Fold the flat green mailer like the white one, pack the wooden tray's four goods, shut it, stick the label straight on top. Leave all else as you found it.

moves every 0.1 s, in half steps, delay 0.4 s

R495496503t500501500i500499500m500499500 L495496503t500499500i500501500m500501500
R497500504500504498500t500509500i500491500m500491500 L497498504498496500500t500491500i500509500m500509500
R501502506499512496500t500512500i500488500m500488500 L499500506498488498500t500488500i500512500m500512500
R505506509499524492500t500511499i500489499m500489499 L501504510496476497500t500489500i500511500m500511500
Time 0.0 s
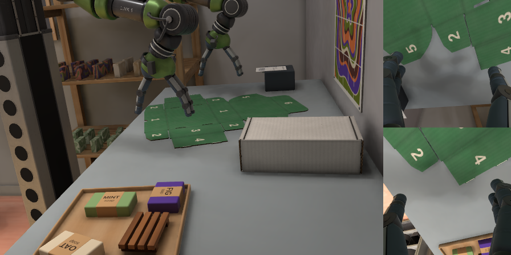C519 R475570495500600500594500466126t500425646i512574647m488574647e419484528 L519570605500600500406500534126t500575645i512426647m488426647e463478633

R508510513499534490500t500510499i500490499m500490499 L504508513495464495500t500489500i500511500m500511500
R510510516502542488500t500511500i500489500m500489500 L506510517494456497500t500489500i500511500m500511500
R510510518502546488500t500512500i500488500m500488500 L505512519492452497500t500489500i500511500m500511500
R508508517503548490500t500512500i500488500m500488500 L503510519492452499500t500489500i500511500m500511500
R507508519505548491500t500512500i500488500m500488500 L501508518492452501500t500489500i500511500m500511500
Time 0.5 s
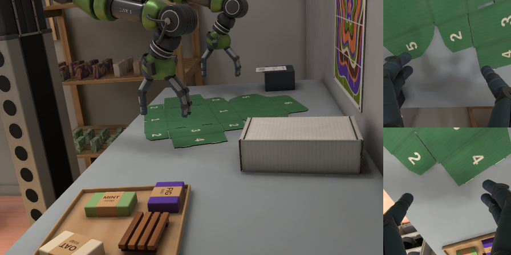C519 R476571496502600500591498458105t500438646i512560647m488560647e419485528 L519571605501600499403501526106t500562646i512439647m488439647e463479634

R505504519507548493500t500512500i500488500m500488500 L501504518492452503500t500489500i500511500m500511500
R503504521507548493500t500512500i500488500m500488500 L502502516492452503500t500489500i500512500m500511500
R503500521509548495500t500512500i500488500m500488500 L497502518493452505500t500489500i500512500m500512500
R501500524511546495500t500512500i500488500m500488500 L495500518491452505500t500488500i500512500m500512500
R500496526512546498500t500512500i500488500m500488500 L494498517491454507500t500488500i500512500m500512500
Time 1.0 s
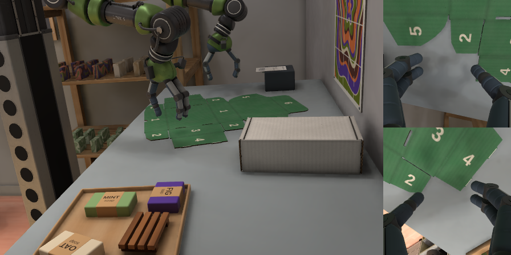C519 R479573499510600499572493430069t500456645i512542647m488542647e415489528 L521573608503600495400502492072t500545646i512456647m488456647e462483640

R500494528514546498500t500512500i500488500m500488500 L494496517491454509500t500487500i500513500m500513500
R500492528516546500500t500509497i500493498m500493498 L492492517490454511500t500495499i500504499m500504499
R498492530520544501500t500503500i500497500m500497500 L488490516488454512500t500483494i500513496m500513496
R498488530522544503500t500508498i500494499m500494499 L486488516488456514500t500495499i500504499m500504499
R495486532522544503500t500518493i500486496m500486496 L484486516486456516500t500486495i500512497m500512497
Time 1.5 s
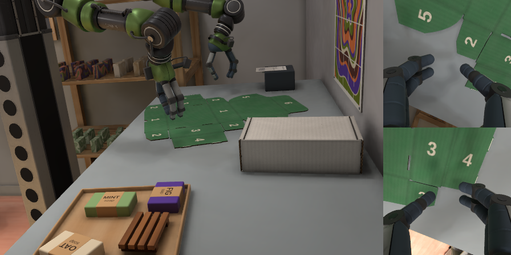C519 R480574503512599502546496412036t500473646i512526647m488526647e409493530 L521574611502600490408498461040t500529646i512472647m488472647e458489646

R493482533523542505500t500504499i500496499m500496499 L484482516486456516500t500504503i500498502m500499502
R495480536525540506500t500493503i500504502m500504502 L482478516485456518500t500495498i500505499m500505499
R493476537527538506500 L478474513485458520500t500507503i500495502m500495502
R493474537529538506500 L476470513483460520500t500506502
R492472539531536508500 L474468512483462522500
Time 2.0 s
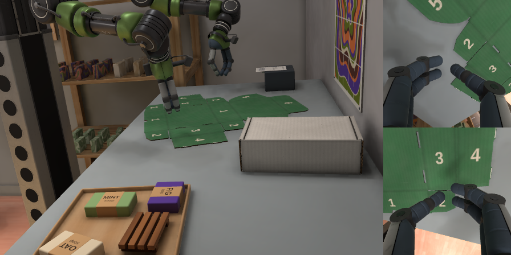C519 R480572510513598512512511401003t500492641i512511644m488511644e404497531 L519572615496598481429484432008t500511642i512487644m488486644e452495653

R492468539533536509500 L474466512481464522500
R491470535529530508500 L477470509483470520500
R492474529525524508500 L483476508488478514500
R495482520516514504500 L487486504493488509500
R496490512 L494492501
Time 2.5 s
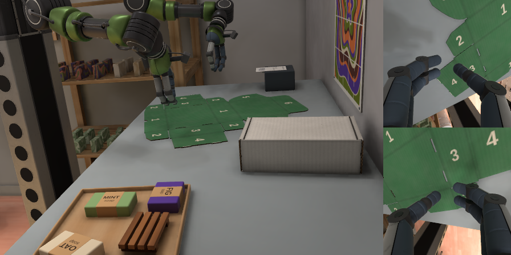C519 R479567518514595528483531406019t500482645i512518647m488518647e399501533 L515566617489594468455467417019t500519645i512482646m488482646e445501658

R497494504504502501500
hold
hold
hold
hold
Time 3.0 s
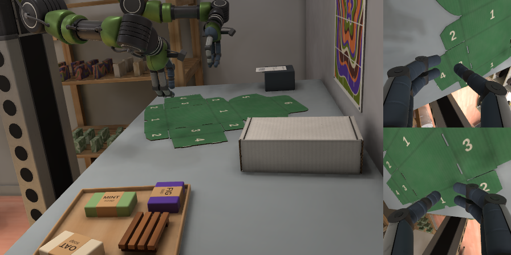C519 R478562523514591539470542414019t500481645i512518647m488518647e395503535 L512562618486591460469458415020t500519645i512482647m488482647e440503661

hold
R496498501 L496498501
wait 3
L498498502 B500499501
B502494505
B505484514
B508472524
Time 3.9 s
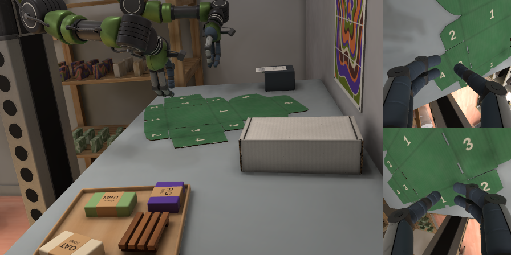C519 R478562523514591540470542415019t500481645i512518647m488518647e395503535 L512562618486591460469458415020t500519645i512482647m488482647e440504661

B510462533
B513454539
B516447545
B518442551
B519439554
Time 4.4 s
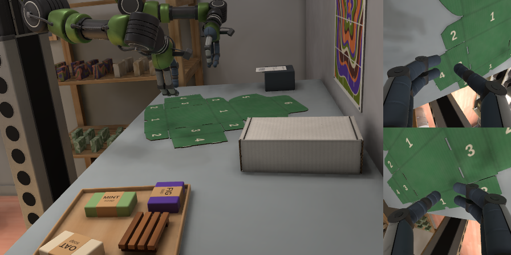C519 R482562522512591540474542413019t500481645i512518647m488518647e398503530 L511562618488590459474457414020t500519645i512482647m488482647e438504658

B520437555
B520438555
B519440553
B517445548
B515451543
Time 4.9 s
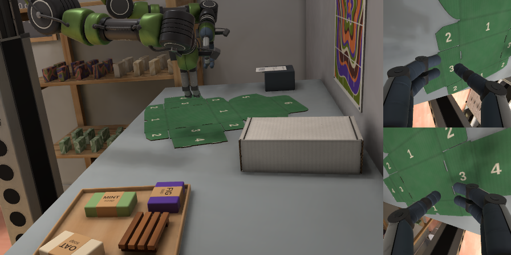C519 R498562513505591542490542410019t500481645i512518647m488518647e412503508 L508562613496591458490458410020t500519645i512482647m488482647e429504641

B512459536
B509468528
B506478519
B503489510
hold
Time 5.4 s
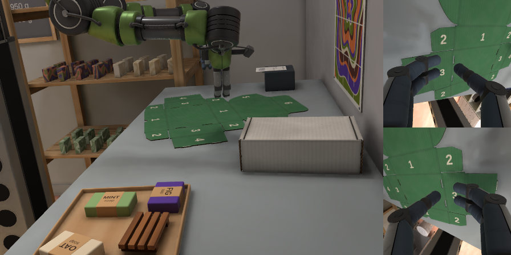C519 R515562508497590543507543410019t500481645i512518647m488518647e433503487 L507562609503591458507458410020t500519645i512482647m488482647e424504621

hold
hold
hold
hold
hold
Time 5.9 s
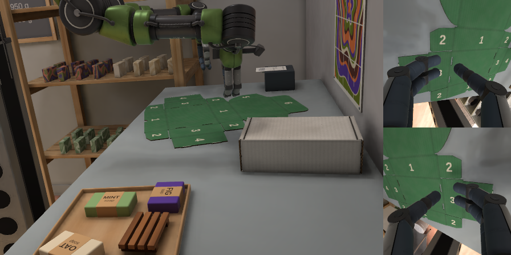C519 R519562508495590542511543410019t500481645i512518647m488518647e440504482 L507562608505591458511458410020t500519645i512482647m488482647e423504615

R498504498 L498504498
R496516499e504516501 L496518499e504516501
R496536501e504534501 L496536501e504534501
R496554501e506548499 L496554501e506548503
R498560502e506550499 L498560500e506550503
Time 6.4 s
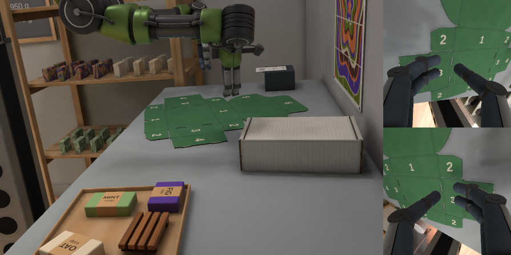C519 R519562509495591542511543410019t500481645i512518647m488518647e440503482 L507562608505591458511458410020t500519645i512482647m488482647e423504615

R500556500e506550499 L500556500e506550503
R500552500e504550501 L500550500e504550501
R498540500e502552500 L498540500e502552500
Re502536500 Le502538500
R496508499
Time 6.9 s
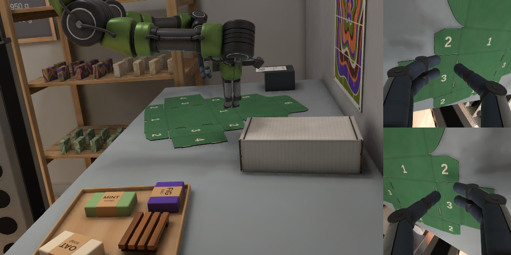C519 R519572509495591542511542410019t500481645i512518647m488518647e440510481 L507572608505591458511458410020t500519645i512482647m488482647e423510615

hold
hold
hold
hold
R505518507502500500500 L507518497498500500500
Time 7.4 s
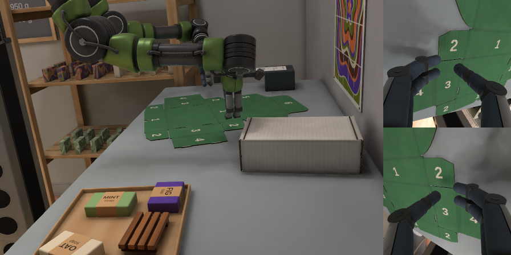C519 R519578509495591542511542410019t500481645i512518647m488518647e440519482 L507578608505591458511458410020t500519645i512482647m488482647e423520615

R512536512504500501500 L513538494496500499500
R516552518506500501500 L516554490494498499500
R515556522 L516556488
R507546523 L510546483
R499530522 L507528481
R495512520 L501514480500500500500
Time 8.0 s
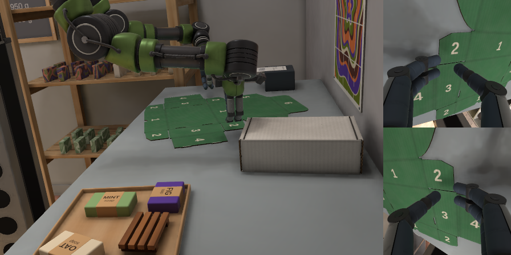C519 R520582510494590543511544411019t500481645i512518647m488518647e442518481 L508582608505590457511456411020t500519645i512482647m488482647e425519615

R494502515 L498502484
R494500511 L498500488
R495496509502500500500 L497496490
R495486509 L497486490m500502500
R494470511i500497499m500497499 L498470488i500503500
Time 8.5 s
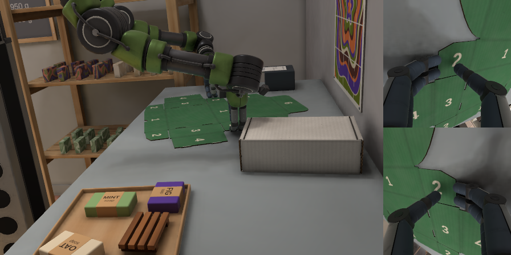C519 R522589514494589545511545411019t500481645i512517647m488517647e447515482 L510589605506589455512455411020t500519645i512483646m488483646e430516616

R493448521m500496499 L499448478m500504500
R491430533i500494498m500494498 L499430464i500506499m500506499
R486426555i500492498m500492498 L502426442i500508498m500508498
R483434574i500490497m500489497 L505434422i500511497m500511497
R483456594i500488497m500488497 L508456404i500512497m500513497
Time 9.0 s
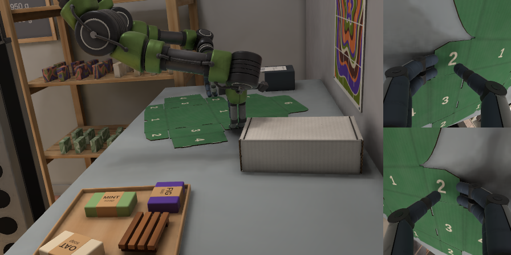C519 R522586515495589545511545411024t500481645i512523648m488523648e445516483 L511586603506590456512456411025t500519645i512477648m488477648e428517615

R481484604i500490498m500490498 L509484392i500511498m500511498
R483510605 L509512392i500504499m500505500
R482528598i500501502m500502502 L508530400i500499501m500499501
R484546585i500505503m500505503 L506548414i500495502m500495502
R484558568i500507503m500506503 L504560430i500493503m500493503
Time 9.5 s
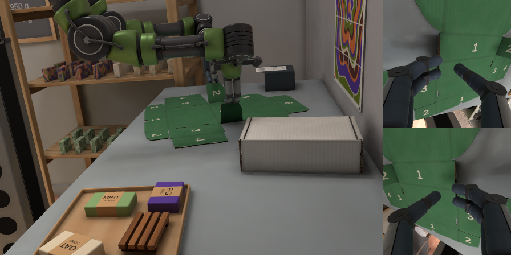C519 R521573526495590544512544411017t500481645i512515645m488515644e440519487 L512572593506590457511456411018t500519645i512484645m488484645e424520610

R489562549i500507503m500507503 L503562452i500492503m500492503
R492558531i500506502m500505501 L503556468m500493502
R496540516i500505501 L500538484m500495501
R497518506i500504501 L497516493i500498500m500497500
R499480494i500504501 L495480505
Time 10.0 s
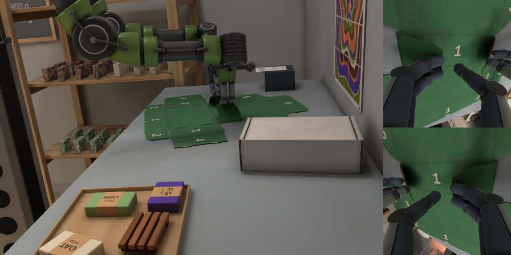C519 R518580546494589545511545412015t500481645i512514646m488514646e439520493 L514581573505589455512455411016t500519645i512486646m488487646e425520603

R498450484 L494452515
R501424466 L493424535
R497416449i500502500 L483416550m500500501
R473432436i500500499 L456430556m500501500
R445452430i500498499 L426454552m500501500
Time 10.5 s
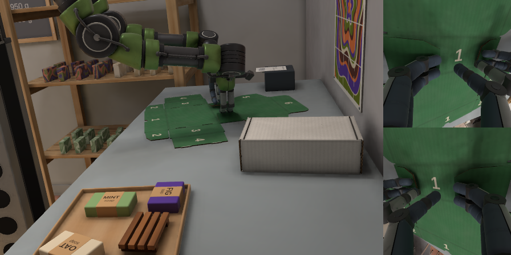C519 R517585548494589545511546412020t500481645i512519647m488517646e441519495 L514585570506589455512455412020t500519645i512482647m488482646e427519602

R414478425 L394478548
R394494424 L376496545
R384510421i500499500 L368510546
R385520417 L368520548
R391528414 L371528552
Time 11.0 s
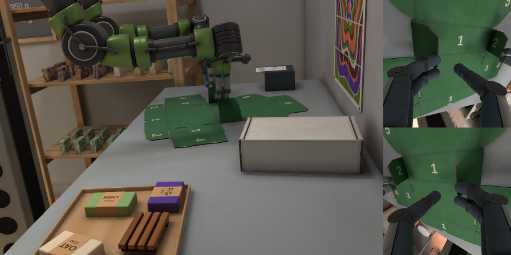C519 R513571537495589545511546412020t500481645i512520647m488518647e433523491 L507571580506589455512455412020t500519645i512482647m488482647e418523604

R395534412 L375534555
R397540413 L377540555
R401544417 L384544552
R417542434 L403542543
R438534453 L429534530
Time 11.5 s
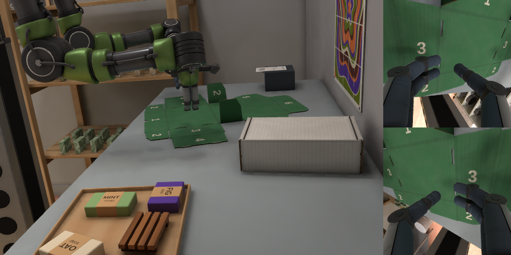C519 R490574520495589546511546412020t500481645i512518647m488518647e410529487 L480574591506589455512455412020t500519645i512482647m488482647e395529602

R463522473 L459522516
hold
L493504503
hold
R498500500
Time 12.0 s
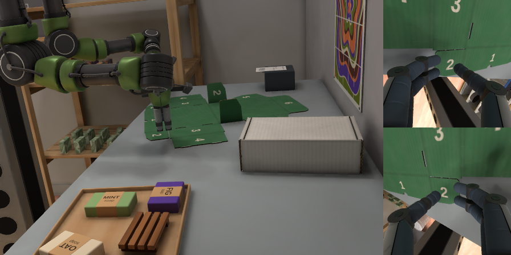C519 R472582505495589546511546412020t500481645i512518647m488518647e395530488 L460582600506589455512454412020t500519645i512482647m488482647e381530597

hold
hold
hold
R500500500 L500500500
hold
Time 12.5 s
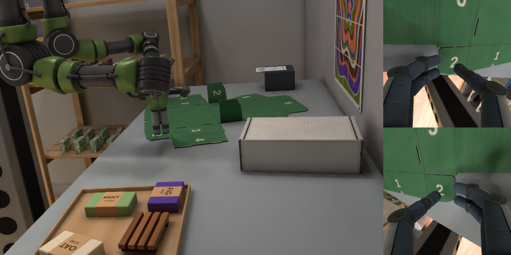C519 R471583504494589545511546412020t500481645i512518647m488518647e394530489 L458583601506589455512455412020t500519645i512482647m488482647e381530596

hold
hold
R498508502 L498506500
R497516506 L498516498
R497528510 L501528494
R498534512 L502534488
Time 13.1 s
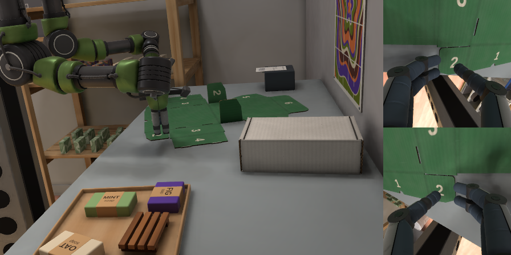C519 R471583504494589545511546412020t500481645i512518647m488518647e394530489 L459583601506589455512455412020t500519645i512482647m488482647e381530596

R498530516 L502530484
R497518518 L501518482
R496508516 L501508482
R494504513 L500502484
R494500511 L500500488
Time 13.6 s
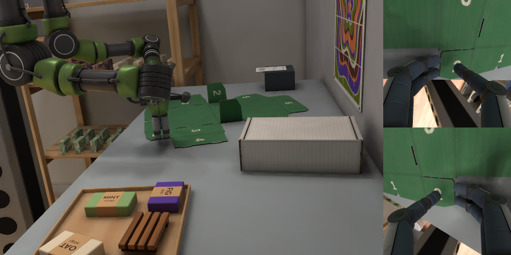C519 R471588506494589545511546412020t500481645i512518647m488518647e394530488 L459588600506589455512455412020t500519645i512482647m488482647e381530597

R495494509 L499494490
R495480509 L499480490i500502500
R494462513i500497499 L498462486i500504500
R492440525i500495499m500495499 L500440472i500505499m500505499
R490428541i500493498m500493498 L502428456i500507498m500507498
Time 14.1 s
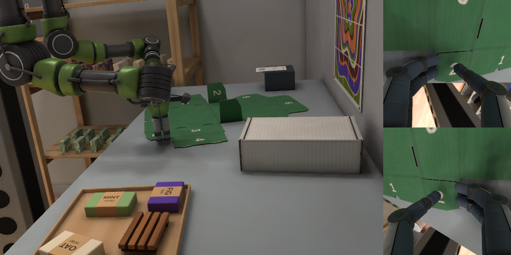C519 R471589508495589545511545411022t500481645i512520647m488520647e394530489 L459589598506590456512456411022t500519645i512480647m488480647e381530596

R487430565i500490498m500490498 L505430434i500510497m500510497
R484442583i500488497m500488497 L508442416i500513497m500513497
R482468600i500486497m500486497 L510468400i500515497m500515497
R481496606i500490498m500490498 L512496391i500511498m500511498
R483520603m500498501 L511522396
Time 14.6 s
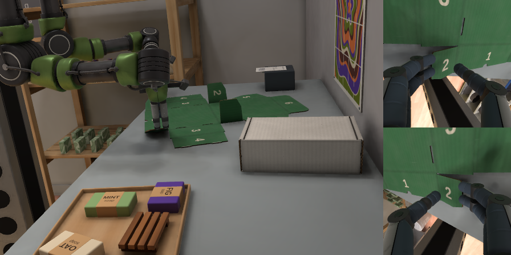C519 R470578512495590544511544411027t500481645i512526648m488526648e391530489 L460578594506590457512457411029t500519645i512474648m488473648e378530595

R485538593i500503502m500503502 L510538404i500497502m500498502
R487554577i500505503m500505503 L507552422i500495503m500495503
R487562561i500507503m500507503 L505562438i500493503m500494503
R492562541i500507503m500508503 L502562460i500493502m500493502
R494552525i500506502 L502552474i500493502
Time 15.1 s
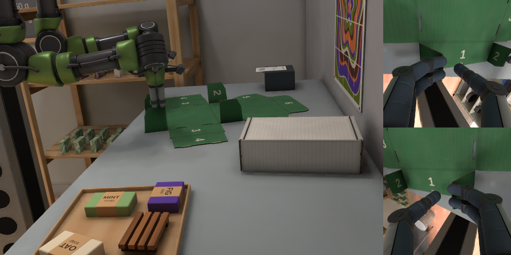C519 R468574532494589544511545411010t500481645i512509643m488509643e387530488 L462574574505590456512456411011t500519645i512491643m488491643e373530595

Ri500504501m500504501 Li500494501
R498504500i500502500m500502500 L498502498m500498500
R498468488i500502500 L496468512
R501438476m500503500 L495438523i500496501m500498500
R510420459m500501500 L498420542i500497501
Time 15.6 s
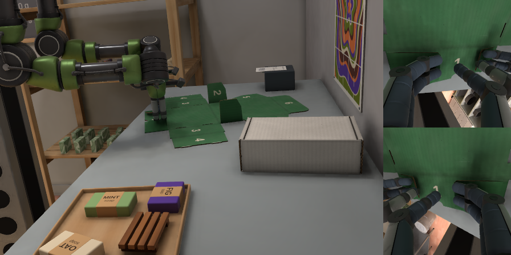C519 R466586542494589545511545412018t500481645i512517647m488517647e388530487 L464586564505589455512455411018t500519645i512484647m488484646e374530597

R520420446 L506420557
R551438443 L533438569i500501500
R581460445 L562460575i500502499
R601484440 L583484585
R607502430 L585502595
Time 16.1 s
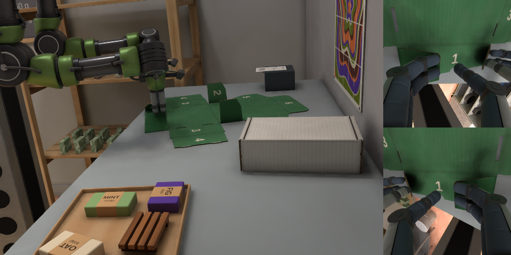C519 R467577538494589545511546412020t500481645i512518647m488518647e387530487 L464577568506589455512455412021t500519645i512480647m488482646e373530596

R591516412 L565516610i500501500
R572524393 L539526623
R553532380 L518532630
R542536373 L507536634
R536542372 L502540632502498498500
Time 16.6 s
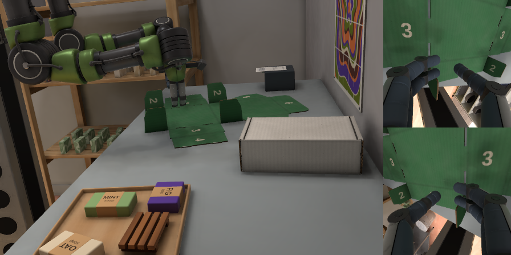C519 R485571525494589546511546412020t500481645i512518647m488518647e402530488 L477571585506589455512454412021t500519645i512481647m488482646e388530599

R530542377496502497500 L496542625502496498500
R522536402496504497500 L494536600504494499500
R512528431 L492526572
R504516460 L492514539504496499500
L494506517
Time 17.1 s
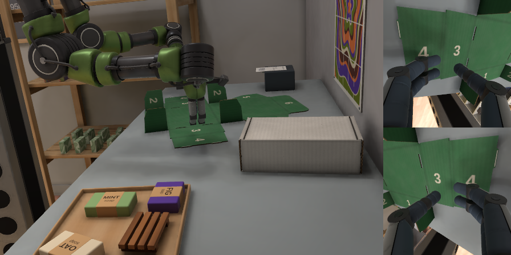C519 R496579499494589546511546412020t500481645i512518647m488518647e417528482 L482578613507589455512454412020t500519645i512482647m488482646e401528608

hold
hold
hold
hold
hold
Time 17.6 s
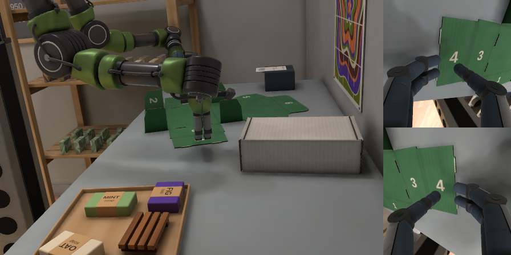C519 R499583487496589545510545411020t500481645i512518647m488518647e423526478 L481583625509590456514456412020t500519645i512482647m488482646e405526614

R498506502 L498508498498502500500
R495516505 L499518496498504502500
R497528508502498502500 L501528492498506502500
R496534512502496502500 L503532490498506502500
R498528516 L502528486
R495518518 L501518482
R495508518 L501508482500502500500
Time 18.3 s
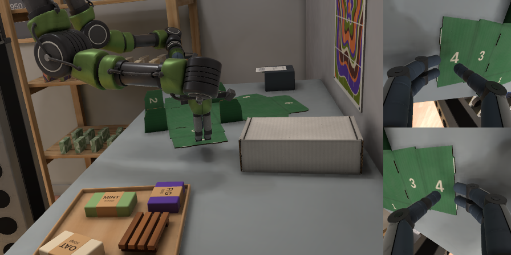C519 R499584488496589545510545411020t500481645i512518647m488518647e423526478 L481584624508589456514455412020t500519645i512482647m488482646e405526614

R494502515 L498502484
R494500511 L500498488m500500501
R495494509 L499494490
R494484511500500502500i500498500m500498500 L500484488502500500500
R494470515498500500500i500497500 L498470484i500503500
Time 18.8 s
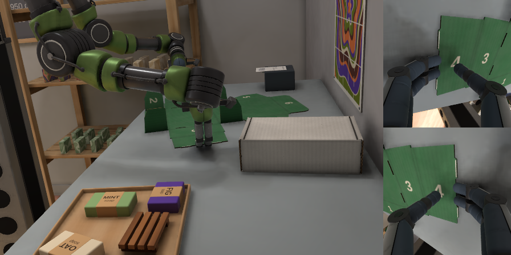C519 R498589491495589545511545412019t500481645i512518646m488518646e425525478 L482589622506589455511455412020t500519645i512483646m488482646e407525615

R493454523496500499500i500495499m500495499 L499454476504500501500m500505499
R491446533494500499500i500493498m500493498 L501444468506500501500i500507498m500507498
R491450537494500499500i500490498m500490498 L501450462506500501500i500510497m500510497
R491462537i500487497m500488497 L501462462i500512497m500513497
R492478529i500485496m500485496 L500480470i500514496m500515496
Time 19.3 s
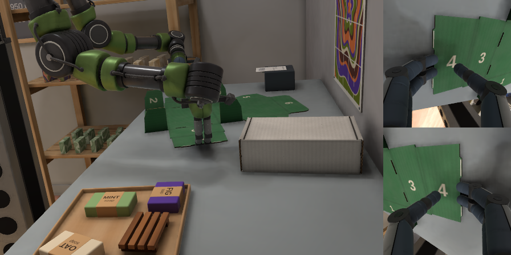C519 R498587492494590544511544411025t500481645i512523648m488523648e423526479 L482587620506590457511456411025t500519645i512477648m488477648e406526613

Ri500484496m500484496 L499494478i500516496m500516496
R494504515504498503500i500484496m500484496 Li500516496m500517496
Ri500486497m500486497 Li500515497m500515497
Ri500489498m500489498 Lm500512498
hold
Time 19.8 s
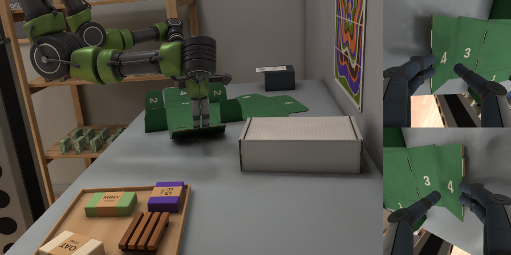C519 R498577496496592538511539408027t500481645i512525648m488525648e419527482 L483577616505592462512462408027t500519645i512475648m488475648e403527610

Ri500499501m500499501 L497512490498500502500i500501501m500502501
Ri500503503m500504503 Li500496503m500497503
Ri500507504m500507504 Li500492504m500493504
R493510505t500498500i500511505m500512505 L497512493t500502500i500488505m500489505
R495508495502502500500t500489500i500523505m500523505 L493510503498498500500t500505500i500482505m500483505
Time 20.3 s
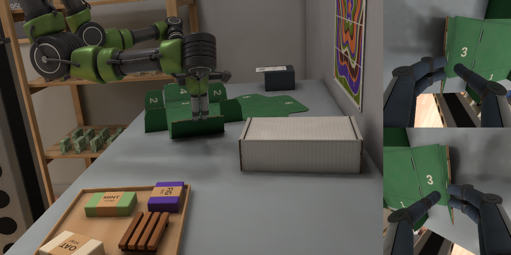C519 R498576497495592539512539409009t500481645i512507642m488507642e419527482 L483576615505592461511461409009t500519645i512493643m488493642e403527610

R494502485504504501500t500481500i500532504m500533504 L490508513496498499500i500482505m500483505
R487490490502506498500t500476500i500539500m500540500 L484496516494494497500i500485503m500486503
R483470504497508495500t500474500i500535498m500535498 L473476516495490493500i500494501m500494501
R477468537491506495500t500473500i500525498m500524498 L460466498495490493500i500501499m500501499
R472476569484502496500t500475499i500520499m500519499 L451470477495494495500i500504499m500504499
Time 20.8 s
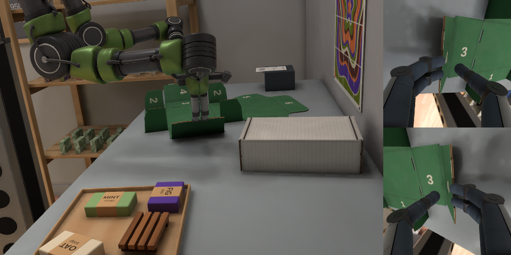C519 R498576497496592539512540409022t500478645i512517646m488517646e419527482 L483576615505592461512461409019t500521646i512485645m488485645e404527610

R473486589482500497500t500481499i500512500m500512500 L447480458494500499500i500504499m500504499
R476494598480498499500 L449490448492502501500
R478496600480498499500 L449494444492502501500
R478496600480498499500 L449494444492502501500
R476498600482498497500 L447494444492504501500
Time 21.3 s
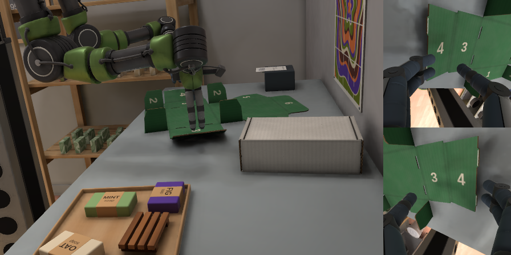C519 R495572501499593536509536407109t500438646i512565646m488565646e413529484 L477572616510590458515457411032t500524646i512474647m488475647e397529607

R476500600482498497500 L445492444492504499500
R478506600482498497500 L445494444492504499500
R480514598480498499500 L445496444492502499500
R483526594480498499500 L447500444490502501500
R485536591480498499500 L447506444490502501500
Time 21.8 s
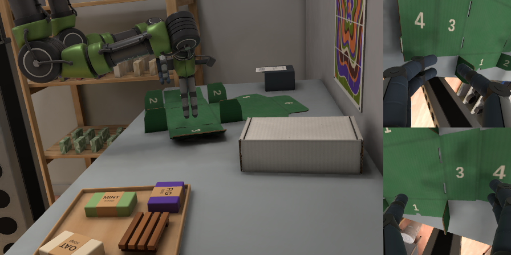C519 R490572521499598521510521403126t500428645i512571646m488572646e407530488 L467571605509588453514452413031t500524646i512476647m488477647e386530600

R487552579484498498500 L447514446488502500500
R489564565488498498500 L447520446486502498500
R492568541492498499500 L447524448486502498500
R495566523 L449526448486502498500
R497558508 L457528447486502500500
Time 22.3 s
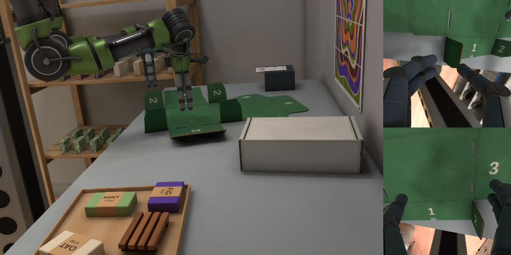C519 R487576542499600506512506401126t500428645i512571646m488572646e408529492 L455570593508585448512447416030t500524646i512476647m488477647e375530593

R498548502 L467530449488502500500
R498532500 L484526457490502501500
R498524498m500499501 L496520469494502499500
R498524498i500498501m500498501 L505512482
hold
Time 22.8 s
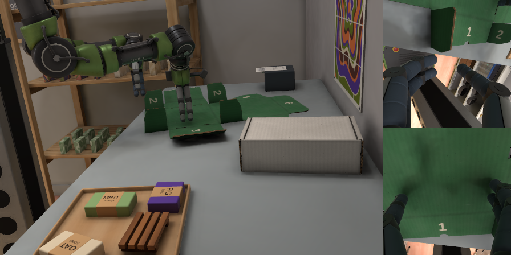C519 R485589551499600500513500401126t500428645i512571646m488572646e411529495 L445575582508579440511439421030t500524646i512476647m488477647e365528587

Rt500500501i500497502m500497502
Ri500496502m500496502
hold
Ri500495502m500495502
hold
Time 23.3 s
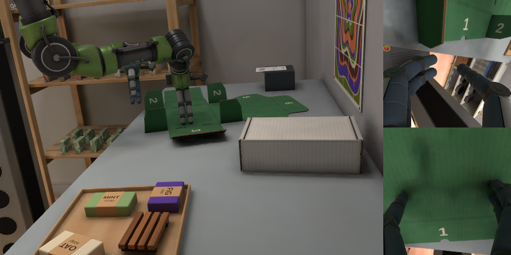C519 R485591551500600500513500401126t500428645i512573646m488573646e411529495 L443579576508577436509436424030t500524646i512476647m488477647e363527587

Ri500495502m500494502 L504500501
Ri500494502 L506500501
Rt500499500m500494502 L508500501
Ri500494502m500493502
Ri500494502
Ri500494502
Rt500501499i500493502m500493502
hold
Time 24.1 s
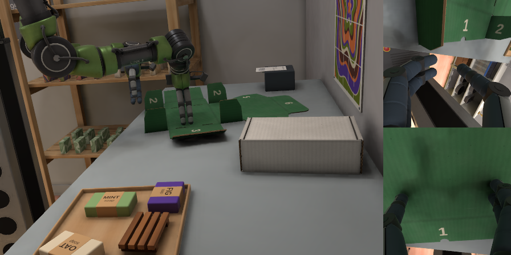C519 R485591551500600500513500401126t500427646i512572646m488573646e411529495 L444579576508577436509436424030t500524646i512476647m488477647e363528588

L504502501
Rm500492503 L510500499
Rt500501501i500492503 L516498500
L524488499498500500500
Rt500502502m500491503 L532478501
L540466502496500499500
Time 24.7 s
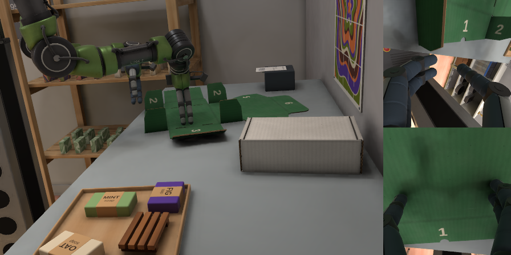C519 R485591551501600499513499401126t500427644i512572646m488572646e411529495 L444579576508577436509436424030t500524646i512476647m488477647e363528588

Ri500491503 L550460503494500499500
Rm500491503 L562460503494500499500
Rm500491503 L572462504494500497500
L578472505494500497500
Rt500503501i500491503m500490504 L580484503i500499500
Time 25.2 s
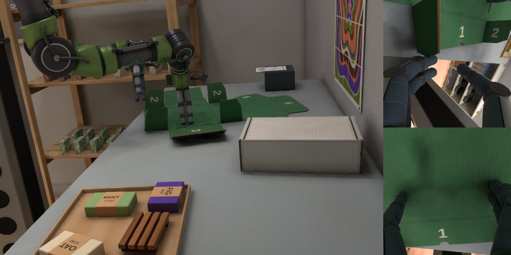C519 R485591551501600499513499401126t500427645i512572646m488572646e411529495 L448576576508576435509435425030t500524646i512477647m488477647e366528590

L582496504i500498500
L580508503
Ri500491503 L576516505i500495501
Rm500489503 L568522506
Ri500490503 L550518503i500493502
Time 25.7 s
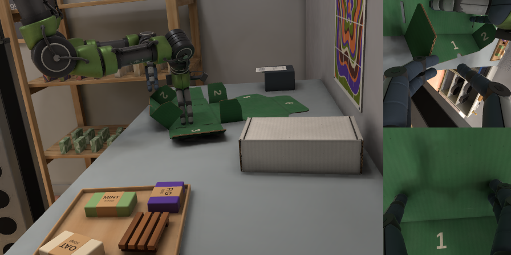C519 R486591551501600499512499401126t500427645i512572646m488572646e411529495 L461569576508573433509432427029t500524646i512480646m488477647e376530595

Rt500504502 L532512505i500494502
L519492509502500500500m500495501
Rm500489503 L513474522504500501500i500495501
L519462553510500501500i500496501m500495501
L526466585518500503500i500500501m500495501
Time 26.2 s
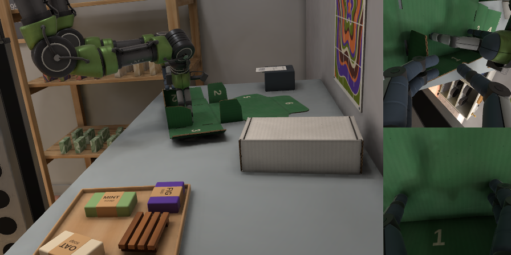C519 R486591551500600499512499401126t500427645i512572646m488572647e411529496 L475570577508573432509432427028t500524646i512478646m488481646e389530600

Rm500489503 L533482612522498503500i500503500
Rt500505501 L531502626524498503500i500503499m500499500
L520522632520494501500m500502500
Rm500488503 L508538630516492500500
Rt500505502 L497558621510490499500
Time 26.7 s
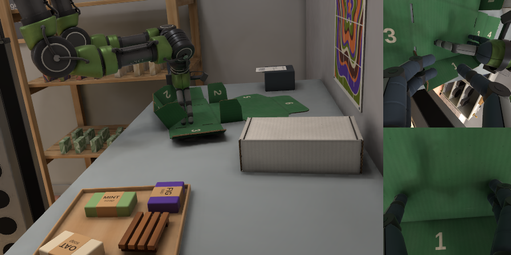C519 R486591551501600499512499401126t500427645i512571647m488572646e411529495 L479566585508577436509436424032t500524646i512474648m488476647e394530602

Rm500488504 L493568606506490499500
Rt500506503 L493568576502494498500
L496558546
L497536522498500500500
Ri500489503 L499518508
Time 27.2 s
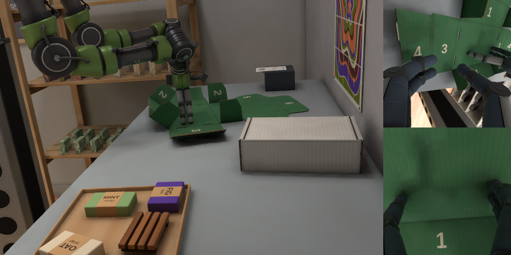C519 R486591551501600499512499401126t500427645i512572646m488572646e411529495 L483571611510584447513446417030t500524646i512477647m488476647e403527610

Rm500487504 L502506502500500500500
hold
Rt500506502i500489504 L502500498
hold
Rm500487504 L502508498
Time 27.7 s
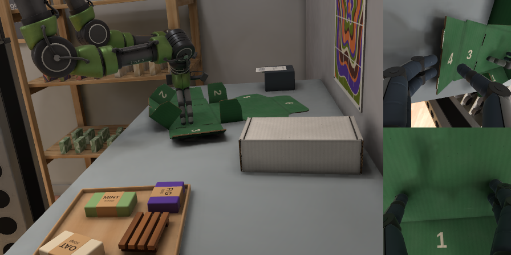C519 R486591551500600499512499401126t500427646i512572646m488572646e411529495 L482581622512584447515445418030t500524646i512477647m488477647e406526615

L502520500498502500500
Rt500506502 L504528499496506501500
Ri500488503m500486503 L505532495496506501500
L506526483496508501500
L507514467498508502500
Rm500486504 L507496452500508502500
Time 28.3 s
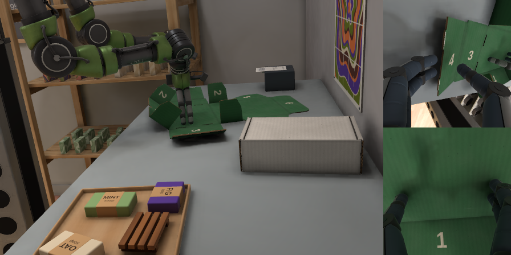C519 R486591551501600499512499401126t500428645i512572647m488572647e411529495 L482582622512584447514445417030t500524646i512477647m488477647e406525616

L506480446504506503500
L508460443510504503500
Rt500507502 L508440441516502502500
L510428433520500503500
L510424429522500503500i500501500m500501499
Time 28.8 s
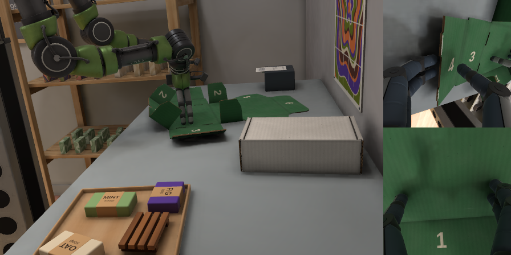C519 R486591551500600499512499401126t500427645i512571646m488571646e411529495 L483586618508582444511443418030t500524646i512477647m488477647e410524616

Rt500507503 L511430421518500503500
L512438415512500502500i500502500
L511452411
Ri500487504 L512466413i500503500m500502500
L511480425m500502500
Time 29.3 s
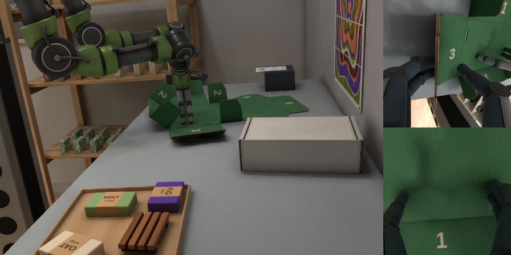C519 R486591551500600499512499401126t500427645i512572646m488571646e411529495 L484575605505589454510454412031t500524646i512476647m488476647e403528608

L508490443
Rt500508503m500486505 L509498465
L512502486i500501500m500499500
L532504505
Rm500486504 L559506523
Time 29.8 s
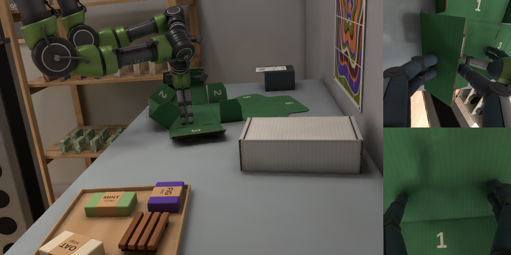C519 R486591551500600499512499401126t500427645i512571647m488571646e411529495 L486564588505591459511459409030t500524646i512477647m488477646e400529603

Ri500488503 L586508534498500500500t500499500i500499500
L601506541
L606504537496496499500
Rm500486503 L605504531492490497500
Ri500489503 L598504520484482496500m500501500
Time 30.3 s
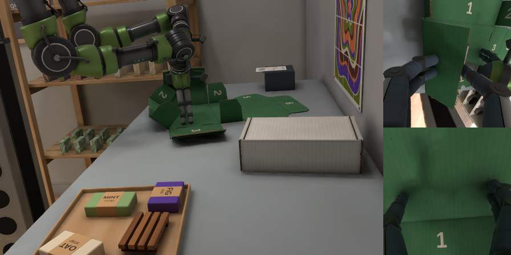C519 R486591551501600499512499401126t500428646i512570647m488571647e411529496 L491564585505591459511459410030t500525646i512478647m488477646e404528603

L590506507479474495500
Rt500508502 L585514498475470492500
L584524492473470492500
L579542487475474492500
L565562483481480493500
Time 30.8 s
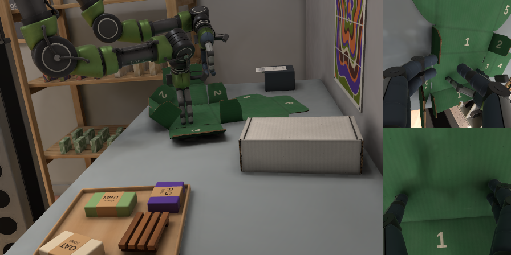C519 R486591551500600499512499401126t500428646i512570647m488571647e411529495 L512565591507589455514454412030t500524646i512477647m488476647e423521609

Rt500508503i500489503 L541570480487488494500
L517564482
L500544486498496498500
L495524491
Ri500490503
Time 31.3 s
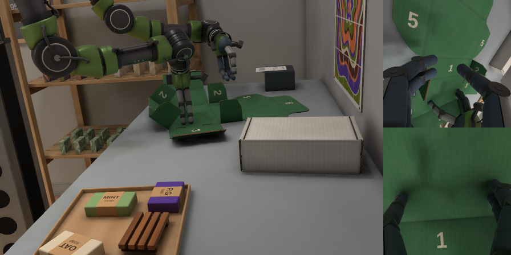C519 R486591551501600499512499401126t500428645i512571647m488571647e411529495 L528569590519580443527439425030t500524646i512477647m488477646e434514612

hold
L500502500
hold
hold
hold
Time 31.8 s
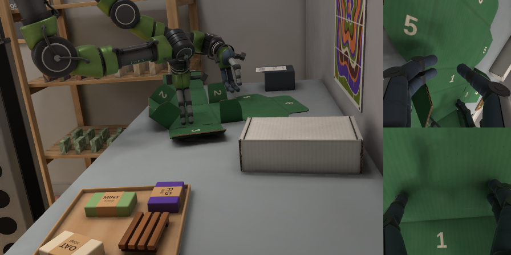C519 R486591551500600499512499401126t500428645i512571647m488571647e411529495 L531579587524577440529436429030t500524646i512477647m488477646e438511612

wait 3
Rt500509503 L494500499
L486498498
Rt500509504 L479490495498500500500
L471478494496500499500
Ri500491503 L463466491496500497500
L453458489494500497500
L441460486494500497500m500499500
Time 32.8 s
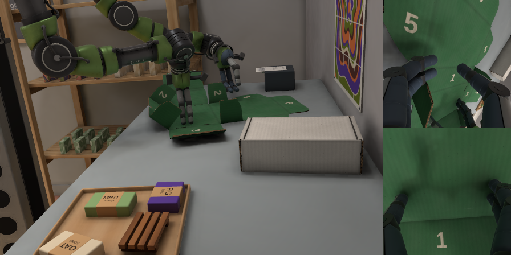C519 R486591551500600499512499401126t500428645i512571647m488571647e411529495 L530579586524577441528436429030t500524646i512477647m488477646e436512612

L434464484494500497500
Rt500508502 L426474483497500493500
L422482481501500490500m500496501
L420492481504500486500
L420502479504500484500m500494502
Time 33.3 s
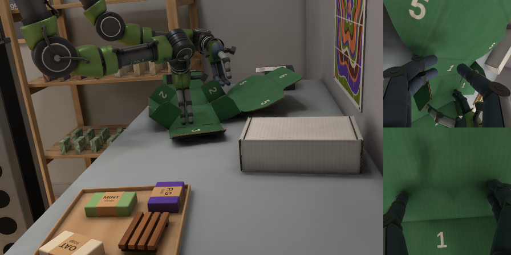C519 R486590551500600500512500401126t500428646i512571647m488571647e411529495 L522572585526574438527433431029t500524646i512477647m488479646e424520609

L422512479506500483500m500493502
L424520479506500483500m500492502
L430526480506500485500
Rm500486504 L436528483504502488500m500492502
L453524489m500492502
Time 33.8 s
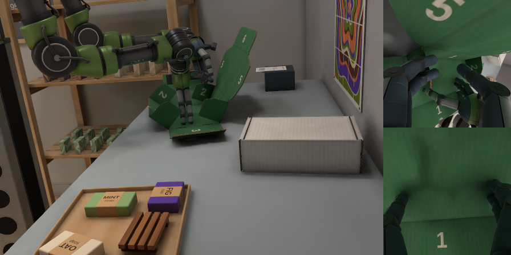C519 R486591551500600499512499401126t500428646i512571647m488571646e411529495 L506568581533573440521432429028t500524646i512477647m488481646e404528604

R497520495 L469518494
R497502495 Li500497501
R497482495 L494508497500500500500
R496462497t500507502i500492503 Li500494502
R498446500502500500500i500497501m500493502 Li500493502m500497501
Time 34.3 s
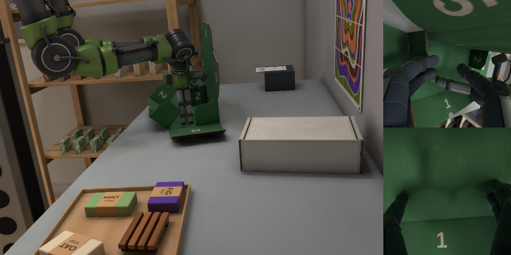C519 R486591551501600499512499401126t500428646i512571647m488571647e411529495 L493571579539572443514434427029t500524646i512479646m488476647e388530599

R498454500t500496498i500506498m500507498 Li500492502
R496472499t500493498i500508497m500511497 Li500491502m500498500
Rm500511497 Li500491503
Li500490503m500499500
Li500489503
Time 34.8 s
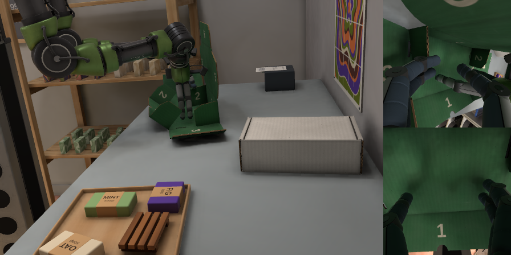C519 R486585551500600500513500401109t500435648i512563649m488559650e410529495 L492572578539572443514434426029t500524646i512481645m488475647e386530598

Lm500501500
Li500488503m500502500
Li500487503
R500494498502500500500t500508500i500492500m500493500
R498482498506502501500t500512500i500488500m500489500 Li500486503
R499464496514506500500t500511500i500489500m500490500
R497446493520508501500t500510499i500489499m500490499 Li500485503
R495434489524510501500t500511500i500489500m500490500
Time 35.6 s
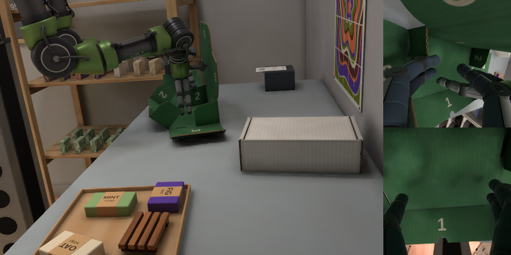C519 R485582551500600500513500401125t500428646i512570647m488570647e410529495 L492572578540572443514434426029t500524646i512480646m488476647e386530598

R492428485526510502500t500511500i500488500m500490500 Li500484502m500501499
R487436478528512502500t500512500i500487500m500489500 Li500483502
R484448471532512503500t500511500i500488500m500489500
R481462465534510501500t500511500i500488500m500489500 Li500483503
R477472460535510499500t500512500i500488500m500489500 Li500483503
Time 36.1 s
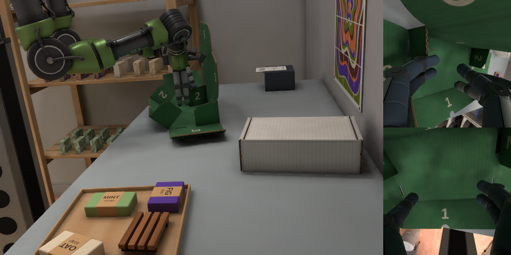C519 R485573550500599512508512401088t500447646i512551646m488553647e408529493 L492572578540572443513434426029t500524646i512480646m488476647e386530598

R476480456535510499500t500512500i500488500m500488500 Li500482503
R474482454535512499500t500512500i500488500m500488500
R473484452535512499500t500506500i500495500m500488500 Li500482503
R473484452535512499500t500506500i500495500m500494500 Li500482503
R472484454535510499500t500504499m500497499
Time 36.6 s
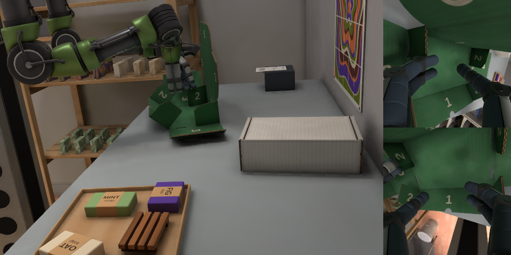C519 R481563544501594535500535406053t500465646i512533647m488537647e399530489 L492572578540572443513434426029t500524646i512479646m488477646e386530598

R474484454535510499500t500513496i500490498m500492497 Li500481503
R475488460531510498500t500501500i500499500m500498500
R482492469524508499500
R489498480
R497508492 Li500481503
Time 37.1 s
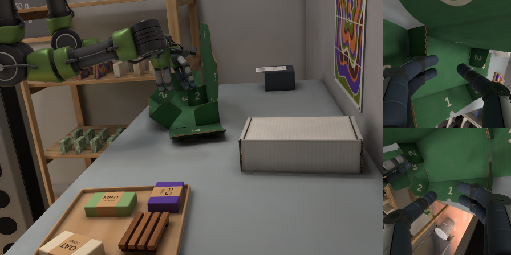C519 R476559534506582557493558419030t500476645i512523647m488524647e386530488 L492572578540572443513434426029t500524646i512478646m488477646e386530598

R503520496502500500500t500499500
R506530501
R508532501
R506528501
R506522501
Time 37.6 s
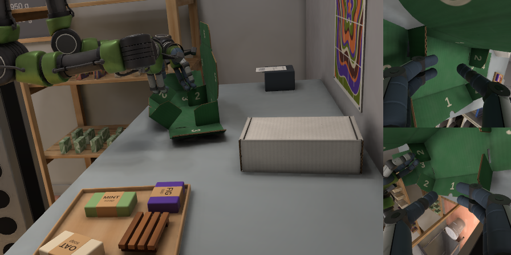C519 R473559529509573567490568427029t500477646i512522646m488523647e381529490 L492572578540572443513434426029t500524646i512478646m488477646e386530598

R508518501 Li500480504
R516516504
R525514506i500501500 Li500480503
R535512509
R543510510
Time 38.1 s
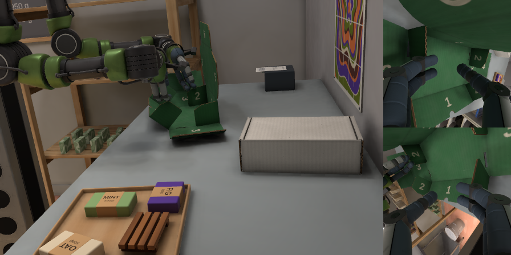C519 R475564529509573568491568428029t500476645i512522646m488523647e383529490 L492572578540572443513434426029t500524646i512478646m488477646e386530598

R549512513m500503500
R552516516
R555520514m500506501
R553526512
R547528511m500507502
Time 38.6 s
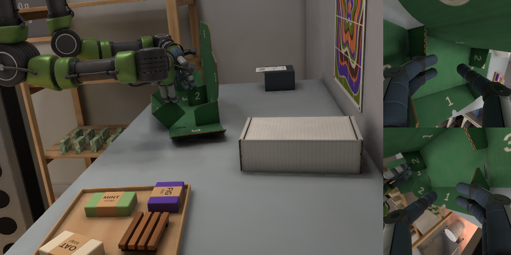C519 R481567531509573568491568427028t500476645i512522646m488519646e388530489 L492571578540572443513434426030t500524646i512477647m488477646e386530598

R539528510m500507502
R527526508m500507502
R515524506
R505520507m500507501
R501518506 Li500481502
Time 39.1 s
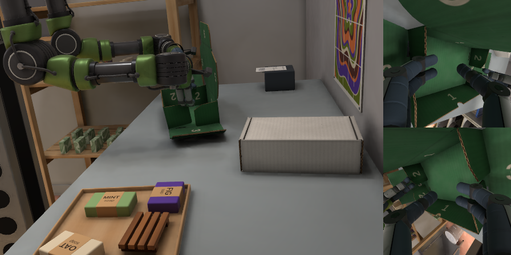C519 R492571533509573568491568427029t500476645i512523646m488521646e399530488 L492571578540572443513434426030t500524646i512477647m488477646e386530598

R501518506i500504502m500509502
Ri500505502m500511502
Ri500506502
Ri500508503m500513503
Rm500514503
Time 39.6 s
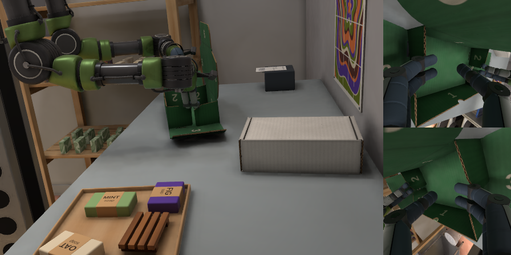C519 R494573533509574567490568427026t500476645i512519645m488519646e403530488 L492571578540572443513434426030t500524646i512476647m488477646e386530599

Ri500509503
Ri500509503m500515503 L500510500t500503500i500479501m500497501
Ri500510503m500515503 L500500498
Rm500516503 L498486498i500479501m500497500
Ri500511502 L495462505499502508500i500481501
Rm500516502 L492442517502508512500
Ri500512502m500517502 L484436538507516519500i500497500
Ri500513503 L476442557512524526500i500512499
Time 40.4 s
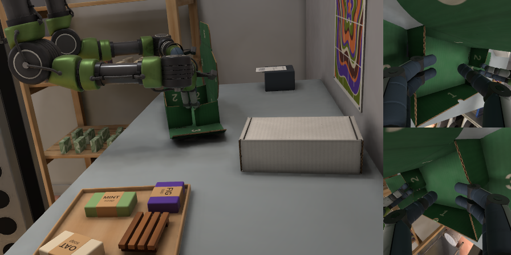C519 R494573534510574566490567427027t500476645i512520646m488520646e403530488 L492571578540572443513434426033t500525646i512475647m488476647e386530599

Ri500514503 L468454570516526531500i500516499
Ri500515503m500516502 L464462580518526531500i500513499
Ri500516503 L461474591517516523500i500507499
L457486605516504514500
Ri500517503 L455504615513490506500i500502500
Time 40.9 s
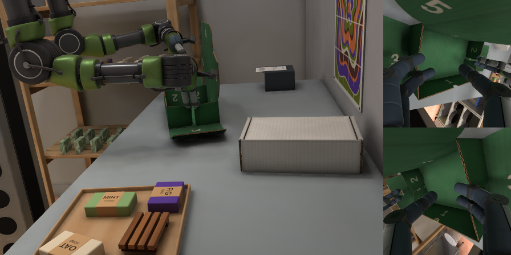C519 R495573534510574566490567427027t500476645i512519646m488522647e403530488 L488561583529577443513438423043t500527646i512460648m488474646e389530600

Ri500518503 L457520621512482500500
Ri500518503 L464544612509480495500
Ri500519503 L474564597507482495500
L484566568
Ri500519502m500515501 L494554540500496500500
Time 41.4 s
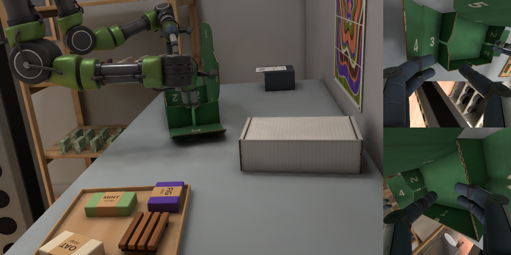C519 R495573534510574566490567427028t500476645i512519646m488523647e403530488 L479556603513586450515449415036t500527646i512473647m488474646e395529605

L499532518
Ri500519502 L501516506500500500500
Ri500518503m500513502
hold
R500522502
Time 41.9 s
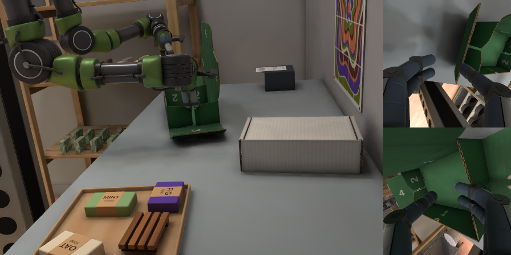C519 R495573534510574566491567426029t500476645i512521646m488524647e403530488 L474567622520587455523451416036t500527646i512474647m488474646e393529606

hold
Rm500512502 L504500499
hold
Ri500515502 L507500497
hold
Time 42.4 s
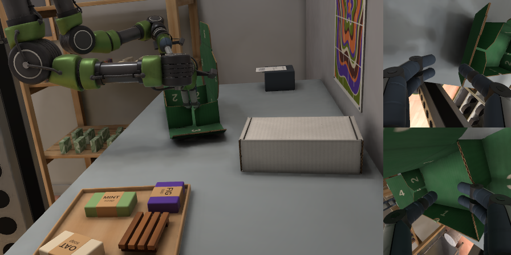C519 R495573534510574566490567426031t500476645i512524647m488524647e403530488 L474568623520587455523451416036t500527646i512474647m488474646e394529607

Rm500511502
Ri500514503
hold
Rm500511502
Ri500514502m500511502
L504508501
Ri500513502m500511502 L504520503502504502500
Rm500510502 L505538505504506503500
L505552509503508505500
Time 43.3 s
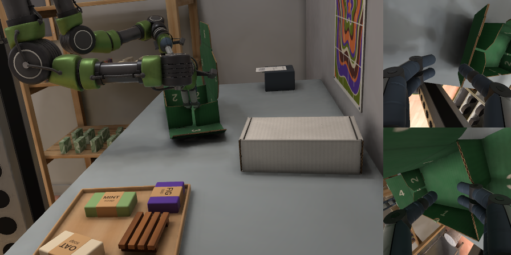C519 R495573534510574566490567426030t500476645i512524647m488524647e403530488 L474568623520587455523451416036t500527646i512474647m488474646e394529607

L508556501503510505500
Rm500511501 L510546489501512504500
L512532469497514506500
L513520449495516505500
L515508436493516505500
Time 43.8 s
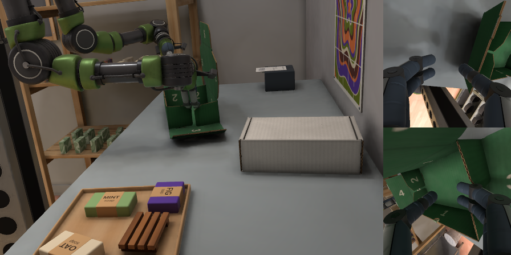C519 R495573534510574566490567426030t500476645i512523647m488523647e403530488 L475575624517588455520453414036t500527646i512474647m488474646e395529608

Ri500513501 L514492429495514505500
L514478427495510503500
L512468427
L512466427498504502500
L510470427
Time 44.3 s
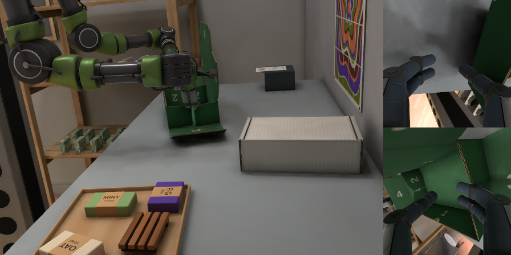C519 R494573534510574566490567426030t500476645i512523647m488523647e403530488 L477580615509587452513451414036t500527646i512474647m488474646e399528609

L510476429t500501500
Ri500515503m500512502 L510484431
L509492435t500502500
L509500439
L510506443500500498500
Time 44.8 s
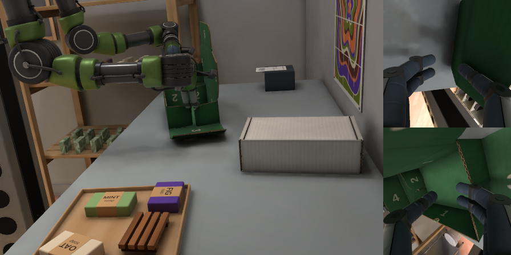C519 R495573534510574566490567426029t500476645i512522646m488522646e403530488 L479574600506587451510450414035t500526645i512474647m488474646e397529605

Rm500512502 L508512447504500499500t500505501
Ri500516503 L506520454513498496500t500507502
L503526466523498493500t500507502
L501526478532498486500
Ri500517503 L498526486539498481500t500503501
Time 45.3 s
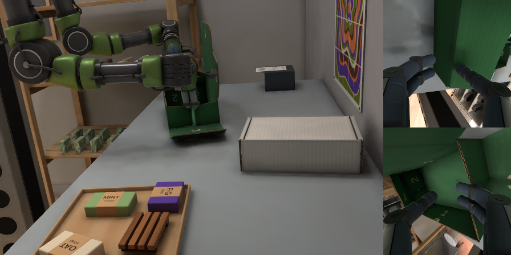C519 R495573534510574566490567426029t500476645i512522646m488523647e403530488 L480572588506587451510450414032t500523644i512474647m488474646e395529602

L497526490542496478500
L497526492542494476500t500501500
L499526494540492471500t500499500
Ri500517503 L499526496539492469500t500495499i500503499m500503500
L499526496535490467500t500493498i500505499m500504499
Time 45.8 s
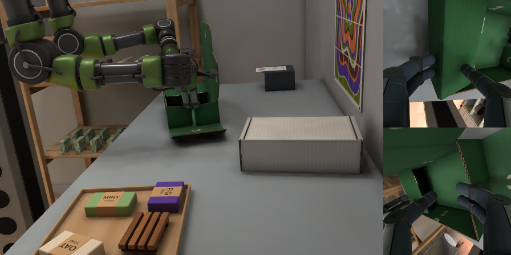C519 R495573534510574566490567426029t500476645i512522646m488523647e403530488 L480577582514594468508467406039t500530646i512474647m488474646e388530599

L499528496533490466500t500494498m500504499
Ri500517503 L501530496533488466500t500496499i500504499m500504499
L501532496531486466500t500497500i500505499
L501528496527488467500
L500522498520490475500t500500501i500503500
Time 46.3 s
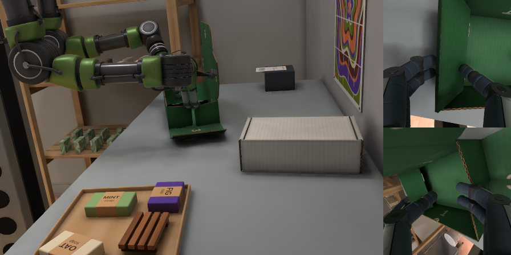C519 R495573534510574566490567426029t500476645i512522647m488523647e403530488 L480581581535593496509492401033t500526645i512476646m488476646e375530597

Ri500517502 L502516498514494484500t500501501i500502500m500501500
Rm500511502 L502512498507496491500t500502500i500501500
Lt500502500
Lm500500501
Li500501500
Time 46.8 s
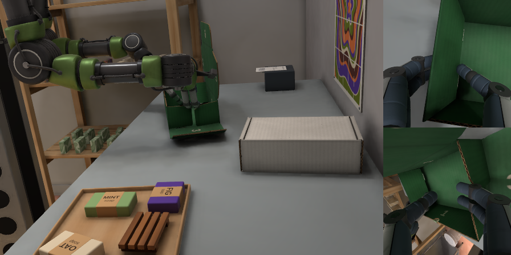C519 R495573534510574566491567426030t500476645i512522647m488523647e403530488 L480586582555582517518508402029t500524645i512478646m488477646e363528600

Ri500518502 Lt500501501i500500501
Rt500504500i500504502m500501501 Lt500498500i500502499m500502499
Rt500508500i500495500m500493500 L503502505t500488497i500510497m500509497
Rt500508497i500495498m500494498 L503500510t500485495i500513496m500511496
Rt500519492i500488495m500487495 L500500512t500485495i500513496m500512496
Rt500527486i500483493m500481492 L498498514t500486495i500513496m500512497
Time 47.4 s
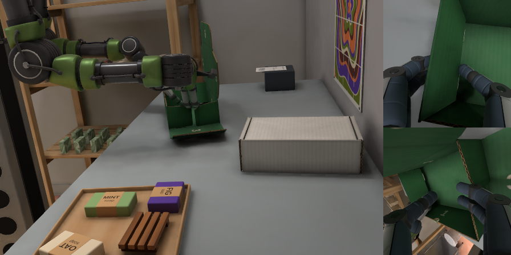C519 R495573534510574566491567426030t500476645i512522647m488523647e403530488 L480587581557580519519510402032t500526645i512477647m488476647e361528601

Rt500524488i500485494m500482493 L496498512t500485495
Ri500488495m500487494 L495498509t500484494i500512496
Rt500508497i500492497m500492497 L495498507t500483494i500513496m500511497
R496498499t500503500i500496499m500496499 L495498507t500483494m500512496
R498492500t500497502i500500501m500501501 Lt500482493i500514495m500513496
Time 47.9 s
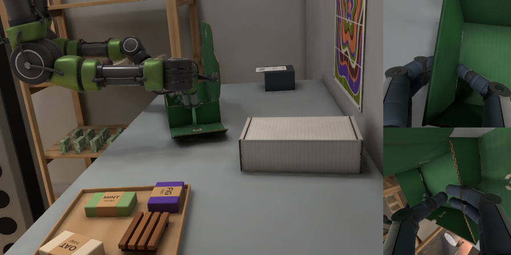C519 R495575534509574567490567427000t500492640i512507642m488509643e403530488 L480587583557580519519510402023t500522644i512482645m488481645e361528600

R498484502t500487507i500509505m500509505 Lt500481493i500515495m500513496
R500460516500502500500t500488506i500509504 Lt500481492i500516494m500514495
R499442534500506500500m500506503
R499442566500510500500i500503501 Lt500480491i500516494m500515495
R497454592500516500500
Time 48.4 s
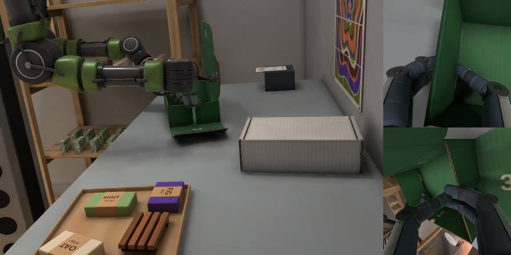C519 R495575534509573568491568427000t500499639i512504642m488504643e403530488 L480587585557580519519510402019t500520644i512483645m488483645e360527600

R498470615500518500500t500501500i500499500 Lt500478491i500517494m500515495
R500482625500520500500i500499500 Lt500477489i500517493m500515494
R500488629500520500500
R500492631500520500500 Lt500476489i500518493m500516494
R496496631500518498500t500499500
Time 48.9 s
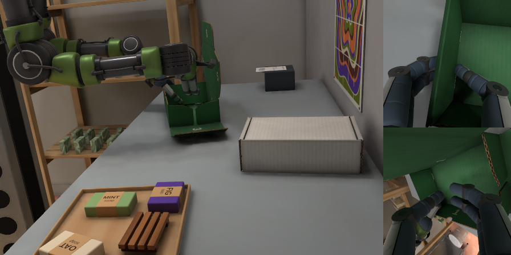C519 R495566543512574567487568428009t500486645i512513647m488512647e400530488 L480587585556580519519510402016t500518644i512486645m488486645e360527600

R490502628500512498500 Lt500475488i500519492m500517493
R487512617500508498500 Lt500474487i500520491m500518492
R488522601
R490524569500502500500
R494518540
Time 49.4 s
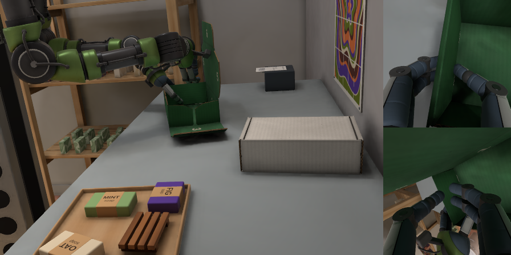C519 R496563570521574564476567430008t500487645i512512647m488512647e400530490 L480587585556580519519510402013t500517643i512487645m488487644e360527600

hold
hold
hold
hold
hold
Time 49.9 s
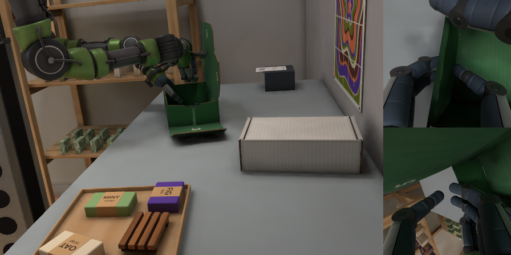C519 R495567589523574563474567430008t500486645i512512647m488512647e405530494 L480587585556580519519510402011t500516643i512487644m488487644e360527600

R498500500
L496498499
L494498499
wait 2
L496498499
hold
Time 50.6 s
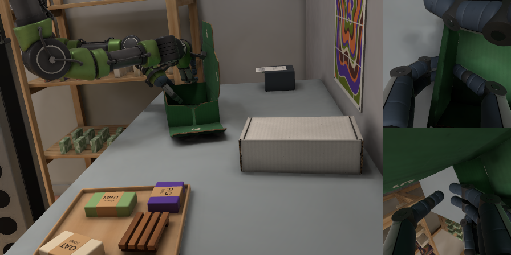C519 R494568590523574563474567430008t500486645i512512647m488512647e406530494 L480587585556580519519510402011t500516643i512488644m488487644e360527600

L498498500
Lt500477489i500518493m500515495
L498500498t500483493i500513495m500510497
L498504498t500489496i500508497m500506499
L498510500t500492497i500506498m500503499
L498514500t500494498i500504499m500502500
Lt500495498i500503499m500501500
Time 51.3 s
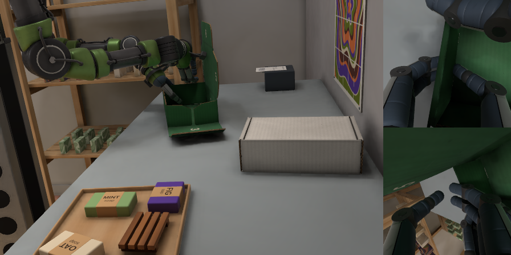C519 R494568590523574563474567430008t500486645i512512647m488512647e406530494 L479587585556580519519510402011t500516643i512488644m488488644e359527600

L498510500t500496499m500500501
Lt500498499i500503499
Lt500499500
Li500503500
Lt500499501i500502500
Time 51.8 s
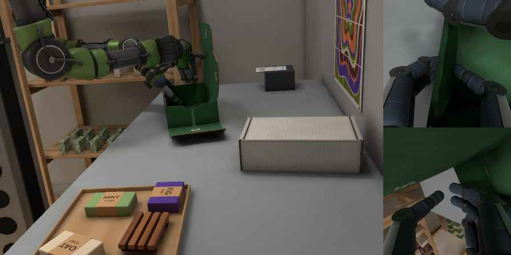C519 R494567590523574563474567430008t500486645i512512647m488512647e406530494 L479588585557580519519510402013t500516644i512486645m488486646e359527600

Lm500500499
Lt500499500
Lt500491496i500508497m500506497
Lt500480490i500516493m500515494
Lt500471484i500524488m500522490
Lt500474486
Lt500475486m500520491
Li500521490
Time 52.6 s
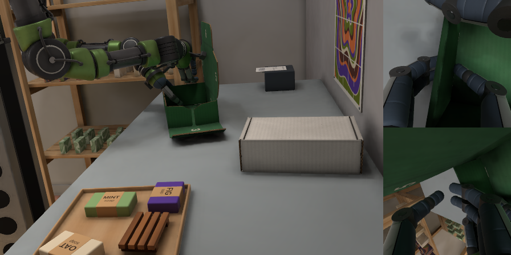C519 R494568590523574563474567430008t500486645i512512647m488512647e406530495 L479588585557580519519509402015t500517644i512486645m488485645e360527600

hold
Lm500518492
hold
hold
R496506499 Lt500480490i500516493m500514494
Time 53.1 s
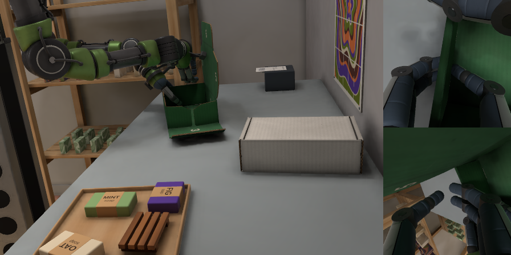C519 R494568590523574563474567430008t500486645i512512647m488512647e406530494 L479589585556580519519510402005t500513642i512490643m488490644e360527600

R492512501500498500500 Lt500484493i500513495m500510496
R492522499 Lt500487495i500511496m500508497
R492526497 Lt500489496i500509497m500507498
R495528495 Lt500490496i500508497m500506498
R497532493 Lt500491496i500508497m500505498
R499534496i500505501m500506502 Lt500492497i500508497
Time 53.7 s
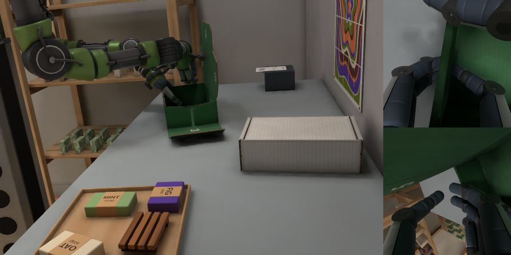C519 R494568590523574563474567430008t500486645i512512647m488512647e406530494 L479589585556580519519510402006t500513643i512490644m488490644e360527600

R498532498i500508502m500510503 Li500507497
R500528500i500511504m500514505 Lt500493498i500508498m500505499
Ri500514506m500518507 Li500508497
Ri500516507m500521508 Li500509497m500506498
Ri500518507m500524508
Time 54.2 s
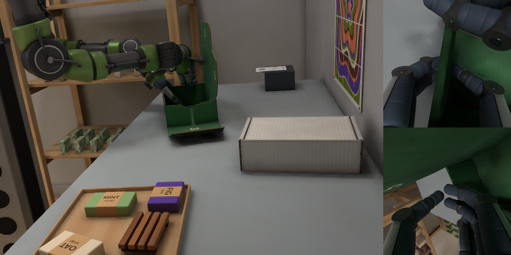C519 R493572589523574563475567430000t500486645i512503643m488501642e405530494 L479589585556580519519510402005t500512643i512490644m488489645e360527600

Ri500520507m500526508
Ri500521507m500527508 Lm500506498
Ri500522507m500528508
Ri500523507m500529507
Ri500524507m500530506
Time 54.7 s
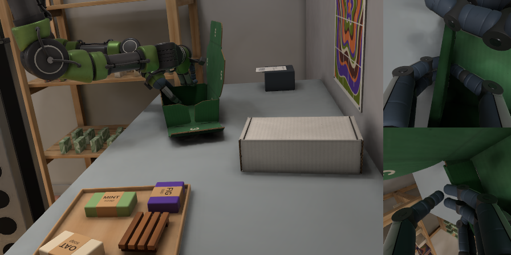C519 R493572589523574563475567430000t500486645i512504643m488502643e405530494 L479589585557580519519510402005t500512643i512490645m488489645e360527600

Ri500524507m500530506
Ri500525507m500530506
Ri500525507m500530506
Rm500530505
Ri500526506m500531505
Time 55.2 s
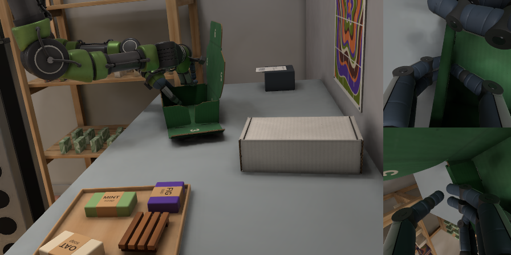C519 R493571589523574563475567430004t500486645i512508645m488507645e406530494 L479589585557580519519510402005t500512644i512490645m488490645e360527600

Ri500526506
Ri500526506
Ri500526506m500531504
Ri500526506 Lt500496498i500505498m500503499
R496536499i500527506m500531504 Lt500499500i500501500m500501500
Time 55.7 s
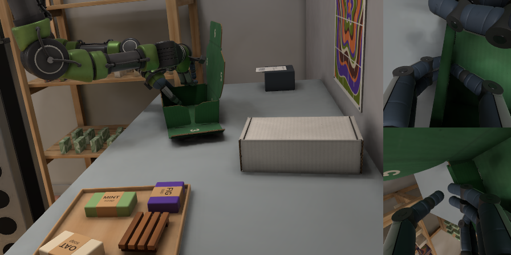C519 R494571589523574563475567430006t500486645i512510646m488510647e406530494 L479589585557580519519510402005t500512644i512490645m488490645e360527600

Lt500501500i500499500m500499500
R496538497m500531504 Lt500503500i500497500m500497500
Ri500527506 Lt500504500i500496500m500496500
Lt500508500i500492500m500491500
R496534499i500528506m500532504 Lt500516501i500483501m500483501
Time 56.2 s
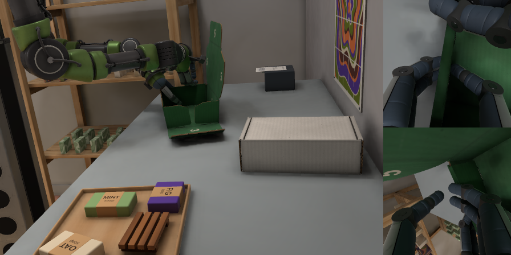C519 R494570589524574563475567430007t500486645i512511646m488511647e406530494 L479589585557580519519510402007t500513644i512489645m488489645e360527600

R495522503 Lt500521501i500478501m500478501
R495502507
R495474509i500527506m500531504
R495450495500496502500m500527503 Li500495500
R494436469500494502500i500518503m500518502 Lt500502500m500498500
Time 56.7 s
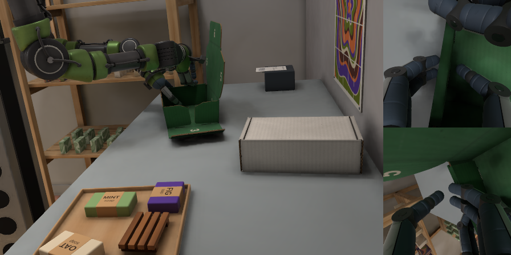C519 R494570589524574563475567430008t500486645i512511646m488511647e406530494 L479589585557580519519510402033t500526645i512476646m488476646e360527600

R497440433498490500500i500507500m500506500
R500460399496484499500i500485497m500481498
R502486373494480501500i500478495m500475496 Lt500501501
R505498363492476501500i500481495m500478496 L500500498499500504500
R504504359492476501500 L502498498499500510500
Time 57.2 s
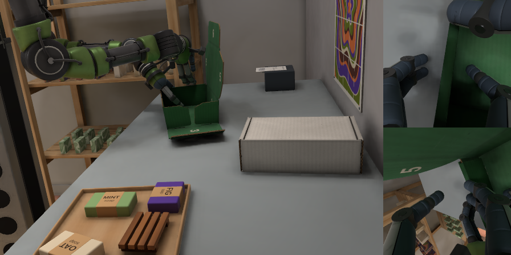C519 R494562588522575563476566429034t500486645i512536652m488539651e405530494 L479589585557580519519510402059t500538645i512462646m488463646e360528600

R504506357492474501500i500495498 L505498497495500520500
R502508357492474501500 L509496493494502527500
R504508357490474501500 L511494492493502535500
R504508357490476501500i500499500 L512492490492502539500
R504506357490476503500 L511492492490500541500
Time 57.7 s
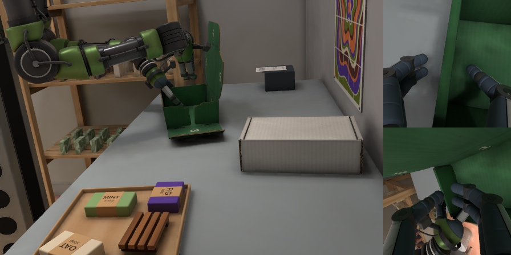C519 R494559562512578562487563423010t500486645i512514647m488514647e402530490 L479589585554582518519510402060t500539646i512462646m488462646e361528600

R504506357490476503500 L509494491490500541500
R504510357490476503500 L511494492490500539500
R506520359492480501500 L509500493494502531500
R507534364492488499500 L507508495497500522500
R510548372492498497500 L501516496500500512500
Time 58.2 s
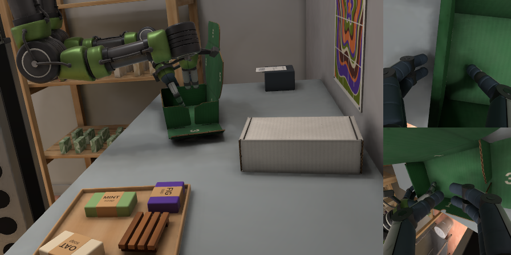C519 R494561532501581558500558419009t500486645i512512646m488513647e407530488 L481588583531594513515508402060t500539646i512462646m488462646e373530598

R511558382492506497500 L499518496
R510556400494508497500 L498516498502500502500
R508544430 L498518500
R506526460496504497500
L495516503t500504500
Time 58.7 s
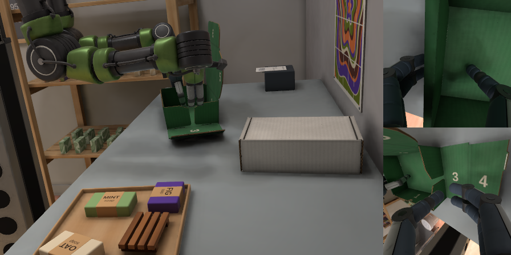C519 R496568503496584554508554416009t500486645i512512646m488513647e416528483 L483589581513599510514508401059t500538646i512462646m488462646e386530597

hold
Lt500505501
Lt500505501
Lt500506502
hold
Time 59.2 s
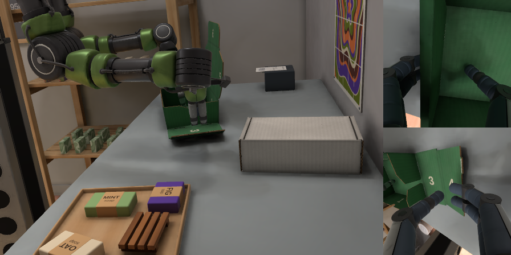C519 R497575491500585552506552415009t500486645i512512646m488513647e419527479 L483589581513599508513507401057t500536644i512462646m488462646e387530597

Lt500506502
Lt500507502
hold
Lt500508502
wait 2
R500514498502500500500t500492500i500509500m500508500 Lt500508501
R499530496504498503500t500489500i500511500m500510500 Lt500509501
R499548494506496503500t500491500m500509500
R499558496508494503500
R498554502506494503500 Lt500509501
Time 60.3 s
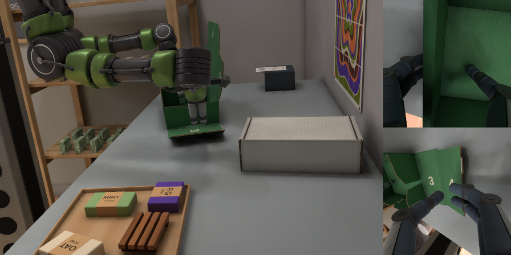C519 R497575491500585552506552415009t500486645i512512646m488513646e419527479 L483589581513599508513506401058t500538646i512462646m488462646e387530597

R496540512506494503500
R496520528504494503500 Lt500510501
R494504544502492502500
R493484551496494499500
R488466555492496499500
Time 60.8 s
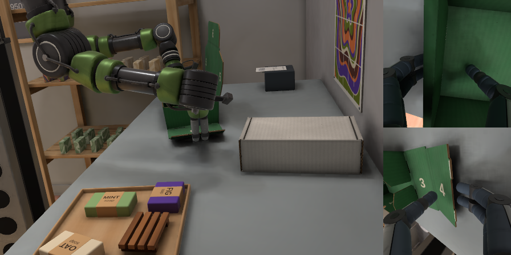C519 R497585491496583556507556417030t500476645i512523646m488523647e423526477 L483589581513599508513506401058t500538645i512462646m488462646e387530597

R482446558486500498500 Lt500511501
R473432559482500497500
R467426564480500497500
R462426569480500497500i500499500
R463434576484500498500
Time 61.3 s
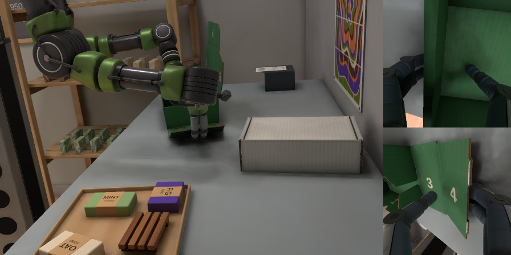C519 R496583500494584554510554417030t500476645i512523646m488523647e422526480 L483589581513599508513506401059t500538645i512462646m488462646e387530597

R464444582m500498500 Lt500512501
R472458583i500498500
R481472580
R489484563i500498500m500498500
R492492545i500498500
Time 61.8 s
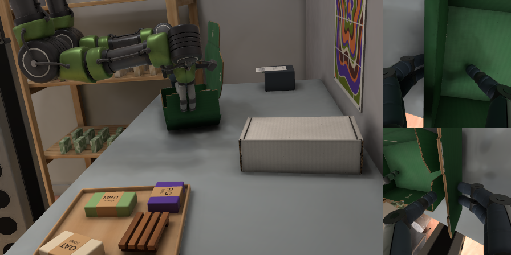C519 R489569514495591541511542410031t500476645i512524647m488524647e409529486 L483589581513599508513506401059t500538645i512462646m488462646e387530597

R497494522 Lt500512501
R500492498
R505482468500500500500
R508470441
R510466419
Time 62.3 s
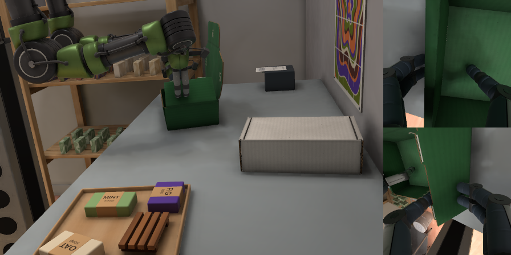C519 R486564528495591541511541410030t500476645i512523647m488523647e405530488 L483589581513599508513506401059t500539646i512462646m488462646e387530597

R512466405500502500500m500500499
R513478395503508496500i500501500
R512492387505514495500m500501500
R509516380509522491500
R507538380511526492500
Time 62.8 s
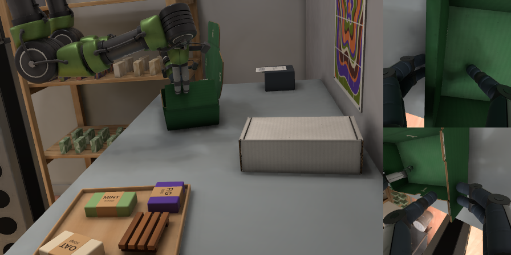C519 R487559518495591541511541410030t500476645i512522647m488522647e407530487 L483589582513599508513506401060t500539646i512462646m488462646e387530597

R504556398511522493500
R505562422509514495500
R504550454
R503530478
hold
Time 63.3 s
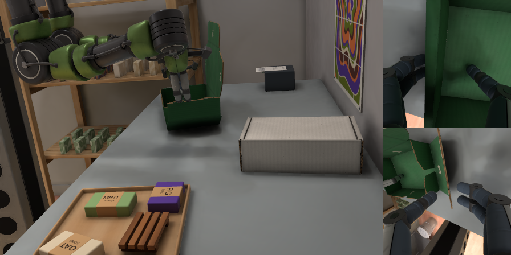C519 R489560495505588547502546411030t500476645i512523647m488523647e407530484 L483589582513599508513506401060t500539646i512462646m488462646e387530597

hold
hold
hold
hold
Lt500512500
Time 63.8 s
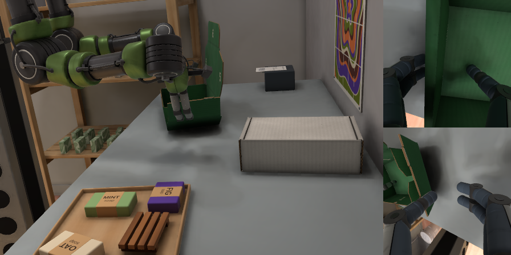C519 R490568487509587549499549413030t500476645i512523647m488523647e408529482 L483589582513599508513506401060t500539646i512462646m488462646e387530597

R500500498
hold
Lt500512501
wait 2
R500514502500498502500t500497500i500503500m500503500
R501528504498494502500
R501544508495492503500
R502548512495488503500
R500540526497486506500
R498524542501486506500
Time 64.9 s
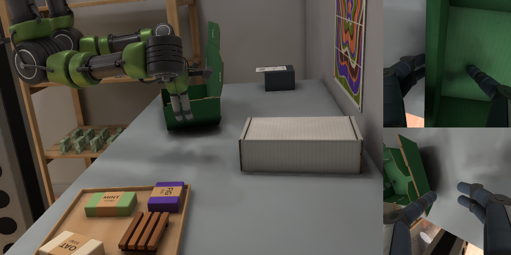C519 R490569487508587549499549413033t500474645i512525647m488525647e408529482 L483589582513599508514506401060t500539645i512462646m488462646e387530597

R496512560503484507500
R494504570505484507500
R493494576505486505500
R493484576503490505500
R491476576
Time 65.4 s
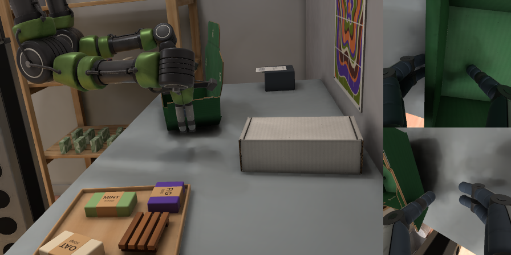C519 R490577492501588548505548412036t500473645i512526647m488526647e411529482 L483589582513599508513506401060t500539645i512462646m488462646e387530597

R490472571
R490476569
R490482567
R491492565
R491498561
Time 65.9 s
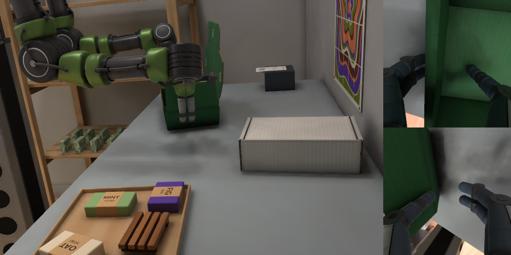C519 R489575508494587549511550414036t500473645i512526647m488526647e411529484 L483589582513599508513506401060t500539645i512462646m488462646e387530597

R492506555t500498501
R493512550498500498500
R492518539489500492500t500494502 Lt500513501
R492522529480502485500t500495502 Lt500513502
R493524519471502478500t500496501
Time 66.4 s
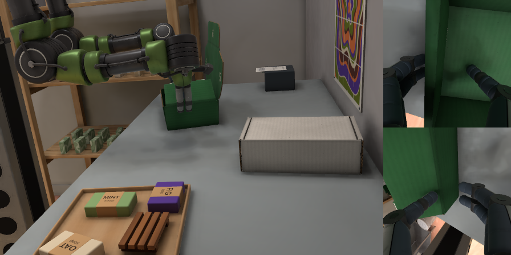C519 R487572521494587549510550414032t500477644i512526647m488526647e407530487 L483589581513599508513506401060t500539645i512462646m488462646e387530597

R494526511468504471500
R493526507466506467500
R493526505467506465500
R493526505469508463500t500501500m500499500 Lt500512500
R495526503471508460500
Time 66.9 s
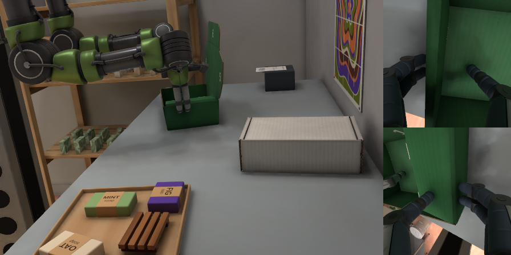C519 R486575528502592539514538409038t500471646i512526647m488526647e402530488 L483589582513599508513506401060t500539646i512462646m488462646e387530597

R496528501474510458500i500499499
R496528501474510458500t500502499
R496530501476512458500i500498499
R498530502478512458500t500502500m500498500
R498526500483512463500t500502500 Lt500512500
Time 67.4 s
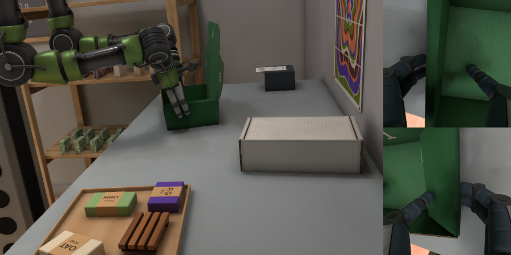C519 R485580529528595517515513402039t500471646i512527647m488527647e389530487 L483589582513599508514506401060t500539646i512462646m488462646e387530597

R500522500486510470500t500503499i500498500m500497499
R500514498491506479500t500507498i500495499m500494498
Rt500507498i500494499m500493498
Rt500503499i500495499m500495499
Rt500501500i500497500m500497500 Lt500511500
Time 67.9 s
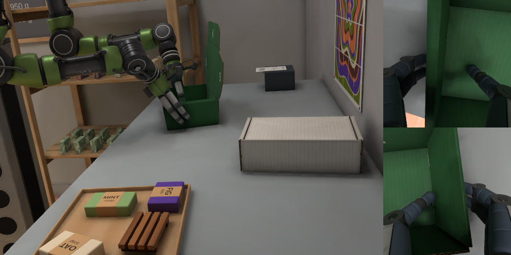C519 R485585529554584499508494400036t500473646i512526646m488526647e378528481 L483589582513599508514506401060t500540646i512462646m488462646e387530597

Rt500499501i500498500m500498500
Rt500499501i500499500m500499500
Rt500498501
Rm500499500
Ri500499500 Lt500511501
Rt500499500m500499500
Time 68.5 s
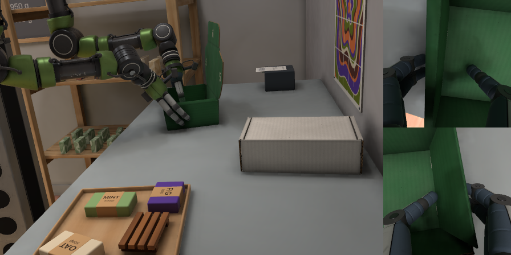C519 R485586529560580495505490401031t500476644i512525646m488525646e375527478 L483589582513599508514506401060t500539645i512462646m488462646e387530597

R503506496t500507498i500493499m500493499 L496504499t500495501i500508500m500508500
R503510492t500519493i500484495m500484496 L495484505t500489500i500512500m500512500
R504512488t500529486i500476491m500476491 L496452514t500488500i500512500m500512500
R502508488t500527487i500478491m500477491 L497414522t500488500i500512500m500512500
R497506490t500525488i500478492m500478492 L495388521t500488500i500511500m500512500
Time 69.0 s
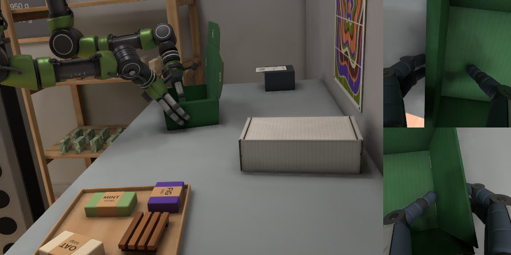C519 R485586529560580495505490401034t500474645i512525646m488525646e375527478 L483589582513599508514506401060t500539645i512462646m488462646e387530597

R497502492 L496378516t500488500i500511500m500512500
R497502492t500522489i500483494m500483494 L502388502496498499500t500494500i500504500m500501500
R499500492t500523488 L508410485486492498500t500491497i500507498m500507498
R499500492t500524487 L516438470475488494500t500497500i500503500m500504500
Ri500484494 L520466458467484493500t500493497i500505498m500507498
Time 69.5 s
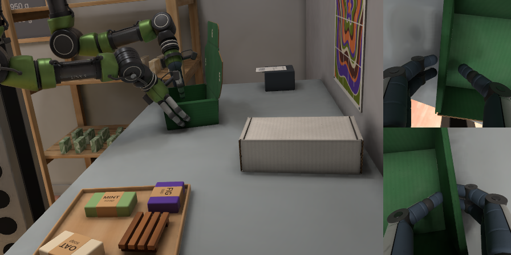C519 R486588527560580495505490401007t500488641i512512642m488512642e375528479 L482578584513599510513508401028t500524646i512479646m488479647e387530598

L523484453461482492500t500482491i500514494m500514494
L523494449457480492500t500499500i500501500m500501500
L525498449455480490500t500493497i500506498m500507498
L526500447455478490500t500509505i500494503m500494503
L526500447457478490500t500499501i500501501m500501500
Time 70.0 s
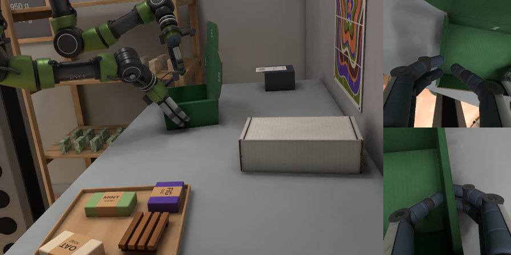C519 R486588526560580495505490401005t500488642i512510642m488510643e374527479 L485560581515599499519496402009t500513644i512487646m488488646e390530598

L526500445457480490500t500507504i500495503m500494503
L526502445457480490500m500496502
L524502445457480490500
L523504441459480490500
L521506434463482493500
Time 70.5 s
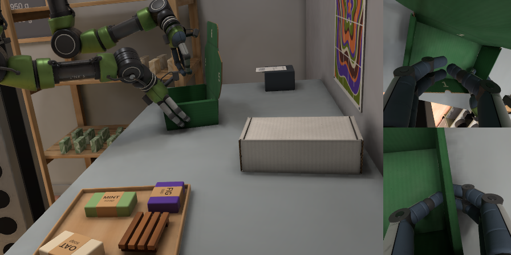C519 R486588526560580495505490401005t500488642i512510643m488510643e374527479 L490560571522594474531468410000t500508643i512492644m488493645e387530598

L522510418471486494500
L520512400
L518516385
L515518377
L512524385
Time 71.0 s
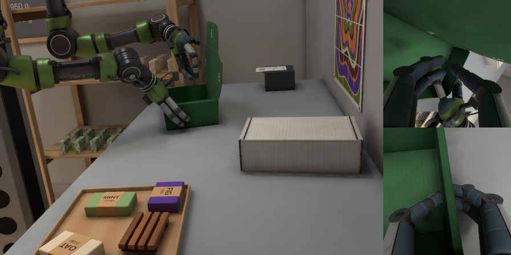C519 R486588526560580495505490401005t500488642i512510643m488510643e374527479 L496560556534579449540439432007t500513645i512488646m488489647e384530598

Rt500525486i500484493 L508530400
L506528430
L502520460
L500508484498500500500
hold
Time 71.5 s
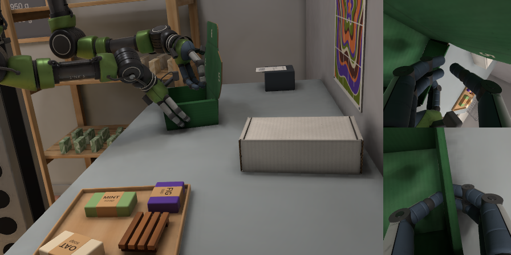C519 R486588526560580495505490401005t500488642i512509643m488509643e374527479 L500563536537575445542434438007t500513645i512488646m488489647e389530596

L498500500
hold
hold
Rt500520490i500487495m500489497 L498506502
Rt500516493i500490497m500492499 L498514502
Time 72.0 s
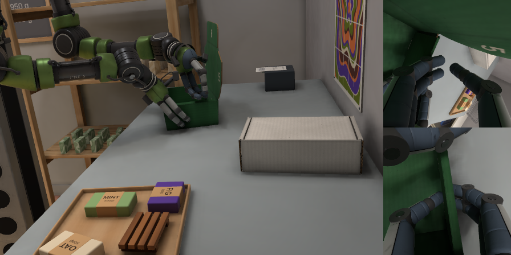C519 R486588526560580495505490401004t500488642i512509643m488509643e374527479 L501568524537575445542433438007t500513645i512488646m488489647e392530594

Rt500513494i500493498m500494499 L497522504
Rt500512495i500494498m500496499 L497528504
Rt500510496i500495498m500496499 L497530506
Rt500509497i500495499m500497500 L499534508m500496501
Rm500496499 L499534506i500494502m500492502
R500502500i500494499 L501532504i500491504m500488504
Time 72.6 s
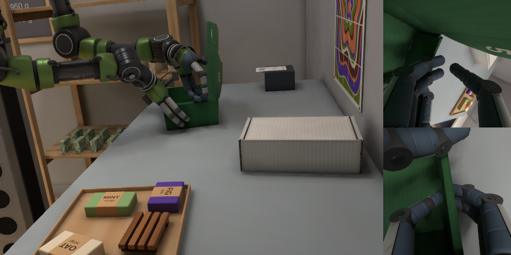C519 R486588526560580495505490401006t500488643i512510643m488510644e374527479 L501569524537574444542433438007t500513645i512488646m488489647e392530594

Rt500508497 Li500488505m500484506
Rm500495499 Li500485506m500481507
Rt500508497 Li500482507m500478508
Ri500493498 Li500480507m500476508
Li500479507m500474508
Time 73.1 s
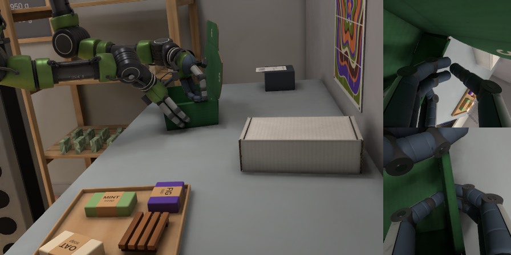C519 R485588526560580495505490401005t500489643i512511644m488511645e375527479 L501572526537574444542433438000t500513645i512497643m488500641e392530594

Li500478507m500473508
Rm500495498 Li500477507m500472508
Li500476507m500471507
Li500476507m500471507
Li500475507m500471506
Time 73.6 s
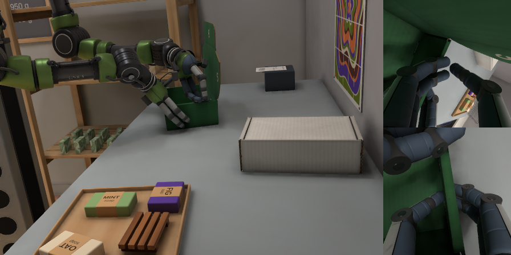C519 R485588526560580495505490401005t500488643i512511645m488511645e374527479 L501572526537574444542433438000t500513645i512495643m488497643e393530594

Li500475507m500470506
Rt500505498i500497499m500498499 Li500474506
Rt500501500i500499500m500499500 L498532500i500474506m500470505
Rt500499500i500502500m500501500 L498534500i500474507m500469505
Rt500497500i500503500m500503500 Li500473507m500469505
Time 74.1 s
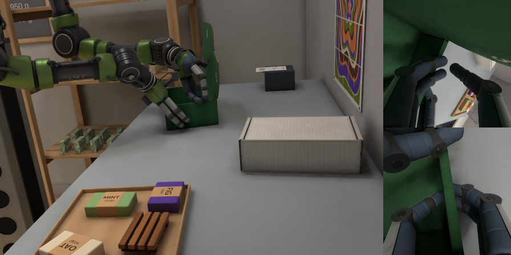C519 R485588526560580495505490401005t500488644i512510645m488510645e375527479 L501571526537574444542433439004t500513645i512491645m488492646e393530594

Rt500496500i500504500m500504500 L498536502m500469505
Rt500491500i500509500m500510500 Li500472507m500468505
Rt500480501i500517501m500518501 L498530500
Rt500469500i500524501m500524501 L499518496i500471507m500467505
Rt500462498i500527501m500526501 L499498492
Rt500468496m500519500 L499470490i500472506m500469504
Rt500487499 L497448493
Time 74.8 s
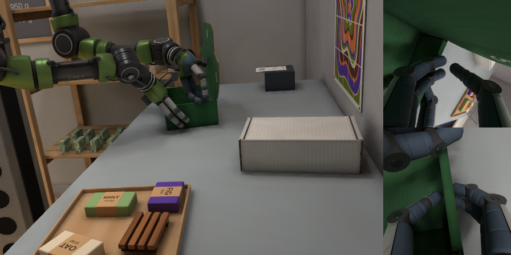C519 R485588526560580495505490401021t500480644i512518645m488518645e374527479 L501571526538574444541433439005t500513645i512490646m488491646e393530594

Rt500506502 L493436503i500482502m500481501
Rt500512503i500502500 L493438507i500494500m500498500
L493458505i500516496m500521497
Li500522495m500526496
Rt500502500 Li500519495m500521496
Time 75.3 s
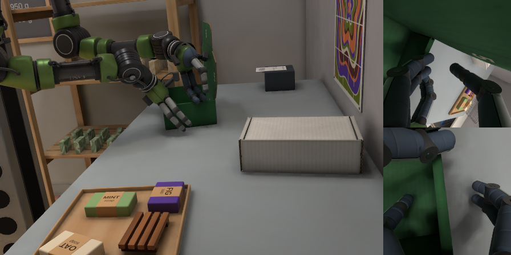C519 R486589525559580495505490401090t500439643i512547646m488547647e374528479 L502565524537575445542434438031t500513645i512467652m488463651e392530594

L500498500
Li500505499
hold
hold
hold
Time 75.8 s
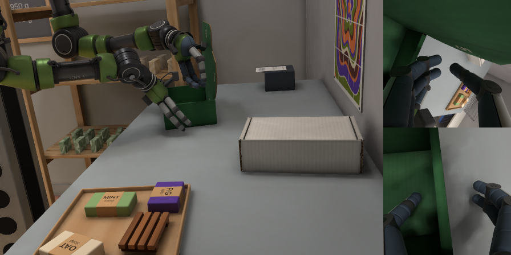C519 R486588526560580495505490401080t500450646i512548647m488547646e374527479 L501559525537574444542433438011t500513645i512485647m488485647e392530595

hold
hold
R498500500
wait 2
R496494499 L498496500
R496482501e500484500 L498484500e500484500
R498466502e500466500 L498466500e500466500
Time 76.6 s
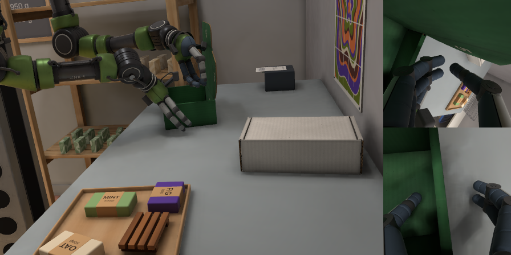C519 R486588526560580495505490401080t500451645i512548647m488547646e374527479 L501559525537574444542433438008t500513645i512488647m488488646e392530595

R498448502e502452500 L498446502e500452500
R498436500e500448500 L498434502e500448500
R498438500e500448500 L498438502e500448500
R498442500e500448500 L498444500e500448500
R500446500e502448500 L498448500e500448500
R500448500e502448500 L498448500e500448500
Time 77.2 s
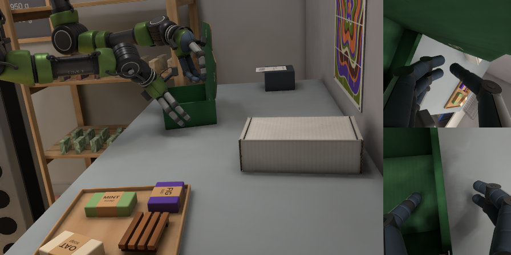C519 R486584526560580495505490401080t500451645i512548647m488547646e374523479 L501554525537574444542433438008t500513645i512488647m488488646e392526595

R498454500e502448500 L498454500e500448500
R498468500e502454500 L498468500e500454500
hold
hold
hold
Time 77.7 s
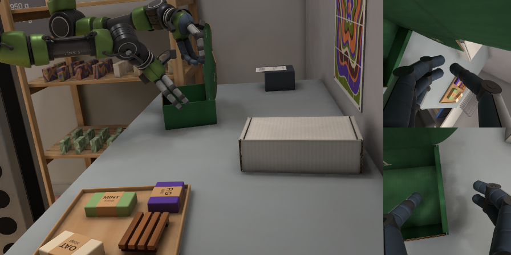C519 R486571526560580495505490401080t500451645i512548647m488547646e374512479 L501542525537574444542433438008t500513645i512488647m488488646e392515595

hold
R493498479502502502500 L491502523504502501500
R484498453501504504500 L481506548508504499500
R476498416501506508500 L470512583512508500500
R469496391501506510500 L460516608516512500500
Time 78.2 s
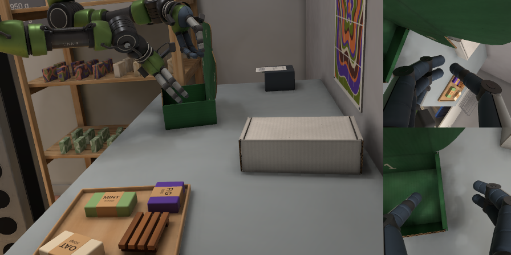C519 R486567525560580495505490401080t500451645i512548647m488547646e374506479 L501538525537574444542433438008t500513645i512488647m488488646e392509595

R467496378500508514500 L454522623520514503500
R469496380501508518500 L453524629522514503500
R474498397504506527500 L455526631522514503500
R482498415505504535500 L455526633522514503500
R486498425508504542500 L455526631522514503500
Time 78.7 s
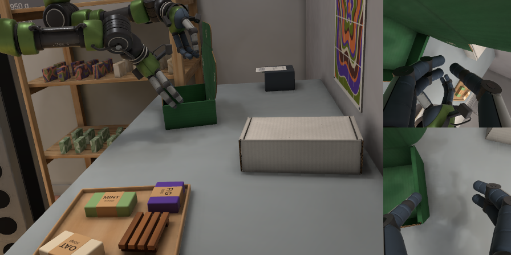C519 R482567511555583494503491400080t500451645i512548647m488547646e368505482 L497540539534578448538438432008t500513645i512488647m488488646e387509597

R484498425508504542500 L455524631524514503500
R479496408511506534500 L455524631524514503500
R471496391509508520500 L453524631524514503500
R465498374504508503500 L453524631522514503500
R462498367495508489500 L453524631522514503500
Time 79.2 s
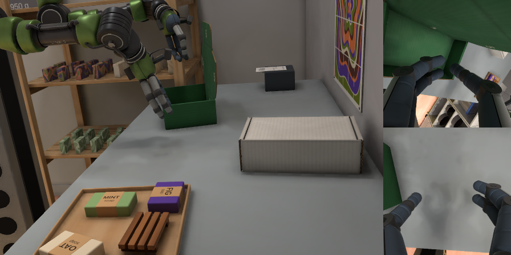C519 R477567492536593497501496400080t500451645i512548647m488547646e371506493 L488546567528586458532450420008t500513645i512488647m488488646e380509597

R461500365488508482500 L453526633524514503500
R461500365482508481500 L453526633524514503500
R461500363483508490500 L453526633523514505500
R461500361488508498500 L455524629521514505500
R463504361493508507500 L462520612520512505500
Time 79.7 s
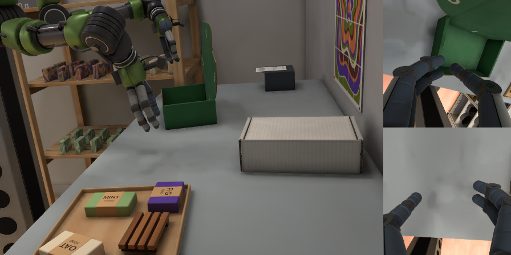C519 R470567468530595499496501400080t500451645i512548647m488547646e381508497 L478551594524592469524463410008t500513645i512488647m488488646e380509597

R463512361496508512500 L470516587516510502500
R463522361498508514500 L480510554512506502500
R463530365500510514500
R465534378500508512500
R470530397499508510500 L498498502
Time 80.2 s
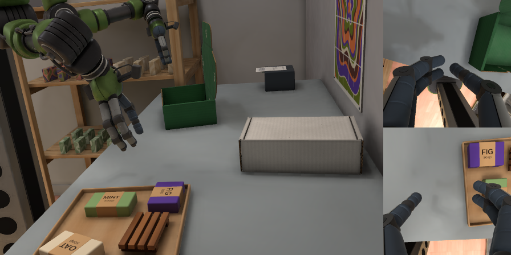C519 R463567439534594490490493401080t500451645i512548647m488547646e389509497 L469557621519596480516477404008t500513645i512488647m488488646e385509599

R479522432499504508500
R487510464
hold
R496500497
hold
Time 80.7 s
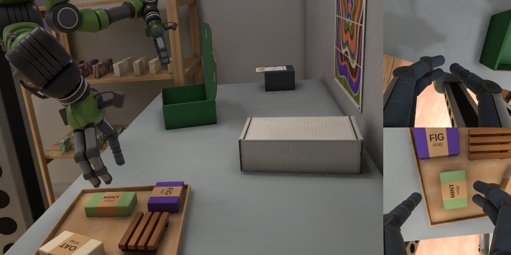C519 R456574414526596489485493401080t500451645i512548647m488547646e400509480 L468558625518597484514481403008t500513645i512488647m488488646e386509600

hold
hold
R500516500506496503500t500505500i500495500m500495500
R500536502509494505500
R502556500513492506500t500505500i500495500m500495500
R502564500511492506500t500505500i500495500m500495500
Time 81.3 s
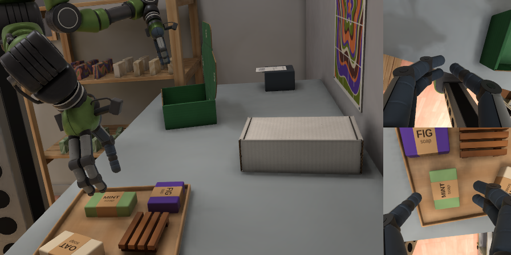C519 R455575411524596489485492401080t500451645i512548647m488547646e402508477 L468558626518597484514481403008t500513645i512488647m488488646e386509600

R500554500508494503500t500505500i500495500m500495500
R498538502t500505500i500495500m500495500
R496520501t500505500i500495500m500495500
Rt500505500i500495500m500495500
R498502502t500505500i500495500m500495500
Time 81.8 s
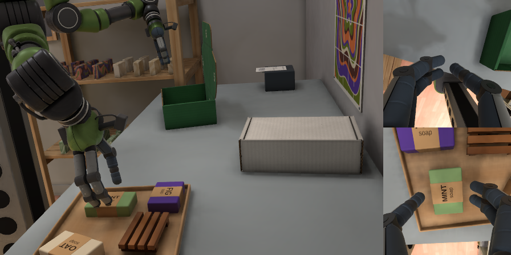C519 R455583411521598496489498401068t500457645i512542646m488542646e404507471 L468558626518597484514481403008t500513645i512488647m488488646e386509600

Rt500505500i500495500m500495500
Rt500501500i500499500m500500501
Rt500506499i500496500m500496500
Rt500512497i500491498m500491498
R498498500t500516496i500488498m500488497
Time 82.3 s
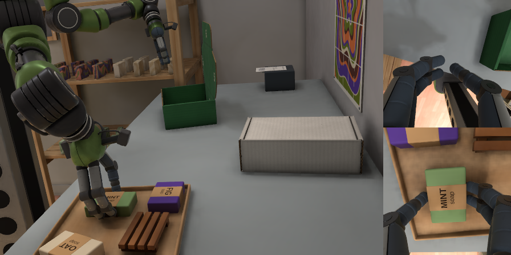C519 R455588411521598497490499400054t500464646i512535647m488535646e406507469 L468557626518597484514481403008t500513645i512488647m488488646e386509600

R498486500i500488498
R498470502t500516497i500487498m500487498
R500440512496502497500t500515497
R504416527493504495500 L498500502
R514414559493504495500
R522426590495500495500
R530450615500494498500
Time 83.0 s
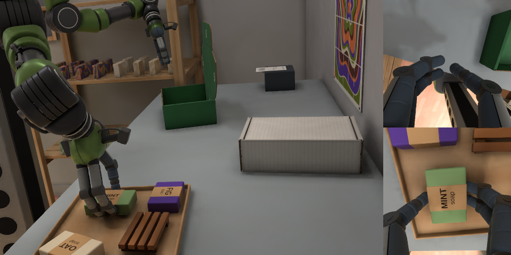C519 R455586411521598497490499400051t500466645i512534647m488534646e405507469 L468557625518597484514481403008t500513645i512488647m488488646e386509600

R534470628504490501500
R536482632508488503500
R535488634508488503500
R535488634506488503500
R537488637504490501500
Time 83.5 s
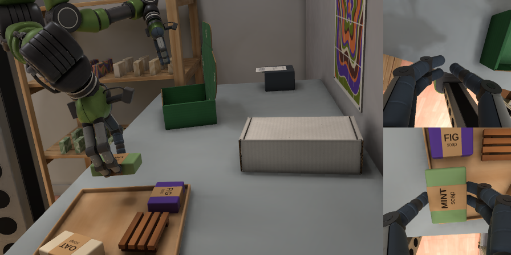C519 R459572424523597493490496401051t500466645i512534647m488534647e399509483 L468558626518597484514481403008t500513645i512488647m488488646e386509600

R537488637502492500500
R537488637502492500500
R535488636502492498500
R537488637502492498500
R537488637502492498500
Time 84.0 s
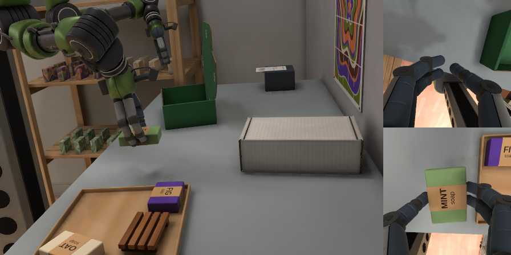C519 R466569449521598498497499400051t500466645i512534647m488534647e391509493 L468558626518597484514481403008t500513645i512488647m488488646e386509600

R537488637
R537488637502494498500
R537490637502492498500
R537490637502492498500
R535490636502492498500
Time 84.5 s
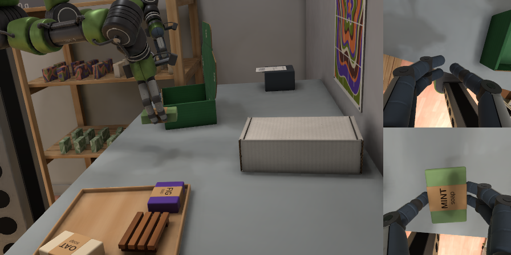C519 R475566481520598500504499400051t500466645i512534647m488534647e384508493 L468558626518597484514481403008t500513645i512488647m488488646e386509600

R527490639
R520492640
R508494643
R502496642
R496498643
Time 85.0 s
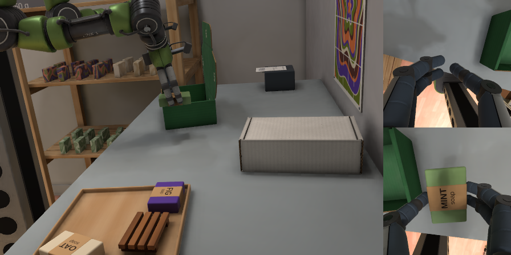C519 R483564509520598501509499400051t500466645i512534647m488534647e387509488 L468558626518597484514481403008t500513645i512488647m488488646e386509600

R494500643
R494504641
R493508634502498500500
R494516610
R494522582
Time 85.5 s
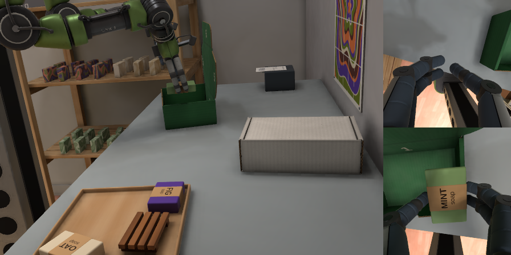C519 R486563539520598501510499400051t500466645i512534647m488534647e396509488 L468558626518597484514481403008t500513645i512488647m488488646e386509600

R497518546
hold
R497502504
hold
hold
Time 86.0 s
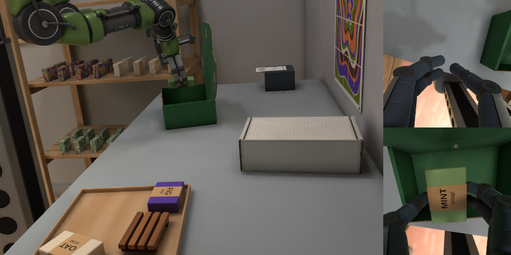C519 R485566565520598501510499401051t500466645i512534647m488534647e406509495 L468558626518597484514481403008t500513645i512488647m488488646e386509600

hold
hold
hold
R500498498
hold
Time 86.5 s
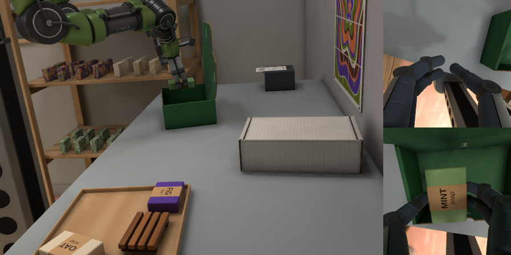C519 R485567568520598502511500401051t500466645i512534647m488534647e407508496 L468558626518597484514481403008t500513645i512488647m488488646e386509600

hold
R498498498
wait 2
R498518498
R498542498
R498576500
R498594500500500498500
R496592499
R496574497
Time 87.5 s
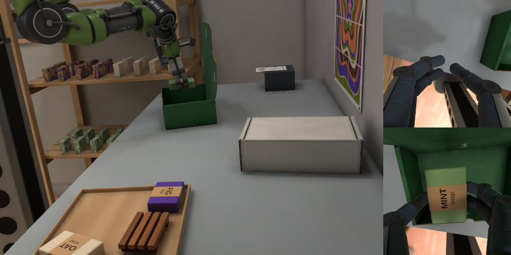C519 R485568567520598502511500401051t500466645i512534647m488534647e407508496 L468558626518597484514481403008t500513645i512488647m488488646e386509600

R496548497
R498526498
hold
hold
hold
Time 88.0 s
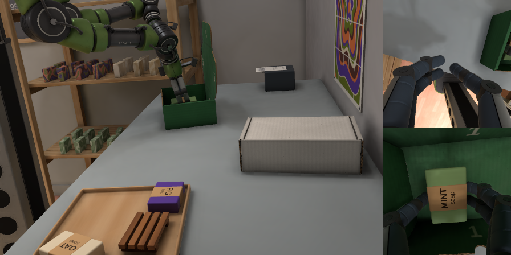C519 R485585568521598502511500401051t500466645i512534647m488534647e409508498 L468558626518597484514481403008t500513645i512488647m488488646e386509600

R498498500t500511498i500490498m500490498
R498496500t500504500i500497500m500496500
R498488500t500499500i500501500m500501500
R498474498t500498500i500502500m500502500
R498446498t500497500i500503500m500503500
R497418495t500496500i500504500m500504500
R498392488t500489500i500511500m500511500
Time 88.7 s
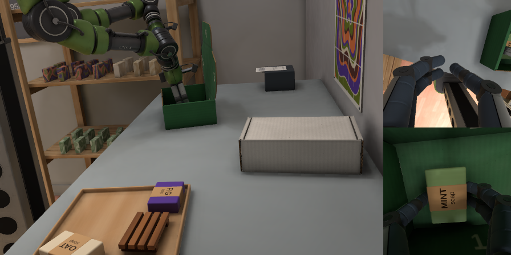C519 R485589568521598502510500401052t500466645i512534647m488534647e410508499 L468558626518597484514481403008t500513645i512488647m488488646e386509600

R498384473t500489500i500510500m500511500
R500400441
R501428409
R503460379
R503482365i500501500
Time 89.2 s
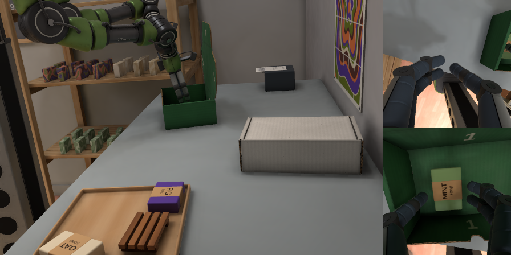C519 R485577567521598502511500401064t500459645i512540647m488540647e407508496 L468558626518597484514481403008t500513645i512488647m488488646e386509600

R504496359
R504502357500502500500
R504504357498504500500
R502504359498508500500
R497504362498520500500
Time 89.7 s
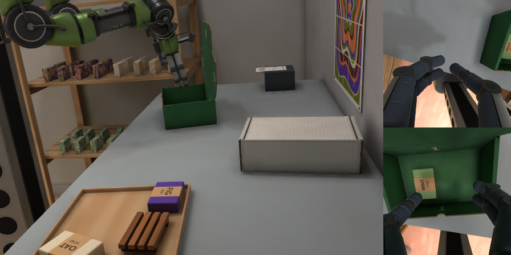C519 R485562549521598502511500401079t500451645i512547647m488548647e399509489 L468558626518597484514481403008t500513645i512488647m488488646e386509600

R493504364498532500500
R489506367498540500500
R489506367498546500500
R488506369498548500500
R488506369498550500500
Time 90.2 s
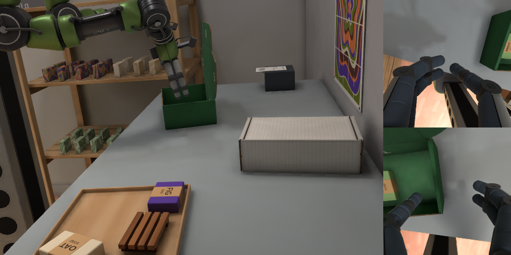C519 R486563522521598502508501400079t500451645i512548647m488548647e390509487 L468558626518597484514481403008t500513645i512488647m488488646e386509600

R488506369498550500500
R489506367498550500500
R489506367500550500500
R489506367500550500500
R489506367498550500500
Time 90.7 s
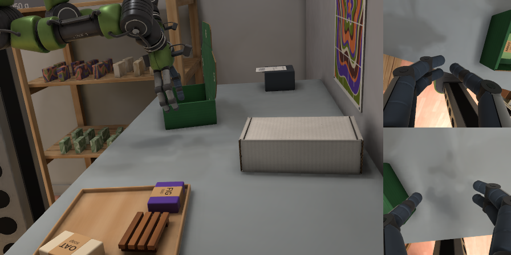C519 R484564491520598495475501403079t500451645i512548647m488548647e383508490 L468558626518597484514481403008t500513645i512488647m488488646e386509600

R489506367498550500500
R489506367498550502500
R491506367498550502500
R489506367498550502500
R491504367498550500500
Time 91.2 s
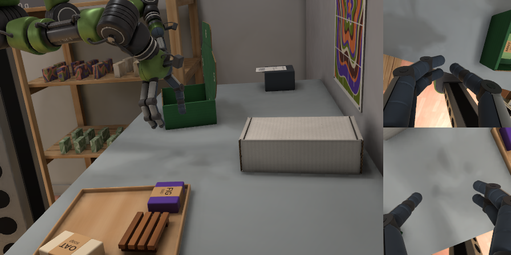C519 R481565464518598489443501418079t500451645i512548647m488548647e384508494 L468558626518597484514481403008t500513645i512488647m488488646e386509600

R489506367498550500500
R489506367498550500500
R489510367498550500500
R488514369500550500500
R488520371500550500500
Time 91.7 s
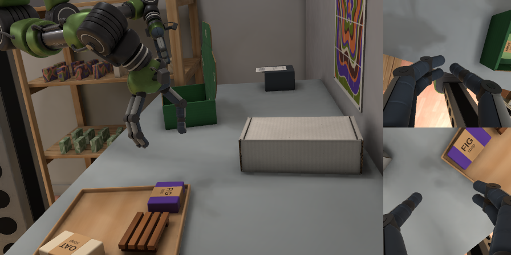C519 R479567439512598484419500441079t500451645i512548647m488548647e392509491 L468558626518597484514481403008t500513645i512488647m488488646e386509600

R488526373498548500500
R489530375498548500500
R490530383498546500500
R491524408498536500500
R493516436498524500500
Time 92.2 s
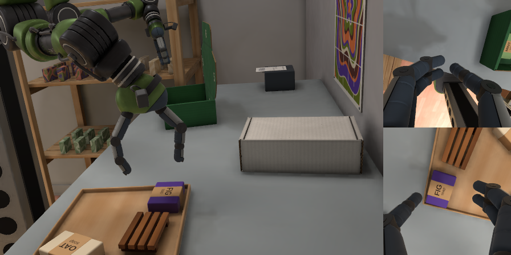C519 R477570408505598481403501477079t500451645i512548647m488548647e402509481 L468558626518597484514481403008t500513645i512488647m488488646e386509600

R495508467498514500500
R498502486
hold
hold
hold
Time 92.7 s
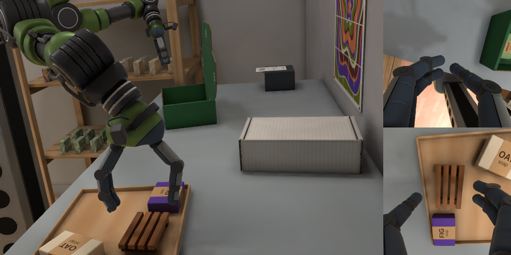C519 R475576385499598480400500506079t500451645i512548647m488548647e409506468 L468558625518597484514481403008t500513645i512488647m488488646e386509600

hold
hold
R498498502
R497498504
hold
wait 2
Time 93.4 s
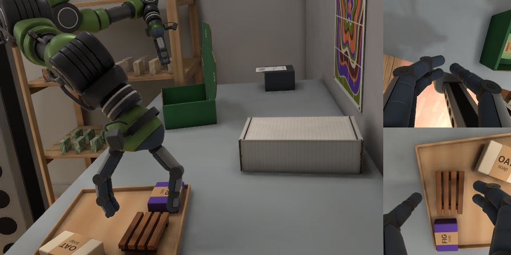C519 R475576384499598479400501509079t500451645i512548647m488548647e410506467 L468558625518597484514481403008t500513645i512488647m488488646e386509600

R497516508500506500500t500505501i500496500m500497500
R496536512502512502500m500496500
R496556516502514502500t500505500i500495500m500496500
R498560512500512500500t500504500i500495500m500496500
R497550508500508500500t500504500i500495500m500495500
R497532504t500505500i500495500
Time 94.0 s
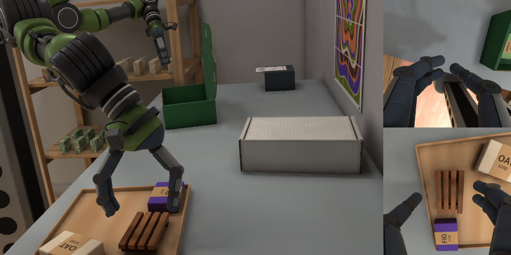C519 R475576384499598479400501510078t500452645i512547647m488547647e410506468 L468558626518597484514481403008t500513645i512488647m488488646e386509600

R498516502t500505500i500495500m500495500
R500508502t500505500i500495500m500495500
Rt500505500i500495500m500495500
Rt500505500i500495500m500495500
Rt500500499i500500499
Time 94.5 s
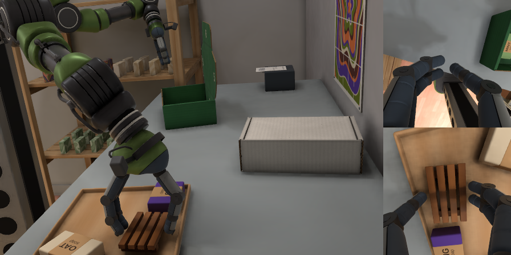C519 R474587386496598480402499518063t500460646i512540647m488541647e411506467 L468558626518597484514481403008t500513645i512488647m488488646e386509600

Rm500495500
Rm500495500
R498498502
R498488502
R497472504t500503500i500499500m500498499
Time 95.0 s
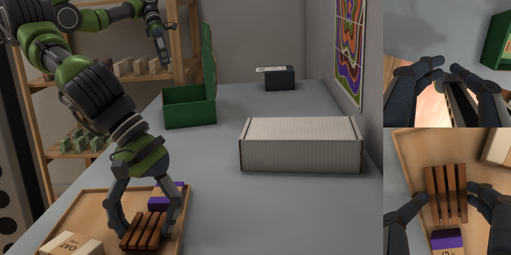C519 R474588386496598480402499518056t500464646i512536647m488537647e412505467 L468558626518597484514481403008t500513645i512488647m488488646e386509600

R499442510500498500500t500509499i500494500m500495499
R499416522500494500500t500515497i500490499m500490498
R502414545500484500500t500516497i500488499m500488498
R502430569500472500500t500516497i500487498m500486498
R503454593500462500500
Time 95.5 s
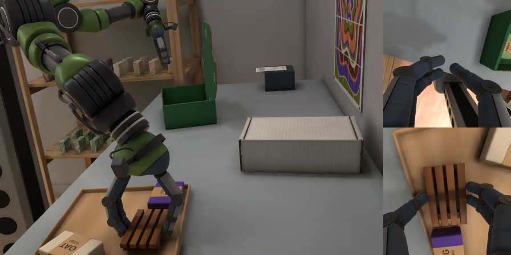C519 R474587386496598480402499518056t500463645i512537646m488535647e411506467 L468558625518597484514481403008t500513645i512488647m488488646e386509600

R505472610500456500500
R507484618500452498500
R507488620500452498500
R507490622502450498500
R507490622502452500500
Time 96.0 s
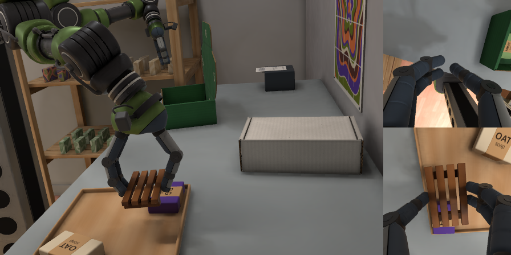C519 R475572396498598479400499504053t500466645i512536646m488535647e405508476 L468558626518597484514481403008t500513645i512488647m488488646e386509600

R507490622502450500500
R507490622502452500500
R507490620502452500500
R507490620502452498500
R507492620500450498500
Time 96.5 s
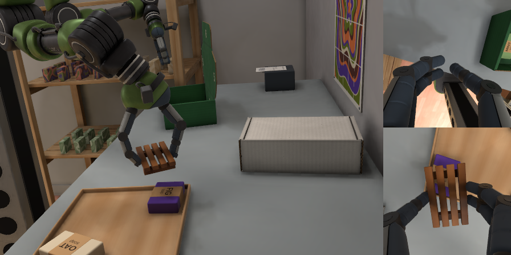C519 R477570419505598480404500473053t500466645i512536646m488535647e396509488 L468558626518597484514481403008t500513645i512488647m488488646e386509600

R505492622502450498500
R507490622502450500500
R507490620502452500500
R507490620502452500500
R507490620502452500500
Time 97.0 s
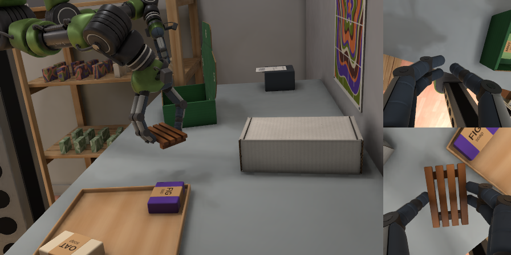C519 R480568447512598483422500438053t500466645i512536646m488535647e387509494 L468558626518597484514481403008t500513645i512488647m488488646e386509600

R507490620502452500500
R507490620502450498500
R509490620502450498500
R509490620502450498500
R509490620502452500500
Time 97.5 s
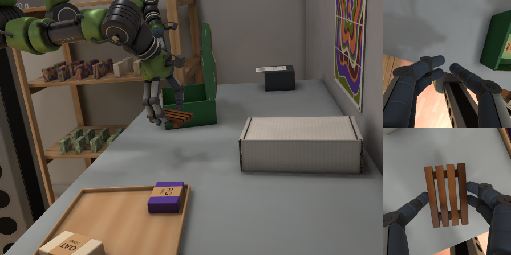C519 R482566473517598489448499414053t500466645i512536646m488535647e382508493 L468558626518597484514481403008t500513645i512488647m488488646e386509600

R507492620502452500500
R507492622502454500500
R507492624502458500500
R506492628502468500500
R503496632502480500500
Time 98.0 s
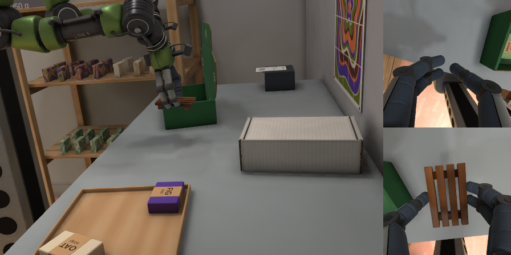C519 R484564499520598496482500402053t500466645i512536646m488535647e384508489 L468558626518597484514481403008t500513645i512488647m488488646e386509600

R501500635
R498508631
R497516607
R499522575
R498518540
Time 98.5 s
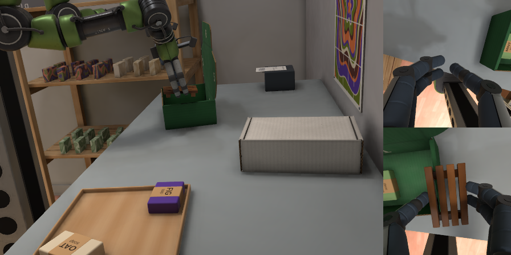C519 R486563526520598502509500400053t500466645i512536646m488535647e392509487 L468558626518597484514481403008t500513645i512488647m488488646e386509600

hold
R497502504
hold
hold
hold
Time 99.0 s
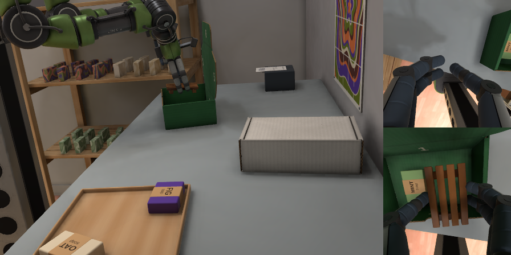C519 R486566546520598502511500401053t500466645i512536646m488535647e399509490 L468558626518597484514481403008t500513645i512488647m488488646e386509600

hold
R498500498
R499500496
hold
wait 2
R498520500
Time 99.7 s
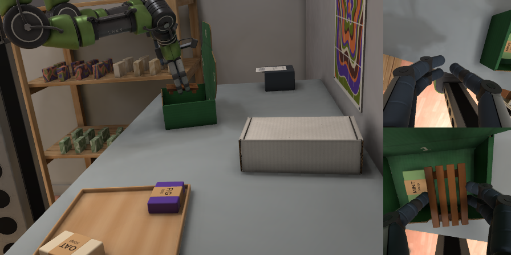C519 R486567547520598503510501401053t500466645i512536646m488535647e399509490 L468558626518597484514481403008t500513645i512488647m488488646e386509600

R500544500
R500576498
R502596498
R502596498498500498500
R502580498
R498554498
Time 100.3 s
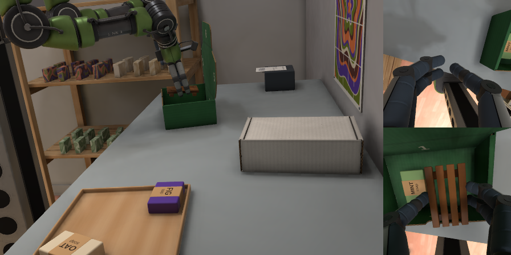C519 R486570547520598503510500401053t500466645i512536646m488535647e400509490 L468558626518597484514481403008t500513645i512488647m488488646e386509600

R496532497
hold
hold
hold
hold
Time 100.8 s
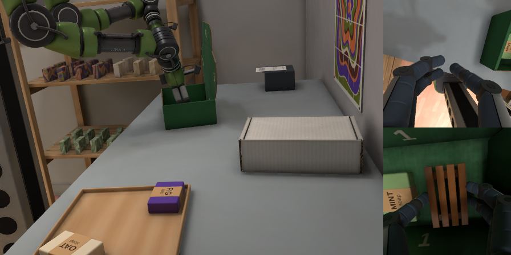C519 R487586547521598502510500401053t500466645i512536646m488535647e403509491 L468558626518597484514481403008t500513645i512488647m488488646e386509600

Rt500511498i500490498m500490498
R498498500t500504500i500497500m500497500
R498490500t500499500i500501500m500501500
R498478498t500498500i500502500m500502500
R498448498t500497500i500503500m500503500
R499416496t500496500i500504500m500504500
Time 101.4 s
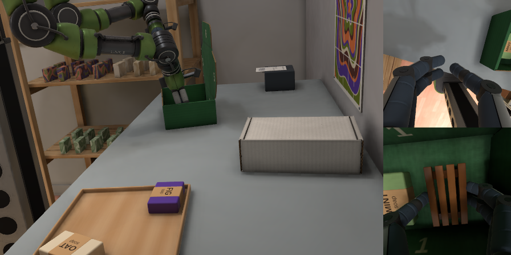C519 R487589547521598502510499401053t500465645i512535646m488535647e403509491 L468558626518597484514481403008t500513645i512488647m488488646e386509600

R497390490t500488500i500511500m500511500
R497382475i500509500
R498400443
R499428411m500502499
R498460385
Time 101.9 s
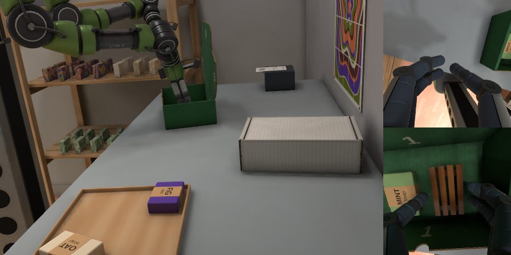C519 R487580546521598502510500401062t500460645i512540646m488540647e401509490 L468558626518597484514481403008t500513645i512488647m488488646e386509600

R496484370500504502500
R496498370500514500500
R495502378500524500500
R496504388498536500500
R493504394498542500500
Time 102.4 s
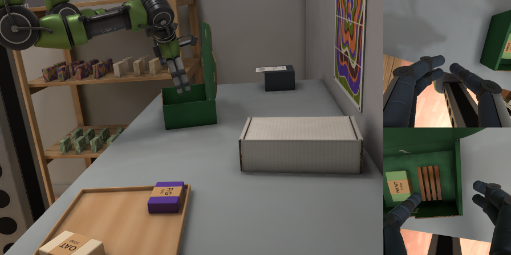C519 R487563531521598502510500401079t500451645i512547646m488548646e395509488 L468558626518597484514481403008t500513645i512488647m488488646e386509600

R494504398498548500500
R494504400498548500500
R494504400498550500500
R494504398498550500500
R494504398500550500500
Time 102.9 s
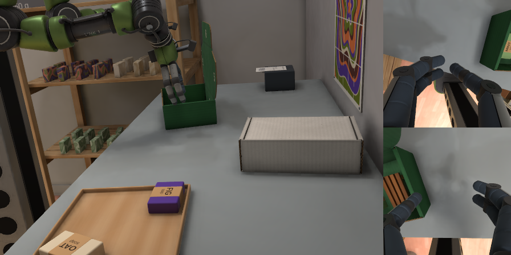C519 R486564507521598498489501401079t500451645i512547646m488548646e387509488 L468558626518597484514481403008t500513645i512488647m488488646e386509600

R494504400500548500500
R494504400498548500500
R494504400498548500500
R494504398498548500500
R496504398498550500500
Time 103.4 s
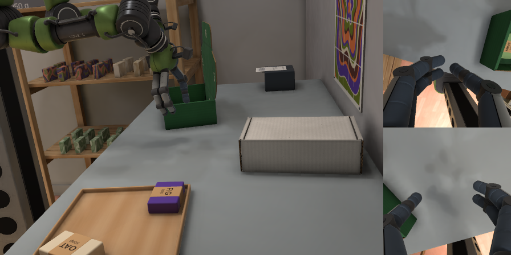C519 R485564487519598492458500409079t500451645i512547646m488548646e382508490 L468558626518597484514481403008t500513645i512488647m488488646e386509600

R494504398498550500500
R494504400498550500500
R494504400498548500500
R496504400500548500500
R496506400500548500500
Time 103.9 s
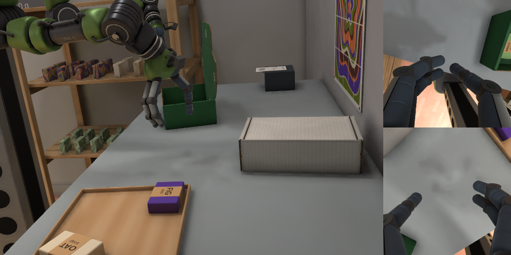C519 R484566464514598485426500432079t500451645i512547646m488548646e383508493 L468558626518597484514481403008t500513645i512488647m488488646e386509600

R496508400498548500500
R496514400498548500500
R496518402498550500500
R495524404498550500500
R495528406498548500500
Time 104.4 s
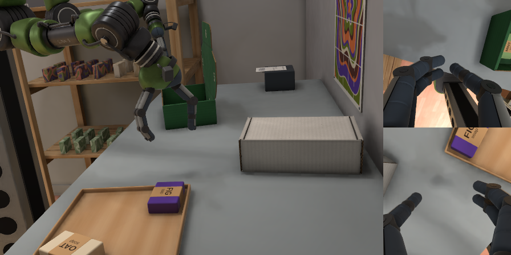C519 R483567443508598482407500462079t500451645i512547646m488548646e389509493 L468558626518597484514481403008t500513645i512488647m488488646e386509600

R494528414498544500500
R497524425498538500500
R497516449500526500500
R498508473500514500500
hold
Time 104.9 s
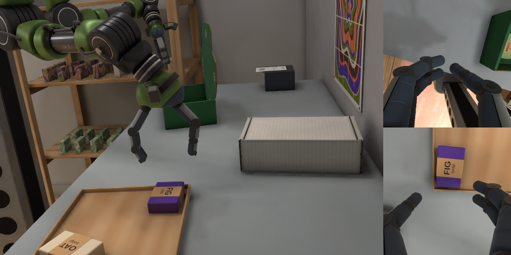C519 R482572422501598479400500497079t500451645i512547646m488548646e396509488 L468558626518597484514481403008t500513645i512488647m488488646e386509600

hold
hold
hold
R498500500
R496510499498500498500t500506500i500494500m500494500
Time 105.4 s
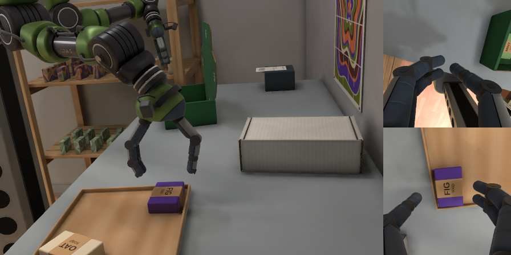C519 R482575414498598480401500512079t500451645i512547646m488548646e401509484 L468558626518597484514481403008t500513645i512488647m488488646e386509600

R494528499499500494500
R494548499499500490500t500506500m500494500
R494562499499500490500t500505500i500495500m500495500
R496560499499500492500t500505500i500495500m500495500
R496544499t500505500i500495500m500495500
R498526500t500505500i500495500m500495500
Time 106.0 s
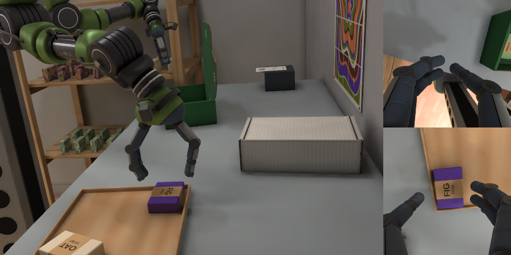C519 R482576414499598479401501512072t500455645i512543646m488544646e401509484 L468558626518597484514481403008t500513645i512488647m488488646e386509600

R498512500t500505500i500495500m500495500
Rt500505500i500495500m500495500
R498500500t500500501i500495500m500499500
Rt500505500i500497500m500497500
Rt500512498i500493499m500493499
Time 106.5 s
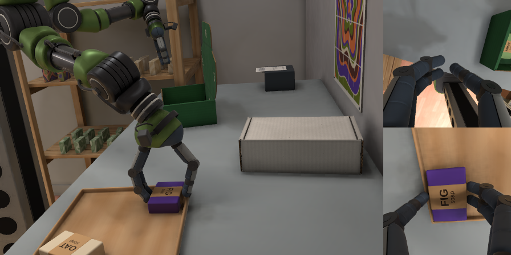C519 R481587414503598479401506512056t500463645i512536646m488536646e401509484 L468558626518597484514481403008t500513645i512488647m488488646e386509600

Rt500517496i500490498m500489498
Ri500489498m500489498
R496494499t500517496i500488498m500488498
R496482501
R497456506
R498426514498496500500i500487498m500487498
R500414528498488500500
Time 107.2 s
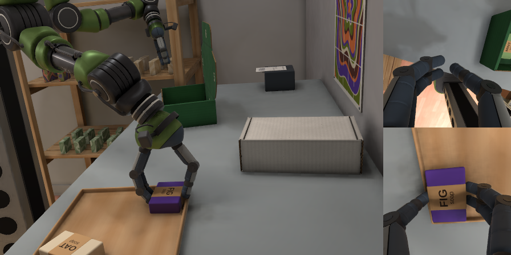C519 R482588414504598479401506512051t500465645i512534646m488534646e401509483 L468558626518597484514481403008t500513645i512488647m488488646e386509600

R499422546498478500500
R501442567500466500500
R501464581500458502500
R501478591500454502500
R502488597500452502500
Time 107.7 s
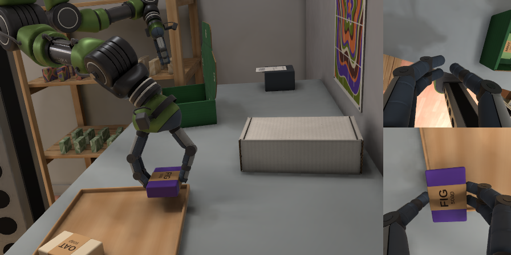C519 R481578415504597478401506509051t500466645i512534646m488534646e398509486 L468558626518597484514481403008t500513645i512488647m488488646e386509600

R502490599500452500500
R502492599500450502500
R500492599500450502500
R502490599500452502500
R500490599500452502500
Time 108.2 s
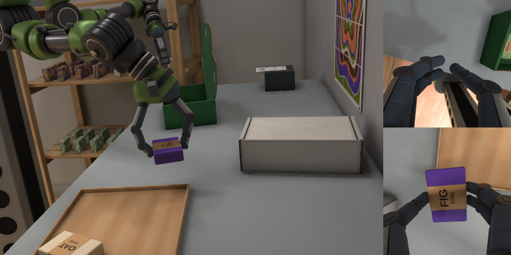C519 R482570432509597479402505481051t500466645i512534647m488534646e391509492 L468558626518597484514481403008t500513645i512488647m488488646e386509600

R502490599500452502500
R502492599502452502500
R502492599501452504500
R502492597502452502500
R502490597500452500500
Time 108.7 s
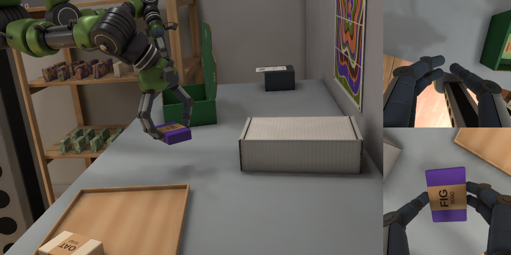C519 R483568453514597482415503448051t500466645i512534647m488534646e384508494 L468558626518597484514481403008t500513645i512488647m488488646e386509600

R500490597500450498500
R500490599500450500500
R500492599500452500500
R502492599500452500500
R502492597500452502500
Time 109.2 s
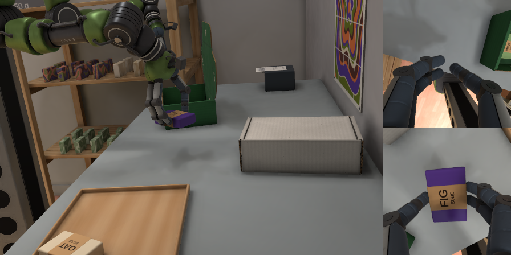C519 R484567472517598487435501424051t500466645i512534647m488534646e381508493 L468558626518597484514481403008t500513645i512488647m488488646e386509600

R502490597500450502500
R502490599500450502500
R502490599500450502500
R501492603500456502500
R499492607502462502500
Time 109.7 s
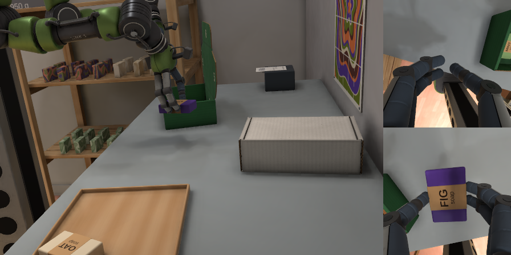C519 R485566493521597493466501406051t500466645i512534647m488534646e382508489 L468558626518597484514481403008t500513645i512488647m488488646e386509600

R498494617502472500500
R496494627502484500500
R493498634
R490498640
R490500640
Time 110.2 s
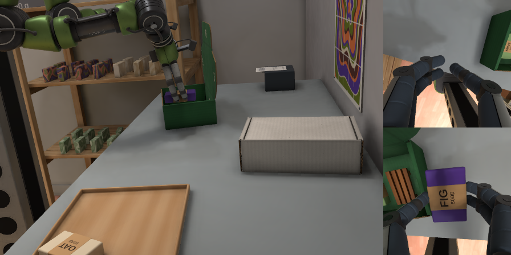C519 R486564517521598500503499400051t500466645i512534647m488534646e389509487 L468558626518597484514481403008t500513645i512488647m488488646e386509600

R490500642
R492506630
R492516612
R495522580
R496518546
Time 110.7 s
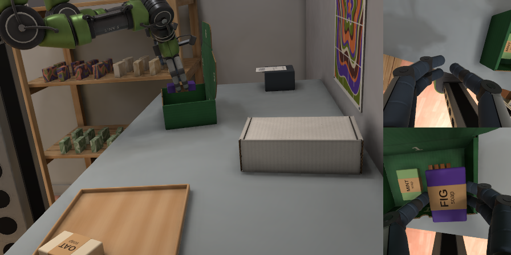C519 R485564545520598501510499401051t500466645i512534647m488534646e398509489 L468558626518597484514481403008t500513645i512488647m488488646e386509600

hold
R497502504
hold
hold
hold
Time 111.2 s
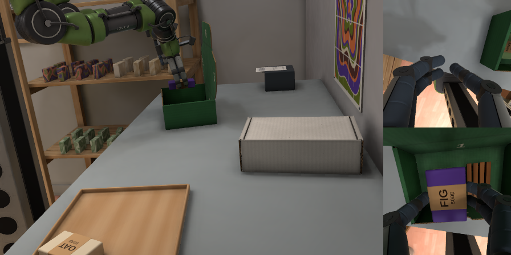C519 R485567567520598501510499400051t500466645i512534647m488534646e406508496 L468558626518597484514481403008t500513645i512488647m488488646e386509600

R498520498
R498542498500498500500
R498566498
R498574498502498498500
R498564498
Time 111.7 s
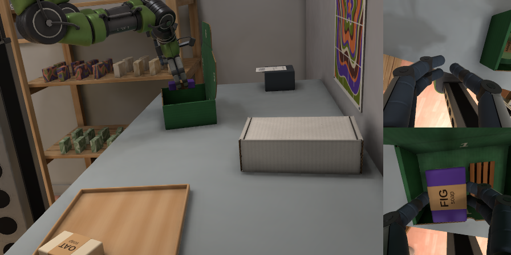C519 R485568568521598502510500400051t500466645i512534647m488534646e407508496 L468558626518597484514481403008t500513645i512488647m488488646e386509600

R498544498
R498522498
hold
Rt500515497
hold
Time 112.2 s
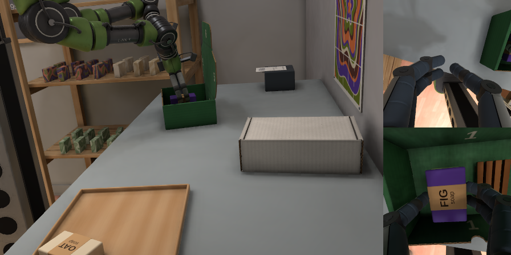C519 R485581568521598503511500401051t500466645i512534647m488534646e408508497 L468558626518597484514481403008t500513645i512488647m488488646e386509600

hold
R498500498t500507499i500493499m500493499
R498498498t500501500i500499500m500499500
R498490498t500499500i500501500m500501500
R498476498498500500500t500498500i500503500m500503500
R498448498t500497500i500504500m500504500
R497420492t500491500i500508500m500508500
R501404468t500487500i500511500m500511500
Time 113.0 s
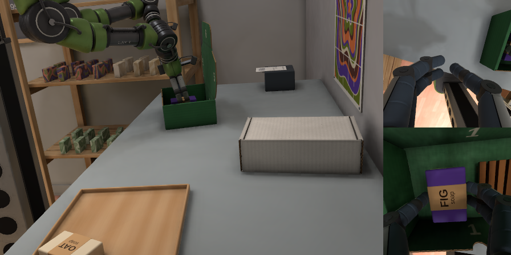C519 R485583568521598503511501401052t500466645i512535647m488535647e408508497 L468558626518597484514481403008t500513645i512488647m488488646e386509600

R503406440m500508500
R503432406
R505462381
R505486365m500501500
R506498359
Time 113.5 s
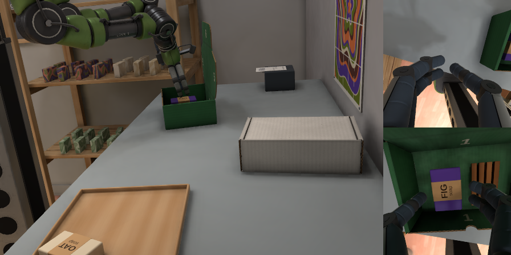C519 R485573567521598502511500401065t500459645i512541647m488541647e406508495 L468558626518597484514481403008t500513645i512488647m488488646e386509600

R504502357
R502502357
R496502358498504500500
R488504359498508500500
R478504359498512500500
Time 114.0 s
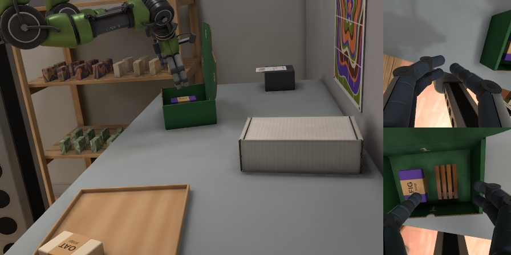C519 R486563542521598503511500401080t500451645i512548647m488548647e397509488 L468558626518597484514481403008t500513645i512488647m488488646e386509600

R469504360498514500500
R465504362498516500500
R463504361498518500500
R463506363498518502500
R463506363498518502500
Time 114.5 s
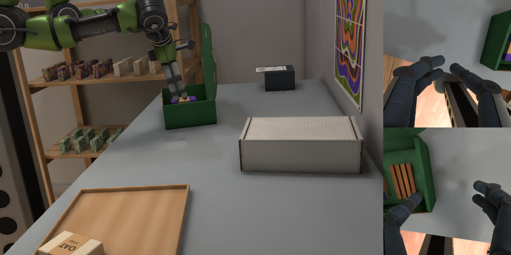C519 R485563513521598502508501400080t500451645i512548647m488548647e388509487 L468558626518597484514481403008t500513645i512488647m488488646e386509600

R461506361498518502500
R461506361498518500500
R461506361498518500500
R461506361498518502500
R461504359498518502500
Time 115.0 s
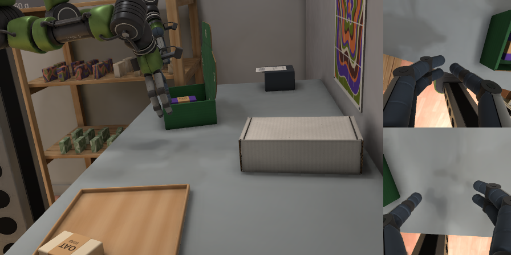C519 R477564484521598500496501400080t500451645i512548647m488548647e383508492 L468558626518597484514481403008t500513645i512488647m488488646e386509600

R461504359498518502500
R461506359498518502500
R461506361498518502500
R463504361498518502500
R463504361498520502500
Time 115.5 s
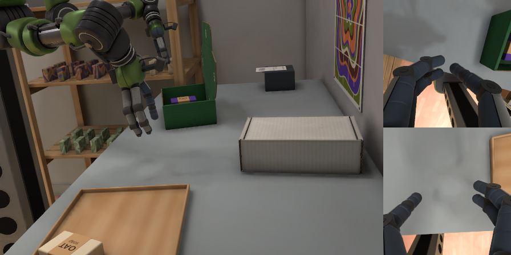C519 R469565455521598497483501401080t500451645i512548647m488548647e388509494 L468558626518597484514481403008t500513645i512488647m488488646e386509600

R461504361500518500500
R461506361500518500500
R461512363500518500500
R463518363498518502500
R463524365498518502500
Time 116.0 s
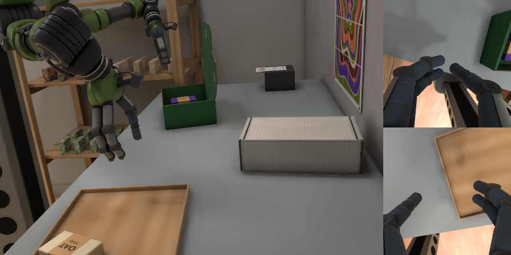C519 R462566429521598495472501404080t500451645i512548647m488548647e398509485 L468558626518597484514481403008t500513645i512488647m488488646e386509600

R462528367498518502500
R465528376498516500500
R467526390498514500500
R475518422498510500500
R484510453498508502500
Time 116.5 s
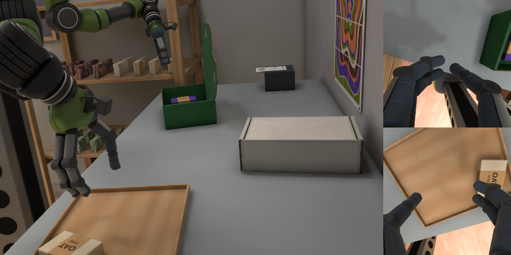C519 R454570397519598492459501409080t500451645i512548647m488548647e405506465 L468558626518597484514481403008t500513645i512488647m488488646e386509600

hold
R497498495
R498498502500500500500
R498498502
hold
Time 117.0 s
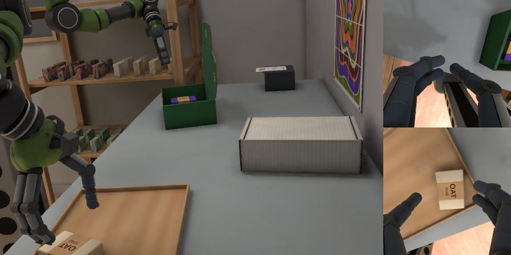C519 R448575376519598490450501413080t500451645i512548647m488548647e407499447 L468557625518597484514481403008t500513645i512488647m488488646e386509600

hold
hold
hold
R497498506
hold
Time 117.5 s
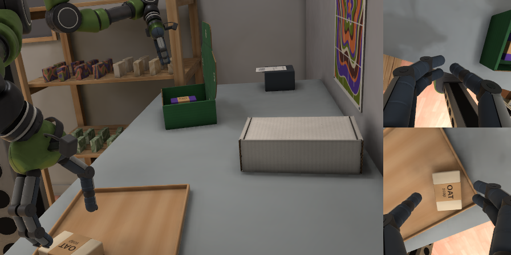C519 R448575375518598490450500414080t500451645i512548647m488548647e407499446 L468558626518597484514481403008t500513645i512488647m488488646e386509600

hold
R498496502
hold
hold
hold
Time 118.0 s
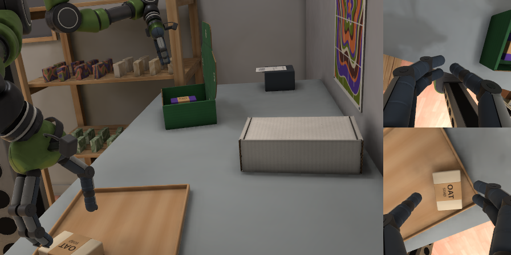C519 R448575375518598490450500414080t500451645i512548647m488548647e407499447 L468558625518597484514481403008t500513645i512488647m488488646e386509600

R495518503t500506501i500495500m500495500
R491538505498498500500
R489558505t500506500m500495500
R491562505t500505500i500495500m500495500
R493550503t500505500i500495500m500495500
R496532501t500505500i500495500m500495500
R496516501t500505500i500495500m500495500
R498508502t500505500i500495500m500495500
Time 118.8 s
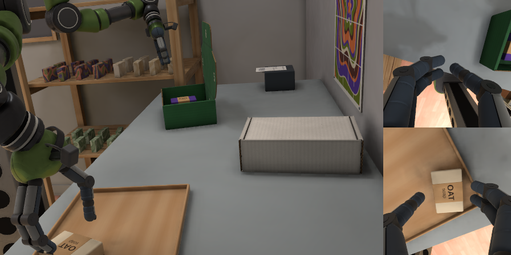C519 R447580376518598489450500413070t500456646i512544647m488543647e407499446 L468558626518597484514481403008t500513645i512488647m488488646e386509600

Rt500505500i500495500m500495500
Rt500505500i500495500m500495500
R498498502500498500500t500501500i500499500m500499500
Rt500506499i500495499m500495499
Rt500513497i500491498m500491498
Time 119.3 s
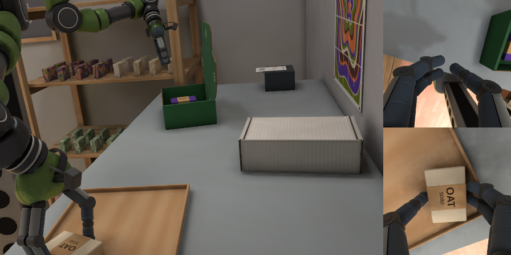C519 R446588376518598489450500413057t500463646i512538647m488537647e408497443 L468558625518597484514481403008t500513645i512488647m488488646e386509600

R498496502t500517496i500488498m500488498
R498486502t500516496m500488498
R497468504t500516496i500487498m500487498
R500438512
R504416527500498500500
R514414559500494500500
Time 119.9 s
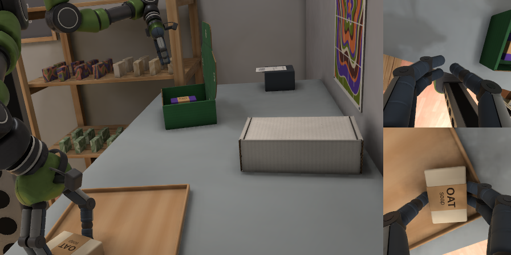C519 R446588376518598489451500413051t500466645i512534647m488534647e408497442 L468558625518597484514481403008t500513645i512488647m488488646e386509600

R522428590500488500500
R528454617500486500500
R532472630500484498500
R535484636500482498500
R535488638502482498500
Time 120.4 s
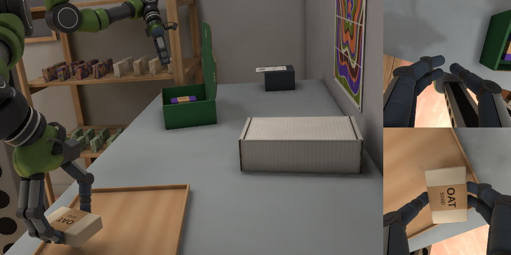C519 R447576380518598489452499412051t500467645i512535647m488535647e406501451 L468558625518597484514481403008t500513645i512488647m488488646e386509600

R535490636502482500500
R535490636502484500500
R535490636500484500500
R535490638500482498500
R533490638500482498500
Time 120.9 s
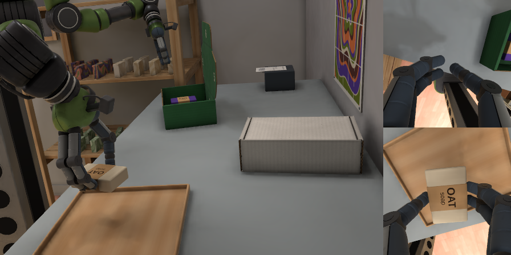C519 R455570406519598491462499407051t500467645i512535647m488535647e403508473 L468558626518597484514481403008t500513645i512488647m488488646e386509600

R533490638502482498500
R533490636502484498500
R535490636502482498500
R535490636502482498500
R535490636502482498500
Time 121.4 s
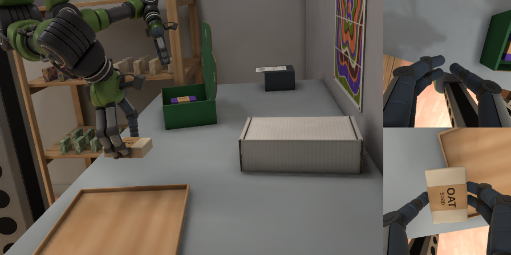C519 R463568435520598494474499403051t500467645i512535647m488535647e395509490 L468558626518597484514481403008t500513645i512488647m488488646e386509600

R535492636502484498500
R535490634500484498500
R535490636502484500500
R537490637502482500500
R537490637502482498500
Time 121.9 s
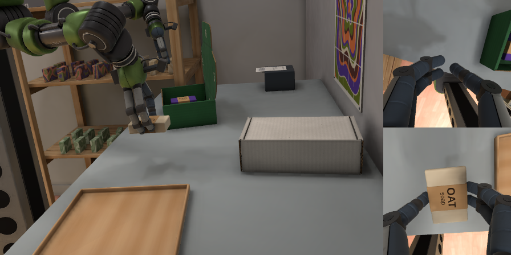C519 R471566464520598497487499401051t500467645i512535647m488535647e385508495 L468558626518597484514481403008t500513645i512488647m488488646e386509600

R537490637502482498500
R535490636502482498500
R535490636502484498500
R529492637502486498500
R522494641502490498500
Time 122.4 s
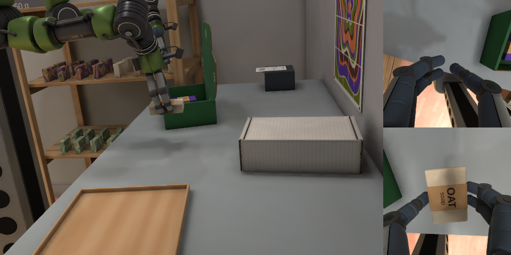C519 R479565492520598499499499400051t500467645i512535647m488535647e382508490 L468558626518597484514481403008t500513645i512488647m488488646e386509600

R512498641
R507500638
R503512624
R500520601
R501520565502500500500
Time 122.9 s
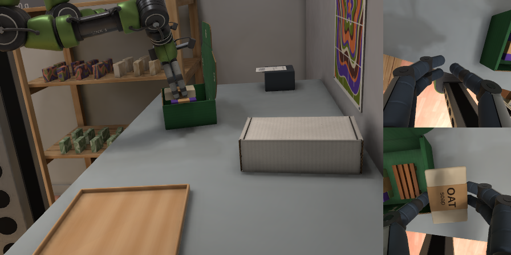C519 R486563521521598501510499400051t500467645i512535647m488535647e391509487 L468558626518597484514481403008t500513645i512488647m488488646e386509600

R499514532
hold
R498502502
hold
hold
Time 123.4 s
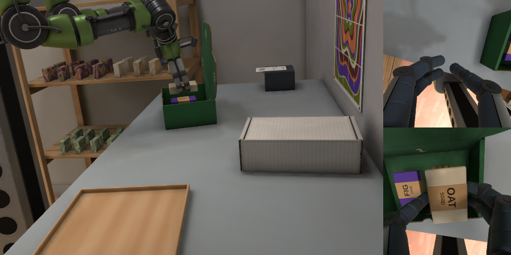C519 R487566546521598502511499401051t500467645i512535647m488535647e399509489 L468558626518597484514481403008t500513645i512488647m488488646e386509600

hold
hold
R500500498
R501500496
hold
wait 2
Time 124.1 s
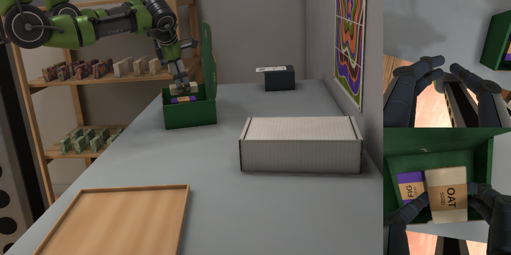C519 R487567547521598502511500401051t500467645i512535647m488535647e400509490 L468558626518597484514481403008t500513645i512488647m488488646e386509600

R496518497
R496542497
R496570497
R498584498
R498574498
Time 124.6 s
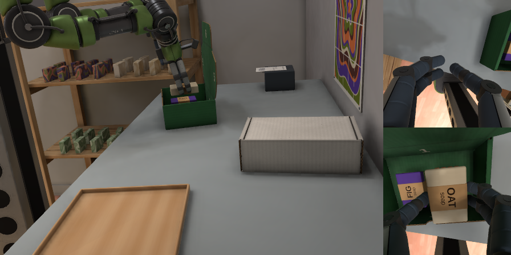C519 R487567547521598502511500401051t500467645i512535647m488535647e400509490 L468558626518597484514481403008t500513645i512488647m488488646e386509600

R498554498
R498530500
hold
hold
hold
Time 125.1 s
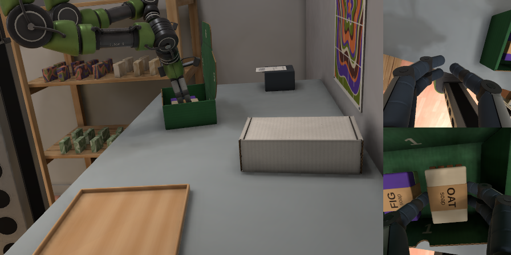C519 R487582546521598502511500401051t500467645i512535647m488535647e401509490 L468558626518597484514481403008t500513645i512488647m488488646e386509600

hold
Rt500507499i500493499m500493499
R498496498t500501500i500499500m500499500
R498488498t500499500i500502500m500502500
R498476498t500498500i500503500m500503500
R498446500t500497500i500504500m500504500
R496418499t500492500i500506500m500506500
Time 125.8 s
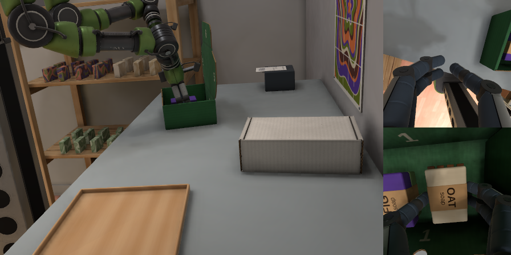C519 R487584547521598502511500401051t500466645i512535647m488535647e402509491 L468558626518597484514481403008t500513645i512488647m488488646e386509600

R492392501504502501500i500504500m500504500
R488384502508504503500
R479392505517510508500
R473406508524514514500
R466420509532516517500
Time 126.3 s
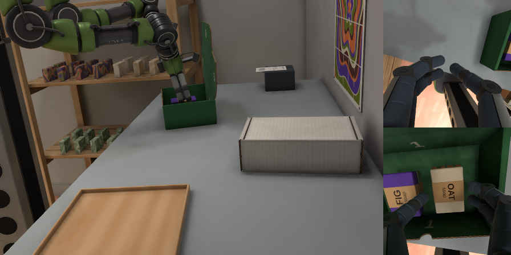C519 R487575547521598502511500401063t500460645i512541647m488541647e400509490 L468558626518597484514481403008t500513645i512488647m488488646e386509600

R466434509532516517500
R473452506526514514500
R481470505517510508500
R490486503509504505500
hold
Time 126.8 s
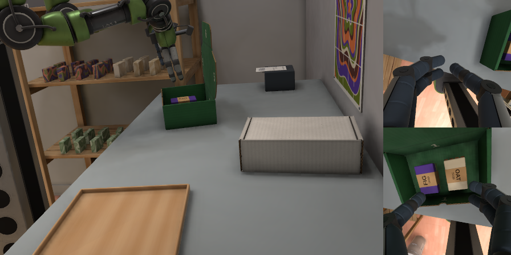C519 R482554549515598516502516401067t500457645i512541647m488541647e396509488 L468558626518597484514481403008t500513645i512488647m488488646e386509600

hold
hold
R496484499502500498500t500504500i500496500m500496500 L501494496501502496500t500505500i500496500m500496500
R494468499504500499500t500505500i500495500m500495500 L503490492501504490500t500513500i500487500m500488500
R494444499508500499500t500505500i500495500m500495500 L508482489503504482500t500520500i500480500m500480500
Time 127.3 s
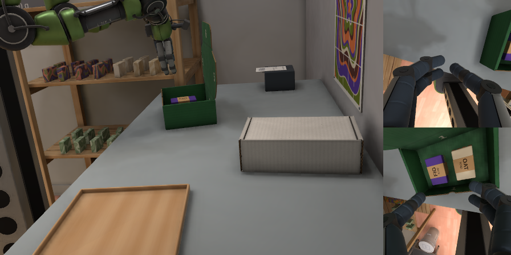C519 R479549550510596525496526403067t500457645i512541647m488541647e393509487 L468558626518597484514481403008t500513645i512488647m488488646e386509600

R494426499512498500500t500505500i500495500m500495500 L510478485505506477500t500519500i500480500m500480500
R498416498514494502500t500505500i500495500m500495500 L512476484506506473500m500487500
R503412496514490504500t500505500i500495500m500495500 L515476482506506471500
R511412493513486508500t500505500i500495500m500495500 L515476482506506471500
R518414490511482510500t500505500i500495500m500495500 L515474482506508471500
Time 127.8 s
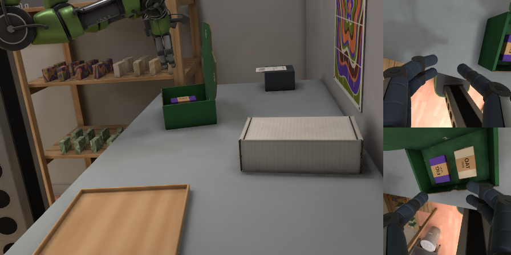C519 R479543550511595528496529404058t500462645i512537647m488537647e392509486 L469556625524596484511481402038t500528646i512474647m488474647e385509599

R530420488511478510500t500505500i500494500m500494500 L515474482506508473500
R540426490511478510500t500505500i500494500m500494500 L515474482506508473500
R555440494507484509500t500505500i500494500m500494500 L515476482504506472500
R567454499505490507500t500505500i500494500m500494500 L513476482504506470500
R576470503t500505500i500494500m500494500 L510478485506506475500
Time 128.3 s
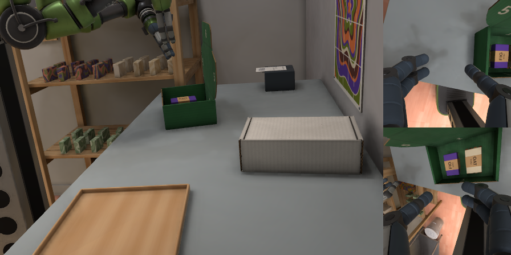C519 R481525549504592538503538407043t500469645i512530647m488530647e399509489 L473551621543590487502484401055t500537645i512464647m488465647e380509595

R580482507t500504500i500494500m500494500 L508484487505504480500
R583490510t500504500i500494500m500494500 L505488493502502488500
R581492510t500504501i500494500m500494500 L503494496501502494500
R570494508t500504501i500494500m500494500
R552496505t500505500i500494500m500494500
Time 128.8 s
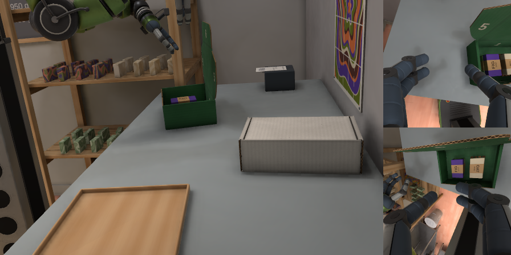C519 R494515549496591542509542410027t500477645i512521647m488521647e418507493 L476546618558580488495488401055t500537645i512464647m488465647e375509592

R530498504t500506500
Rt500506500
Rt500505498i500496498m500496498
Rt500503500i500499500m500499500
Rt500501500
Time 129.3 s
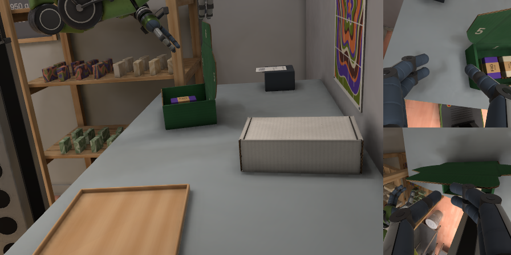C519 R508514551495591542509542410013t500482646i512513647m488513647e433502495 L477545617561578488494489401055t500537645i512464647m488465647e374509591

hold
R498504498
R498510498
R496520497
R492528499
R482530497
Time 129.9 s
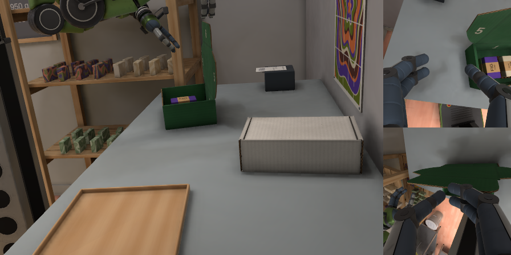C519 R510514551496591542509542410004t500489646i512510647m488510647e434501496 L477545617561578487493489401055t500537645i512464647m488465647e374509591

R468522495
R456512494
R446506494
R448504495
R458506496
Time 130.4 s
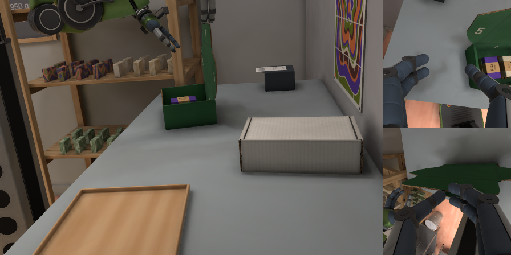C519 R509517551496591542509542410004t500489646i512510647m488510647e432502495 L477545617561578487493489401055t500537645i512464647m488465647e374509591

R468506495
R476508497
R480510497
R482512499
R486518500i500501499
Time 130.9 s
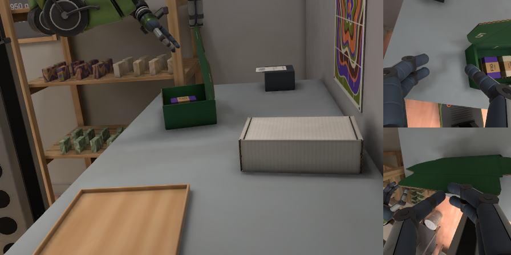C519 R500520550496591542509542410004t500489645i512510647m488510647e424505494 L477545617561578487493489401055t500537645i512464647m488465647e374509591

R492524499
R496530499
R498532500 L500500500
R500534502t500501500m500499499
Rt500506498i500497500m500495498
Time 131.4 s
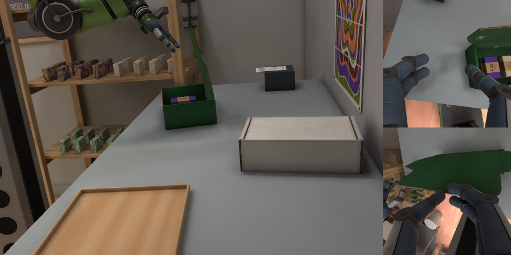C519 R496521549496590543510543410004t500489645i512509647m488510647e420506493 L477545617561578487493489401055t500537645i512464647m488465647e374509591

Rt500512495i500494498m500491496
Rt500514494i500492497m500490496
hold
Rt500496503i500506503m500507503
Rt500494504m500508503
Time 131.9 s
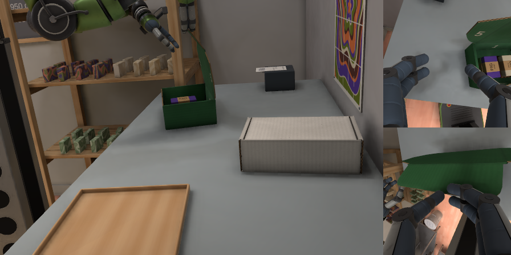C519 R495523549496590543510544411004t500488645i512508645m488508646e418506493 L477545617561578488493489401055t500537645i512464647m488465647e374509591

Rt500493504
R494510499t500494503
R488522500m500503501
R484542500m500503501
R484564500m500504501
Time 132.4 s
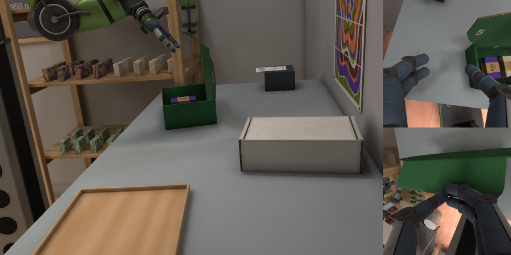C519 R495525550496590542509543410000t500493643i512506645m488505645e418507493 L477545617561578487493489401055t500537645i512464647m488465647e374509591

R492580501i500503501
R504584503t500502499i500505502m500504501
R520580503i500506503
R532570505i500507503m500500501
R534554503t500501499m500499500
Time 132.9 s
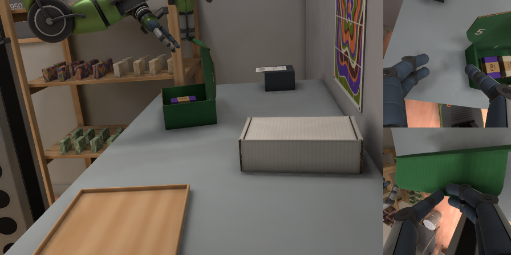C519 R493530549496591542509542410004t500486647i512506645m488509646e415507492 L477545617561578487493489401055t500537645i512464647m488465647e374509591

R530536502i500508504m500498500
R518520501i500508504
R510508501i500508503
hold
hold
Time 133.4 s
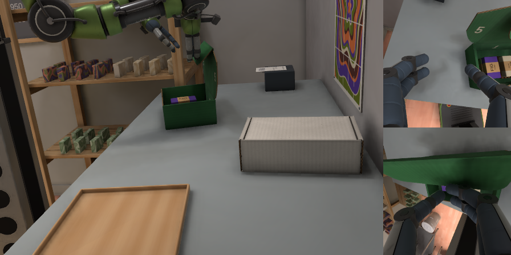C519 R496544549496591542509542410004t500488646i512507645m488512647e417507492 L477545617561578488493489401055t500537645i512464647m488465647e374509591

hold
R485490490t500496500i500510501m500504499
R471476480t500487500i500520500m500513499
R455454463t500480500i500529499m500520500
R447440450500500498500t500479500i500533497m500522500
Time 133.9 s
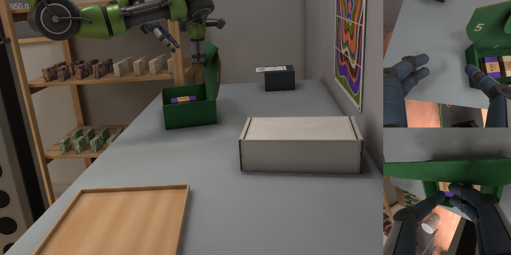C519 R500547550496591542509542410005t500489645i512511647m488510647e419506493 L477545617561578487493489401055t500537645i512464647m488465647e374509591

R448438436499498494500i500527497m500515500 L496498497500500498500
R458446425498498488500i500515498 L499500494
R469468417495496475500i500494501 L507504481501504494500
R478492412495496465500i500487502 L517508466503508490500
R484510411494494459500i500487501 L523512451504512484500
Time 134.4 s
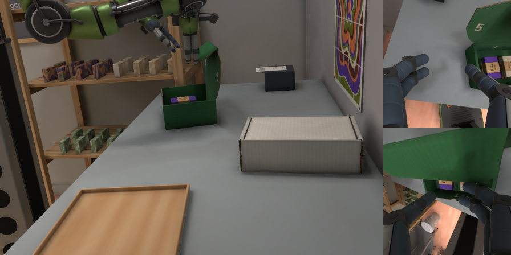C519 R494541545496591542509542410045t500470645i512537647m488528647e413508491 L477545617561578487493489401055t500537645i512464647m488465647e374509591

R490518412492494454500 L529516441505514480500
R496526413493494452500 L531518438505514479500
R502534415493494452500 L537518439505514479500
R509540424493494452500 L544516446505514480500
R515544436491494452500 L551516455506514483500
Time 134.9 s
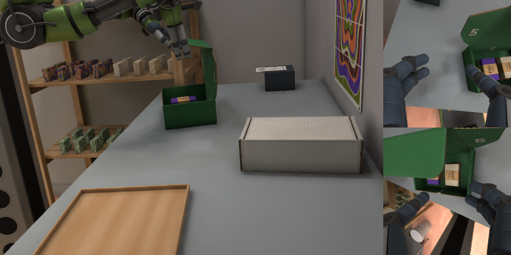C519 R488536528512591540519537409057t500463645i512539646m488536646e400509488 L480546613565575486489491401055t500537645i512464647m488465647e373509591

R519542462491494452500 L559514470506512489500
R522538489491494452500 L563514483505510493500
R525532522493494452500 L554510491503508496500
R532528545492494454500 L539506497
R551526556493492463500 L520502499
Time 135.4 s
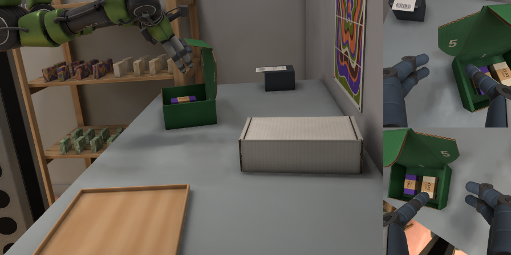C519 R490543511541583537534523409056t500463645i512536646m488536646e388509489 L488550600573566482478497402055t500537645i512464647m488465647e373509593

R567524552494490473500
R567516538496492483500
R555510524497494492500
R531504510
hold
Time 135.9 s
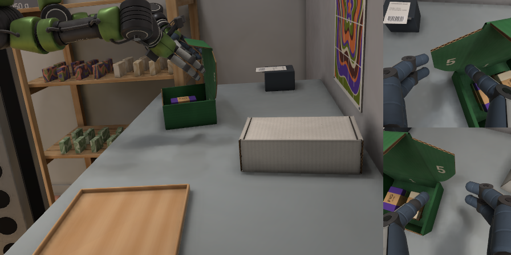C519 R497550515565568535543505410056t500463645i512536646m488536646e383508490 L499552598574564479473500404055t500537645i512464647m488465647e381509597

hold
hold
hold
R500500500
R504500503 L504500501500502500500
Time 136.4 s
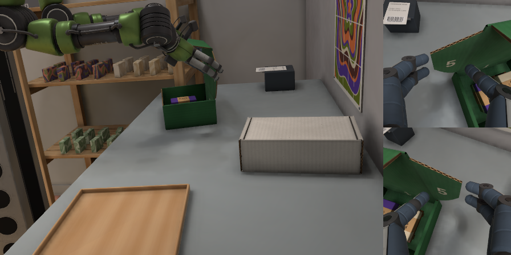C519 R508552520568564536547500412056t500463645i512536646m488536646e392509488 L499552598574564479473500404055t500537645i512464647m488465647e382509597

R512500504500498500500 L512500500
R517500508 L518500499500504500500
R518500513 L523500493
R511500520500504500500 L518500486500496500500
R501500524502514500500 L507500479500486500500
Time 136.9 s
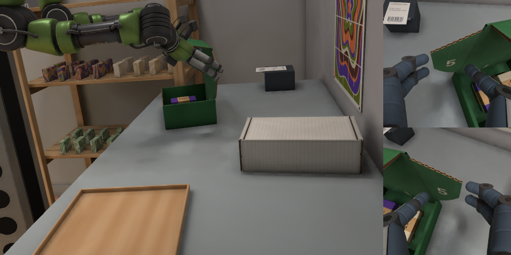C519 R508552520568564536547500412056t500463645i512536646m488536646e392509488 L499552598574564479473500404055t500537645i512464647m488465647e382509597

R491498523502526500500 L495498475498474500500
R483496520504538501500 L487496476496464499500
R480496515506544501500 L483496477494456499500
R480496515508546501500 L483496479492454499500
R480496515510548499500 L483496479490452499500
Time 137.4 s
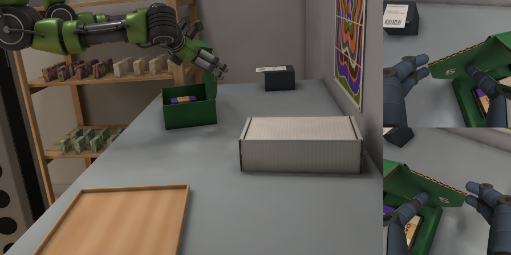C519 R511553523568564535545500411056t500463645i512536646m488536646e395509488 L504552596574564480474500403055t500537645i512464647m488465647e384509598

R481496518512548500500t500501500m500498500 L485496480488452498500m500506500
R481498520514548500500t500507499i500495500m500493499 L485496476486452496500t500496500i500503500m500505500
R482498524514546500500t500512498i500491499m500488499 L486498472484454496500t500490498i500508499m500510499
R482498530518544499500t500514497i500489498m500484498 L489498466482456495500t500484496i500512498m500515498
R482498538524540499500t500506499i500495499m500489499 L491498460477458495500t500490497i500508498m500513498
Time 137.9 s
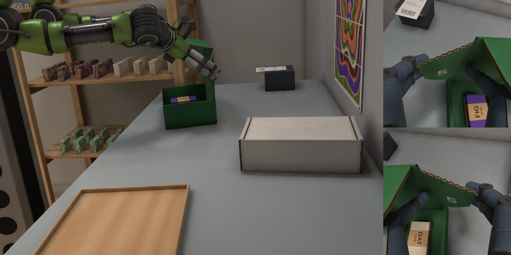C519 R508552526575564515517504401059t500463645i512536646m488541647e384509486 L501552592577564500504496400059t500537645i512464647m488458647e373509596

R484496544528532500500t500489502i500507501m500498500 L494498455473466494500t500510502i500493501m500504500
R486496544530522500500m500502501 L496498455471478494500
R484496530526510502500t500489502 L491498466477490495500m500500501
R477498505518500505500t500492501 L479498489482500499500t500506500
R463494473511490510500 L459492516487510506500t500504500
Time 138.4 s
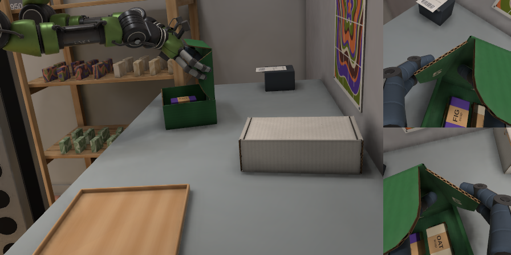C519 R505552530577564498487513402038t500476643i512527645m488535646e380508481 L499552588575564518533487407039t500524643i512473645m488464646e365508599

R445484444508480517500t500495500 L436484541488520514500t500503500m500503500
R439468429511480524500m500497500 L425468556485520520500t500501501
R446452428516486531500t500501500m500497500 L431454559480514527500t500499501m500503500
R467444435517496535500m500497500 L452446556475504533500t500499500m500503499
R492444444518504541500t500503500m500499500 L478444553473496537500m500500499
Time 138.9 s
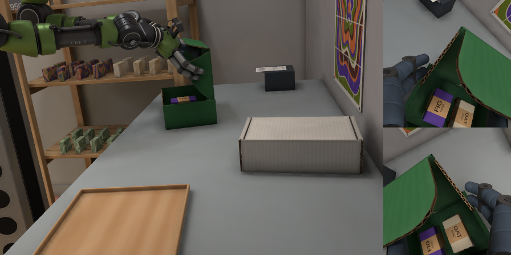C519 R501551535575566502476529407057t500462646i512535646m488538647e378507479 L496551582574566514542471414057t500537645i512464647m488462647e362507600

R518450456520508543500 L505448549470490538500m500499500
R539458467520512543500m500501500 L530458543470488538500
R557470480522512544500 L552468534470488538500
R574480492522512544500 L569480526471490536500
R582498506520508541500 L579496511471492536500
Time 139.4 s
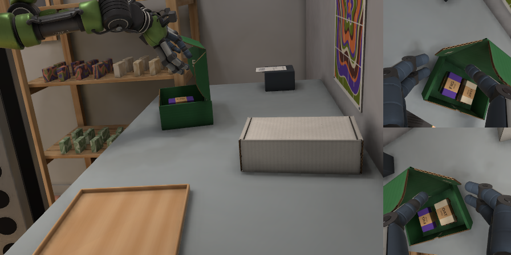C519 R491543521559579516477535409056t500462646i512535646m488535647e369505484 L483543593561579497541465416055t500537646i512464647m488466646e358506592

R584518522519504539500 L585518496471494534500
R566532530516502533500 L573530484476498529500
R542532530511502524500 L549532481483500520500
R517524521506502513500 L522524485490500511500
L505512491
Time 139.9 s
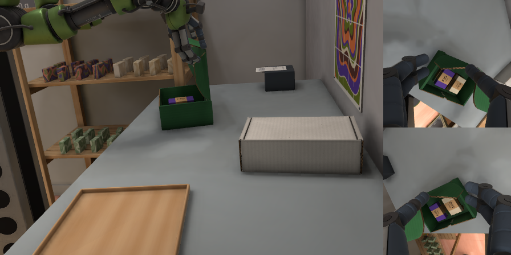C519 R503537518534591526459539418056t500463646i512535646m488536647e392509488 L494537600538591482557461427056t500537646i512464647m488464647e381509597

hold
hold
hold
hold
hold
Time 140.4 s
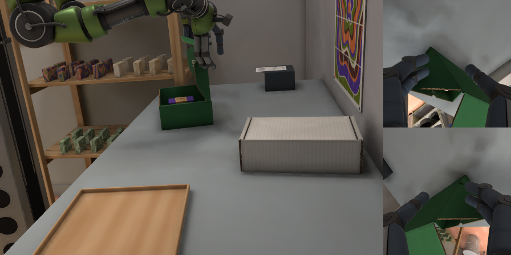C519 R512543523518593533451538421056t500463646i512535646m488536647e406509488 L504543596525592471563462433056t500537646i512464647m488464647e396508601

hold
R489498507500500498500 L491498491
R478498513 L485498480500502498500
R466500525501502496500 L477500462501502496500
R459502535501502494500 L475500452501502494500
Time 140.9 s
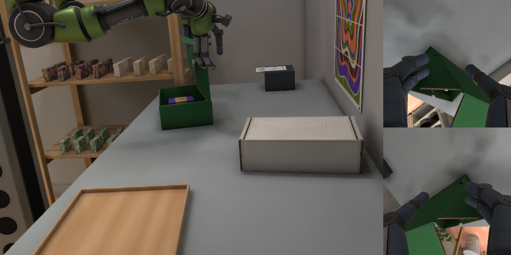C519 R512543523519593533451538421056t500463646i512535646m488536647e407509488 L504543596525592471563462433056t500537646i512464647m488464647e396508601

R462502543 L478502444
R467502548501502496500 L482502443501502496500
R474502541501502494500 L483504451501502494500
R472508528502500488500 L479506465499502490500
R460514514503500478500m500497499 L465514479501500478500
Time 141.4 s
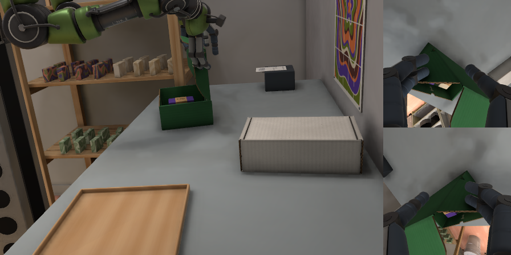C519 R508544525520592533451539421056t500463646i512535646m488536647e402509488 L502543593526592471562461432056t500537646i512464647m488464647e392509600

R445522504505500468500 L447522486503500468500
R434528497506500460500m500496500 L435528489504500460500m500503500
R430532494506500456500 L430532492502500458500m500504500
R432540494506500456500 L432538492502500456500
R438546495504500456500 L438544495502498456500m500503499
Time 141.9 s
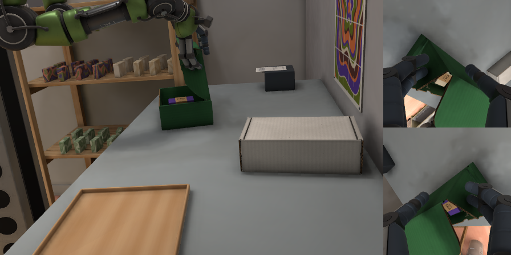C519 R502545534527590533454542422057t500463646i512535646m488538647e393509487 L497544583532591472559458431057t500537646i512464647m488462647e384509598

R442552494504502456500 L442552496504498454500m500503499
R449556493504502456500 L448556497504498456500
R454554494504502460500 L454554497504498458500
R465548493505502464500 L462548499503498464500
R477532495503502476500 L476532499502498474500
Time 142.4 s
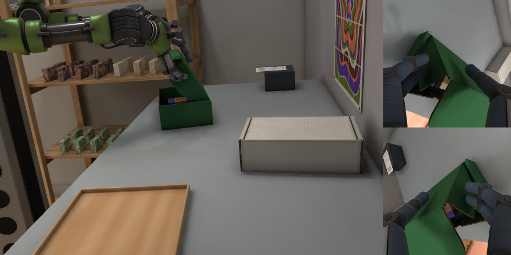C519 R489551533552577536470556423056t500463646i512535646m488536646e371506483 L485551581557578473543444429056t500537646i512464647m488464647e361507594

R488518496502502486500 L486520500
Lt500499500m500501501
R498502500
hold
hold
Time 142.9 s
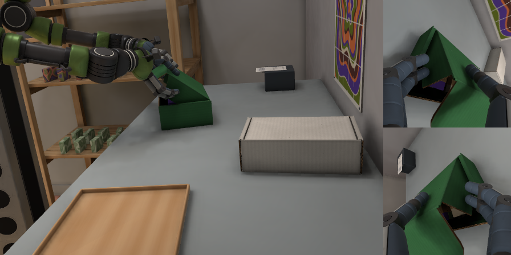C519 R481561532571560538486565425056t500462646i512535646m488536647e363503480 L476561580576560476527436428056t500538645i512464647m488465646e352504591

Rt500502500
Lm500501500
R500498500497498504500 L497492506i500509500
R498496500491496507500 L494478515500500502500t500499500i500512500
R498492498484492514500 L489466523497502508500t500501500i500512500
R498490498477490523500 L486460524493502519500i500513500m500501500
R499488496471488530500 L485466520490502531500t500501500i500513500
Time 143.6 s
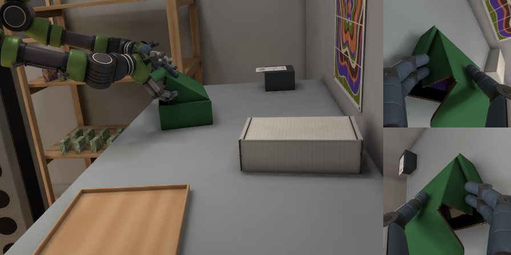C519 R480562532573558537487565425056t500463646i512535646m488536647e362503480 L476562581578558476526435428056t500538646i512464647m488464647e351504591

R501486494467486532500 L486476512486502538500t500486497i500508497m500511498
R503486494465486533500 L487482506486504542500t500497500i500503500m500504500
R503488494465486533500m500501500 L484484500484506544500t500491500i500502500m500510500
R503488494465486533500 L469480492484510544500t500490501m500511500
R503488494465486533500 L446476482484516542500m500512500
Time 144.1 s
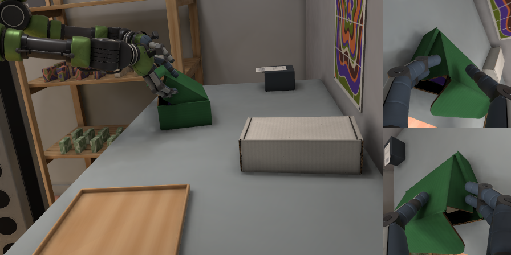C519 R480561532563570534485554417056t500463646i512535646m488536647e363503480 L474556584572564473531436430048t500538646i512482647m488465647e350503588

R503488494467488532500t500502499 L428472468487522536500t500489500m500511500
R501490496472490526500 L417470456490526531500t500493498i500507498m500506498
R501492496479492519500 L428476451498526516500t500489496i500510497m500509497
L448484454504520499500t500498500i500499500m500501500
R498498500495498505500t500502500 L471494462511514479500t500490497i500505498m500508498
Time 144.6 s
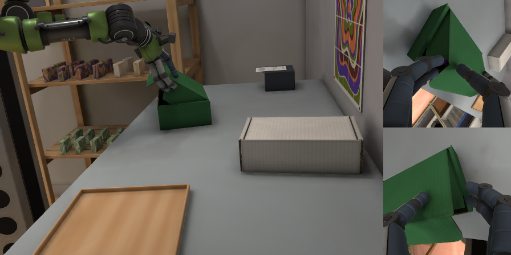C519 R480558531539590518485526405056t500462646i512535646m488535647e371506482 L466552583545580460547441434021t500522645i512487646m488481647e353504587

L486498472515510466500t500503503i500494502m500499502
L493502475516508462500t500497499i500502499m500503499
L500506470513508465500t500504503i500495502m500497502
Rt500502501 L509512453509510477500
R498500500 L518522432505514493500
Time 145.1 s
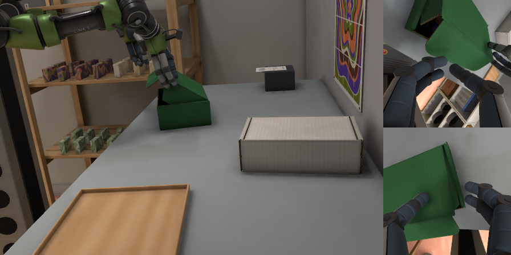C519 R481557530528595509487514402056t500463645i512535646m488535647e380508483 L455548574536582456539444427002t500510643i512493644m488490645e347501586

L522522430502512502500t500501500
L517518448501508504500
L510512471i500499500
L504506486500502502500
hold
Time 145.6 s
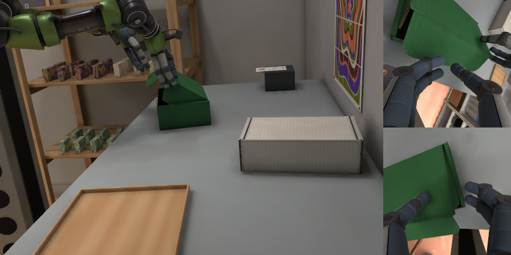C519 R480557530528595509486514402055t500463646i512535646m488535647e380508483 L456551564547578459523444420009t500514646i512488646m488488647e341500592

Rt500500499
hold
hold
L502508502
L506516503500502500500
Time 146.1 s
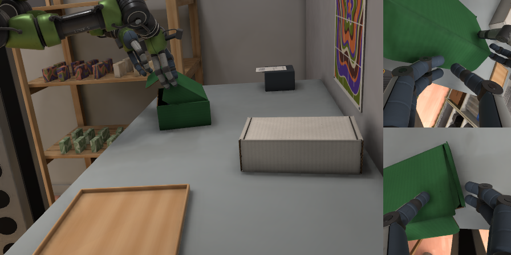C519 R480557530528595510487514402055t500463646i512535646m488535647e380508483 L458553559544579457522445420010t500514645i512487646m488488647e345502598

L512530504
L520536505
L526538504
R498500500t500500501 L528534504
R492504499 L522532501
R486510500 L512530502i500497502
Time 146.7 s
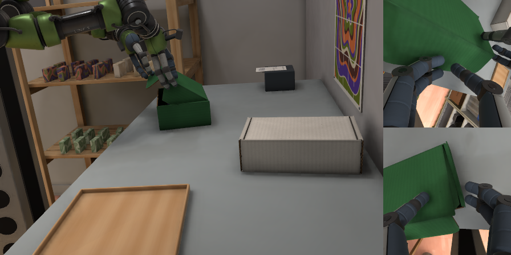C519 R480557530528596509487514402055t500463645i512535646m488535647e380508483 L460556560544579457521445420009t500514645i512488646m488488647e347502598

R480520499500502500500 L502534500i500496502
R478524499 L496536499i500496502
R478526499 L494536499i500496502
R482524499 L492530501
R488518500 L487518504500502500500i500497501
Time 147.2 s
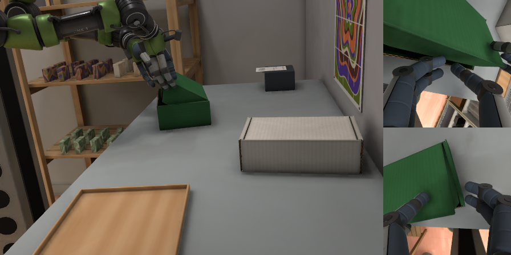C519 R479558530528596509486514402055t500463646i512535646m488535647e379508483 L464563560543579457521445419009t500514645i512489646m488488647e353505597

Rt500501499 L480502513500504502500
R496504499 L477482533497510508500
R496502499 L480464556494518515500
R494510499 L492454572493524521500i500500499
R492522499 L501454575492526525500i500502499
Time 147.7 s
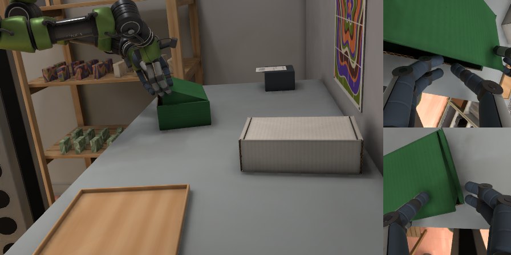C519 R476562530528595509485514402055t500463646i512535646m488535647e376507481 L463569560543579457521445419011t500514645i512486647m488488647e354505597

R488538498 L506466559495520520500
R486550498 L505478539496512514500
R486552498
R490548499t500501501
R492532499 L498498502
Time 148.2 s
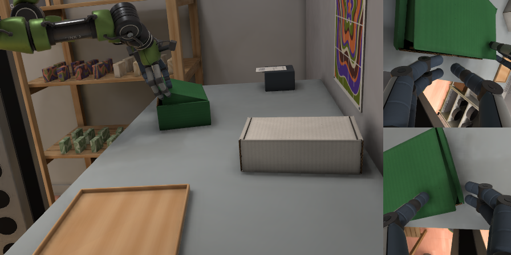C519 R475565530528595509485514402056t500463645i512535646m488535647e375507481 L460562572528581448516443419011t500514645i512486647m488488647e360506591

R494514499
R496486499
R498466500
R500456500
R500460500t500499500
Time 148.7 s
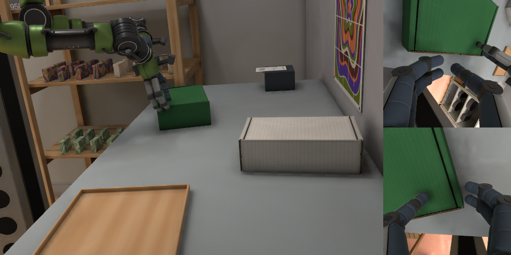C519 R473573530528595509486514402055t500463646i512535646m488535647e374506481 L461560575522581446516443420010t500514645i512486647m488488647e366508592

hold
hold
hold
hold
R503486496502496502500t500496500i500504501m500504500 L515502508505500495500t500504500i500496500m500495500
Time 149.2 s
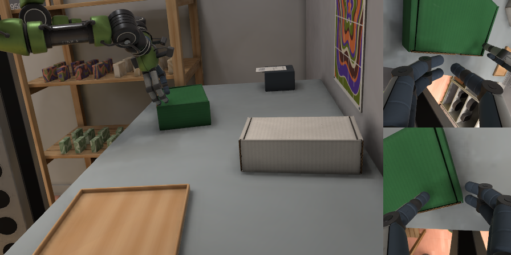C519 R473568530528596509486514402055t500464646i512535646m488535647e373506480 L461560576522581446516443420010t500514645i512486647m488488647e366508592

R505472491503492505500t500488500i500513501m500513500 L534504519512500488500t500511500i500490500m500489500
R512454484507486507500t500480500i500520500m500520500 L558506534519498477500i500490500
R517442480508482511500t500476500i500524500m500524500 L576508545525498469500m500493500
R519432477510478514500t500483499i500517499 L587510553529496464500
R522430475512476514500 L591508555531498464500
R520428475512476514500 L589504557534498462500
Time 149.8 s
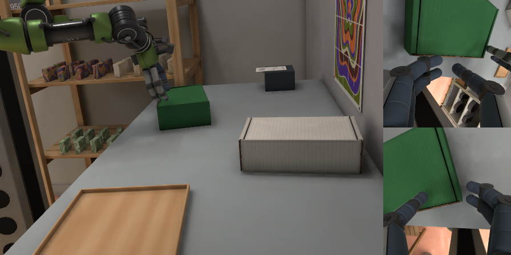C519 R473565529527596510487514402064t500458646i512540647m488540647e374506481 L463561577524582448515444418018t500519645i512483647m488483647e367508592

R520430475512478514500 L587502557534500462500
R517436478510480514500 L585498555534500462500
R513444480508482511500 L581496554533502464500
R508462487 L580494552535502467500
L578492551535504467500
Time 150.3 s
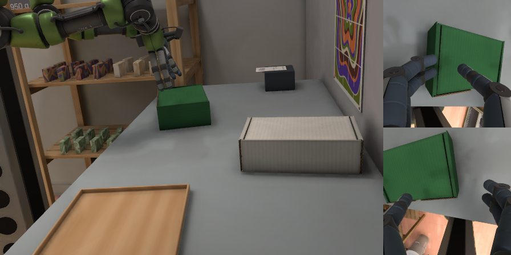C519 R477552525516596521501521402111t500435645i512563647m488563647e383508487 L481563588545582465504459409032t500525645i512476647m488476647e375509595

R500492498 L574492549537504467500
R498496500500498500500 L572490547537506467500
L568492544537506469500
L565492542537508469500
L561494537538510471500
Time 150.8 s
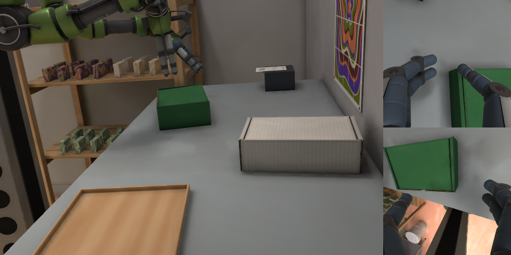C519 R480542522507596528510527404112t500435645i512563646m488564647e393509488 L500562599565574484495483402032t500525645i512476647m488476647e384509598

L558496534538510471500
L556496530538512473500
L551498527540512473500
L547498525540514475500
L543502522542514478500
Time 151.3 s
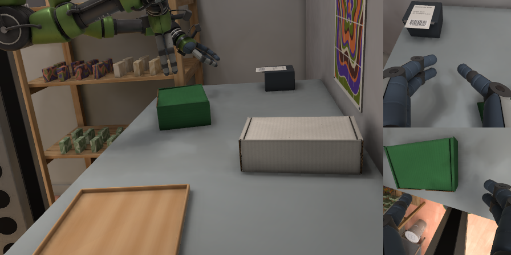C519 R480541522507596528511527404112t500435645i512563646m488564647e393509488 L515560609580559498489512401032t500525645i512476647m488476647e392509601

L540504520542514478500
L536508517541516480500
L532508517541516482500
L528508516541518482500
L526506518541518484500
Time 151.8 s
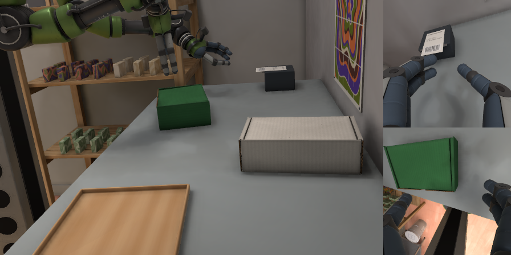C519 R480541522507596528511527404112t500435645i512563646m488564647e393509488 L526560615590544504485539409032t500525645i512476647m488476647e399508603

L523506519543518484500
L523502519542516486500
L522504519542518486500
L523500521544518486500
L521498523544518488500
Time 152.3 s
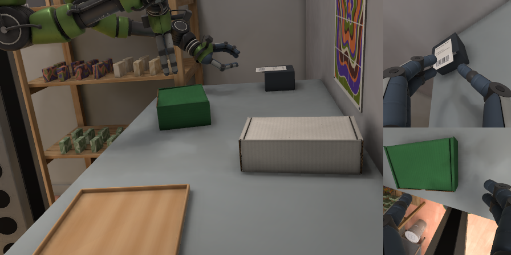C519 R480541522507596528511527404112t500435645i512563646m488564647e393509488 L534562619596527503483568429032t500525645i512476647m488476647e405506605

L521494525544518488500
L520492527544518488500
L520492529544516490500
L520490529544516490500
L518488529542516492500
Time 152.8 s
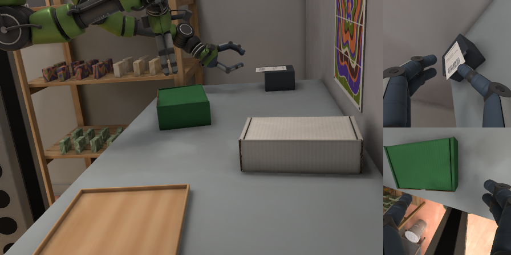C519 R480541522507596528511527404112t500435645i512563646m488564647e393509488 L540562623599517497484589457032t500525645i512476647m488476647e411504607

L518488527537514493500
L511490520527510496500
L507492511517506496500
hold
hold
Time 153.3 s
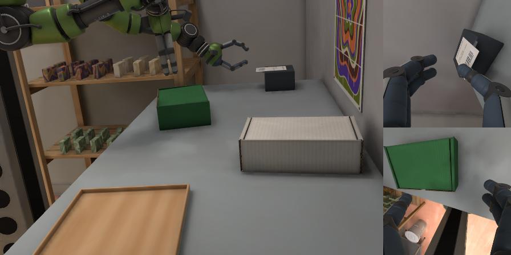C519 R480541522507596528511527404112t500435645i512563646m488564647e393509488 L544561628599511490487598485032t500525645i512476647m488476647e417502610

L498498500
hold
hold
R498500500 L498500500
R498510500e504510501 L498508500e504508503
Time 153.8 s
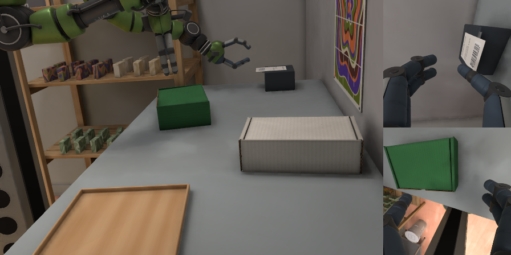C519 R480541522507596528511527404112t500435645i512563646m488564647e393509488 L546559631598510485490599502032t500525645i512476647m488476647e419501611

R498526500e504528501 L498524500e504526501
R498544498e502544500 L498544500e504542503
R498558498e502552500 L498556500e506550503
R498562498e502554500 L498560500e508550503
R498558500e502554500 L498556500e506550503
R498544500e504554501 L498544500e500554500
R498524500e504538501 Le498540500
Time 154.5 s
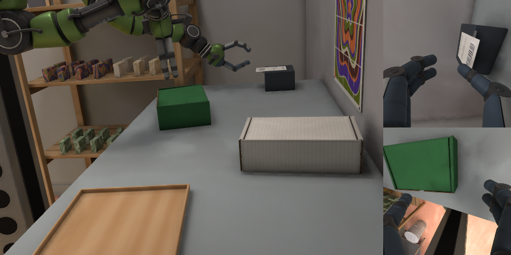C519 R480545522507596528511527404112t500435645i512563646m488564647e393513488 L546563632598510485490599502032t500525645i512476647m488476647e419504611

hold
hold
hold
L511502495t500496500i500504500m500505500
L525504491t500495500i500505500
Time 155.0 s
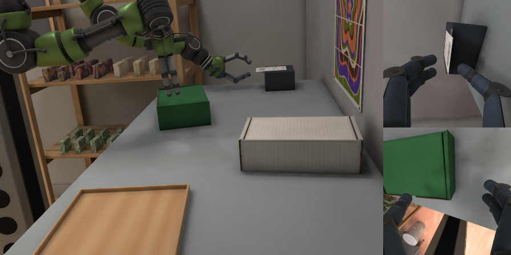C519 R480556522507596528510527404112t500435645i512563646m488564647e393524488 L546574632598510485490599502032t500525645i512476647m488476647e419515611

L540506488500500502500i500505500m500505500
L548508487t500495500i500505500m500505500
L540506490t500495500i500505500m500505500
L525502493t500495500i500505500m500505500
Lt500495500i500505500m500506500
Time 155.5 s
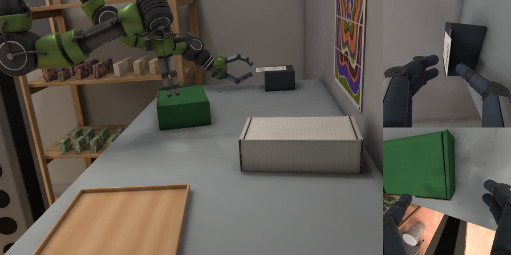C519 R480556522507596528511527404112t500435645i512563646m488564647e393524488 L549575631598510485490600502025t500521645i512479647m488480647e421515612

Lt500495500i500505500m500506500
L498498498t500495500i500505500m500506500
Lt500495500i500506500m500506500
Lt500495500i500506500m500506500
L498498500t500495500i500506499m500501499
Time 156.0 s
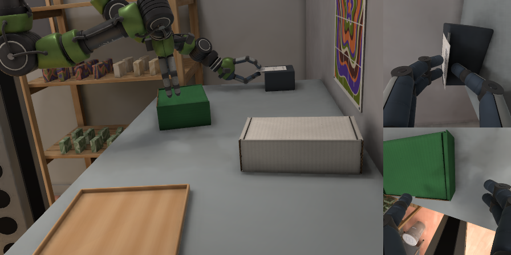C519 R480556522507596528511527404112t500435645i512563646m488564647e393524488 L555576629598511485489599501010t500514645i512486647m488488647e430510614

R498500500 L496490499t500499499i500502499m500503498
L492480501t500496497i500504497m500506497
L486458500t500492495i500507496m500509496
L478438499502502500500t500490495m500508497
L476424484504510499500
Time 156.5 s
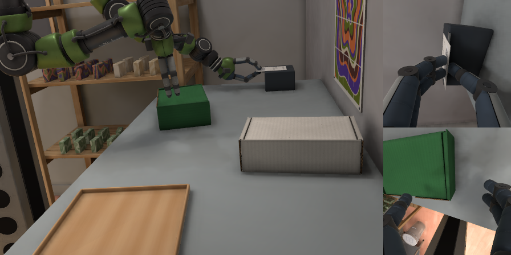C519 R480556522507596528511527404112t500435645i512563646m488564647e393524488 L555576629598511485489599502000t500508646i512492647m488492647e431510614

L484418467508518499500
L492428442512530498500
L495438424516538500500
L484450413518544501500
L467458408516546500500
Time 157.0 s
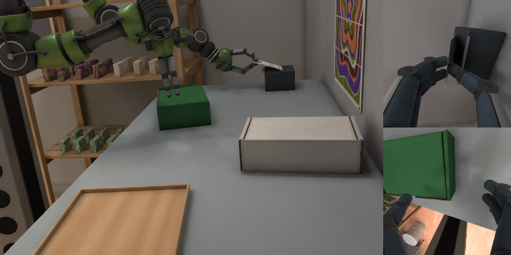C519 R480556522507596528511527404112t500435645i512563646m488564647e393524488 L553566628598511483489599503000t500508644i512494646m488495646e423514611

L443466407514546502500
L422474406512546502500
L408480410510548503500
L397488415507548505500
L390494420505546507500
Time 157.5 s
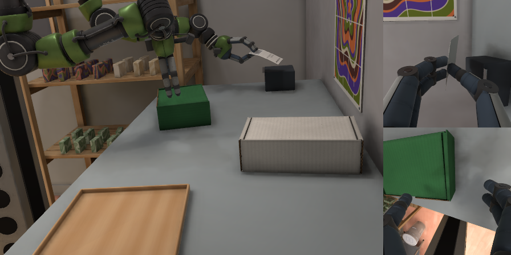C519 R480557522507596528511527404112t500435645i512563646m488564647e393524488 L549554611589515458491598517000t500508644i512494646m488495646e419517608

L386500423503546507500
L383504427501546508500
L381508429501546508500
L380510432499546510500
L382514437499548510500
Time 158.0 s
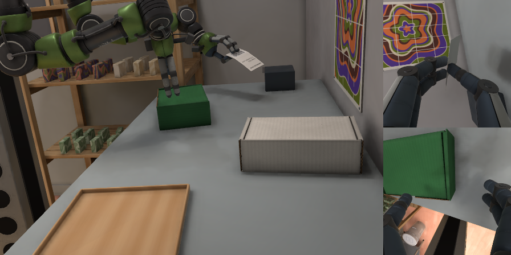C519 R480556522507596528511527404112t500435645i512563646m488564647e393524488 L528551593570522432495596526000t500508644i512494646m488495646e408521604

L389516442498548512500
L396520447498548512500
L407524455496546512500
L419524460496544512500
L439518471497536510500
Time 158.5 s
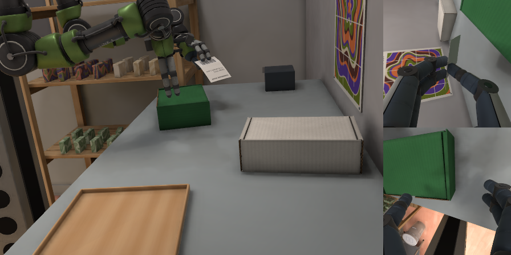C519 R480556522507596528511527404112t500435645i512563646m488564647e393524488 L503554578542526413497596527000t500508644i512494646m488495646e397523601

L460512480497526508500
L479506491
hold
hold
hold
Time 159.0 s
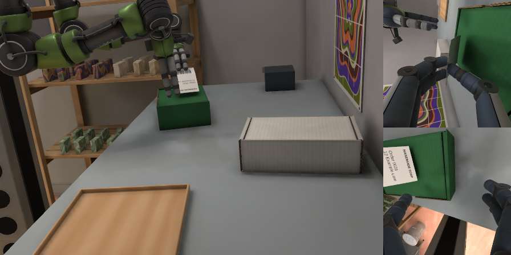C519 R480556522507596528511527404112t500435645i512563646m488564647e393524488 L485558569512526404498596526000t500508644i512494646m488495646e394524600

R503504507492502501500 L495506495502500498500
R510510516484502502500 L493516493508500499500
R518518529471502502500 L491528493518500499500
R525526536461502503500 L493536495528500500500
R527534540459504504500 L494538497536500501500
R523542540461504503500 L496534499540498504500
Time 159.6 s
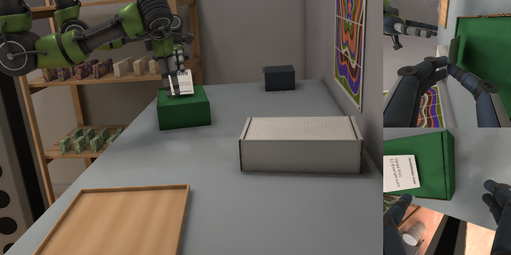C519 R480557522507596528510527404112t500435645i512563646m488564647e393524488 L483559568508526404498597526000t500508644i512494646m488495646e395523600

R516544533473502502500 L498526500536498503500
R509544523484500500500 L498518500530498502500
R502538514
R499532506
R498532502
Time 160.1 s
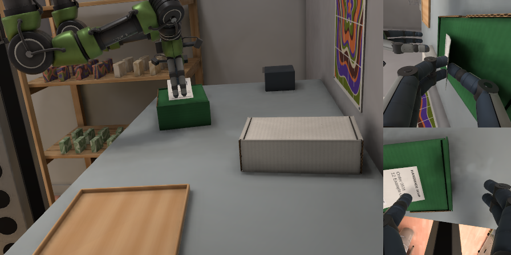C519 R485562527504600505508505400112t500435645i512564646m488564647e402524489 L482566567508542409498591542000t500508644i512494646m488495646e393524599

R498534500
R498530500
R498530500
hold
R498526500t500500501
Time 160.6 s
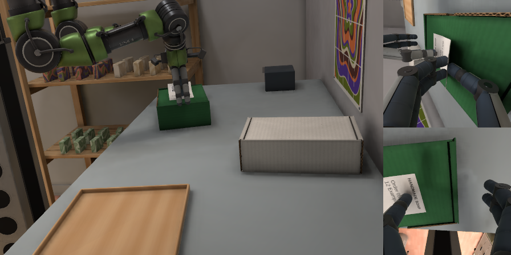C519 R486571531504600495508495400112t500435645i512564646m488564647e404524490 L482569568508556417496583556000t500508644i512494646m488495646e392524598

hold
Rt500501502
hold
R496524501 L500500502
L500500502504502503500t500496498i500502499m500504498
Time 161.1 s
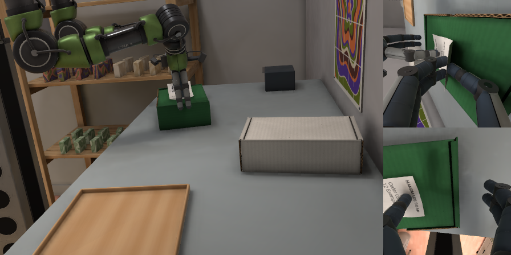C519 R487573531504600500508500400112t500434645i512564646m488564647e404524490 L482569567508556417496583556000t500507644i512494646m488495646e393524598

Rt500501501 L500498500508502503500t500501500i500501500m500501500
L500494498514502504500t500502500i500498500m500498500
L500492498520500505500t500503500i500497500m500497500
Rt500502501 L500492500524500503500t500503500i500495500m500495500
L502492502526500504500t500507500i500491500m500490500
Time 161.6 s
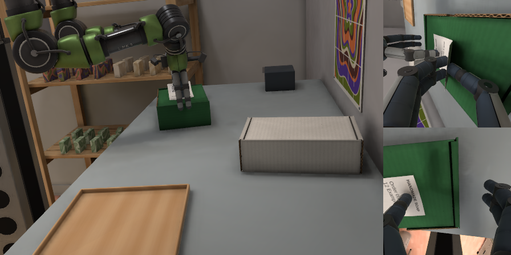C519 R487573531504600502509501400112t500434645i512564646m488564647e403524490 L482569567508556418496583556000t500508644i512494646m488495646e393524598

L501494508526500504500t500512500i500489501m500488501
L501494510524500503500t500512500i500491501
L499496518522500501500t500509499m500494500
Rt500506502 L499496524516500500500t500506499i500497500
Rt500509503 L497498532512500502500i500498500
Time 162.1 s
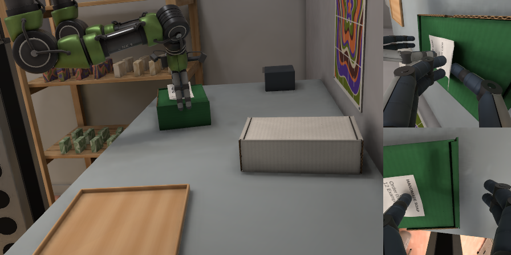C519 R487573531504600502509501400112t500434645i512564646m488564647e403524490 L482568567506567426495574567008t500514645i512489646m488489646e394524597

Rt500513504 L497498536508500501500t500502500
Rt500517505 L497496538t500501500
Rt500521506 L497496538504500499500t500501500
Rt500524507 L497496534504500499500t500501500
Rt500527507 Lt500501500
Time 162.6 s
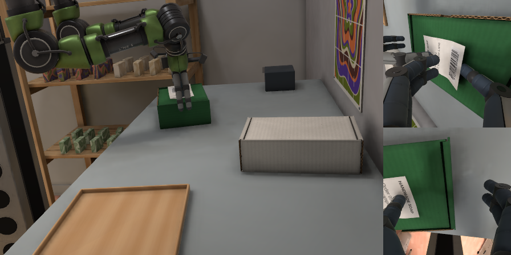C519 R487574532504600501508501400122t500424642i512564646m488564647e403524490 L482568570505577436494564577030t500527645i512480646m488480646e395524597

Rt500529507 Lt500501500
Rt500530507 L499494510t500499500
Rt500531507 Lt500497500
Rt500531506 Lt500497500
Rt500532505 L501500496
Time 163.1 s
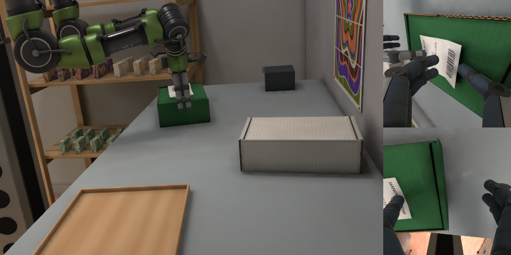C519 R487574532504600500508500400123t500424642i512564646m488564647e403524490 L482569575504578438494562578028t500525645i512479646m488479646e394524597

Rt500532505
Rt500531505
Rt500530504
L503500496
Rt500529504
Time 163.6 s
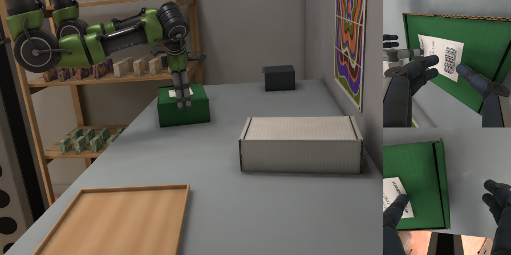C519 R487573533504600501508501400115t500431644i512564646m488564647e403524490 L481568577505579438494562578026t500523645i512479646m488479646e394524598

hold
hold
hold
R494508497 L504494499
R495490505 L507488497
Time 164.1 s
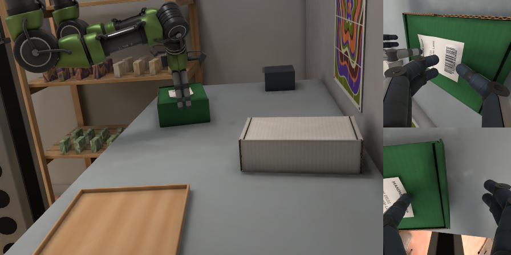C519 R487573533504600502508501400112t500435645i512564646m488564647e403524490 L482568577505579438494562578026t500522645i512479646m488479646e395524597

R495466503 L508486487
R499444492t500515501 L507488477
R501434462t500495500 L503492476
R502438430t500479498 L499496482
R502450403t500477497 L497504492500500500500
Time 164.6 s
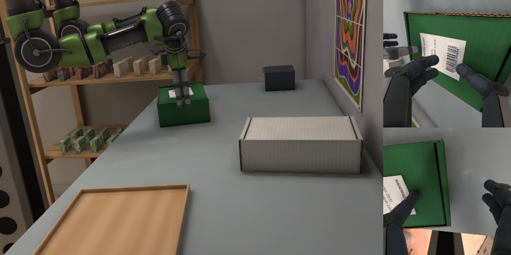C519 R486572534504600500508499400095t500451649i512564646m488564647e404524490 L483567576505579438494562578026t500522645i512479646m488479646e395524597

R505456394t500484497 L497514495
R506464400 L499522492
R506470416t500497499 L500524484
R504480444 L503518468
R500488470 L503510454
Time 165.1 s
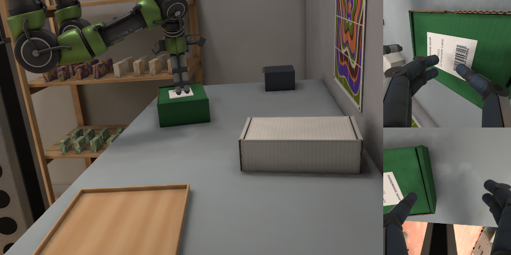C519 R487560522504600496508495400106t500440647i512564646m488564647e404524490 L483566573505579439494562579026t500522645i512479646m488479646e396523597

L502506442
L503504436
L504504432t500504502
R500500500 L504504432t500505502
L502504432
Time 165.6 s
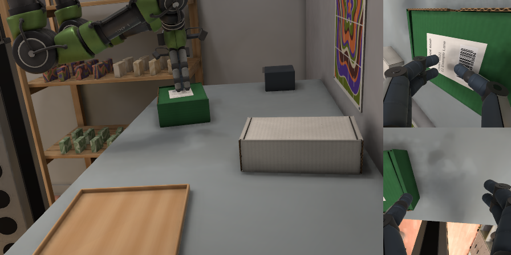C519 R488555508504600496508495400111t500435646i512564646m488564647e405524489 L484570568505579439494561579023t500520644i512479646m488479646e397523596

L501502436t500507502
L502498446
L502492460t500508502
L499484476t500507502
L498478488t500506502
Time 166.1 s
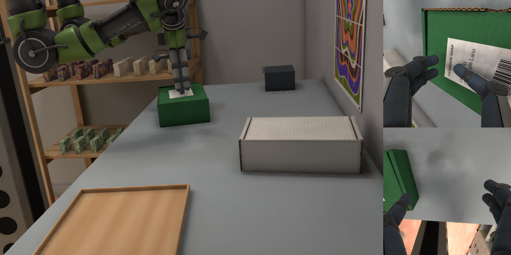C519 R488555508504600495508495400111t500435646i512564646m488564647e405524489 L485570555505579439494561579022t500519644i512479646m488479646e399523594

L499480496
L498486500t500498499
Lt500496499
Lt500496499
hold
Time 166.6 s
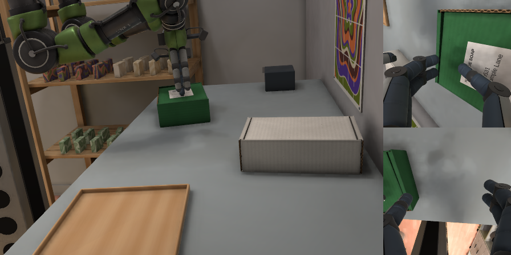C519 R488555508504600495508495400111t500435646i512564646m488564647e405524489 L486567547505579439494561579030t500527647i512479646m488479646e402522592

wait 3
L496498501
R496498501 L495498503
hold
hold
R498500502
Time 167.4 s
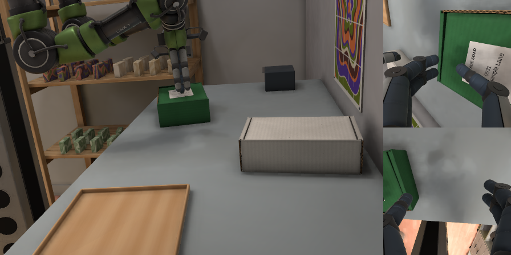C519 R488555508504600495508495400111t500435646i512564646m488564647e405524489 L486566547505579439494562579027t500523646i512479646m488479646e402522592

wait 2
L494490517501500496500t500508500i500491500m500491500
L489478537501500494500t500511500i500488500m500488500
L481462562502500488500
L476452581502500484500
L474444595501500482500
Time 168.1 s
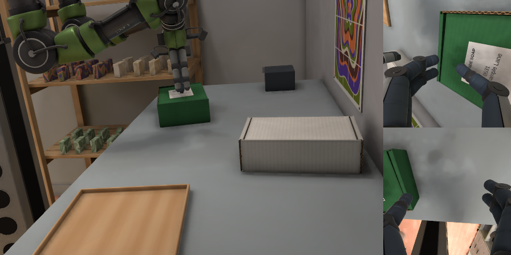C519 R488555508504600495508495400111t500435646i512564646m488564647e405524489 L485566547505579439494562579027t500523646i512479646m488479646e401522592

L474442597501500482500
L477448588502500484500
L480458572502500486500
L487472547
hold
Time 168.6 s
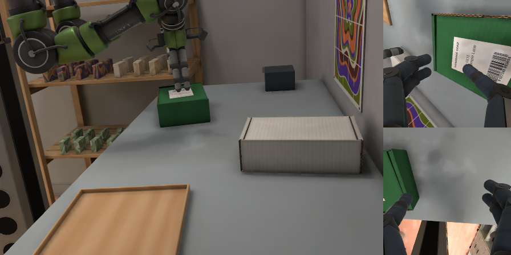C519 R488555508504600495508495400111t500435646i512564646m488564647e405524489 L482559560511579439499561579049t500534646i512468647m488468646e393524596

L497494508
hold
hold
R498498500
hold
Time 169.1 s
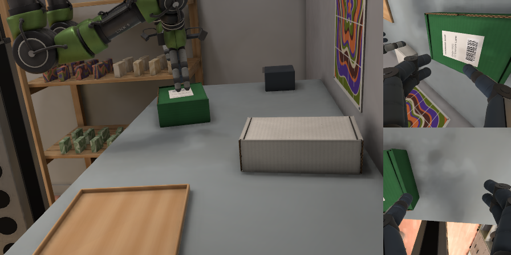C519 R488555508504600495508495400111t500435646i512564646m488564647e405524489 L479550574518578440504561579049t500534646i512467647m488467646e387524597

hold
hold
hold
hold
hold
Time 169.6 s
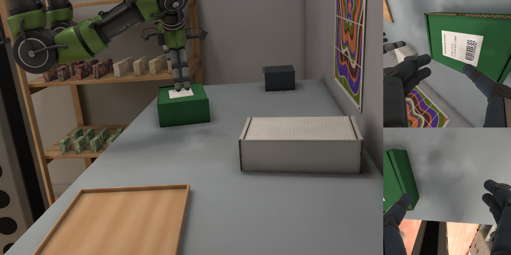C519 R488555508504600495508495400111t500435646i512564646m488564647e405524489 L479550574518578440504561579049t500534646i512467647m488467646e387524597

hold
hold
hold
hold
hold
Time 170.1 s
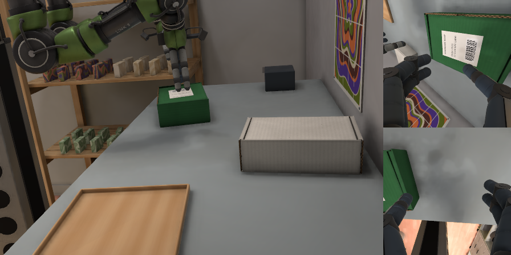C519 R488555508504600495508495400111t500435646i512564646m488564647e405524489 L479550574518578440504561579049t500534646i512467647m488467646e387524597

done
